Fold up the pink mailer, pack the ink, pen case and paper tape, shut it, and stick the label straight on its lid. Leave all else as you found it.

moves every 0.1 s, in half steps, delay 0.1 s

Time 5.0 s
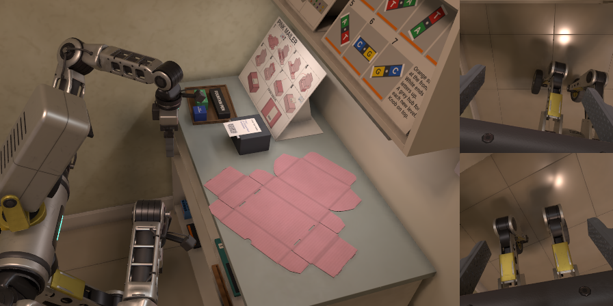C542 R471748411500600500508500400110e469704340 L472723504500600500509500400110e406675534

hold
R500496500 L500496500
R500484500e500484500 L500484500e500484500
R500470500e500468500 L500470500e500468500
R500458500e500458500 L500458500e500458500
R500450500e498454501 L500450500e500456497
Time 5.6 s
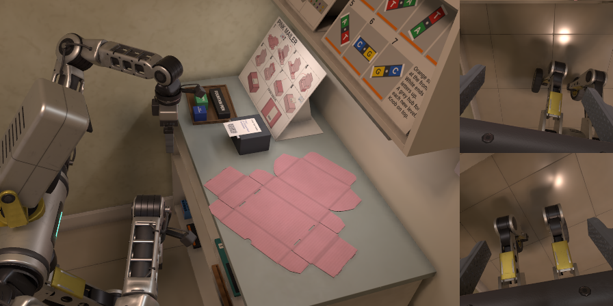C542 R471743411500600500508500400110e469700340 L472718504500600500509500400110e406672534

R500450500e498456501 L500450500e500456497
R500456500e500460500 L500456500e500458500
R500458500e500458500 L500458500e500458500
R500460500e500458500 L500460500e500460500
R500462500e500460500 L500462500e500460500
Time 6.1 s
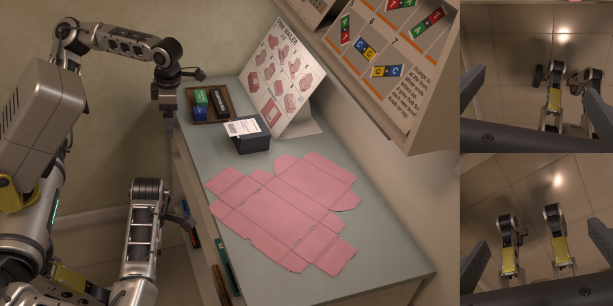C542 R471730411500600500508500400110e469688340 L472705504500600500509500400110e406660533

R500462500e500462500 L500462500e500460500
R500462500e500462500 L500462500e500460500
R500460500e500460500 L500462500e500460500
R500466500e502462499 L500466500e500462503
R500480500e502472499 L500478500e501470504
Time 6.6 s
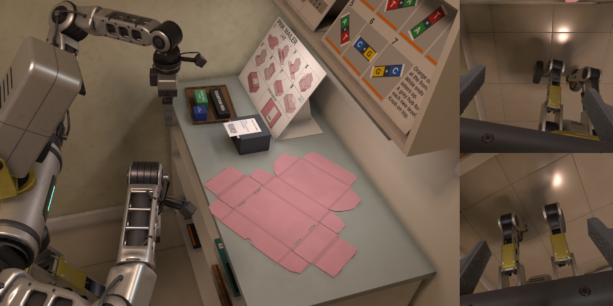C542 R471719411500600500508500400110e469677340 L472694504500600500509500400110e406649533

hold
hold
hold
hold
R500498500
B500500502
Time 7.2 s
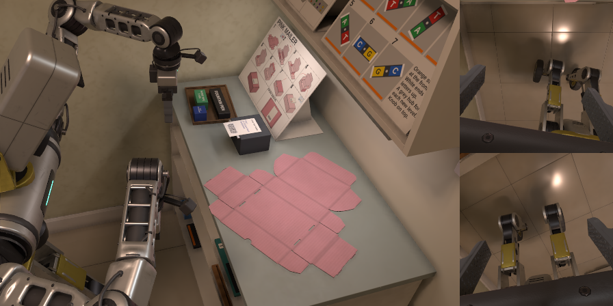C542 R471718411500600500508500400110e469674340 L472693504500600500509500400110e406645534

L500500500 B502500511
B504500525
B506500540
R500500503 L500500503 B507500552
B509501561
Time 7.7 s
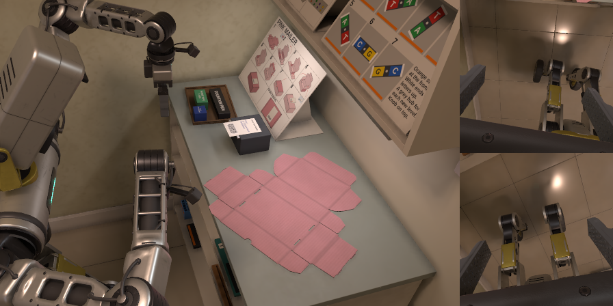C542 R474718419500600500517500402110e476674346 L466693512500600500518500402110e400645535

L498500501 B510501567
R501500502 B510501571
B510500572
B510500569
B509501562
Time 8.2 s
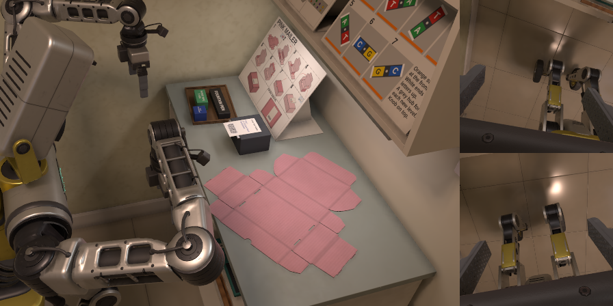C542 R477718443500600500542500409110e498674373 L445693530500600500542500409110e376645536

B508501553
B506500542
B504500529
R500500497 B502500513
R500500497 L502500499 B506500498
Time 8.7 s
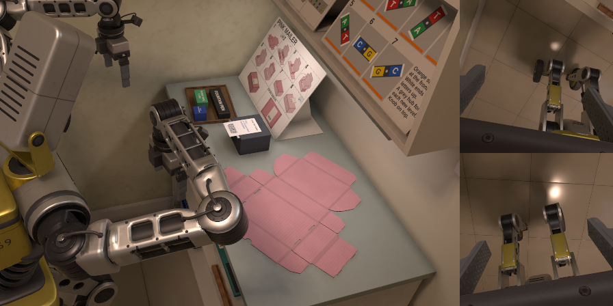C542 R476718458500600500557500418110e509674395 L430693539500600500557500418110e359645533

B518500485
B534499473
L507502502 B547498464
B554498458
R502500499 B555498457
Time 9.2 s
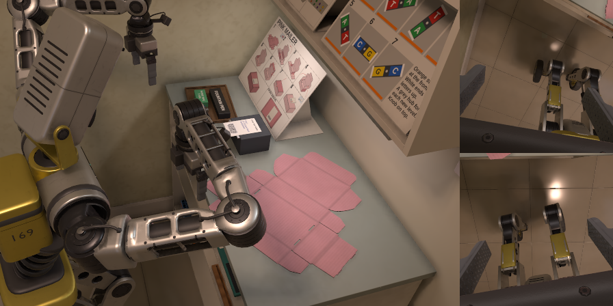C542 R492718459500600500549500413110e518674394 L454693544500600500549500413110e378645542

L500500500 B550498460
B540499468
B526500479
B510500491
R496498501 L493498500
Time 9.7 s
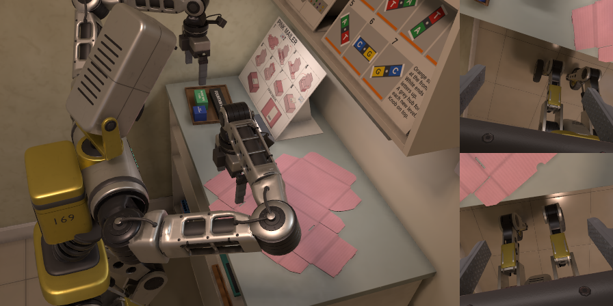C542 R514718459500600500538500408110e533674390 L487693548499600500538500408110e415645556

L494498499
hold
hold
hold
hold
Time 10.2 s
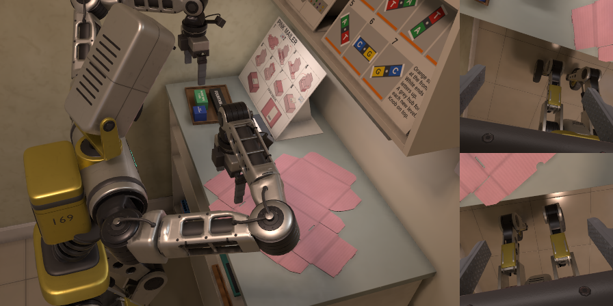C542 R513718459500600500538500408110e533674390 L486693547500600500538500408110e414645556

hold
L498500504
L493502510499496498500
L489504518499494496500
L483506525499492496500e473512507
L480508530498492494500e468514506
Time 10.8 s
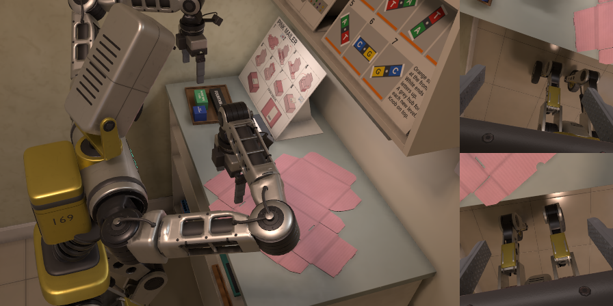C542 R513718459500600500538500408110e533674390 L484693550502600499541499409110e412647557

L476512535495490494500e462520508
L471518538494488492500e458530514
L470524537494488492500e455538516
L470530534491490492500e456544517
L472536530491490492500e457550516
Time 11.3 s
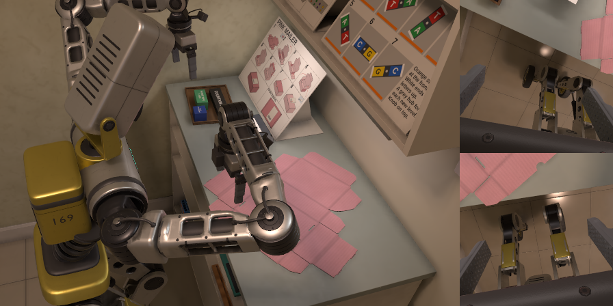C542 R513718459500600500538500408110e533674390 L476699561510599494551489414110e399656561

L476544525489492491500e459558518
L480552517487496489500e464566519
L489558505486500491500e474574522
L501564494485502489500e485576521
L513566483483502490500e495580521
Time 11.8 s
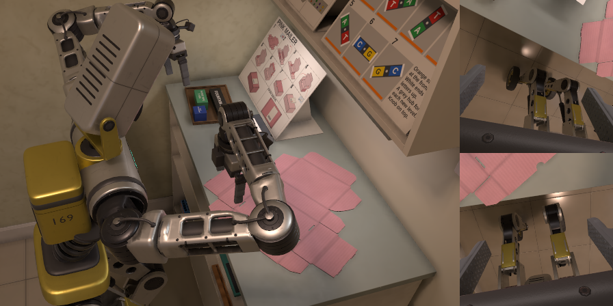C542 R513718459500600500538500408110e533674390 L472712564519597483552475418110e391671566

L521564475482500493500e508584521
L529564469483494497500e524580522
L538562464484488502500
Re500500500 L546558459485484506500e547568517
L549554452487484509500e553560515
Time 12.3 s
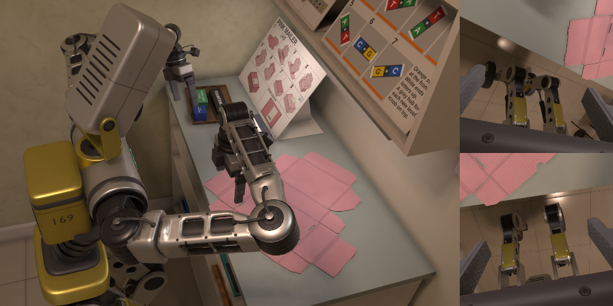C542 R513718459500600500538500408110e533674390 L480730556524592469555461426110e395693571

L556546441490486510500e569550514
L557542436494488512500e577540510
L557534436498492511500e582526507
L553528434504494509500e586516502
L549522435509496508500e582502500
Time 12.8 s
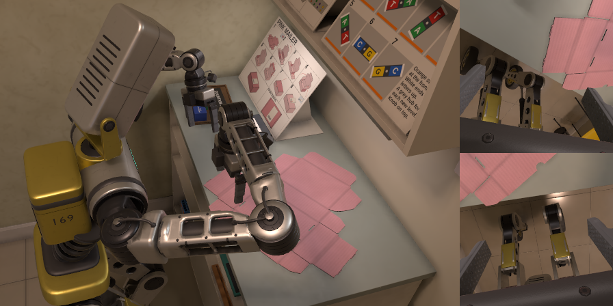C542 R513718459500600500538500408110e533674390 L495741540518592466567463435110e414706575

L546518437513496508500e584490496
L542514442518496507500e581484493
L535512450521498505500e576476489
L531510458524498502500e569468486
L528506467524496499500e563462484
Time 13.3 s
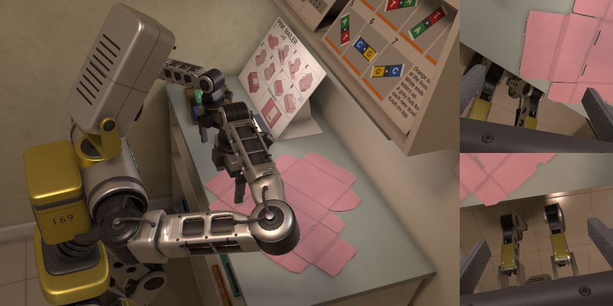C542 R513718459500600500538500408110e533674390 L506745524512598482571479433110e437703573

L525504474526496498500e559458482
Re498502501 L521504482525496497500e552456479
L519500489524496495500e543456478
L515498494521496495500e536460478
L513498498519496496500e532464479
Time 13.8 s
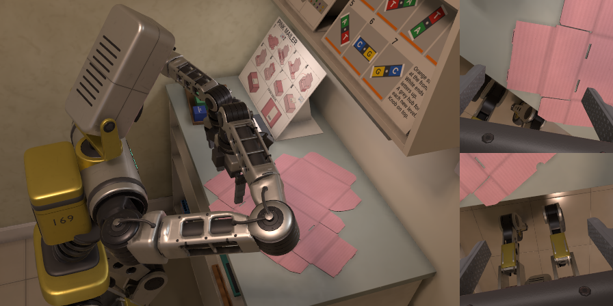C542 R513718459500600500538500408110e533674390 L512746519515599506573493432110e453692568

L511498502518496494500e526468481
L510498503515496494500e518478487
L507496502512498496500e515478487
L506498501509498499500
L504498502
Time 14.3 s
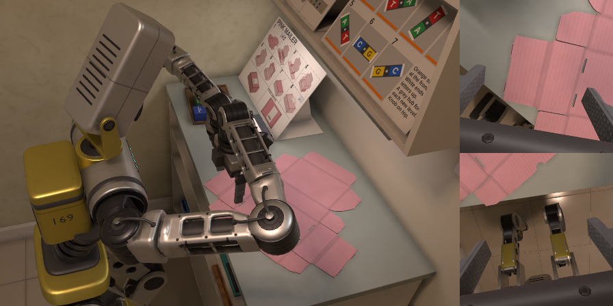C542 R513718459500600500538500408110e533674390 L515746519519596521575500434110e460683563

hold
hold
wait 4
L499502498
hold
hold
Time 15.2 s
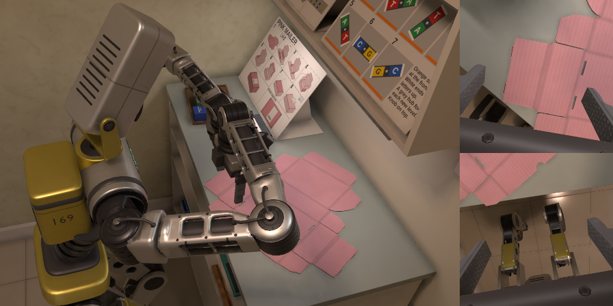C542 R513718459500600500538500408110e533674390 L515746519519596522576500435110e460683563

hold
R542520504504494495486 L524526527505500496460
R585540507506488491473 L549554551507500492460
R603550509506486491500 L554568557508500491460
R601548510507484490486 L548568552508502491460e511528495
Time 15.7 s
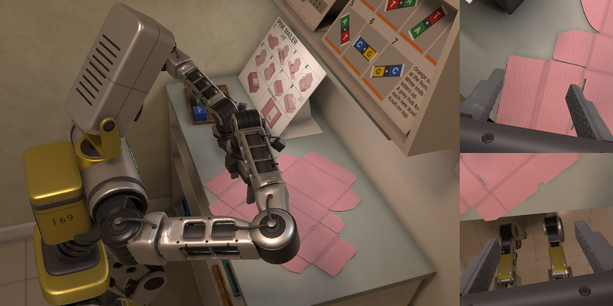C542 R528725460505600503545501411083e534680387 L523755527522594526576500435061e461688563

R599546510509484489500e503530488 L534568537506502495460
R600548508509486489487e503524490 L522568523503500498468
R600548508509486489500 L511562512
R600548508509484489486 L505552506
R601546510508484487500 L504536502
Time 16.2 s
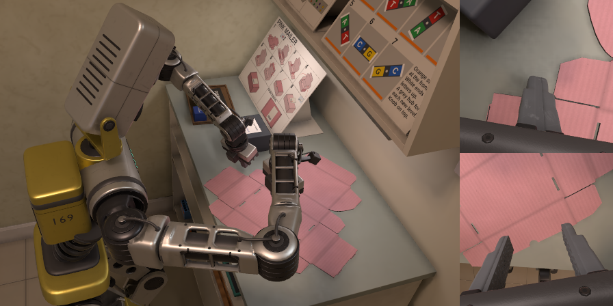C542 R552736463512599511556503417043e535686385 L529771533524593529575500434000e463694561

R601546510506486488487 L500528500
R600546511507486490500 L500516500
R600546511509484489486e504524522
R603548512508484487500 L498512501498500501500
R601548513508486487485
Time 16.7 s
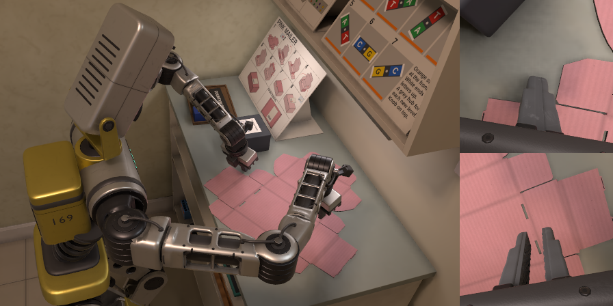C542 R579749465519596520567502426015e536694389 L529775533525592529575500434000e464697561

R597548514509486489500
R588550512509486489500
R565560512506490491500
R541566512
R523562511
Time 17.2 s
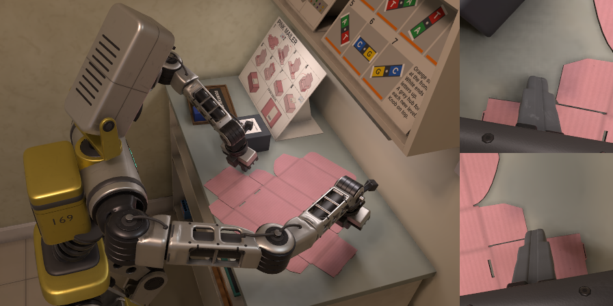C542 R602766468524593528575500434000e536706404 L529775533525592528575500434000e464697561

R511554509
R505544506
R501532504
R501518502
hold
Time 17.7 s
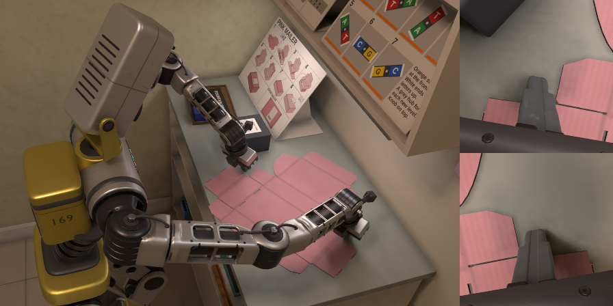C542 R603775469525593528575500434000e534711409 L529775533526592528575499434000e464697561

hold
R488508501 L501506487
R480504500e505492469 L501502477
R474504494500502503500 L501502474498504501500
R473504490500504503500 L501502484498506501500
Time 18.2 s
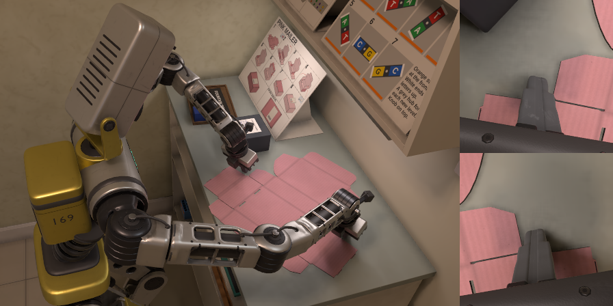C542 R601774469526592528575499434000e535710406 L529775531525593529575500434000e465697560

R471502481501508502500 L500502497498510501500
R467504472501514502500 L501502502499514498500
R460504465498520501500 L505502506499518498500
R452504461498522501500 L505502511500522500500
R444504457500524503500 L508502511501526502500
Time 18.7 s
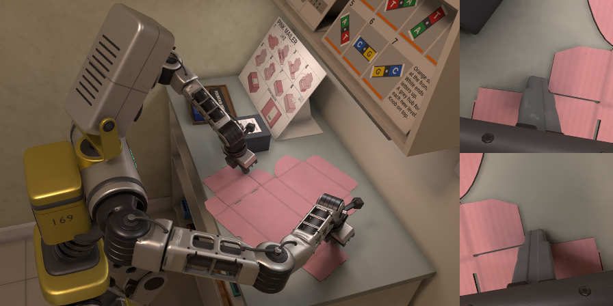C542 R592774462529592525566499425000e535709392 L530775531528593524566499425000e464697561

R436504453500526503500e490486435 L510502510500526500500
R434504454498528501500e488484439 L510502507502526499500
R433504455500528503500 L509502506502528499500
R436504460500526503500 L510502503500526500500
R440504465498522504500 L510502500500522500500
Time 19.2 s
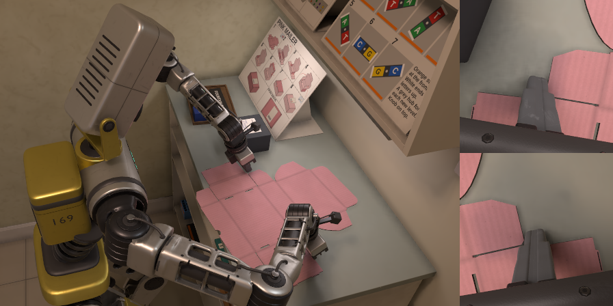C542 R575774450535592518545500411000e532706376 L532775533533593517545500411000e460697563

R444504471498518504500 L508502497502520499500
R455504476498516501500 L505502496502516499500
R469504485498512501500 L505502496500510500500
R481502491500508503500 L504498499500506500500e503490500
R494488495 L507486502499504498500
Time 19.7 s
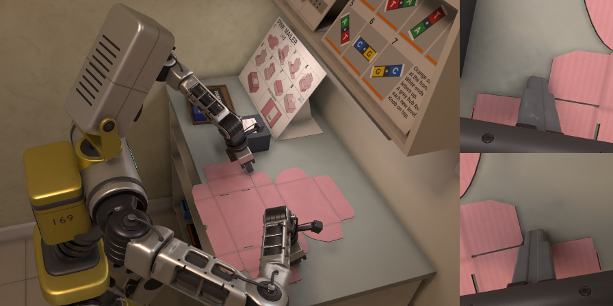C542 R563774444536593512531500405000e529706368 L534775532535593512531500405000e459696564

R504474495 L505472504
R506476498 L501478504500500500500
hold
hold
hold
hold
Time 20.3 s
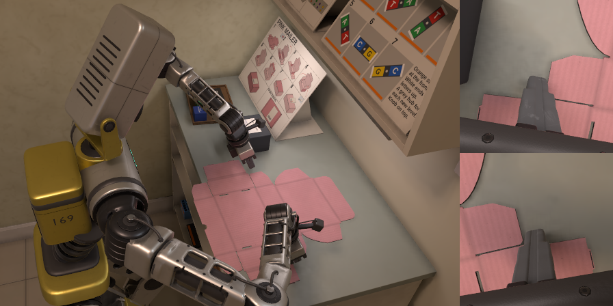C542 R563771443535593512531500405000e529705367 L534771533536593511531500405000e458694564

R473476520497498512510e511482522 L474476472497498512500
R444456541491498524536 L447456442494498522500
R437464559490498527500 L435464431
R440486571492498526533 L432488431498500501500
R442498580492498523500 L431498429501498494500
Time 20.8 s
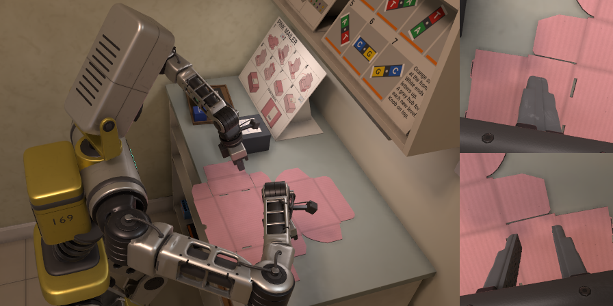C542 R552764453520598507532500405051e533701376 L523764521527596509531500405000e459690564

R442502580491498521534 L430500428502498493500e511496495
R446506575494498522500 L428500426502500493500e521500487
R454514566494498519500 L430502428502500493500e530506480
R471532541497500512500 L428502429502498493500e542510469
R487548519 L428502429502498493500e552514462
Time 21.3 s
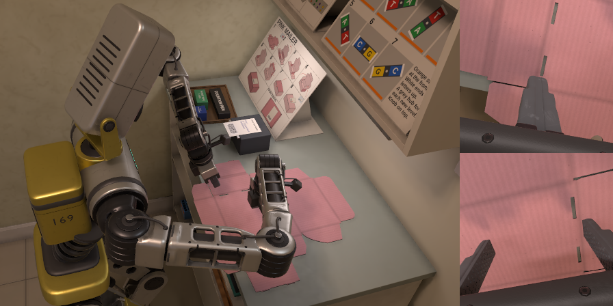C542 R538766472501600500534500406100e536704399 L504764502534593512532500405000e463691561

R498544504 L430504428502500493500e561522448
R501530502 L436510433502500493500e566532434
R500524500e500506503 L455526446505498489500
R500520500e498506501 L477542462507498482500
R500518500e498506501 L494558475508500477500
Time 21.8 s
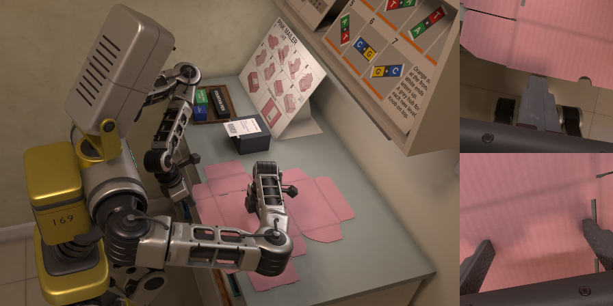C542 R538775474500600500533500406100e535708402 L488768484543589515533500406000e479698546

L505564484508500477500
L506540491504500485500
L503514498
hold
L501500502
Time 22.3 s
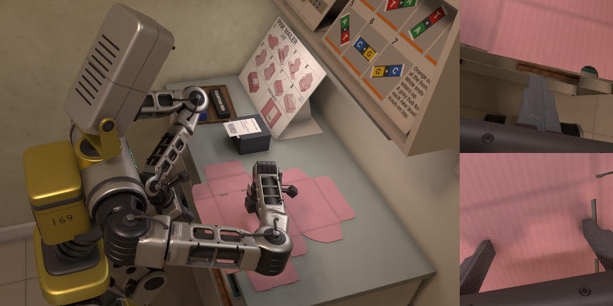C542 R538775474500600500533500406100e535708403 L488778481555581519533500406000e485710534

hold
hold
hold
L504500502
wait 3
R500520500 L521520509
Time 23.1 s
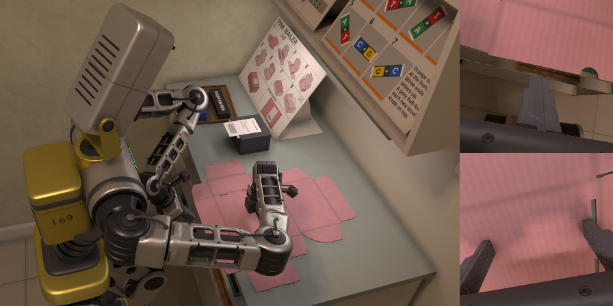C542 R538775474500600500533500406100e535708403 L489778481554582519533500406000e484710535

R500524500 L542532516
L532504514
L516464505e501464512
L512448503
L522444506
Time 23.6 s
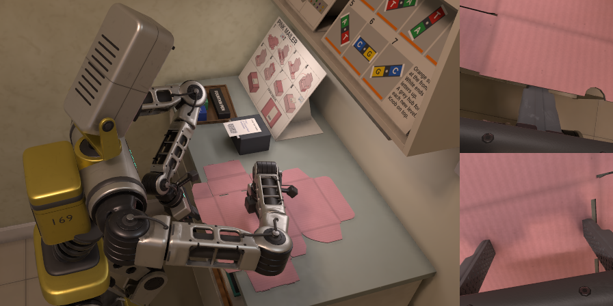C542 R538775474500600500533500406100e535708403 L495777484554582519533500406000e483704539

L533444511
L542446514
L549456516
L552470517e487460519
L554484520
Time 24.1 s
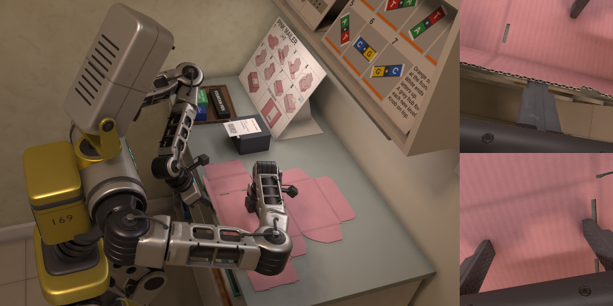C542 R538775474500600500532500405100e535708403 L502765486554582519533500406000e480695544

L553496518
L547508517
L543516515
L535524514
L529526513
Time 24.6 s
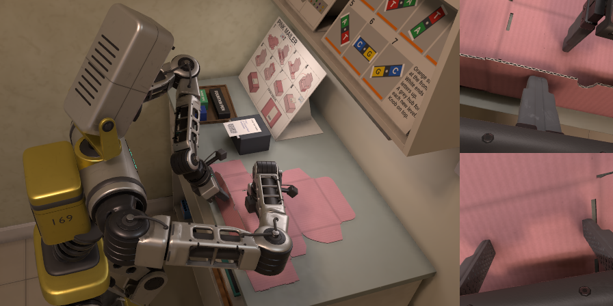C542 R538775474501600500532500405100e535708403 L514765490554582519533500406000e478692547

L521530509
L518534507e504516495
L513538508e504516495
L509540506e504516495
L509540506
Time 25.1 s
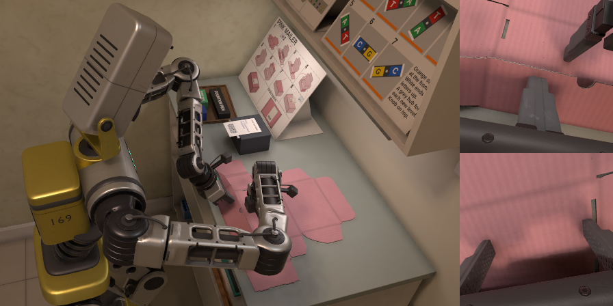C542 R538775474501600500532500405100e535708403 L518768492556581519533499406000e478695547

L506534505498500507500
L502514503488502514500
L493490500478504521500
L475476496474506522500
L459470495474506519500
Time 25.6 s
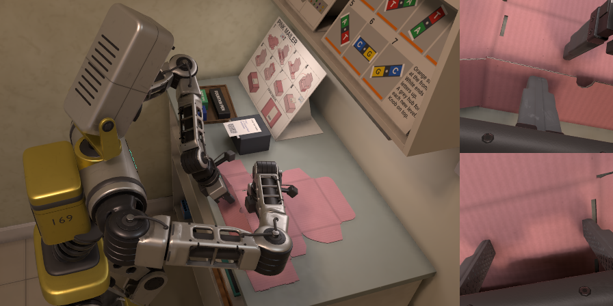C542 R538775474501600500532500405100e535708403 L517767491550586511532494405000e475693550

L449480498473506517500
L440494502473506520500e439496549
L428508506473506520500e434502546
L422516512474506519500
L436522527473506520500
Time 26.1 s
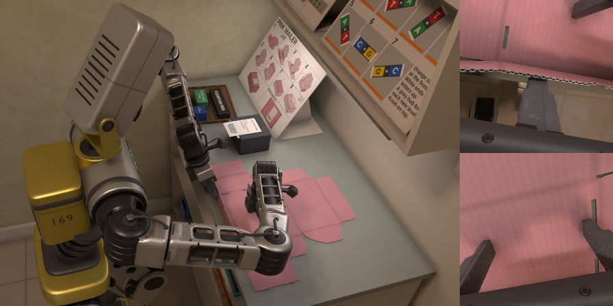C542 R538775474500600500532500405100e535708403 L502763491534593486529476407000e460690563

L456524542474506522500
L479522553474506519500
L493518555476506518500
L509510556486502508500
L523504552497500500500
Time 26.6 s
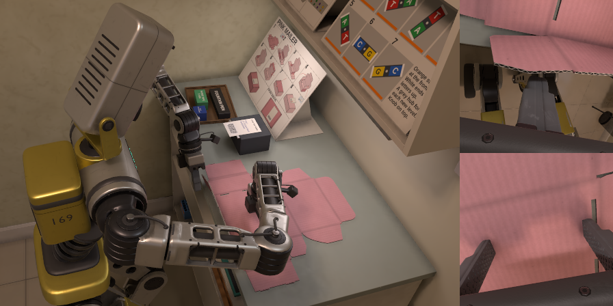C542 R538775474500600500532500405100e535708403 L491769503516591462530459414000e437694573

L536502546502498496500
L546500536502498496500
L555500521501496494500e524494495
L559502506502496493500
L560502493504498495500
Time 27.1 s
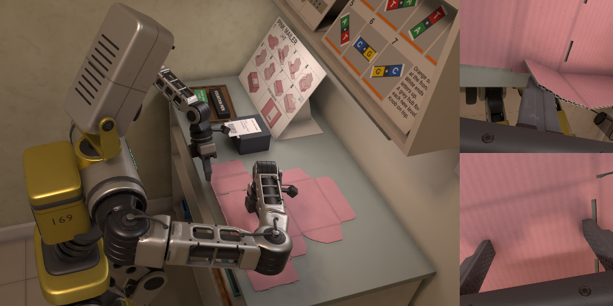C542 R538775474501600500532500405100e535708403 L501769513520590461530457415000e436694574

L556502481502498493500
L545502467502496493500
L537500456502496493500
L525500449501496494500
L511502447501498494500e537494483
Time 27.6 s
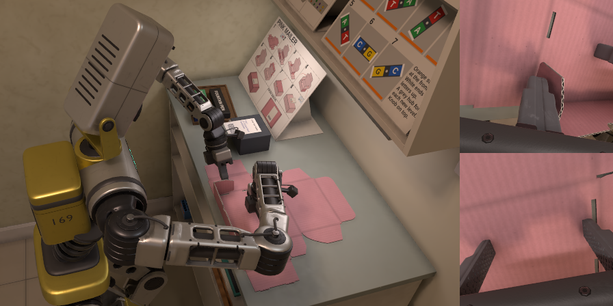C542 R538775474501600500532500405100e535708403 L514769506526590465530458414000e449694569

L497502452
L490500460
L488502469
L488502477
L491502487
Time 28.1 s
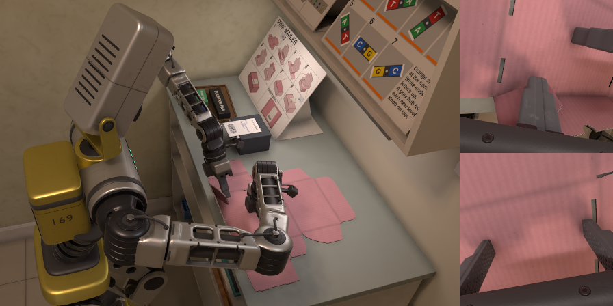C542 R538775474500600500532500405100e535708403 L514769495529589465529458414000e456693566

L499502498
L514498522
L524492542
L516480553
L504468556
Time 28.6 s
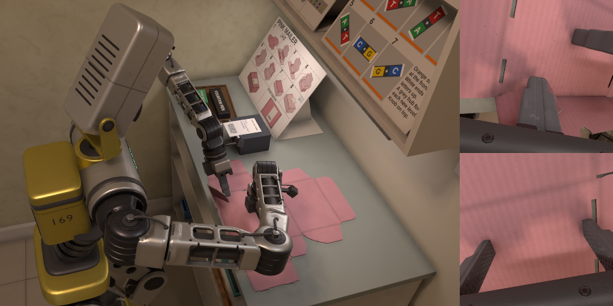C542 R538775474500600500532500405100e535708403 L515768497528589465529457414000e454693567

L495452551
L488448538e456474515
L493466520
hold
hold
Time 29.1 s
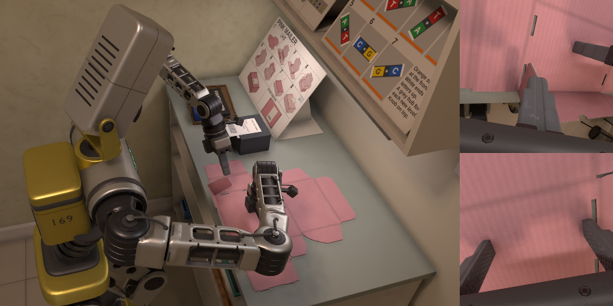C542 R538775474501600500532500405100e535708403 L513756509529589465529457414000e443688571

hold
L501502502
hold
R498502494500498500477 L498498494507512500510
R498464487 L491492482519534496509
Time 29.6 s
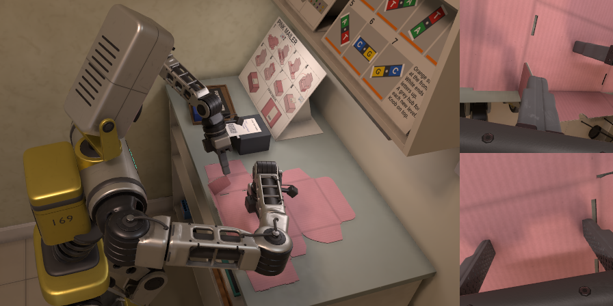C542 R538775474501600500532500405100e535708403 L513757509528589465529457414000e443688571

R497424482500498500460 L486486473527548493515
R496406481501500502476 L483484470530554493500
R486424471507500502482e501462454 L484486472530554493513e537472480
R471450454518500507500 L486488473530554493500e536468478
R460470438527500510484 L484488472530554493507e539466472
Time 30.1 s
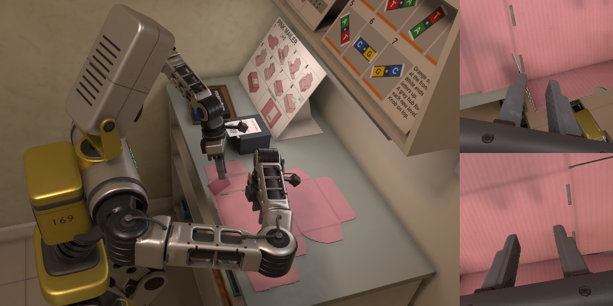C542 R536758469500600502533502406037e536700395 L510753502521595477488479403023e451683567

R452482431531500512500 L487492472530554493500
R450486428534500512487 L489496468528554494506
R447488427534500512500 L491500464528554494500
R444498434528498512494 L490506460530554493506
R440516445519498509500 L492510459528552492500
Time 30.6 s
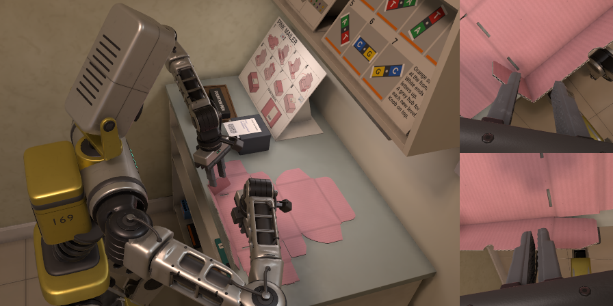C542 R522752448489594533531535412000e522703355 L506751493520598495436509424042e466674555

R446536463511500505500 L495514459528552492506e552480442
R459554478 L496516464530554493500e550482436
R479564491 L500526470524544495500e543496446
R500568503 L506538478515528497500
R509554506 L512552489506514498500
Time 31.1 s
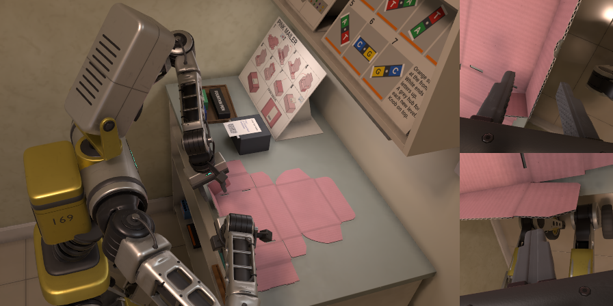C542 R511764441486591540530542415000e516707348 L505757483527596509411528464048e478673541

R507526502 L517562500503506500500
L515552504500500500503
L507524502
hold
hold
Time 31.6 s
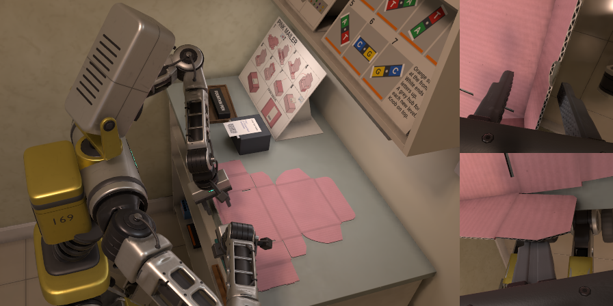C542 R512769442486591540530542415000e516708349 L508768483528596510410529468051e482679539

L500500500
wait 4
L499500498
hold
hold
hold
L504500502500502503467
L505500504498504507460
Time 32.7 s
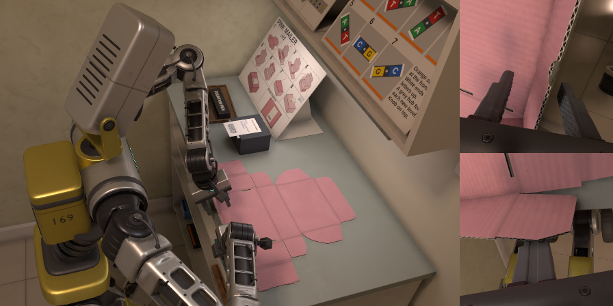C542 R512769442486591540530542415000e516708349 L508768483527596509410529468048e482679539

L504500502495502511467
L503500500497500512500
L503504500497500512500
R505500496 L501506502497500510500
R525500487502502499500 L501510502
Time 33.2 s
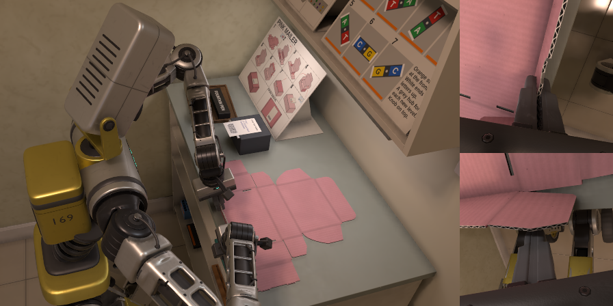C542 R512769442486591540530542415000e516708349 L509767483518598506407519469002e481680541

R549500479502504496500 L501514502500500503500
R558502485501504494500
R560500501502504493500
R557500517502504493500e516498515
R551500529501504494500
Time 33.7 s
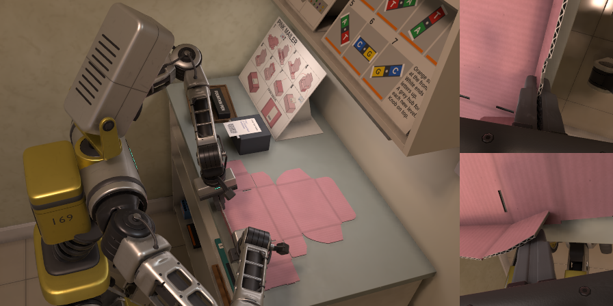C542 R525769440492590542529542414000e515707347 L509767483517598506407518469002e480680541

R541500542501502494500
R529500550502502493500
R514500557502504493500
R501500556502504493500
R488500551504504495500
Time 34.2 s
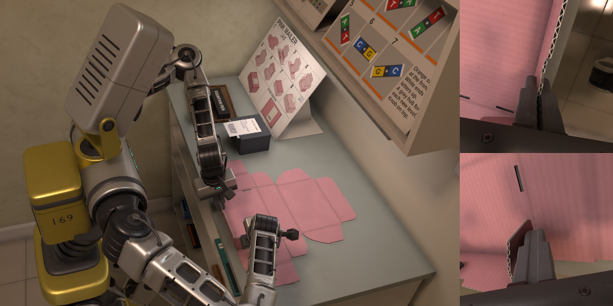C542 R533769452498590543529542414000e522709357 L509767483517598506407518469002e480680541

R477500547502502496500
R470500537
R467502526
R467502516
R473500510e504502509
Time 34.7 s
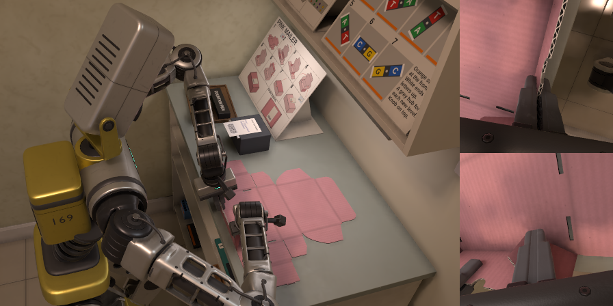C542 R526769462501590544530542414000e527713366 L509767483517598506407518469002e480680541

R484500505e504496505
R500500500
R523496491
R543490481
R546478469
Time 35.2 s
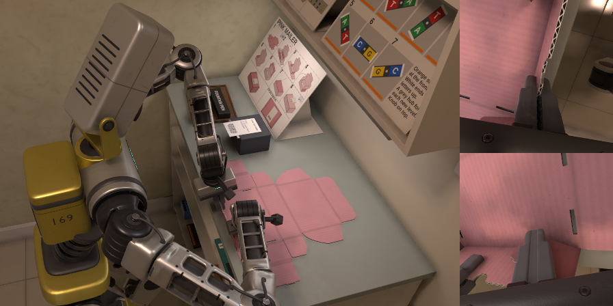C542 R526768462501590544530542414000e527712366 L509767483517598506407518469002e480680541

R538468457
R525454457
R513446463
R506464478
hold
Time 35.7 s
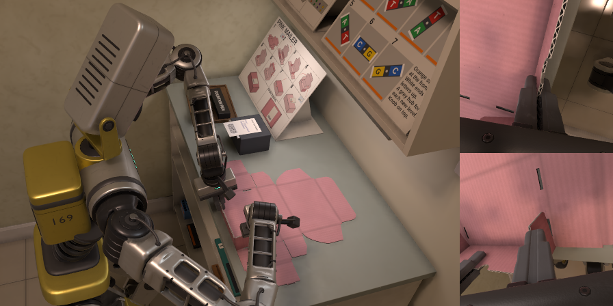C542 R533757452501590545530542414000e523706356 L509767483517598506407518469002e480680541

hold
hold
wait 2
R503502500
hold
hold
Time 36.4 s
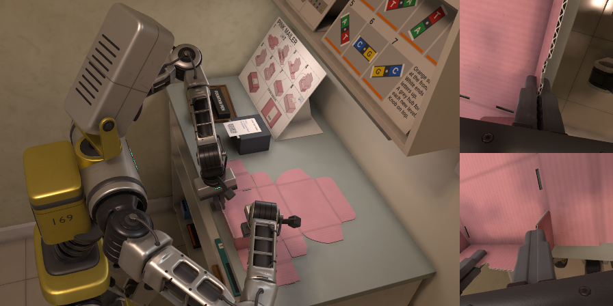C542 R534757451501590544530542414000e522705356 L510767483517598506407518469002e480680541

hold
R532488479510512517500 L500504503e500494497
R564476458518526534500 L501492502
R577474453522530541500 L504476502498500507500
R574482463522528541500 L507468502497502510500
R571492478521530542500 L506478501498502507500
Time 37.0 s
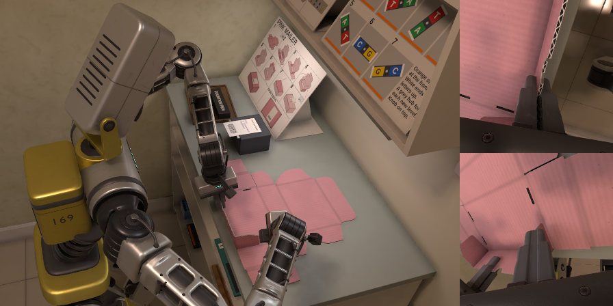C542 R544753444490583554507555417000e518704350 L510765483515599505406516469002e480678541

R565500490522532543500
R563506498522532543500
R566512502521530542500 L501496502
R566514506522530541500 L509468506498500507500
R564516506522532543500e521528539 L518436507497500512500
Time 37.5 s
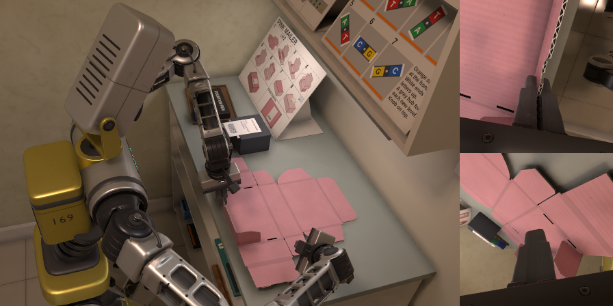C542 R565754442478561576456563437000e521712356 L511761484511599503406512469002e478676543

R563520511521532542500 L522422506495500514500
R561528520517534540500 L522420506495500514500
R552548534511536539500e510556557 L523420508495500514500e491474494
R543560548507534537500e504562564 L522420506495500514500
R519548556506520525500e503548555 L522422506495500514500
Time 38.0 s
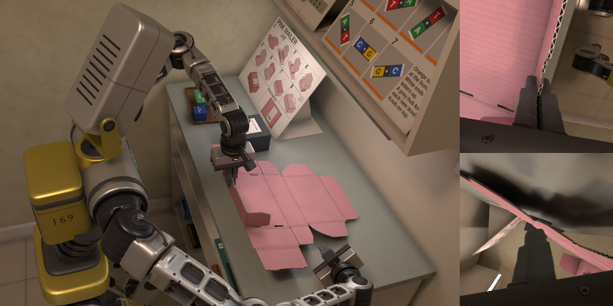C542 R580762448485540591418546466000e525724371 L517739486498600499405498469002e476669543

R501522559507508510500e500534540 L520428507497500512500
R491508559507502502500 L512456503499500508500
R490506557508500501500 L504484499
R491508559508500501500 L500500500
R491506556507500502500 L498506501
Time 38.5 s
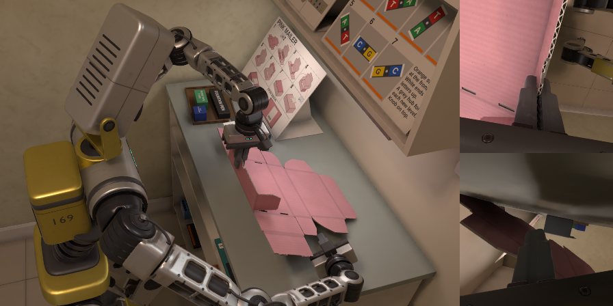C542 R580767462487532594412541474000e525730380 L520727487490599497405489469002e476667541

R493502535 L489534498
L478564494
R500500500502502499500 L477578492
L477580492e508528504
R502500499500500500500 L480582493e508528504
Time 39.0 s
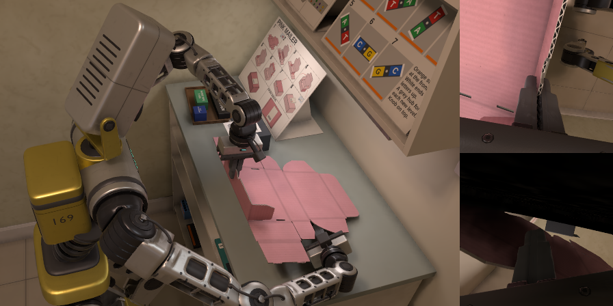C542 R579768470487529595412541476000e525732384 L517739486491600497405490469002e477672543

L481580494e513534498
R500500500 L484580495500502500500e513538498
L485576496e512534496
L488562497
L490546500
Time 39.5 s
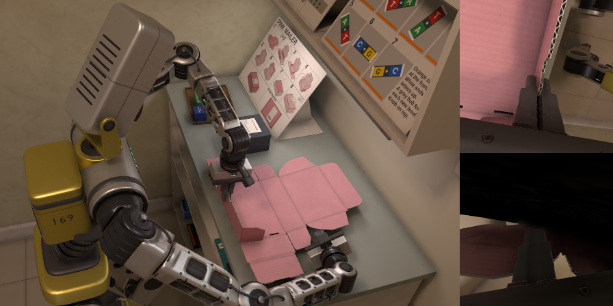C542 R579768469487529595412541475000e525732384 L512760484493600496405492469002e479680543

L493534500
L496528501
L496518501
hold
L496514501
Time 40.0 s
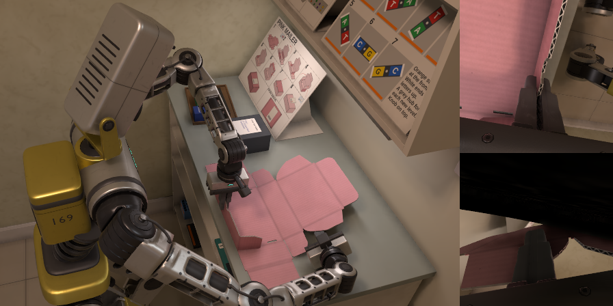C542 R579768469487529595412541476000e525732384 L511767484494600498405494469002e481684542

L496514501498502507500
hold
R500496503502498496500
R500482507508490477500 L496516501
R495468511514484455500
R481458511517480445500
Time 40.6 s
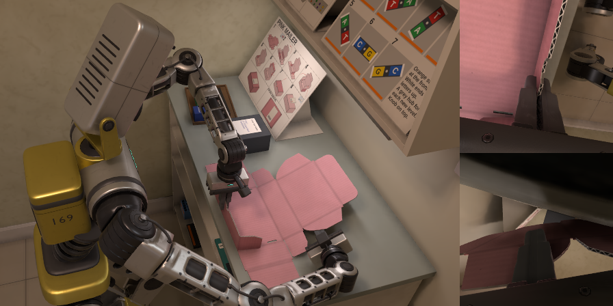C542 R579766470486527595419552473000e525732385 L512767484494600498405494468002e481684542

R465458506517478443500
R453460500515476442500
R445464493513476443500e487498452
R442468488511474445500
R442476485513472446500
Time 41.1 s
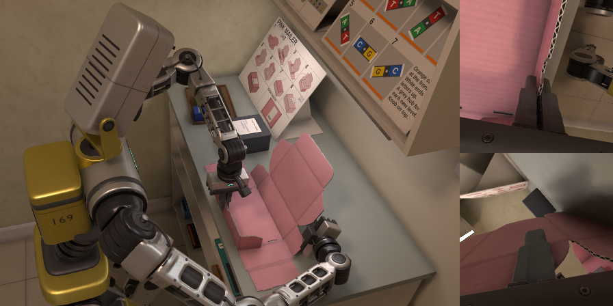C542 R568754469479522595464589472000e523732376 L512767484494600498405494468002e481684542

R441486484509472449500
R443492483505474452500
R447502485492482466500
R453512490482490479500
R461520494475496486500
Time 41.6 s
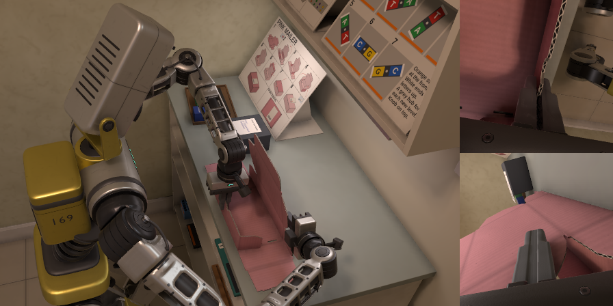C542 R553751465470532590509595470000e519731366 L512767484494600498405494468002e481684542

R470526497470500490500
R476530501469500491500
R477534502468498494500
R481536501468498494500e518476507
R485534503470498492500
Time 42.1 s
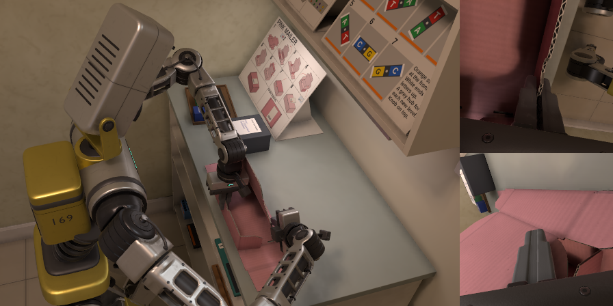C542 R546758464475560576520580444000e521723362 L512767484494600498405494468002e481684542

R490526503479500495500
hold
hold
hold
R527506500494498502500
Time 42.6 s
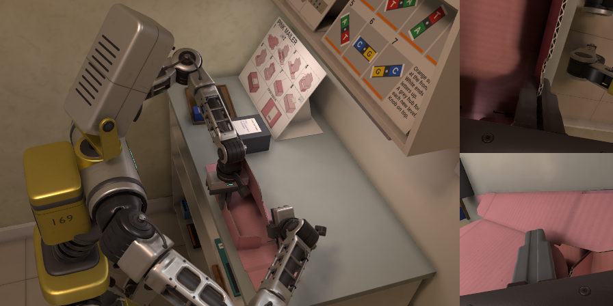C542 R545760465478567571522574437000e522722363 L511767484494600498405494469002e481684542

R559508499490500500500
R577518486492502499500
R578528470
R575536453
R561540445
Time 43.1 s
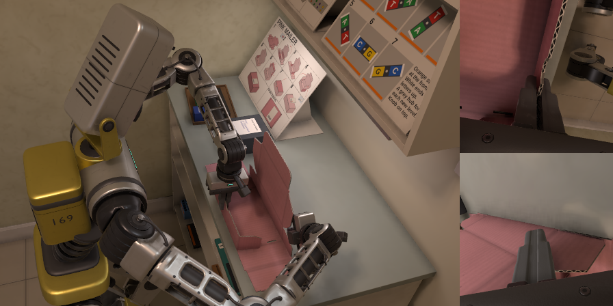C542 R561764460478571567523571433000e525722369 L511767484494600498405494469002e481684542

R517528455
R471510474
R451500487498502497500
R448498493494504495500e480484455
R449498505490508490500e483478460
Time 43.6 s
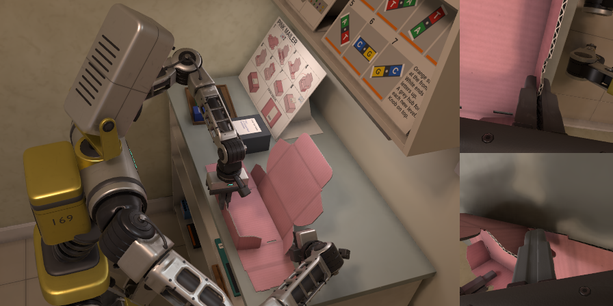C542 R559768451480572567523570432000e522723363 L511767484494600498405494469002e481684542

R450500517487512482500
R457502526487512479500
R468500538487512479500
R481500546489510481500
R494500549489510481500
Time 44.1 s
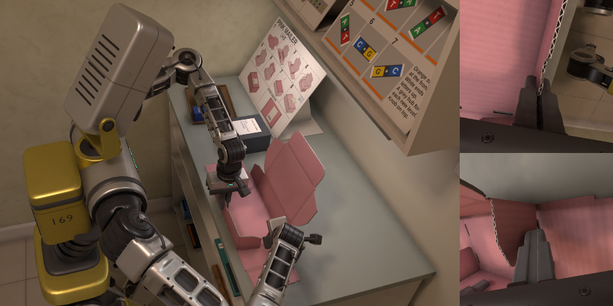C542 R548768458500581559526557422000e520719358 L511767484494600498405494469002e481684542

R504502546488508484500
R512500543491506487500
R518500539496504491500
R522502533
R521502525
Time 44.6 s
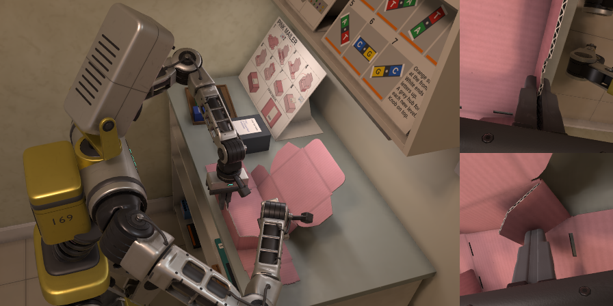C542 R550768470514584552528547416000e526721371 L511767484494600498405494469002e481684542

R517500520
R511500512
R503500500
R494498482
R487492462498500501500
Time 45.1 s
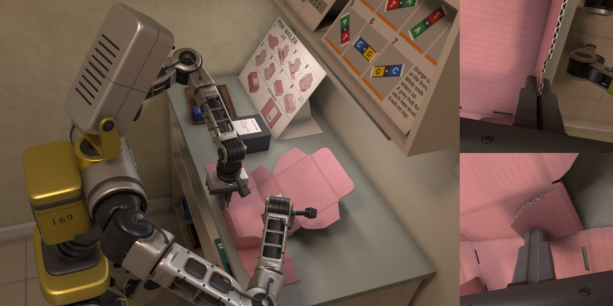C542 R552768472514584552528547417000e527722374 L511767484494600498405494469002e481684542

R491482450491500501500
R501472447481498501500
R515458447478498501500e507458485
R523448451480498503510e511454495
R526450471475496503500
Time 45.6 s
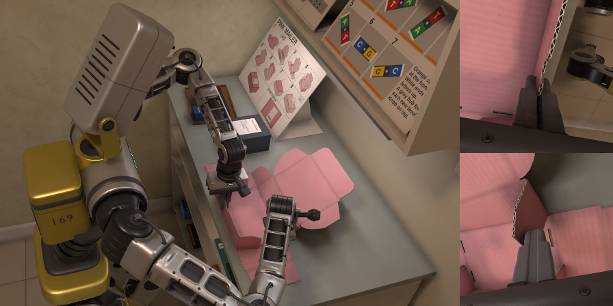C542 R553758457513591540529535411010e527713366 L511767484494600498405494469002e481684542

R521456495468496504509
R514464509465496503500
R507476512467498502517
R496496518468498501500
R487512519470498502500
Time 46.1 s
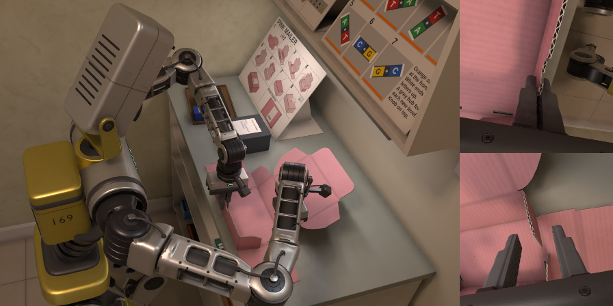C542 R556749458510598515531511405036e533706379 L511767484494600498405494469002e481684542

R491512514481498501500
hold
hold
hold
R506536501498500507500
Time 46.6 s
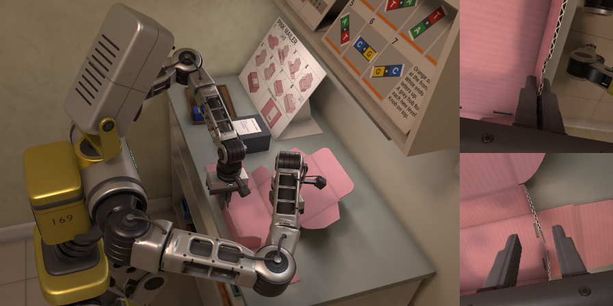C542 R554751460509600503532500405036e535705388 L511767484494600498405494469002e481684542

R511568502495500511497
R511574502
R507558502501500502477
R502534503
R500512507500500500489
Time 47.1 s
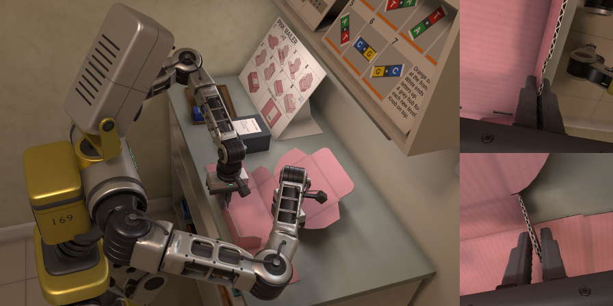C542 R555766460504600502532500405012e534711390 L511767484494600498405494469002e481684542

R499502508
R501502504499500496500
R495502504506500481500
R491502501511498467500e496498464
R489504498513498461500e493500460
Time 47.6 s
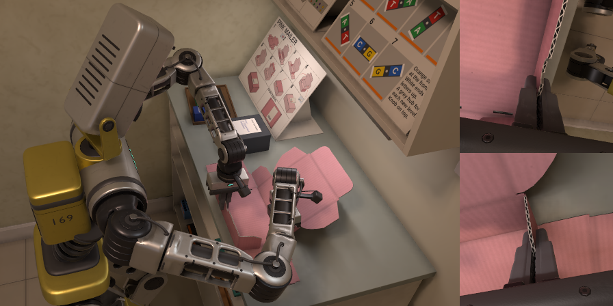C542 R554766461518598505531500405002e534712387 L511767484494600498405494469002e481684542

R489506498513498461500
R489506498513498461500
R489508498513498461500
R489508498513500461500
R489510498512500462500
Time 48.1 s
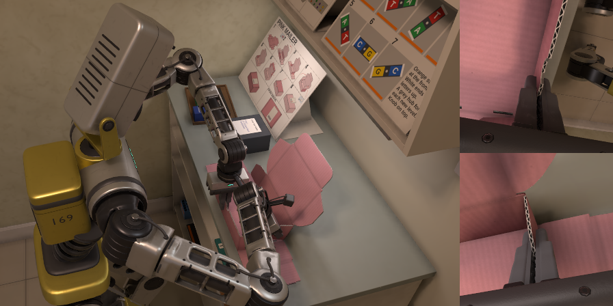C542 R551767460551584517531500405002e532715380 L512767484494600498405494469002e481684542

R490510497512498462500
R492510499511498465500e490524497
R494510499507500480500
R498512501
R498514501
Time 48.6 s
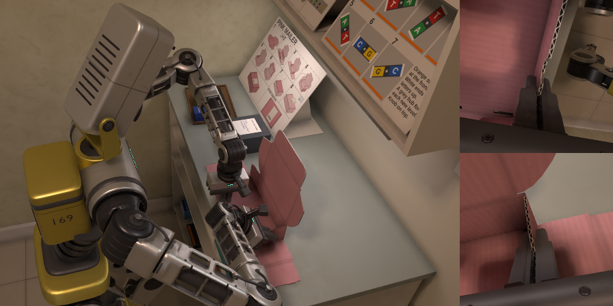C542 R549769460574563524531500405002e529722378 L512767484494600498405494469002e481684542

R498516501
R498518501
R498518501498498504500
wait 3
R498520501 L496516501498502507525
L496510501
L503488500498498504500
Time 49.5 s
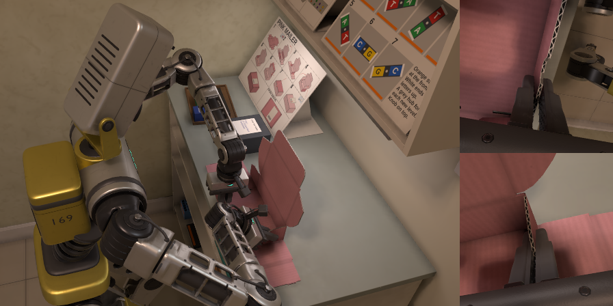C542 R549769460574563524531500405002e529722378 L511768484493600498405493469023e481685542

L504450502495482496500
L506422505491466487496e465452533
L510432517487456482500e453456544
L512458531486452481494e448474551
L516478545486448481500e445488553
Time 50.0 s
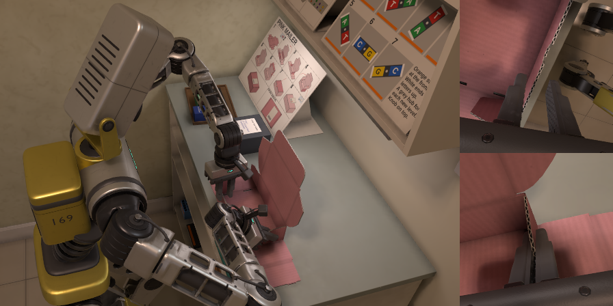C542 R549769460574563524531500405002e529722378 L512755486504599489416498446017e471677551

L517488554486448481495e442496553
L517492557486448481500e439500549
L517492560486448481496e440504544
L517492560487448479500e442508540
L517492560487448479493e444512536
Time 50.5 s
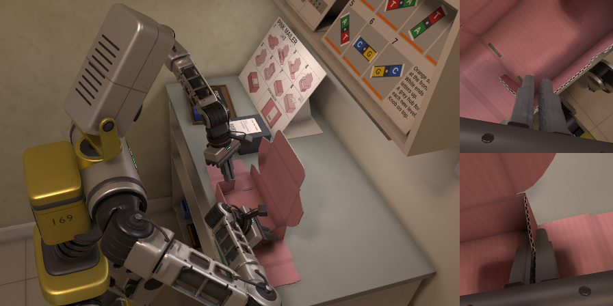C542 R549769460574563525531500405002e529722378 L516751500527595485448501415007e458676562

L518494559486448478500e448516531
L524498559485448479500e455522526
L538508562486450481500e470528520
L552518564489450481500e492530509
L566528566489452481500e508534501
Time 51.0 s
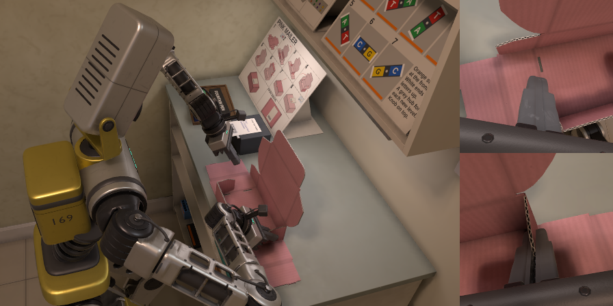C542 R549769460574563525531500405002e529722378 L522750516552585493494495400000e446682569

L573536563487454482500
L565542549489462485500
L553550528495474489500
L540556508498488494500
L529556496499496498500
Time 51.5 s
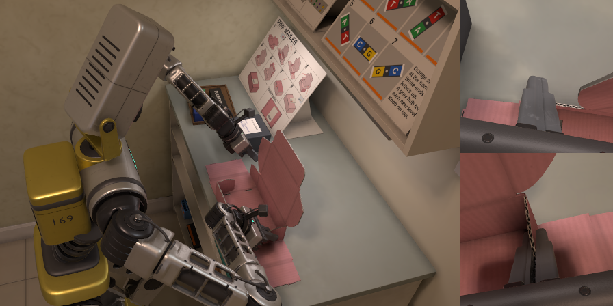C542 R549769460574563525531500405002e529722378 L539761530564577507530484406000e451692568

L515536494
L505514496
hold
hold
hold
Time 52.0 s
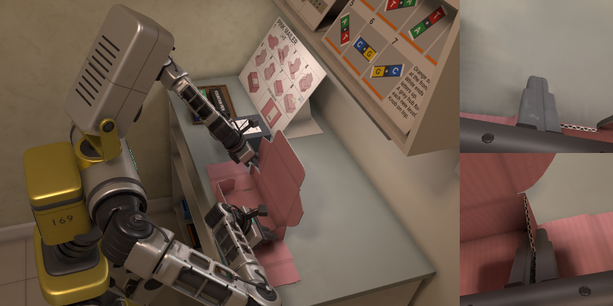C542 R549769460574563525531500405002e529722378 L542768529564576508531483406000e455698566

hold
L503504500
hold
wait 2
L485502489e495494504
L465502476
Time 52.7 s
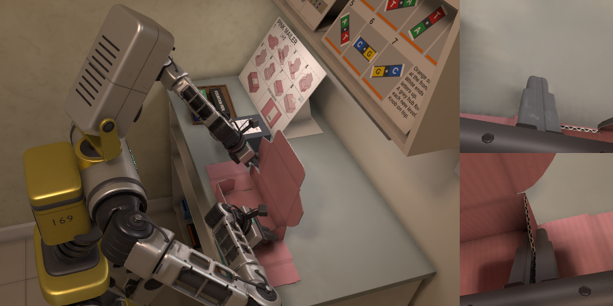C542 R549769460574563525531500405002e529722378 L542768529564576508531483406000e456698566

L450502469491502501500
L445504469484502505500
L448504463480502507500
R500522500 L456502458479504508500e480494510
L471500454477506509500
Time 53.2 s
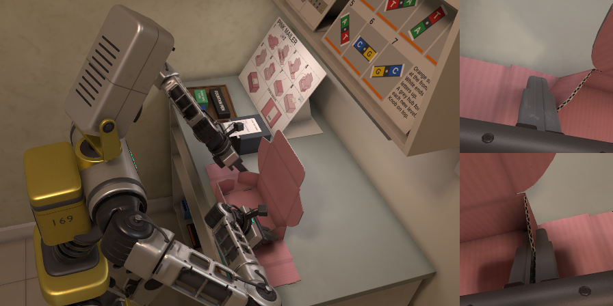C542 R549769460574563525531500405002e529723378 L529769520562579498530473408000e449698569

L487500452477506509500
L501502450480506510500
L510502453480506510500
L519502459480506510500
L527502466484506509500
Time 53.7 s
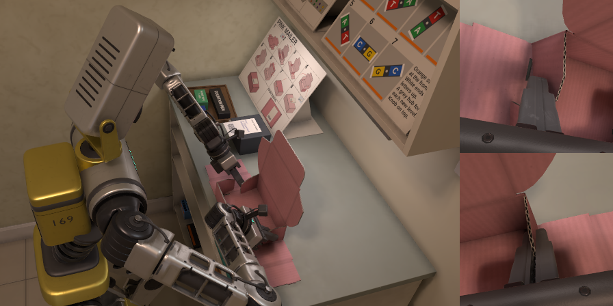C542 R549769460574563525531500405002e529723378 L527768507554581478529458414000e451698568

L532500472489504505500
L532500479
L529500489e527496483
L525500494
L515502497
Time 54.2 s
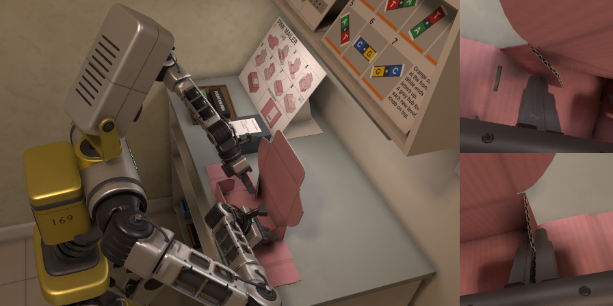C542 R549769460574563525531500405002e528722378 L535768501551582472528454416000e460696564

L503504500
L481498511
L461492521
L459482535
L466472545
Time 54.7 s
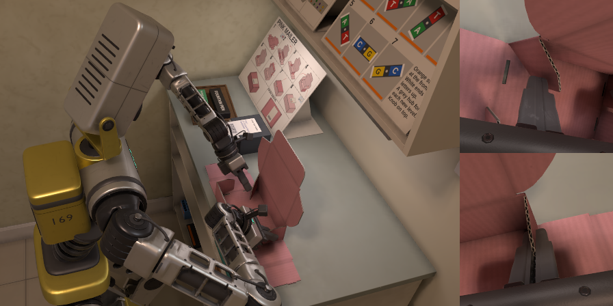C542 R549769460574563525531500405002e528722378 L530767504551581472528453416000e456696566

L477458544
L488450541498502501500e455468516
L488462541486504501500e446478517
L485478543474506499500e431506521
L484484546468508496500e433522517
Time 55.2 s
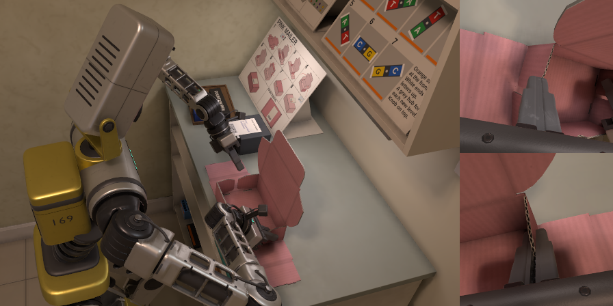C542 R549769460574563525531500405002e529722378 L524756516550579465526448419000e441690572

L484486546468508496500
L484484546469508495500
L483484545468508496500
L485478543468508496500
L484472542468508496500
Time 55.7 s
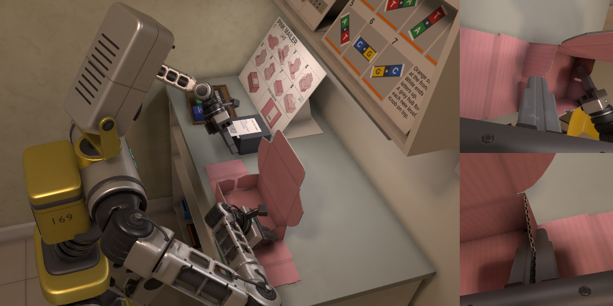C542 R549769460574563525531500405002e528722378 L518750529550561438518423439000e423699575

L484464539468508496500
L487458539468508496500
L490454537468508496500
L490456534470508497500
L494474522480506497500
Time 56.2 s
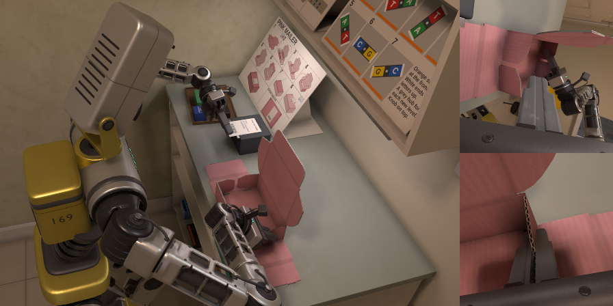C542 R549769460574563525531500405002e528722378 L514740539547540421512409461000e419701575

hold
L502502499
hold
hold
hold
R500520497509500508500 L500502500501498502500e493504500
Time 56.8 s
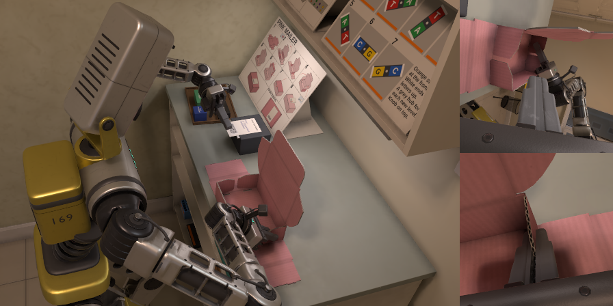C542 R549769460574563525531500405002e528722378 L514738541546535418511406466000e420702575

R500520497521500512500 L498502497e487506499
R501520494528498514500 L498500497500498500500e492508499
R501520494532498516500 Le494502499
R501520494535498517500
R501522494535500517500
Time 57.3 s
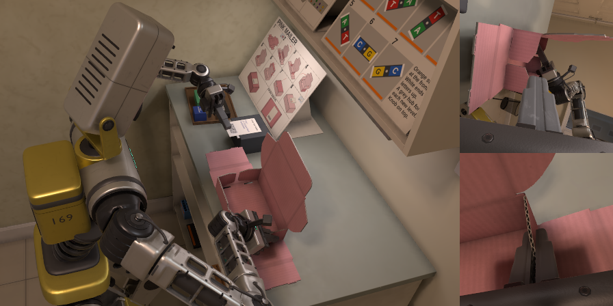C542 R549769459569562537531521407002e525721369 L513738540547535419511407466000e418703575

R500522497531500515500
R500522497524500512500 L503504498
R499520498514500509500 L513512473
L520522446501498502500e510522497
L523526436
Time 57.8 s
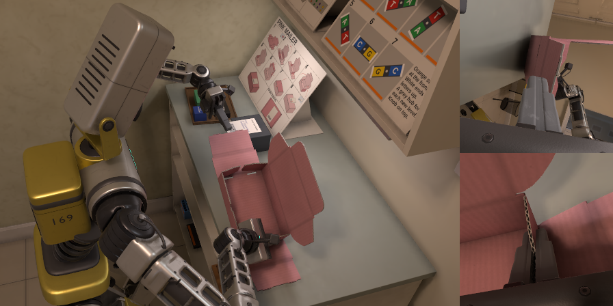C542 R550769458564556553528546416002e520721359 L514739538547535419511407466000e419703575

L523526436502498499500
L524526435
L523522436503498500500e526518496
L517498453511498505500e519502499
L512476469519496506500e512478503
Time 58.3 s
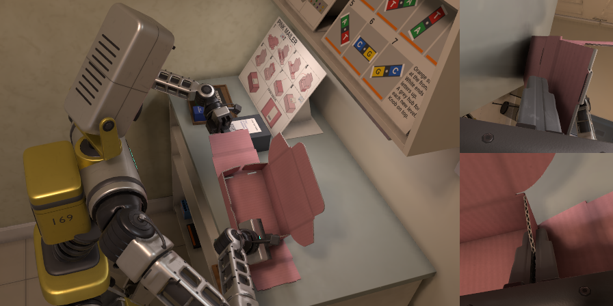C542 R550769458563556553528547416002e520721359 L520745520548537420512407465000e424709574

R498520501496500501500 L509476481521496505500
R497518502490500500500 L506494488521496505500
R498518504483500497500e514502522 L502516493518496504500
R496518505476500495500e520502535 L502532496515496504500
R496518505470500492500 L500548500508498501500
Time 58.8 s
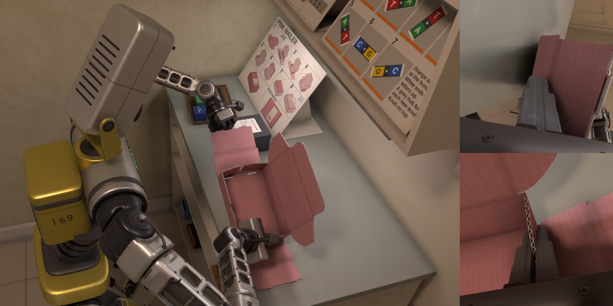C542 R550769458564557551529543415002e520721360 L522743515549553431518416449000e427704575

R496520505466500490500 L500560500
R496520505466500490500 L498568501500498500500
R498520504469500491500 L500566503500498500530
R497522502469502491500 L500550500
R498522501469502491500 L502524493502500499540
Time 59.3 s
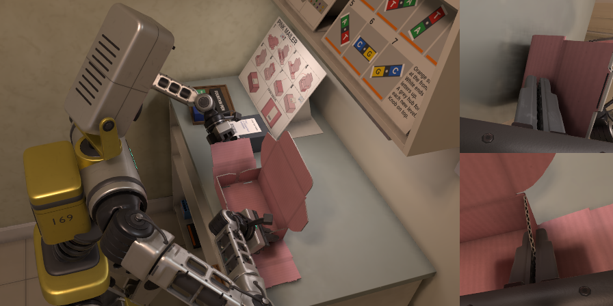C542 R549769460570563534532515406002e526722372 L521757517550556434519418446018e427708574

R499522498478500494500 L507498490504498499530
L510482483507498500500
L513486478508496501500
R501520494 L517496475508496501500
R501514494 L519500471513496501500e539474496
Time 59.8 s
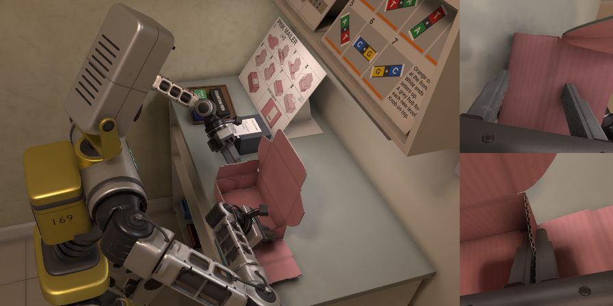C542 R549769461573564526532502405002e528723377 L523758513551559437520421442059e430707574

R499508496e503496510 L520502466517496503500
R499504498 L518504467521498505500
R498500501 L513508473526498506500
L507508482532494506500
R500500500500500500500 L505508489535492504500
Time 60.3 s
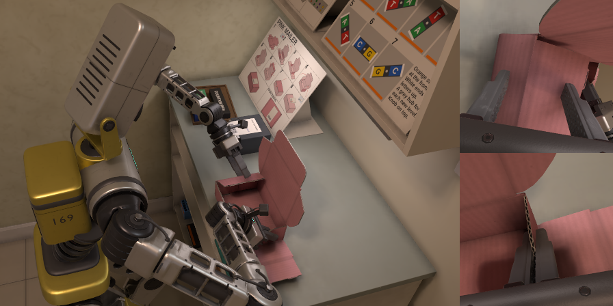C542 R549769460573564524532500405002e529721378 L527758506552570450523433430059e441699572

L502510493536492501500
L502512496537492500500
L500514497537492500500
L500516500537494500493
L500520503539494499500
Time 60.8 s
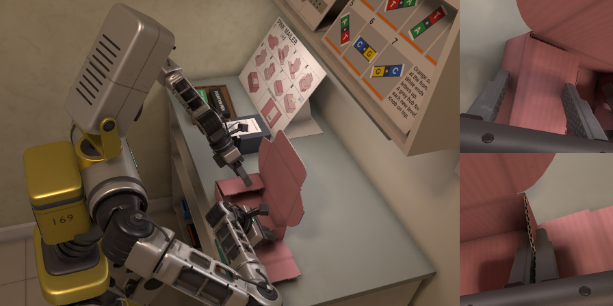C542 R549769460572565524532500405002e529721378 L528760504554582480530459414059e453695568

L500522503539496499488
L498524504536496498500
L497528502534498495490e544508468
L495530506529500496500e536508471
L496532505522500496489
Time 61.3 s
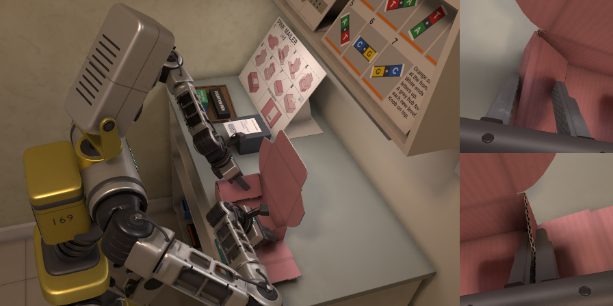C542 R549769459572565524531500405002e529721378 L528764505557581511533490406036e465696560

L497530510512500499500
L495528506503502500494
L496516508
L494510509498498504490
L494506512
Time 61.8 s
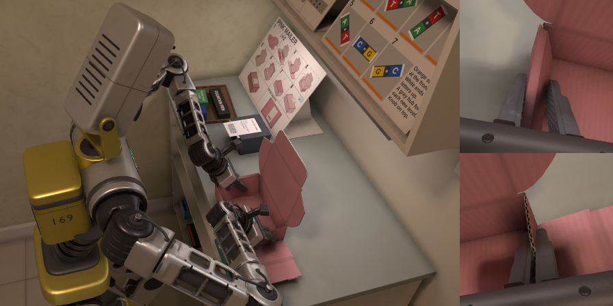C542 R549769459572565524531500405002e529721378 L527767507560577520532499405023e468698558

L494504512502500506490
L495502511504500505490
L495502511504500505491
L498502507505500504492
L499504506505498504494
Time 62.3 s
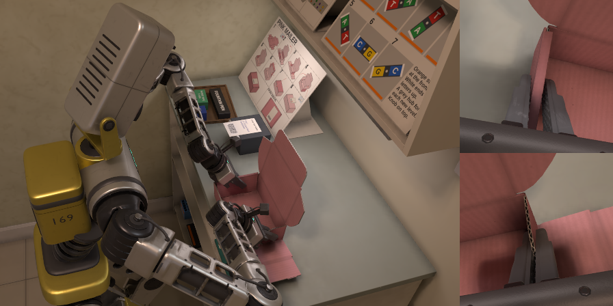C542 R548769460572565524532500405002e529721378 L526767509560578518532498405010e466697559

L500504503502500503495
hold
hold
L500514500
L500524500500500503508
L500532500
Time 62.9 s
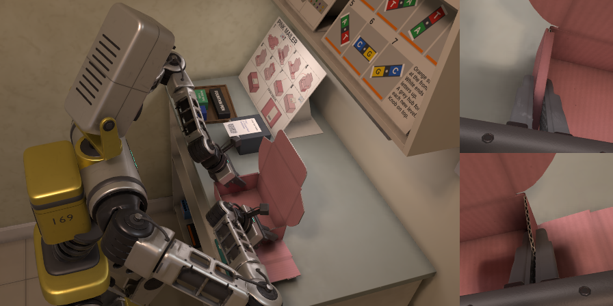C542 R548769460572565524532500405002e529721378 L526767509559578520532500405008e466697559

L498540501498498501500
L498540501e507518492
L498538501
L498534501
L498532501
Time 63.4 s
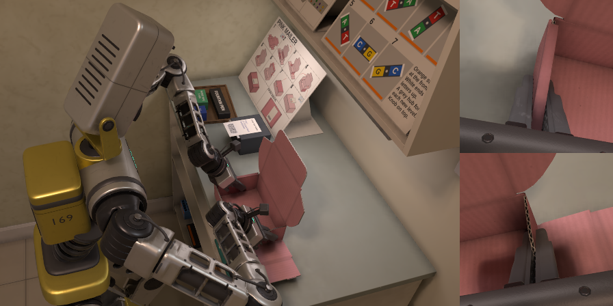C542 R548769460572565524532500405002e529721378 L526771509560578520532500405010e467699558

L498530501
L498530501
hold
hold
hold
R504498502499500498523 L498520501500500500490
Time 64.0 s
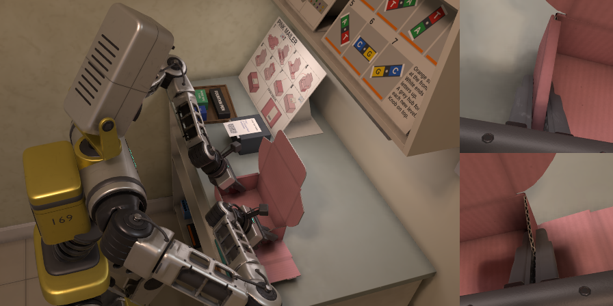C542 R548769460572565524532500405002e529721378 L526772509559578520532500405009e467699558

R503490500 L498512501
R502456499 L498510501
R501422492504500502492
R502430476515494517500
R503456463528486532486e467446390
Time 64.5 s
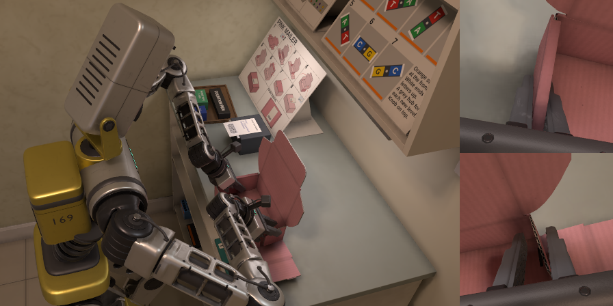C542 R549757458571565527532503405017e530718376 L526772509559579520532500405009e467700558

R503474450536482538500
R503480446538480542492
R501480450536482538500
R503480456533484535500
R505482459531486532500
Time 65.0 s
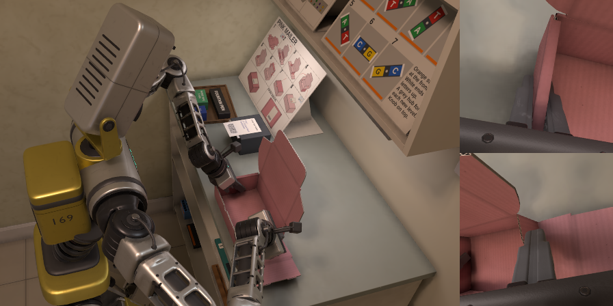C542 R549750445539572557538544419000e514704345 L526772509559579520532500405009e467700558

R507482465528488529500
R506484471526488525500
R506484471524488527500
R505482469526488528500
R505480469527486530500
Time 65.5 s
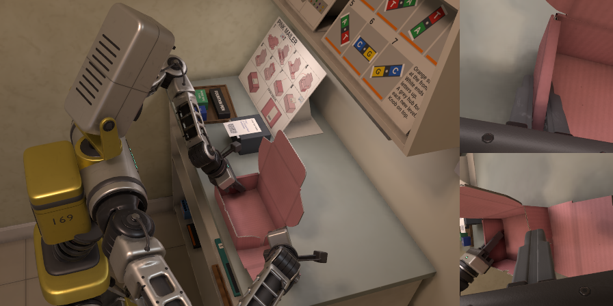C542 R551745436514561578531572438000e502699335 L526772509559579520532500405009e467700558

R508476467531484532500
R509472461537482537500
R508470464536484536500
R505480479521490519500
R502492496506496505500
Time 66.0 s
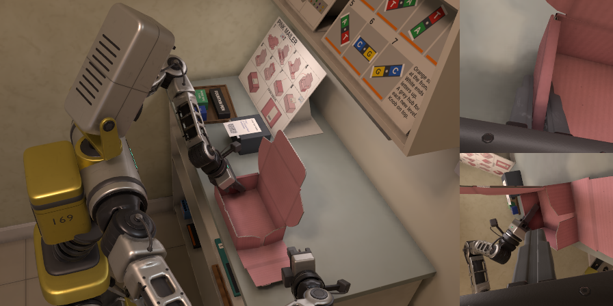C542 R553738426487536592512593465000e502700336 L526772509559578520532500405009e467700558

hold
hold
R497502500 L500508503489500498500
R494502499500502500500 L500508503477500492500
L498508504469498491500
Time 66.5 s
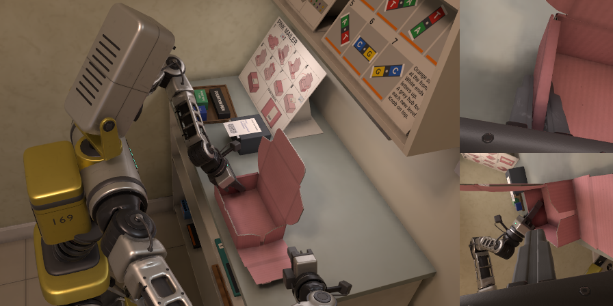C542 R552738426487535593512593466000e502700335 L526772509561578513532491406009e463701561

L498508504466498490500e446512535
L498508504465500489500e445512530
L498508504466500490500
L498508504469500491500
R499502506 L498508504474500492500
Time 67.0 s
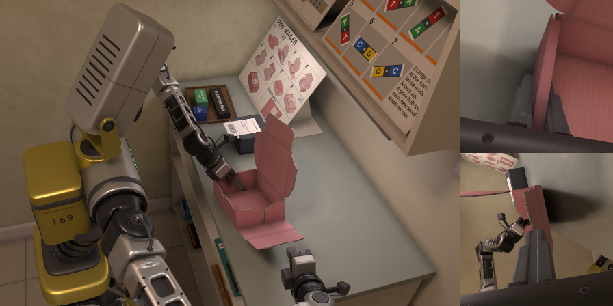C542 R552738426487535593512593466000e502700335 L526772510569572489529459414009e448704569

R491510529 L498508504485500496500
R482520553498502501500
R478526565
R478526565499502498500
R478524565
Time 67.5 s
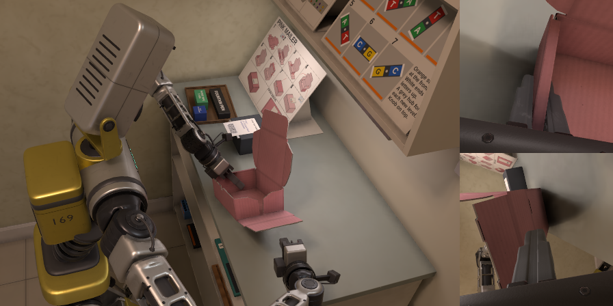C542 R548742437488536593511593465000e504703337 L526772510570569485528453417009e445706570

R479520563496502498500
R484498549489502495500
R489476533482504493500
R494478519480504490500 L498506501504500502500
R497494512480504490500 L500508500508500504500
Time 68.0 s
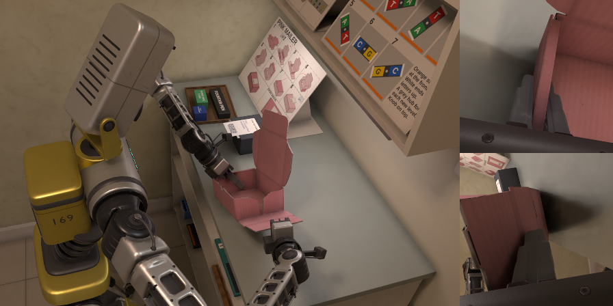C542 R544742450492545589515589457000e510704342 L526772510570569485528453417009e445706570

R499514506482504493500 L499508498515500507500
R501530502486504495500 L499508498521500509500
R500548497492504496500 L500508497527500510500
R500560497498502497500 L500508497530500510500
R501566494 L500508497531500512500e558482470
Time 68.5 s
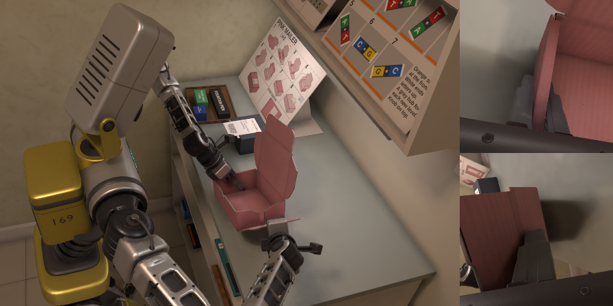C542 R544749450498556583518582445000e511703343 L526772510566575498531471410009e452703568

R501564494502502499530 L500508497530500510500
R500548500 L500510497530498510500
R498524507500500500540 L500510497527498510500
R499498513496502498530 L500510497519498506500
R499482518494504495500
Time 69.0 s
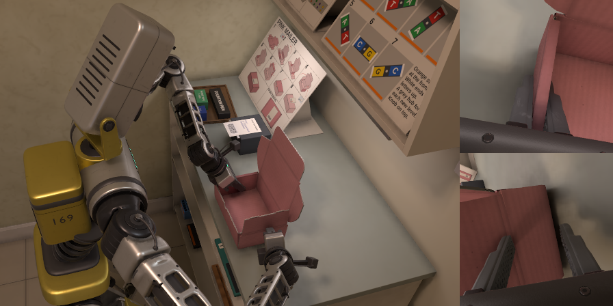C542 R544760450499556583518582445060e512707344 L526772509559579519533498406009e465700560

R497484527494504495500 L500508500501500502500
R497494530492502496500
R496502532488502494500
R494504536484504492500
R493504535480504490500
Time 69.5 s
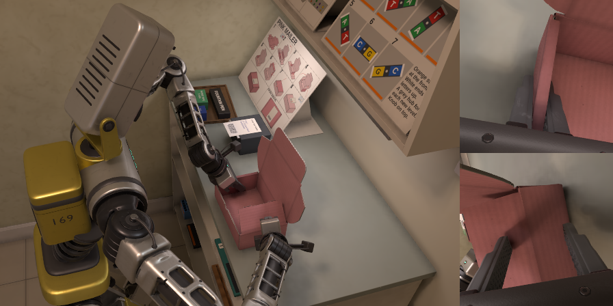C542 R543758457506563577521575437059e516705348 L526772509558579520534499406009e466700559

R492506530477504489500
R495508521472506486500
R497510512469508481500
R499510506469508478500
R501510504472506478500
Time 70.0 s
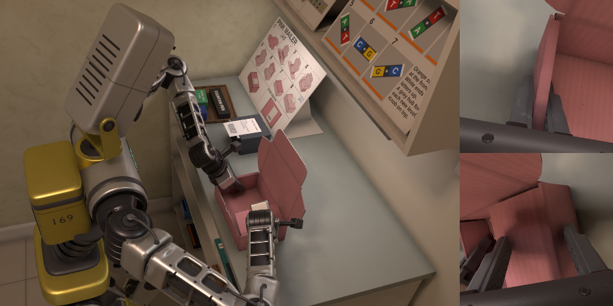C542 R542759463520578560527554421060e524703358 L526772509558579521534500406009e467699558

R500512503472506478500
R498516501471506477493
R500520500469506475500
R500522500471504477493
R500526497473504477500
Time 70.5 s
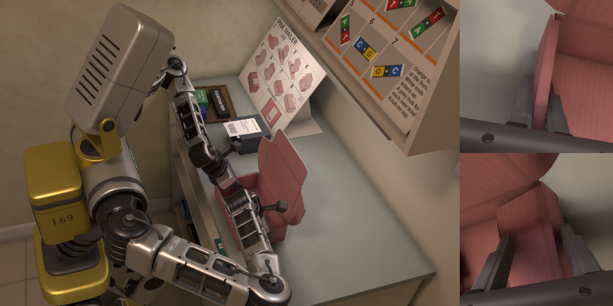C542 R542762463541584536531524408047e531704371 L526772509558579521534500406009e467699558

R499530496476502478490
R501530492479500478500
R500534493485500483490
R502530489491500492489e501510514
R501526492496498501493
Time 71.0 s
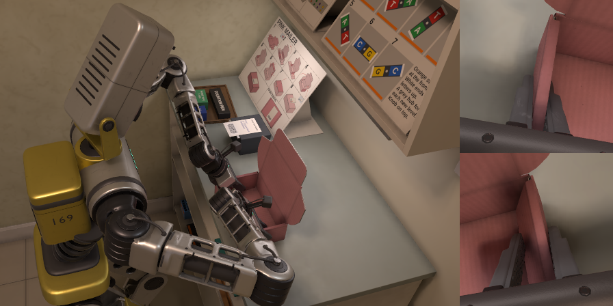C542 R543767461559578520531501405027e534707383 L526772510558579521534501406009e467699558

R501514492497500502500
R501510492497502502490
R503506488
R505502486494500502490
R505502486494500502490
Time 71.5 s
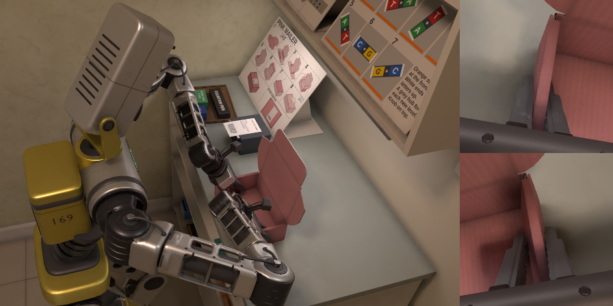C542 R543767460559578522532503405019e534707382 L526772509558579521533500406009e467699558

R503502488494502502491
R504502492494502502492
R504504495494502499494
R502504499496502501495
hold
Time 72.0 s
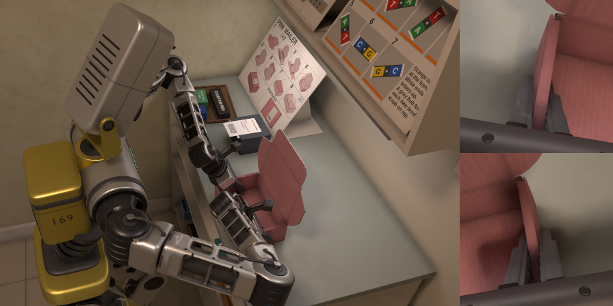C542 R543767458559578521532501405009e534706381 L526772509558579520533500406009e467699558

hold
R500514500 L499498498500502500516
R500524500498500501507 L497484500500502503500
R500532500 L496460501495500514500
R500538500 L493446500490500527500e490442507
R500542500500502503500 L490442500488502534500
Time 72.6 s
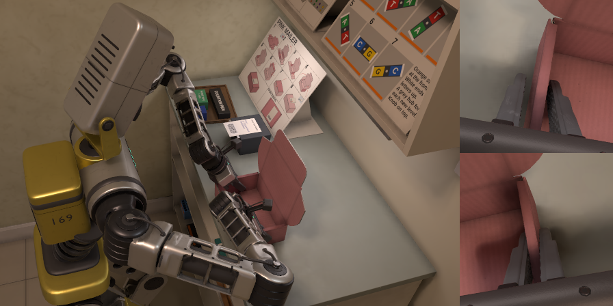C542 R543767458559578520533500405010e534707381 L525767509555581519533500406025e466696559

R500538497 L488444504488500534500
R499538496 L488454514489492525500
R501536494e499508506 L488466524493482518500
R501536494 L488476534495474511500
R502532496 L490484540496468505500
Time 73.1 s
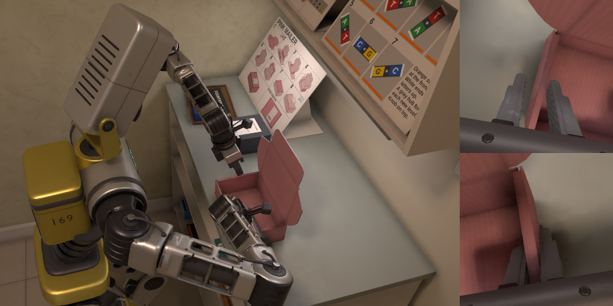C542 R543771459559578520532500405010e534708382 L521753513531594513541499409025e461684562

L489490545497464502500
R502532496 L488492548498464501500
L487494549498464501500
L488494551498464501503
L485496558498464501500e469494515
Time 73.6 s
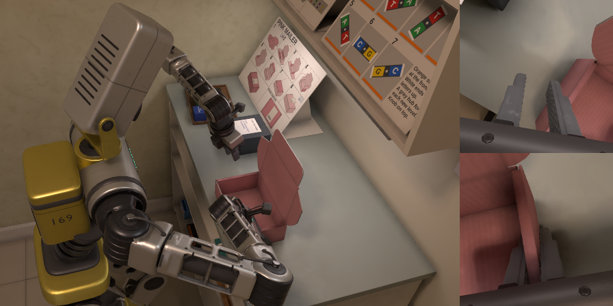C542 R543771459559578520532500405009e534708382 L517750524524595519566498425025e456684565

L480498564497464502506
L472500577497464502500
L466504589500466503507
L464506593500466503500
L464506593497464502506e439506518
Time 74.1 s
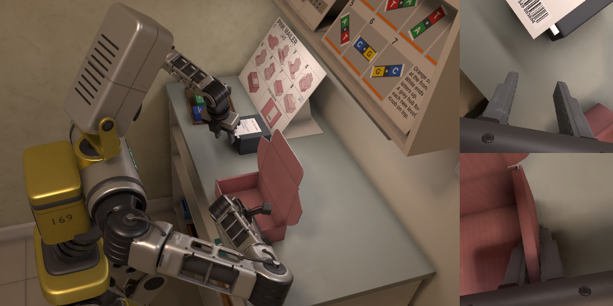C542 R543771459559578520532500405009e534708382 L510749543516596524587498451041e443685571

L464506593497464502500e439504515
L464504593498464501507e444508511
L464506593500464503500e452508508
L464506593500464503506
L464506593498464501500
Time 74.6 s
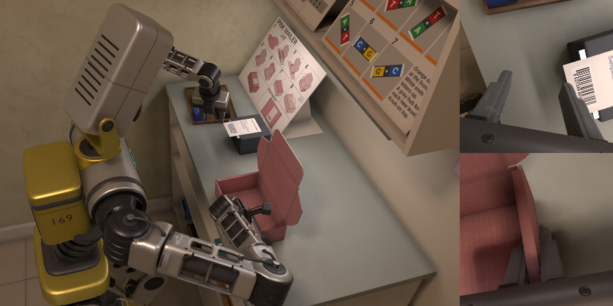C542 R543772459559578520532500405009e534708382 L499751569506597525599498484054e428687575

L463506592498466501507
L463506592497466502500
L465506585500468503500
L482504553501480502500
L496502518500492500500
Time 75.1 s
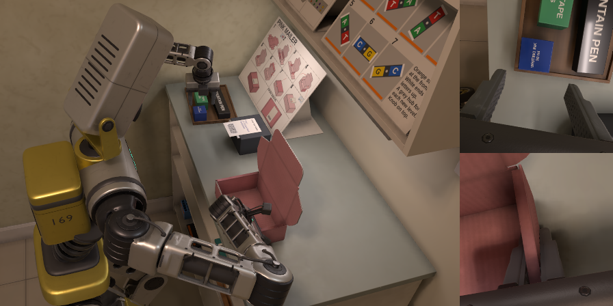C542 R543772459559578520532500405009e534708382 L488752594497597524599500516067e419690575

hold
hold
hold
hold
L506500501
L507500500
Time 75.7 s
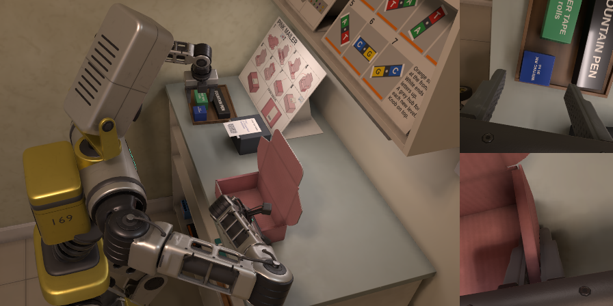C542 R543772459559578520532500405009e534708382 L487752596496597523598499520067e419690575

hold
hold
hold
R501510494498500501516 L500540507501498502500
R501484494496500505500 L496574515e510508500
R498446497492500523500 L495578516500498500500e513510501
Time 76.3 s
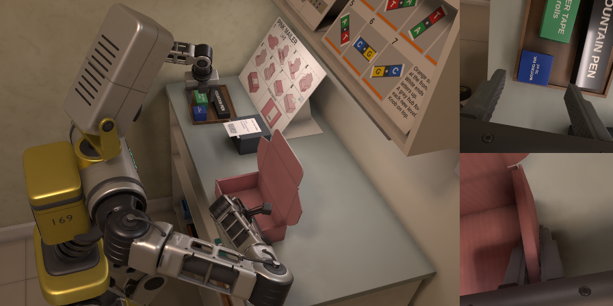C542 R543772458558579519532499405025e534707382 L488758597495597524598500521067e420691575

R493414498488500541500 L496562515
R493420490491504551500 L497550512
R498438484499512553500 L499534508
R505458479511522552500 L500516503500500500500
R509472476517532550503 L500506500500500500470
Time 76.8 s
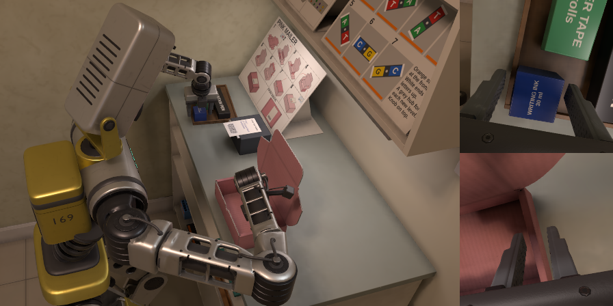C542 R542754456528595512527505404025e534696377 L487771600495597524598500521067e422694575

R514482472520536547500
R516484471519536546500
R519484471519534546500
R518482474519532543500
R511490485512520526500 L500500500500500500492
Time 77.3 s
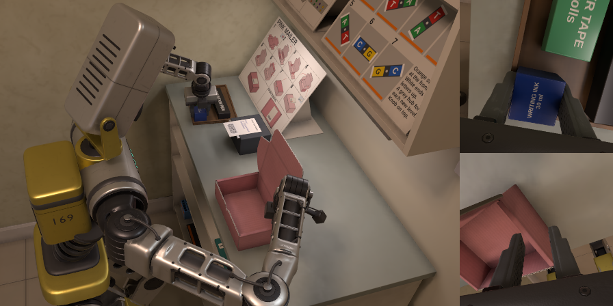C542 R546748449489596527489526404028e529698365 L487771600495597524598500521044e423694575

hold
R500500500498500501500
R499500498
hold
hold
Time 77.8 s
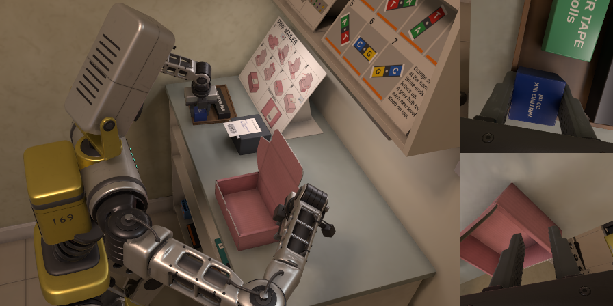C542 R547746447481592533477528407028e528699363 L487771600495597524598500521044e423694575

hold
L497500500
hold
hold
hold
R506492488508516521500 L498454501
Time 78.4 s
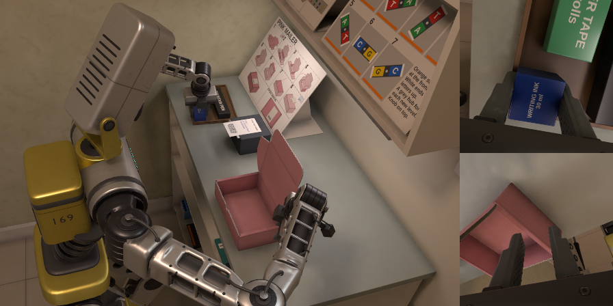C542 R547747447481593533477528407028e528699363 L487771600495597524598500521044e422694575

R515482477517530540500 L499412498
R522478476519536546500e486508478 L505402489
R524480485519536546504e491508487 L511420477500504500500
R524482495520536547500e494512492 L519446461498518501500
R523484501520534547500 L526470444500530500500
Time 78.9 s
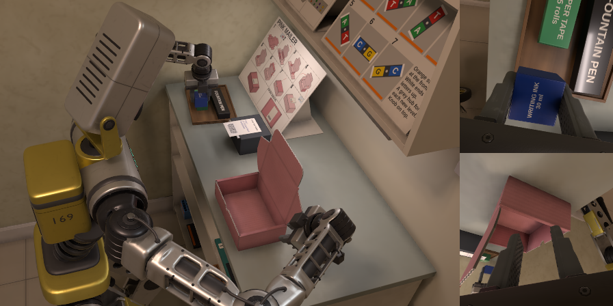C542 R553741442460572557439525425032e525702359 L489750595497597524599499515044e419689575

R526486508519534546500 L532488429501536502500
R526484516519536546505 L537496421501536502500e526488498
R527486520519536546500 L537500416500536500500e526488498
R528488522519536546503 L536500417499536498500e532488496
R524488522519534546500e491544501 L536500417498538501500e536492496
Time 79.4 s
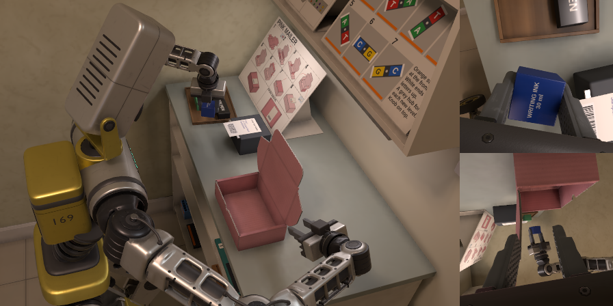C542 R559738446457544579413505450040e525706359 L497749576504597524599500485044e423688575

R518490529518532541500e486558501 L539500417498538501500e541494495
R502498553512520526500e493552515 L537500416500536500500e545492494
R486504582504508509500e506534532 L536500417499536498500e547490490
R474508596 L537500418499536498500
R469510592500500500473 L536500417500536500500
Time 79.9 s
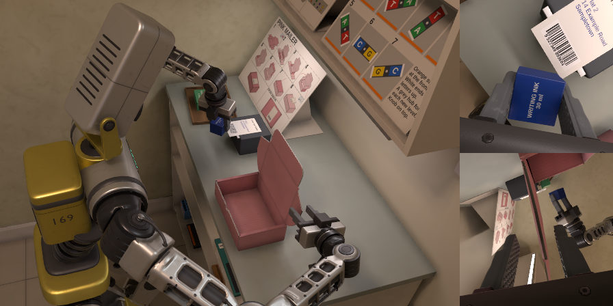C542 R560737461465525590407486467040e524718364 L507749554512597521587500452044e435685573

R478508558 L537498416500538500500
R491504519500500500460 L537498416500538500500
L542498412500534500500e565488470
L548500410500534500500e570490464
R504502499500500503500 L551500411500534500500e571492458
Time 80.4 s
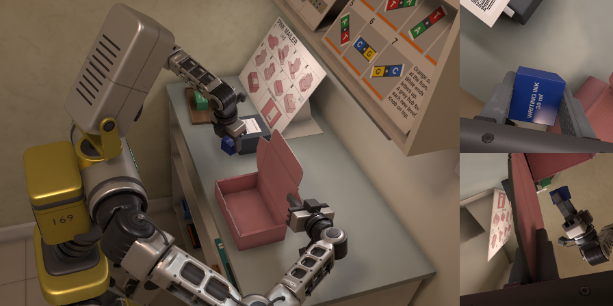C542 R556738471464525590407486467002e526721369 L518749530518597516566500425044e451683567

R506506501498500507500 L551498408499532498500
R506508501496500508500 L551500408499532498500
R506510501496500508500 L549504412500532500500
R503510500 L542516425500528500500
L533532444500522500500
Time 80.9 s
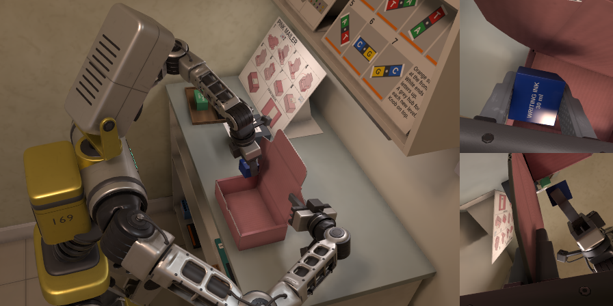C542 R558738471463525590408480467002e527721371 L532750505522597510540500408044e471683554

R499510498 L521548467499512498500e525524477
L509562486e515526487
L504564495e508532494
L502560499500500500500e506534495
L500554500e507524492
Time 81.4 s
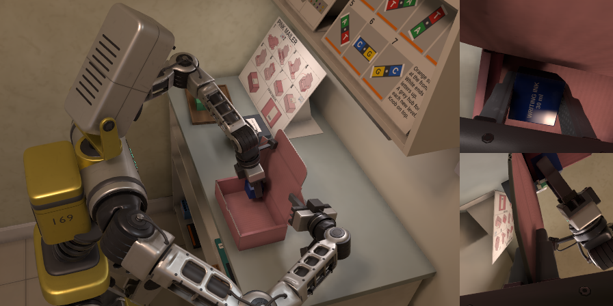C542 R558738471463525590408480468002e527721371 L536764499523597508533500406044e478690547

L500542500
L501522502
L500506500
hold
L500500500
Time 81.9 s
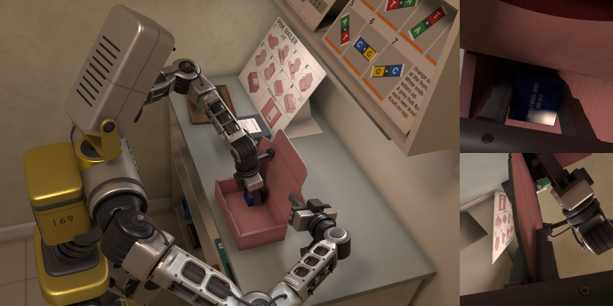C542 R558738471463525590408480468002e527721371 L536772499523597508533500406044e479695546

L500500500500500500510
L500500500500500500506
hold
hold
L501494502
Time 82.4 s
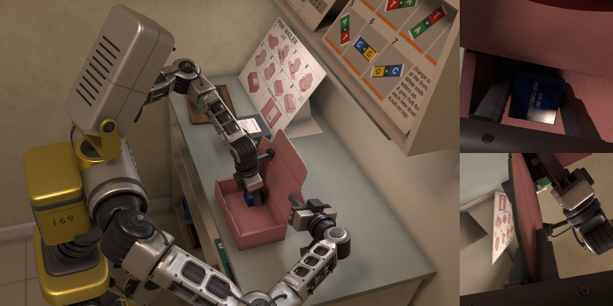C542 R558738471463525590408480468002e527721371 L536772499523597508533500406050e479695546

L501456502
L500416503
L492410513500506500500
L483426527501512502500
L470452547502526506500e456470542
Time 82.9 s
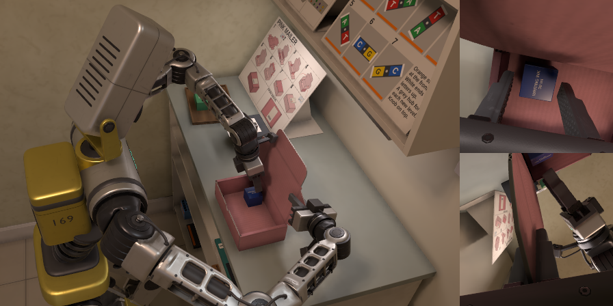C542 R558738471463525590408480468002e527721371 L534756501524597507530500405050e476688549

L460474564503542508500e443480551
L453490574503548508500
L449494579504548509500
L449496582506550508500
L453496584505548506503
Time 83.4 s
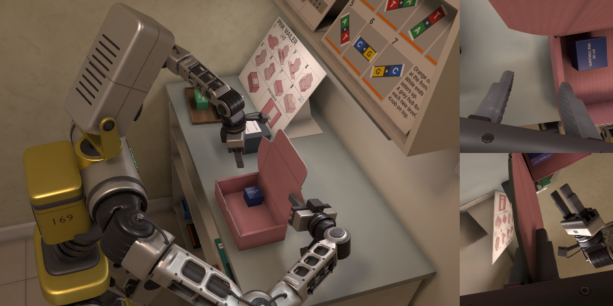C542 R558738471463525590408480468002e527720371 L522750520519598502491504401050e459684563

L462498590503546508500
L474500596503542508505e439506525
L483504602505540506500e449502518
L488504605505538506500
L489502607505538506500
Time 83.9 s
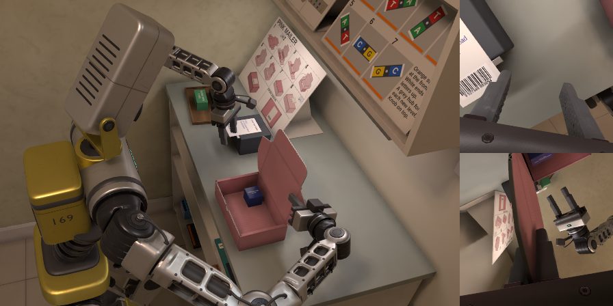C542 R558738471463525590408480468002e527721371 L514750546513599498452505413055e441686572

L491504606505538506504
L491504606505538506500
L491504606504538505503
L491504606504538505500e497500500
L489504607506540505500e509500499
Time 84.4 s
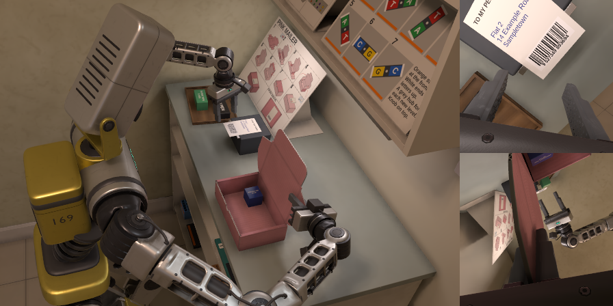C542 R558738471463525590408480468002e527721371 L511750575507600497424504435062e435689574

L492502608506540505500e521500495
L492504608505538506504
L492502608505538506500
L493504599504536505500
L495504561504522502500
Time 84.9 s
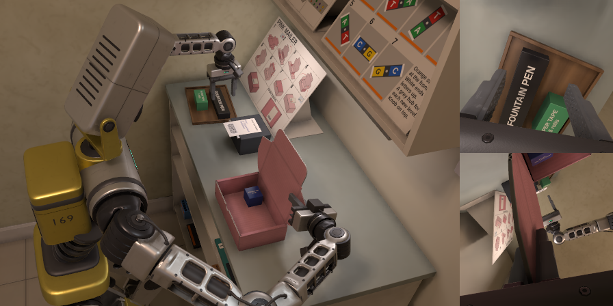C542 R558738471463525590408480468002e527721371 L508751604501600499406500466066e442690572

L500502520503508500500
hold
hold
hold
hold
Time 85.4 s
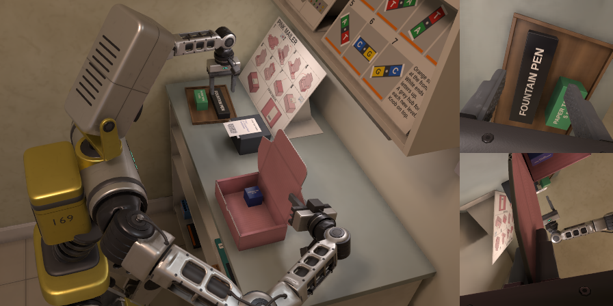C542 R558738471463525590408480468002e527721371 L507752609500600500404500473066e447692570

L499538508500502500489
L498574514500504500500
L498580511
L501566504
L501548502
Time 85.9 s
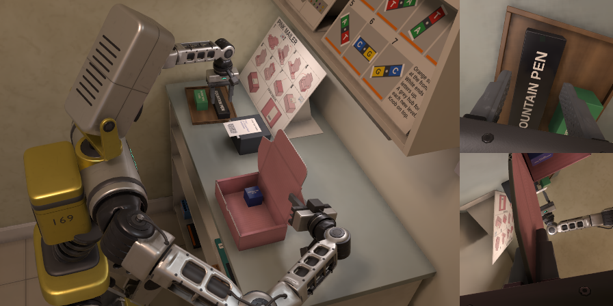C542 R558738471463525590408480468002e527721371 L507765611500600500403500474055e449698569

L502534499
L502518499
hold
hold
L500500500500500500481
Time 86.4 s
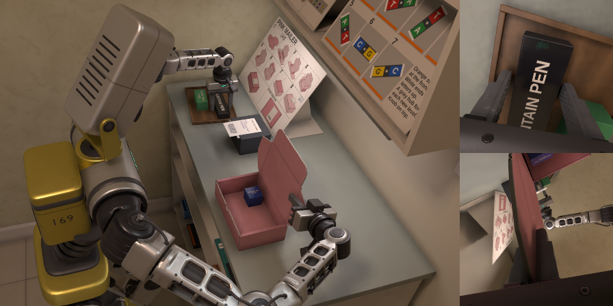C542 R558738471463525590408480468002e527721371 L507772611500600500403500474055e451702568

hold
hold
L503500500
hold
hold
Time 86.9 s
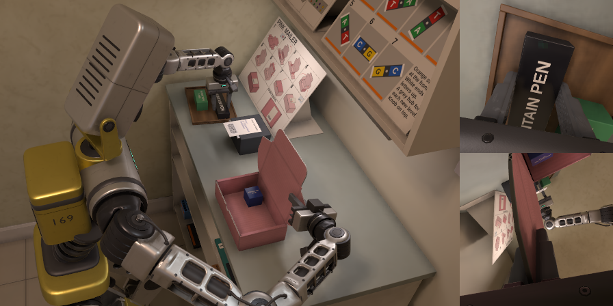C542 R558738471463525590408480468002e527721371 L507772611500600500403500474043e451702568

L500500500500500500504
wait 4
L500454500e489468505
L500410497
R499510498 L499400486
L499420471
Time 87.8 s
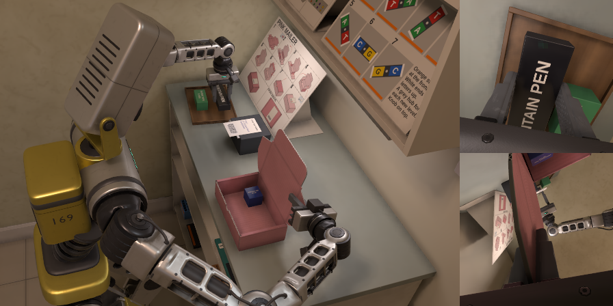C542 R558738471463525590408480468002e527720371 L507759611501600500403501474043e449696570

L500448443
L500474418500498500500
L500492401e458482511
L501498393498498501500
L500500388
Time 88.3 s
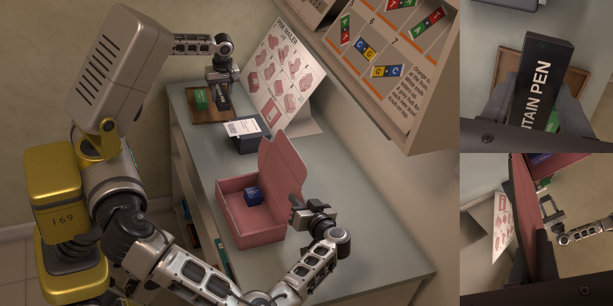C542 R558738471463525590408480468002e527721371 L506749591501600501404501473043e437689573

L500502388498498501500
L500502391
L500500391498498501500
L501500390498498501500e516490495
L501502390498498501500e527490493
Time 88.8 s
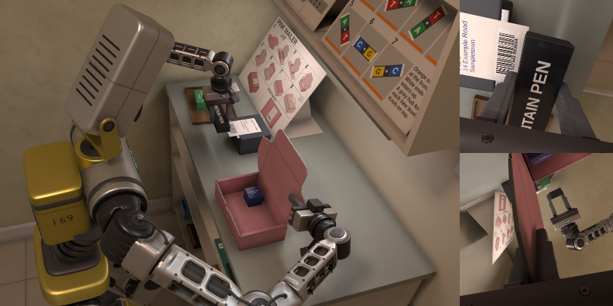C542 R558738471463525590408480468002e527721371 L506749561500600501404500471043e435688573

L501502390498498501500e533492491
L501502390498498501500e541492488
L507500391499498498500e553492481
L514500393e563492474
L525500395498498501500e574492466
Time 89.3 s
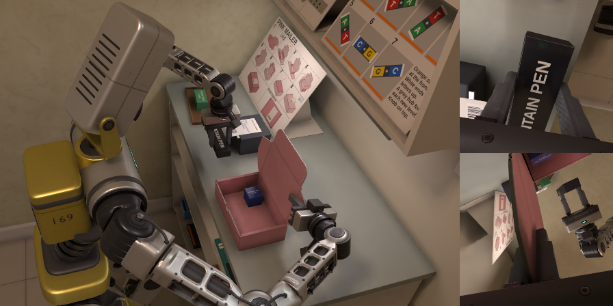C542 R558738471463525590408480468002e527720371 L507749528501600500405501469043e448685569

L534500398e581490455
L538500400
L541500400
L540500399500498500500
L540500399e573496427
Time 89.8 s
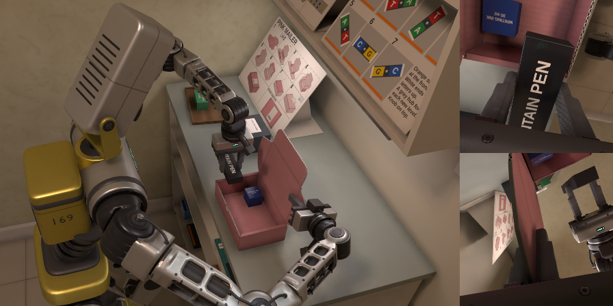C542 R558738471463525590408480468002e527720371 L517749503500600500405500468043e466683558

L541500400e567494422
L541502403
L536512414499498498500
L529528432
L518548457
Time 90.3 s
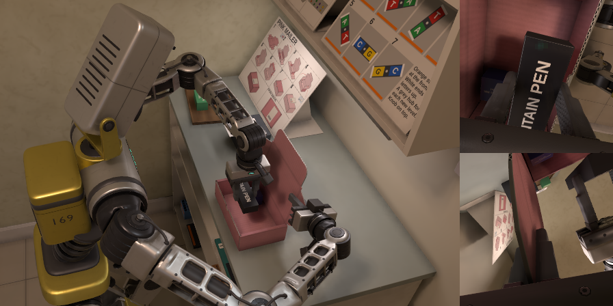C542 R558738471463525590408480468002e527721371 L527751478500600500406500467043e484684537

L509560479
L505566494e507532490
L503564500e504528495
L501556502e504528495
L500546500e502522496
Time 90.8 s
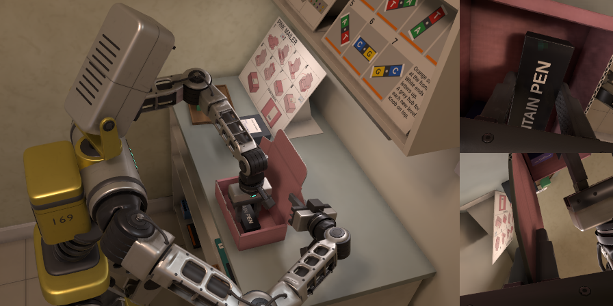C542 R558738471463525590408480468002e527720371 L529767473500600500406500467043e488693530

L500526500
hold
hold
L500500500500500500510
L500500500500500500508
hold
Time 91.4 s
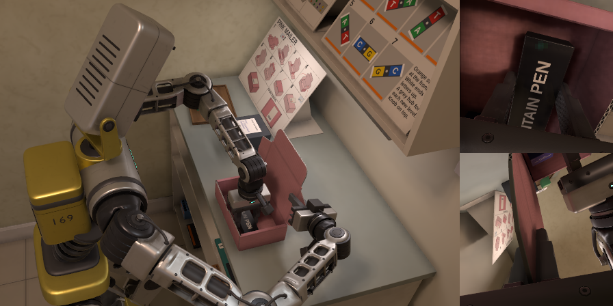C542 R558738471463525590408480468002e527721371 L528772473500600500406500467052e488696530

hold
L500494500
L500456500
L500418503
L497412517500498500500
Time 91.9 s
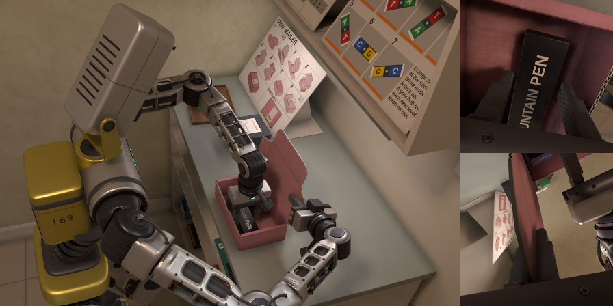C542 R558738471463525590408480468002e527721371 L528765473501600500406501467051e488694530

L493428535500492500500
L487454559499482498500e467468554
L482476580498474497500e453476571
L478490595496472495500e443488579
L477494601498470497500e437492576
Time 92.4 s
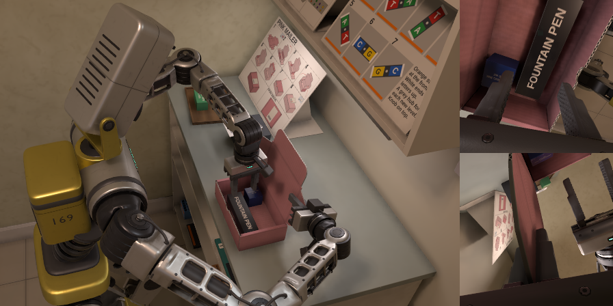C542 R558738471463525590408480468002e527720371 L525751488503600499412502453051e480684542

L477496601498470497500
L477496601498470497500
L476496602498470497500
L476498602498472497500
L476498602496472495500e420502546
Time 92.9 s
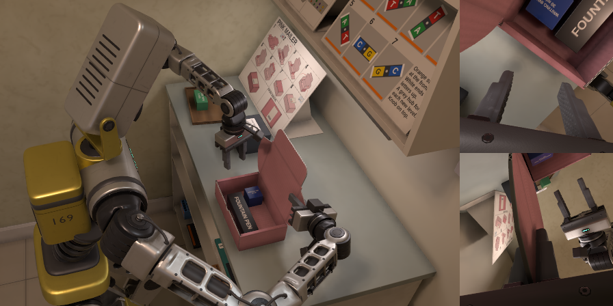C542 R558738471463525590408480468002e527721371 L518750516508600497429504430051e461684562

L473498602498470494508
L472500600499472496500
L470504601498472497513
L469504600498472497500
L467502601498472497506
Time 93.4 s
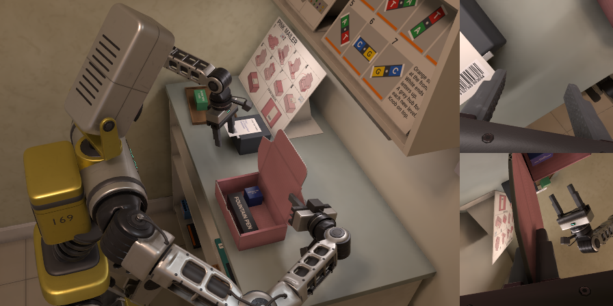C542 R558738471463525590408480468002e527721371 L510750544513599497450504413066e439686572

L467504601498472497500e435506510
L466504599498474497507
L466502599499474496500
L467504601499472496507
L467504601498472497500
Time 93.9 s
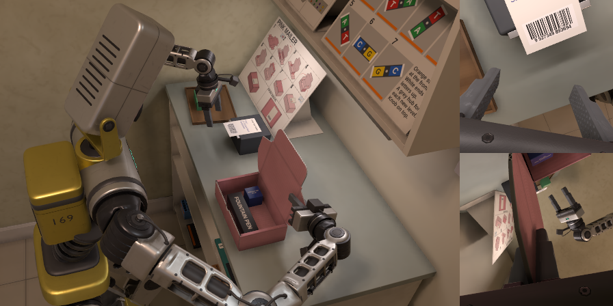C542 R558738471463525590408480468002e527721371 L500750571518598499474504403086e420690575

L467504601498472497507
L466504599499472496500
L466504599499472496507
L467502601499472496500
L467504601498474497507e499496498
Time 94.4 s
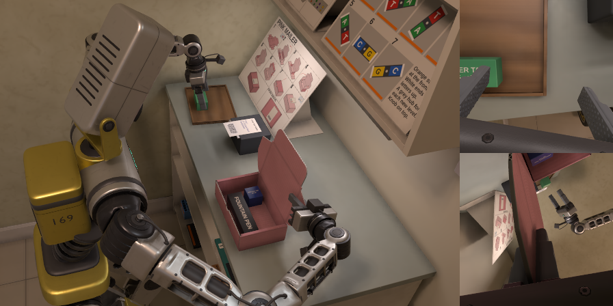C542 R558738471463525590408480468002e527721371 L491751599521598502501502400100e411693575

L467504601496474495500
L471502593499474496500
L481502559500484497500
hold
hold
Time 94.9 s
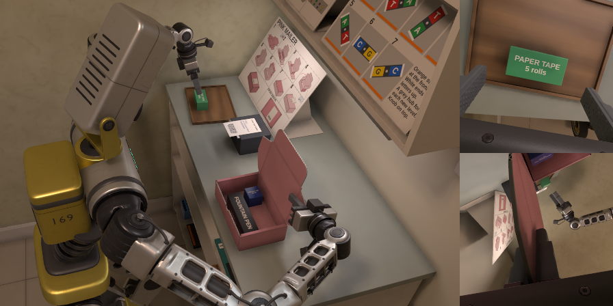C542 R558738471463525590408480468002e527720371 L484752620524597504520499402107e413692575

hold
hold
hold
L510538500
L520574500
L521580502
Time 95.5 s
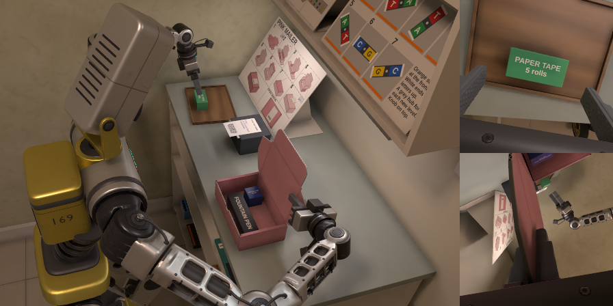C542 R558738471463525590408480468002e527720371 L485755620524597505520500402107e414693575

L517564503
L511546502
L508532501
L506516501
hold
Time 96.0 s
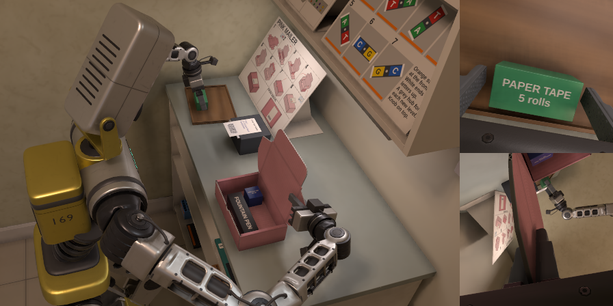C542 R558738471463525590408480468002e527720371 L488771621524597505520500402107e421698575

hold
L500500500500500500470
hold
hold
hold
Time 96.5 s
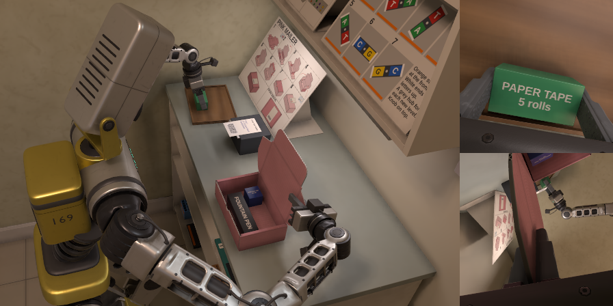C542 R558738471463525590408480468002e527720371 L489771621524597505520500402083e421698575

hold
L500500500500500500494
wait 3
Re501502502 L503454500e493480500
L502410499e486468501
L503402488
L507422472
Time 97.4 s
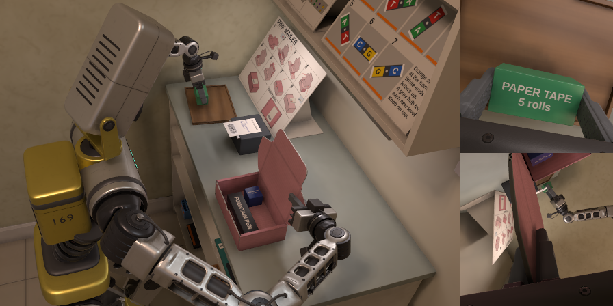C542 R558738471463525590408480468002e527720371 L489761621525597505520500402083e419694575

L518448447
L525472422498498501500
L530490406498496501500
L533498399
L533502396500498500500e504490499
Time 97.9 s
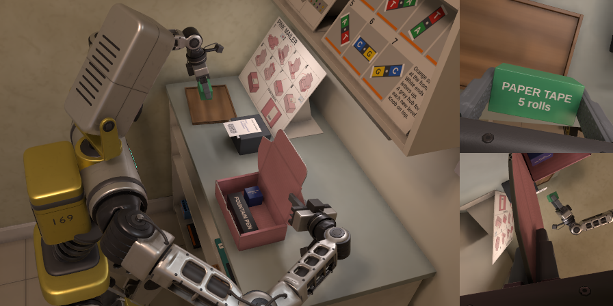C542 R558738471463525590408480468002e527720371 L494749604524597505522500402083e414691575

L535502395500496500500
L536498397
L532500398498498501500
L532500398498498501500
L533500396497496500500
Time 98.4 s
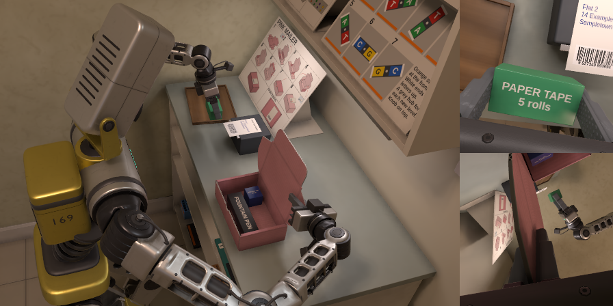C542 R558738471463525590408480468002e527720371 L503749576524597507524501403083e418689575

L533502396
L533502396500498500500e561482492
L534500398500496500500e572480487
L534498398e576482482
L534500398498498501500e579488477
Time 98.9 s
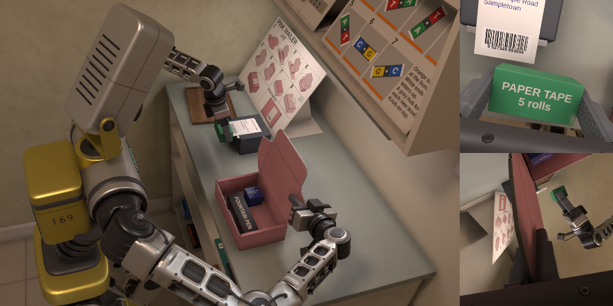C542 R558738471463525590408480468002e527720371 L512749548523597507528500404083e434686573

L538500400500498500500e584486469
L544500401500496500500
L548500403
L548500403
L546500404499498498500e581492438
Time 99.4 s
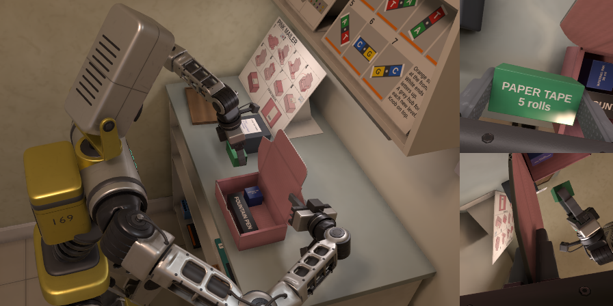C542 R558738471463525590408480468002e527720371 L523749520523597508530501405083e458683564

L545500403
L548500403
L548500403500498500500
L546502404
L540514416499498498500e547506426
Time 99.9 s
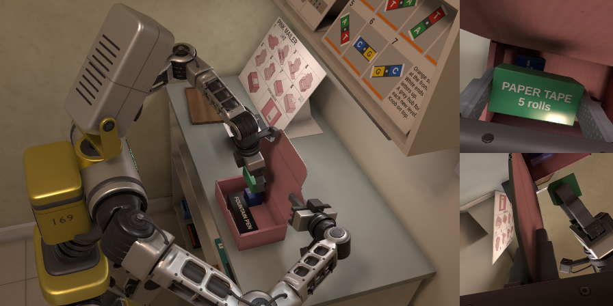C542 R558738471463525590408480468002e527720371 L536749493523597508532501405083e479683544

L533528436
L522546462
L510562480
L505566494
L502564499
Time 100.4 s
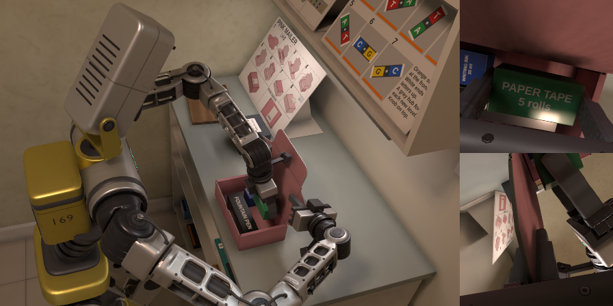C542 R558738471463525590408480468002e527720371 L543758478523597508533500406083e488689530

L500556500
L501546502
L501526502
Le500498500
L500500500
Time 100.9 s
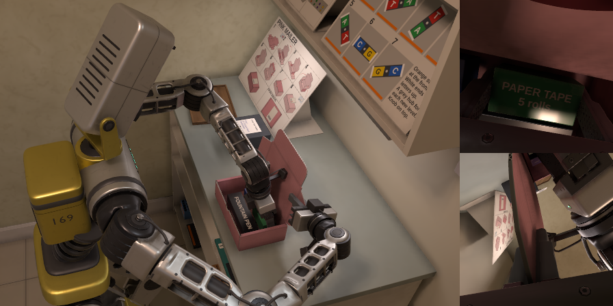C542 R558738471463525590408479468002e527720371 L543772478523597508533500406083e489696528

hold
hold
hold
R499514498 L500500500500500500510
R499516498 L500492500500500500508
L501456502
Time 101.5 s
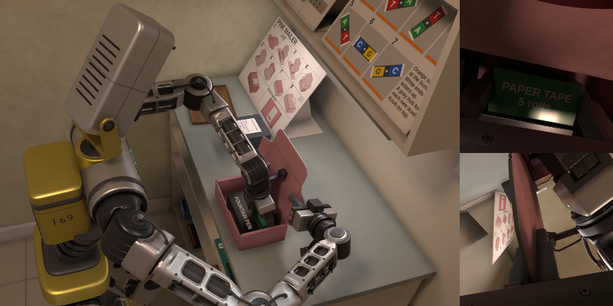C542 R558738471463525590408480468002e527720371 L543772478523597508533500406088e489696528

L501420502498500501496
L493410508495496504500e489446518
L483420517492492506484e481454531
L471440531481480514500
L458460541467468522484
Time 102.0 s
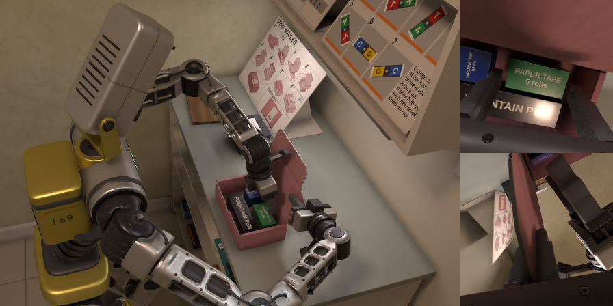C542 R558738471463525590408480468002e527720371 L541753480522597505536497407072e486686533

L451472548460464527500
L451476551460464527485
L449476552460462527500
L451474551459462525487
L457476554459464525500e429520562
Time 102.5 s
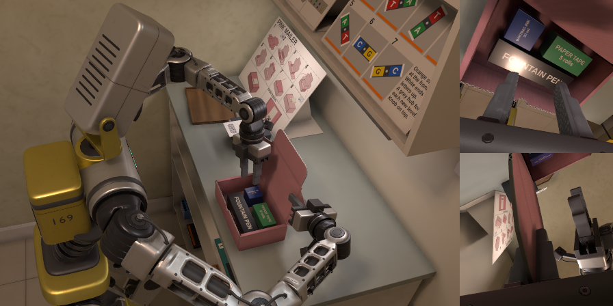C542 R558738471463525590408480468002e527720371 L528744492503597475566479428041e472689554

L467480554460464527493
L480486554462464526500
L490492554462464526493
L497494554459464525500
L500494557459464525495
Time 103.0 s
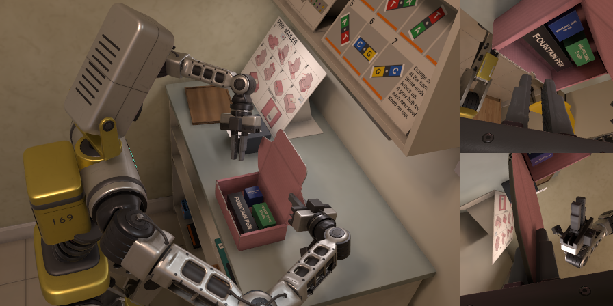C542 R558738471463525590408480468002e527720371 L520739507497580440591477465014e455696567

L501494559462464526500
L503494558462464526492
L510494555461464524500
L519496550461464524500
L546500546464466522500
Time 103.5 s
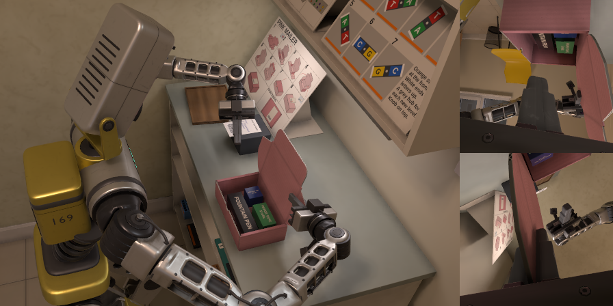C542 R558738471463525590408480468002e527720371 L520737523507552415600494504000e445704570

L571504540468470521500e543544474
L586508526470472520500e562554460
L585514512473474517500e563550454
L564516486483484510500e548540460
L540518463e528532470
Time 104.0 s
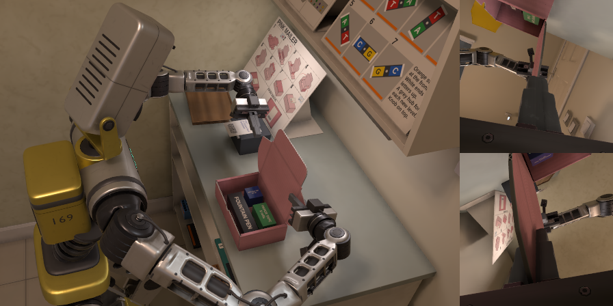C542 R558738471463525590408480468002e527720371 L540738532526526407593520532000e458717561

L520512470e511520485
L506506488
hold
hold
hold
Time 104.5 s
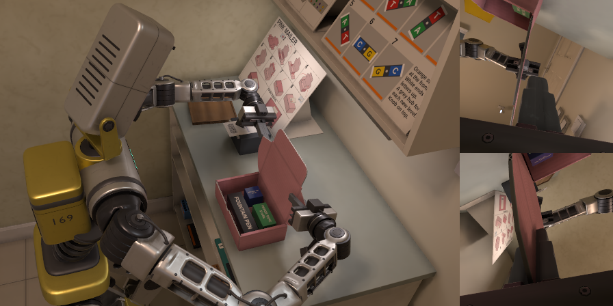C542 R558738471463525590408480468002e527720371 L543740527527525407592520532000e459720559

hold
L503502500
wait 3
L493498490500500500510
L483496480500500500523
L481496481
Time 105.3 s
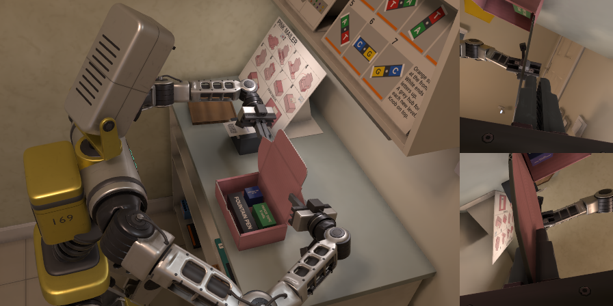C542 R558738471463525590408480468002e527720371 L542740525527525407592520532018e458720559

L487498482500502500513
L491498477
L494498472498500501509
L500498466
L503500463501500502509
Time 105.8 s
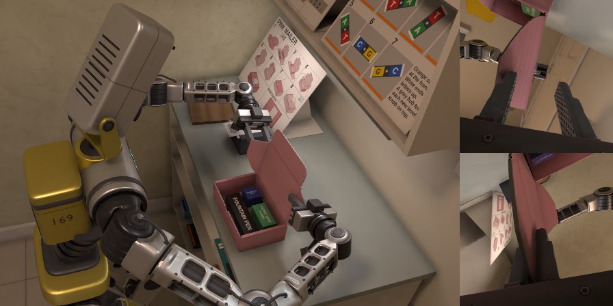C542 R557738471462525589408480466002e527721372 L539739520527525407592521532044e453722562

L505500459
L506500458500500500496
L512502462
L517502465500500500487
L520504470
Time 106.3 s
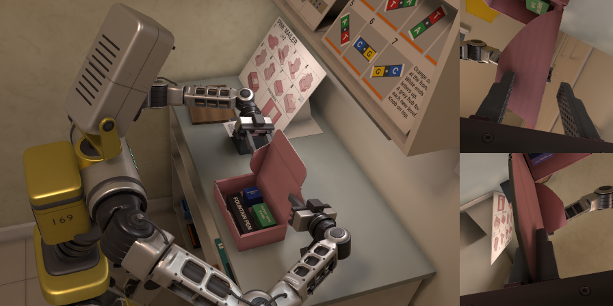C542 R557738471463525589408479467002e527720371 L540738510526525407593521532037e453723561

L522504476500500500481
R500516500 L519504486
L516502491
hold
hold
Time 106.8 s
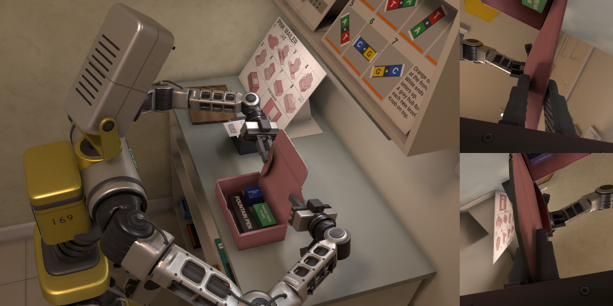C542 R558738471463525590408479468002e527720371 L545739505526525407593521532017e458724558

hold
L503502500500498500483
hold
hold
hold
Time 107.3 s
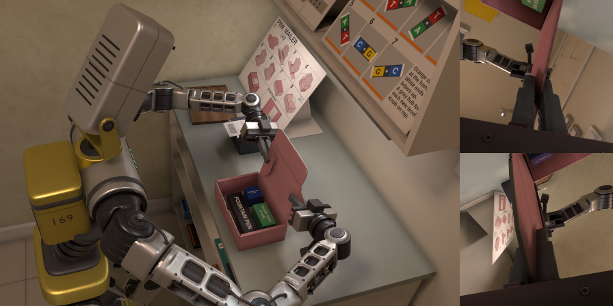C542 R558738471463525589408479467002e527720371 L544739505526525407593520531006e458724558

L503504500
L503506500
L503510500
L502514499
R500512497500500500518 L502516499501498502500
R501504494
R508494474
R522490439e488498474
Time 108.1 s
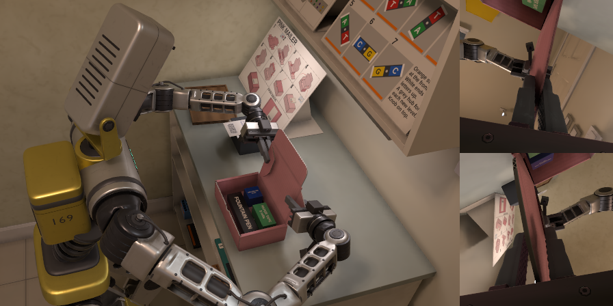C542 R557739471463525589408479467020e527721371 L545739505526524406593521531006e458724558

R535496415e485498469
R540500409
R539502434500500500480
R537508476
R522512513
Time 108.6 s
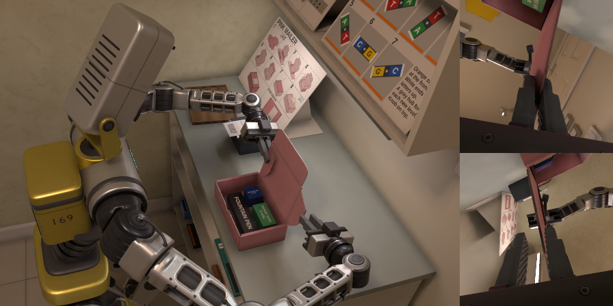C542 R566738451463525590408480468018e524719365 L545739505526524407593521531006e458724558

R502514533
R486510532498500501510
R477504517
R476498505500500500520
R478496504
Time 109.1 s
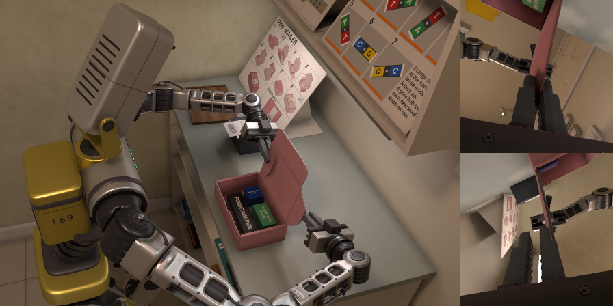C542 R565740456463525589408479468022e525721367 L545739505526524406593520531006e458724558

R479496508500500500513
R479498515
R480498520500500500509
R481498529
R479498533500500500509
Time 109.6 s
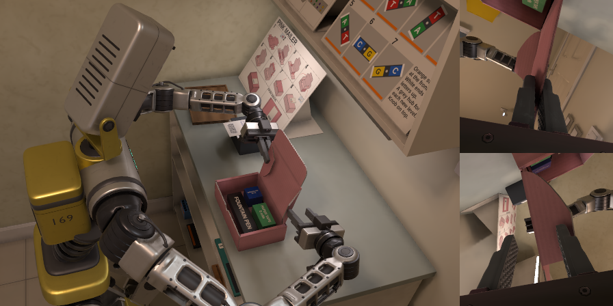C542 R560739459463526589408479468045e523721365 L544739505526524406593521531006e458724558

R479500535
R482500536501500502496 L500516500
R487502537
R494504536500500500487
R499504533
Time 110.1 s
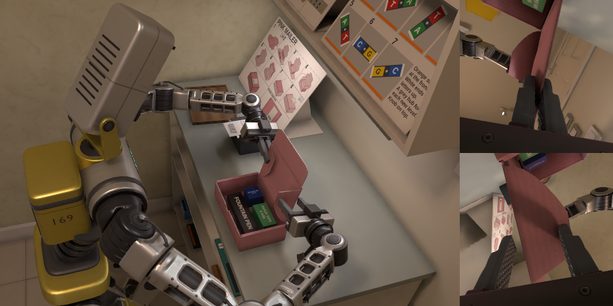C542 R555739468463525590408479468049e524723368 L545739505526524406593520531006e458724558

R504504526500500500481
R507504520
R504502512
hold
hold
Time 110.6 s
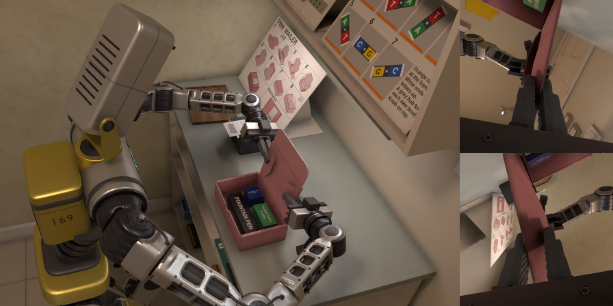C542 R555739474463525589408479467018e526724372 L545739505527524407593521532006e458724558

R501500502500500500491
hold
hold
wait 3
R502498489500500500522e499490488
R504496472500500500527
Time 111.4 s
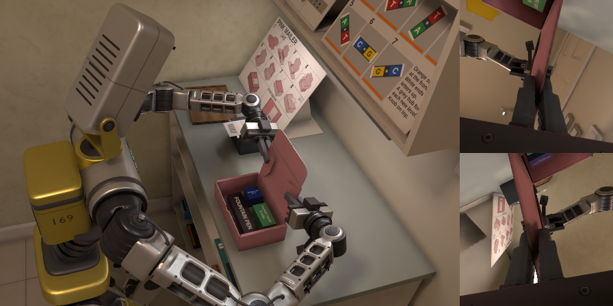C542 R556740474463525589408479467008e526724373 L544739505526524406593521531006e458724558

R514492448
R523488436500500500488
R537468446
R546446469500502500487
R545432497503504500500
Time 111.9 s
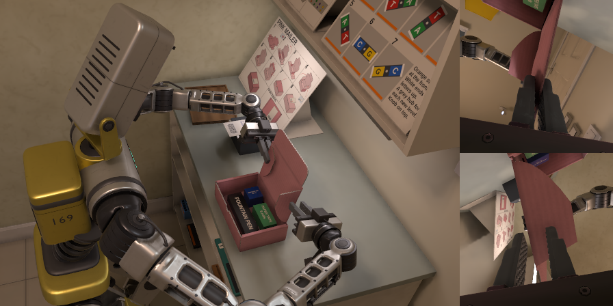C542 R560735461463525590408480468023e525720366 L545739505526524406593521531006e458724558

R539428519506506501491
R528434534506506501500
R516446545504506502500
R496470562e514488529
R481490576e511496532
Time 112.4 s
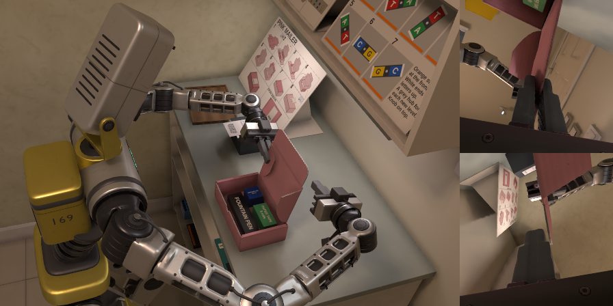C542 R569717466467521592406480471000e529714373 L545739505526524406593521531006e458724558

R474500583e510504537
R475502578e508508538
R484502549e505502524
hold
hold
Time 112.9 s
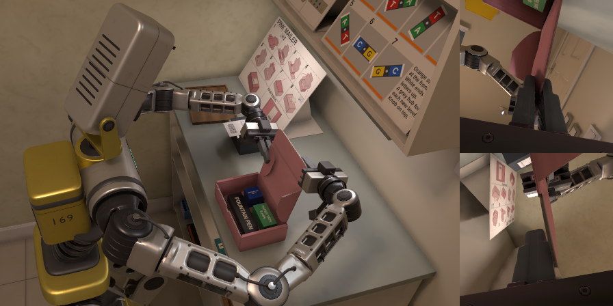C542 R563716485467521592406480472000e532714382 L545739505526524406593521531006e458724558

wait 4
R503502500
hold
hold
hold
R490496497502498499510 L500518500
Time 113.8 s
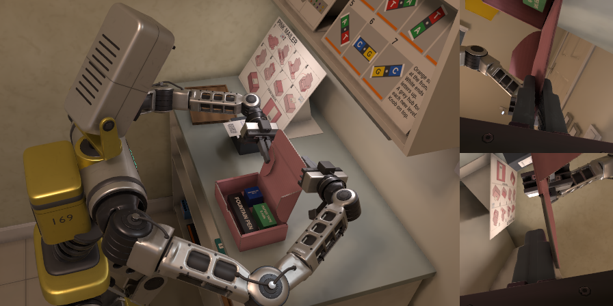C542 R563716485468521592406480472000e532714382 L545739505526524406593521531006e458724558

R481492494500496500523
R478494494
R479498495500498500514
R479506495
R478514494501498502509
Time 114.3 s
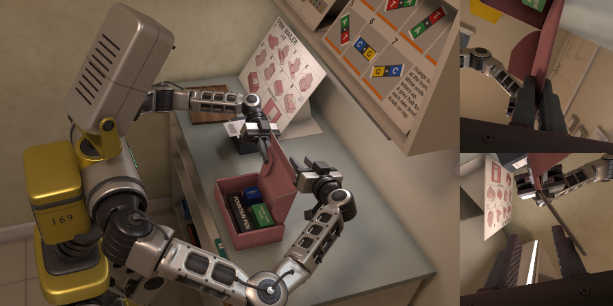C542 R559716483467521592406481470036e531715379 L544739505524524406594519529006e459724557

R478524494
R484532495498500504507
R486540495494502512500
R486544495489504523500
R488540497491504521500
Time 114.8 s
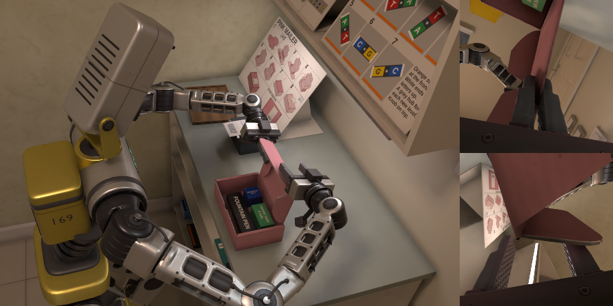C542 R555721482466520592408474472051e529718375 L544739505524524406594520529006e459724557

R490534497492502516494
R493530498492502516500
R496524498490504520496
R494522499490504520500
R497520500490502520500
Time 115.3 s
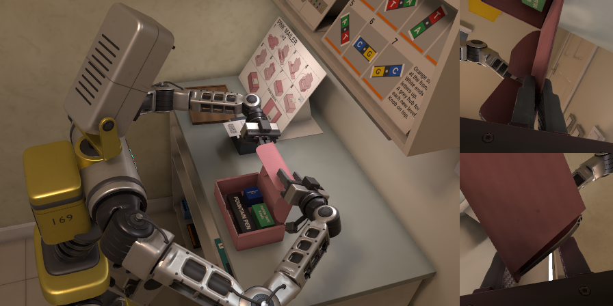C542 R553727481467520592413456478041e528720373 L544739505525523406593520530006e459724557

R497516500492500513500
hold
R498510501497500500500
hold
hold
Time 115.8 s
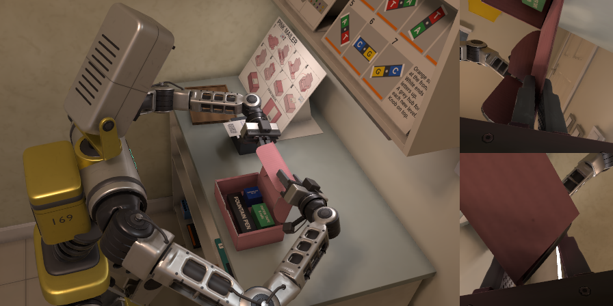C542 R553728481466520592416449481041e528720373 L544739505525523406593520530006e459724557

L502510503504496502510
L501504504504498502527
L491498521
R494508499499500498503 L479490543e475484523
R475512493497504500500e491496474 L474488569
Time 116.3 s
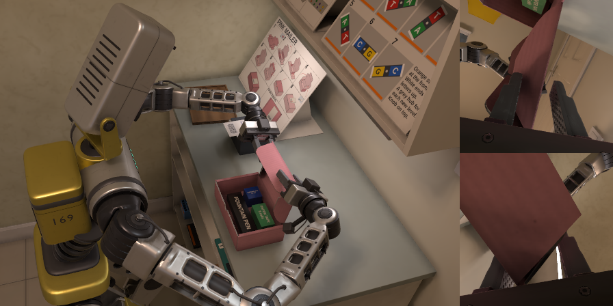C542 R552728481466520592417448480041e528720373 L543739508525525406593520530033e458724558

R455518486498506501507e481496454 L472484580500500497500
R447526482498506501500 L468484558506504478500
R453532483498502501512 L466490525514508458500
R461538487 L467494509517508448500
R467540489499500496506 L469494508515508447500
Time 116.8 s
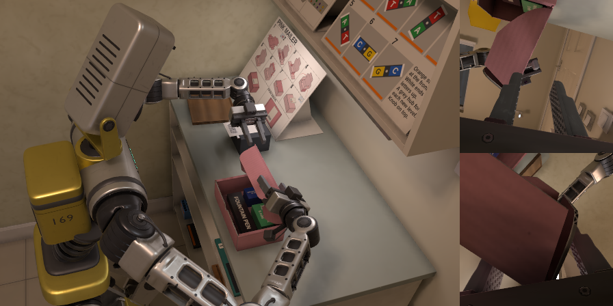C542 R541733477469520593417447483064e523720364 L534736522528526407596498528033e449721564

R473538490502498489500 L469494508517510448500
R477532492504496482500 L469494508517510448497
R480530493506494474500 L467494509517510448500
R480528493508494470500 L468496511515508449500e458502511
R481530491510494466500 L469498518516504451500
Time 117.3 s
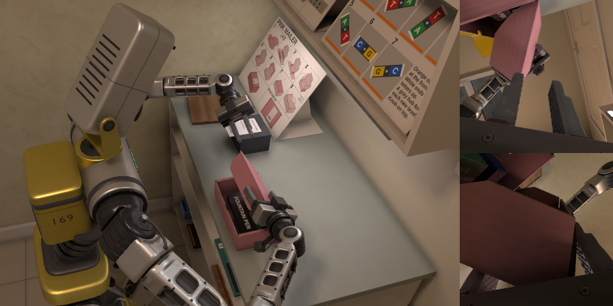C542 R534740475469520593410462478070e519724360 L525733524533525409584448516030e437723568

R481532491510492466500 L470500527517496453511
R482532493509492469500 L469506542520482456500
R485532493508492470500 L469514555520472460517
R488532497506494474500 L467516564520466463500
R490530497503494478500 L470516564518464464508
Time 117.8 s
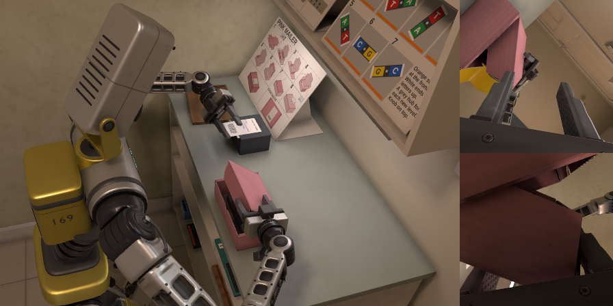C542 R529747473470520593405495470070e514729357 L516735537559523423550414513049e412720571

R493528498503494483500 L475514558516470468500
R494524499500496490500 L479512550513476473500e446466497
R496522501500498493500 L482512543512478476508e455480493
R497520500501498494500 L482510540513478478500e458510484
R497520500499498496500 L481510539512480479500e458530476
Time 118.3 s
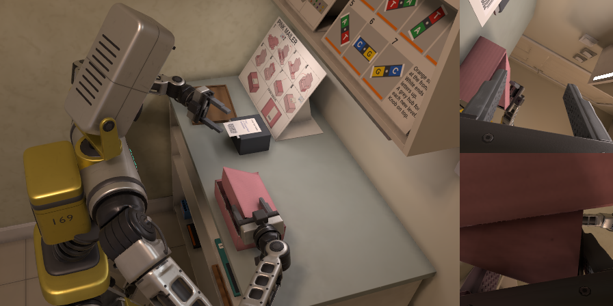C542 R527750473469520593406508467070e513731357 L510738549579515441525404510065e398714570

R498520501499498496500 L481510539511480477500e460546470
R494518499498498497524 L481514541511478477505e461566457
R485516496497500502500 L479528545512476476500e467586442
R478516494494500509500 L481532541510480480500e481584440
R486514495494502512500 L488520521505490489500
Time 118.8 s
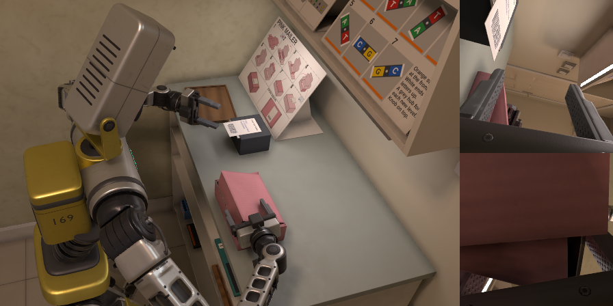C542 R525753472470520593406512467095e511732357 L504743560592502460503400501070e388728560

R492518496492502516500
R496518498493502515500 L502502499
R498518497494502512500 L502502499500500500500
R499518498 L500500500
R500518497
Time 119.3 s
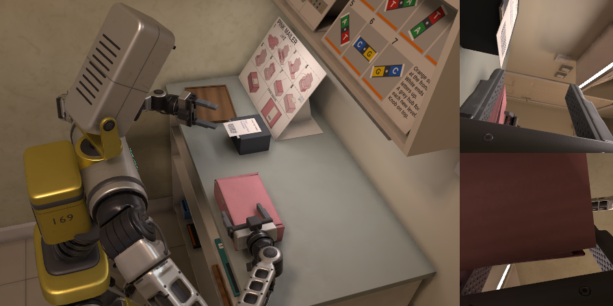C542 R523756472469520593405501468095e511733356 L503744562593500462500400500070e387735555

R500516500
R500514500
hold
hold
hold
R506474498495500504475 L507526512500500500487e513524491
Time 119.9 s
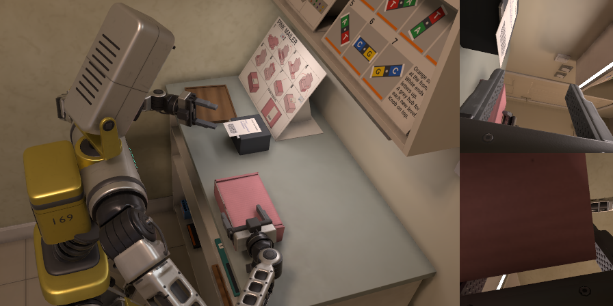C542 R523757472469519593405502468095e510734356 L503744562593500462500400500070e387735555

R510440497494496499470 L511548522500500500474e530548480
R513440498490484483500 L515554521e538552477
R512468493483472470495 L519546516500500500491e540542480
R518484491480466465500 L524530505e535526490
R523486491481464464494 L528514494501500502491e526514498
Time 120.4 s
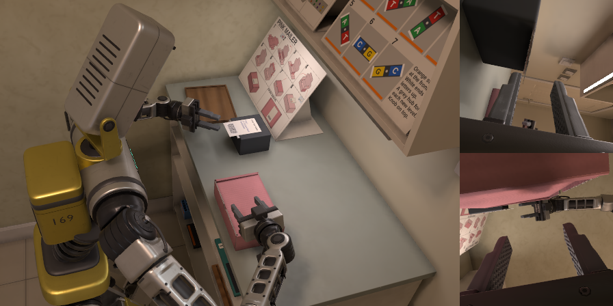C542 R526747471462531587410510457059e516726357 L506755566592499462499400500035e394745551

R523486491481462464500 L531506488e523510501
R526484491480464463495 L531504488e521506502
R527484490480464463500 L518502494
R527486490480464463495 L506500498500500500474
R528484492481464464500
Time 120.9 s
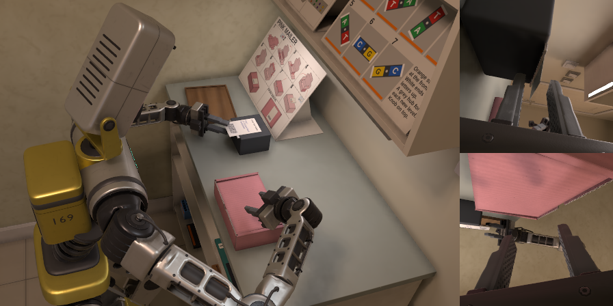C542 R532743468451560563437526427048e527717369 L514757564592500462500400500026e400747550

R530484490481464464494
R532484489482464461500
R532484489482464461495
R532482489481464464500e517450540
R530484490482468466500e512456533
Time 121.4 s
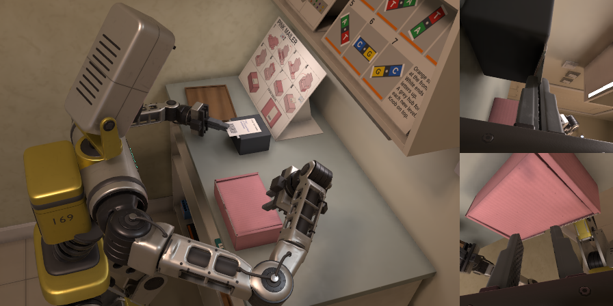C542 R541738465461585535476527407032e534707382 L514757564592500462500400500000e400747550

R521488495489480478500
hold
hold
R498500501500500500500
hold
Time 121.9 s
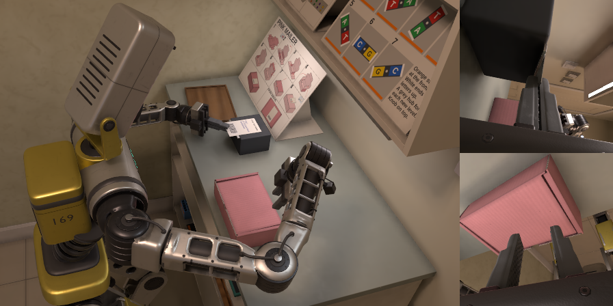C542 R545736464471593521495521402032e536700387 L514757564592500462500400500000e400747550

R500500500
R499500498 L499500498
hold
hold
R498500501
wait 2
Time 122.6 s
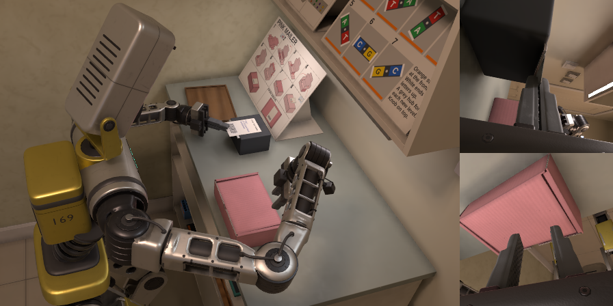C542 R545736464471593521495521402032e535700387 L514757564593500462500400500000e400747550

R495506516496492491500 L494482499
R490512534491482482500 L491464494
R488512541489478478500 L486450481
R491512539488478477500 L489446458498500501500
R491512539488478477500 L498462430500500503500
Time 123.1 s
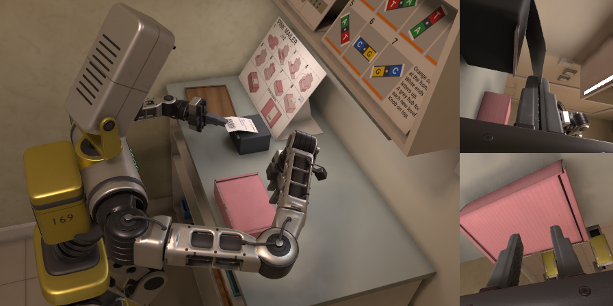C542 R543738471481597512510514402032e536699394 L512748561592500462500400500000e396745552

R490512540489480478500 L507486405498500504500e476486501
R490512540489480478500 L512496395498500504500
R491510539492480479500 L511498393498500504500
R495508524495488486500 L511500393498500504500
L512500395499500506500
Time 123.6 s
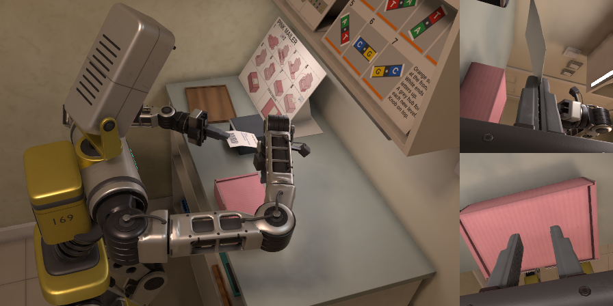C542 R540741481500600500530500405032e536696409 L514745534593503462504400502000e391741553

R500500500 L512498402499502506500
L509496411
L509498417498500504500e560464545
L510498419e568476535
L510502419501500504500e569496516
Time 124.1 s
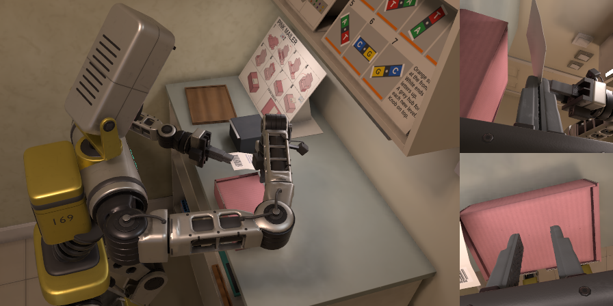C542 R540741482501600500530500405032e536696410 L517744509592506462508400503000e401733563

L508500410499500506500
L510502399499500506500
L511502393499502506500
L512500397499502506500
L506498434
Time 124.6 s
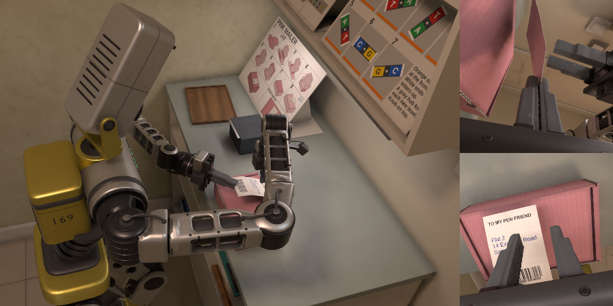C542 R540741482500600500530500405032e536696410 L520744482592509462512401504000e423739561

hold
L499500498
hold
R500502500 L500502500
R499514498 L497514500
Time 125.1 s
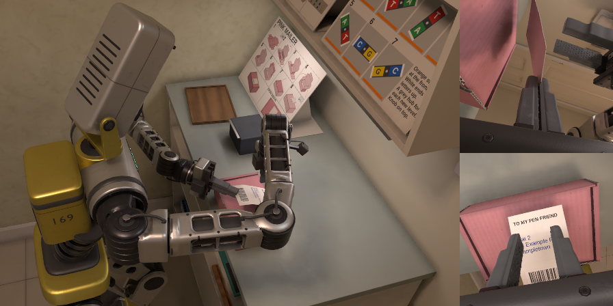C542 R540741482500600500530500405032e536696410 L520744476592510462513401504000e429743557

R499528498 L496528498
R500538500 L496534498
R500542500 L496534498
R500544500 L497530500
R500544500 L497526500
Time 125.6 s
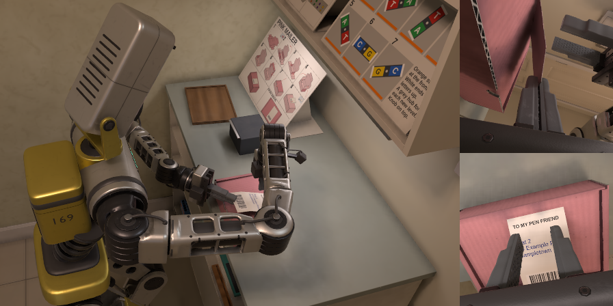C542 R540750482500600500530500405032e536700410 L519752476592510462513401504000e426746555

R500536500 L497516500
R500526500
R500518500e500502500
R500516500
R500510500
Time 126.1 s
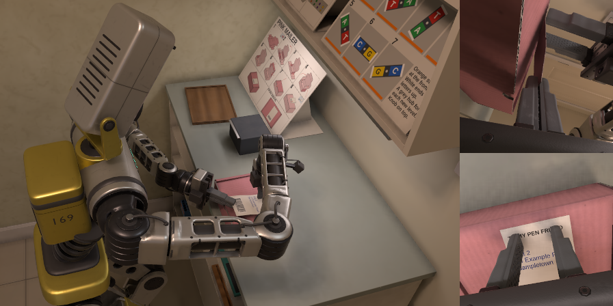C542 R540758482500600500530500405032e535704409 L519754476592510462513401504000e424748553

R500510500
L500500500
hold
hold
L500494500498500501513
L496490501
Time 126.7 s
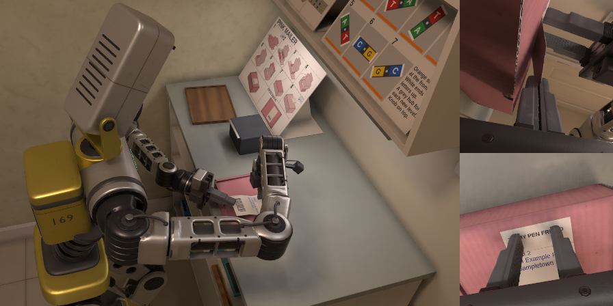C542 R540758482501600500530500405032e535704409 L519754476592510462513401504000e424748554

L475492506
L452494515500502500507
L441488528497510502500
R503508498 L451482545493520508510
R500496497 L463474557490528510500
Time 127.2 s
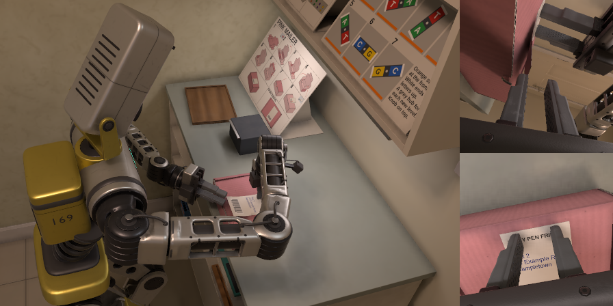C542 R540758482501600500530500405032e535704410 L511752479591511459514401505020e416743558

R495484496 L469468562487530509510
R476484491 L472472553489528508500
R458494486 L476478545493524508500
R451504484 L479482543493522508510
R465510489 L475476551492526509500
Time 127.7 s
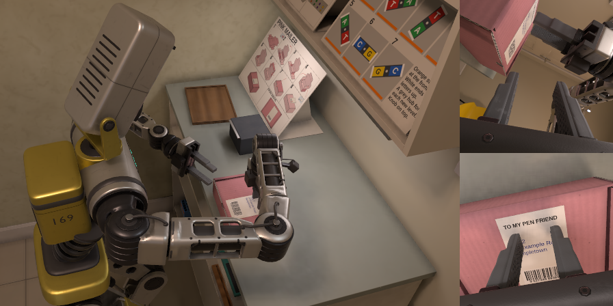C542 R535756480501600500530500405032e536703408 L502745494576513437525403509040e400725566

R485514496 L469470560489530508500e467488492
R497514500 L477474544491522504500e479500491
R500514500 L491490519e492504496
R500510500 Le499504498
L503500500500500500500
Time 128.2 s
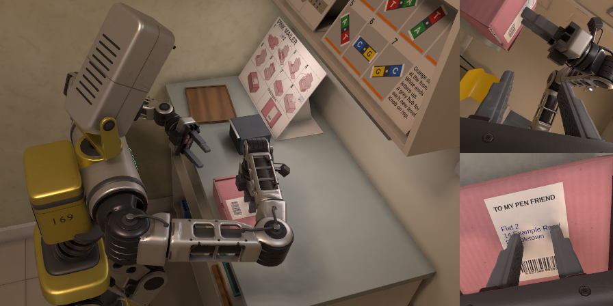C542 R530759478501600500530500405032e535705406 L496739505562513422532406511050e393722565

R499498498
R496486498
R473484490
R444494481e502496489
R451508484
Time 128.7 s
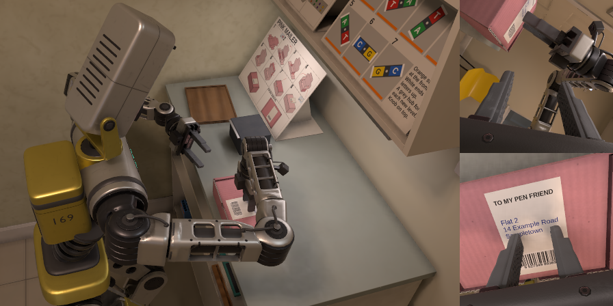C542 R528757478500600500530500405032e536704406 L496739505562513422532406511050e393722565

R478514494
R494516499
R500514500
R501510502
hold
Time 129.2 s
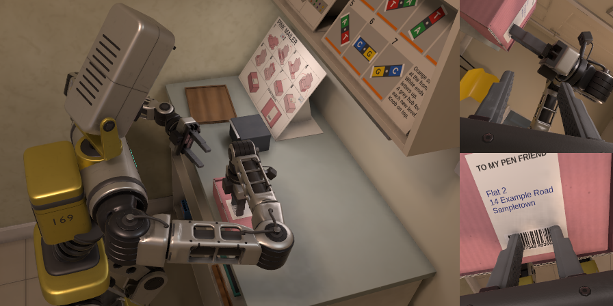C542 R521759475501600500530500405032e536705405 L496739505562513422532406510050e393722565

hold
hold
R502468496500498503507 L495490516500500500512e489498495
R505430489500498503524 L489480533500500500524e480496493
R512420469500500500500 L486476538e479496491
R521436445500500500518 L488476538500500500512e479502488
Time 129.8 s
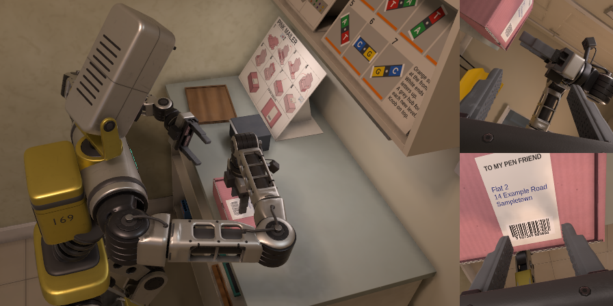C542 R522750474500600500531500405056e536702404 L494737510562513422532406510074e390722564

R528446427500500500500 L490478537e482510486
R531452420500500500518 L488478538500500500512e484516485
R531454418 L487478539e485520483
R533454416498500501518 L488478538500500500512e491518484
R533454416 L488478538
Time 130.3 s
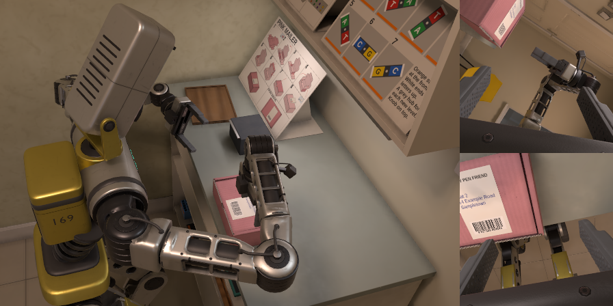C542 R530735453500600501531501405107e535695384 L491730521562513423532406510110e385724560

R528458423 L489478535
R517474453 L493486520
R505490484499500498500 L498496507
R502500499
hold
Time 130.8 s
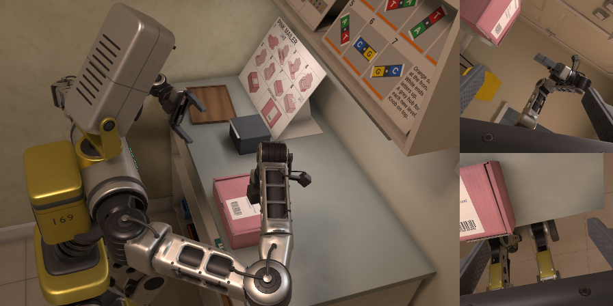C542 R535728440500600500531500405110e531692370 L489727527562513423533406510110e384725559

hold
hold
hold
hold
hold
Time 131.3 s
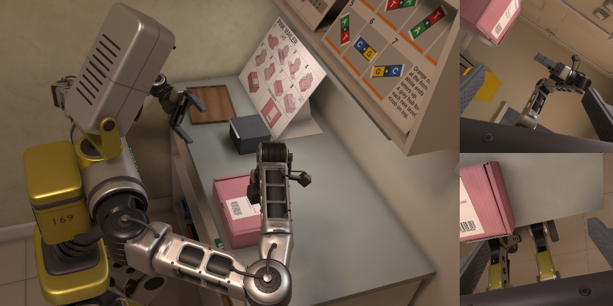C542 R535728440500600500531500405110e531692370 L489727526562513423532406510110e384725559

hold
hold
hold
hold
hold
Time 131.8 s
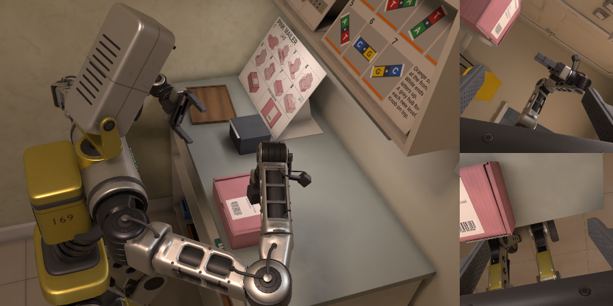C542 R535728440500600500531500405110e531692370 L489727526562513423532406510110e384725559

done
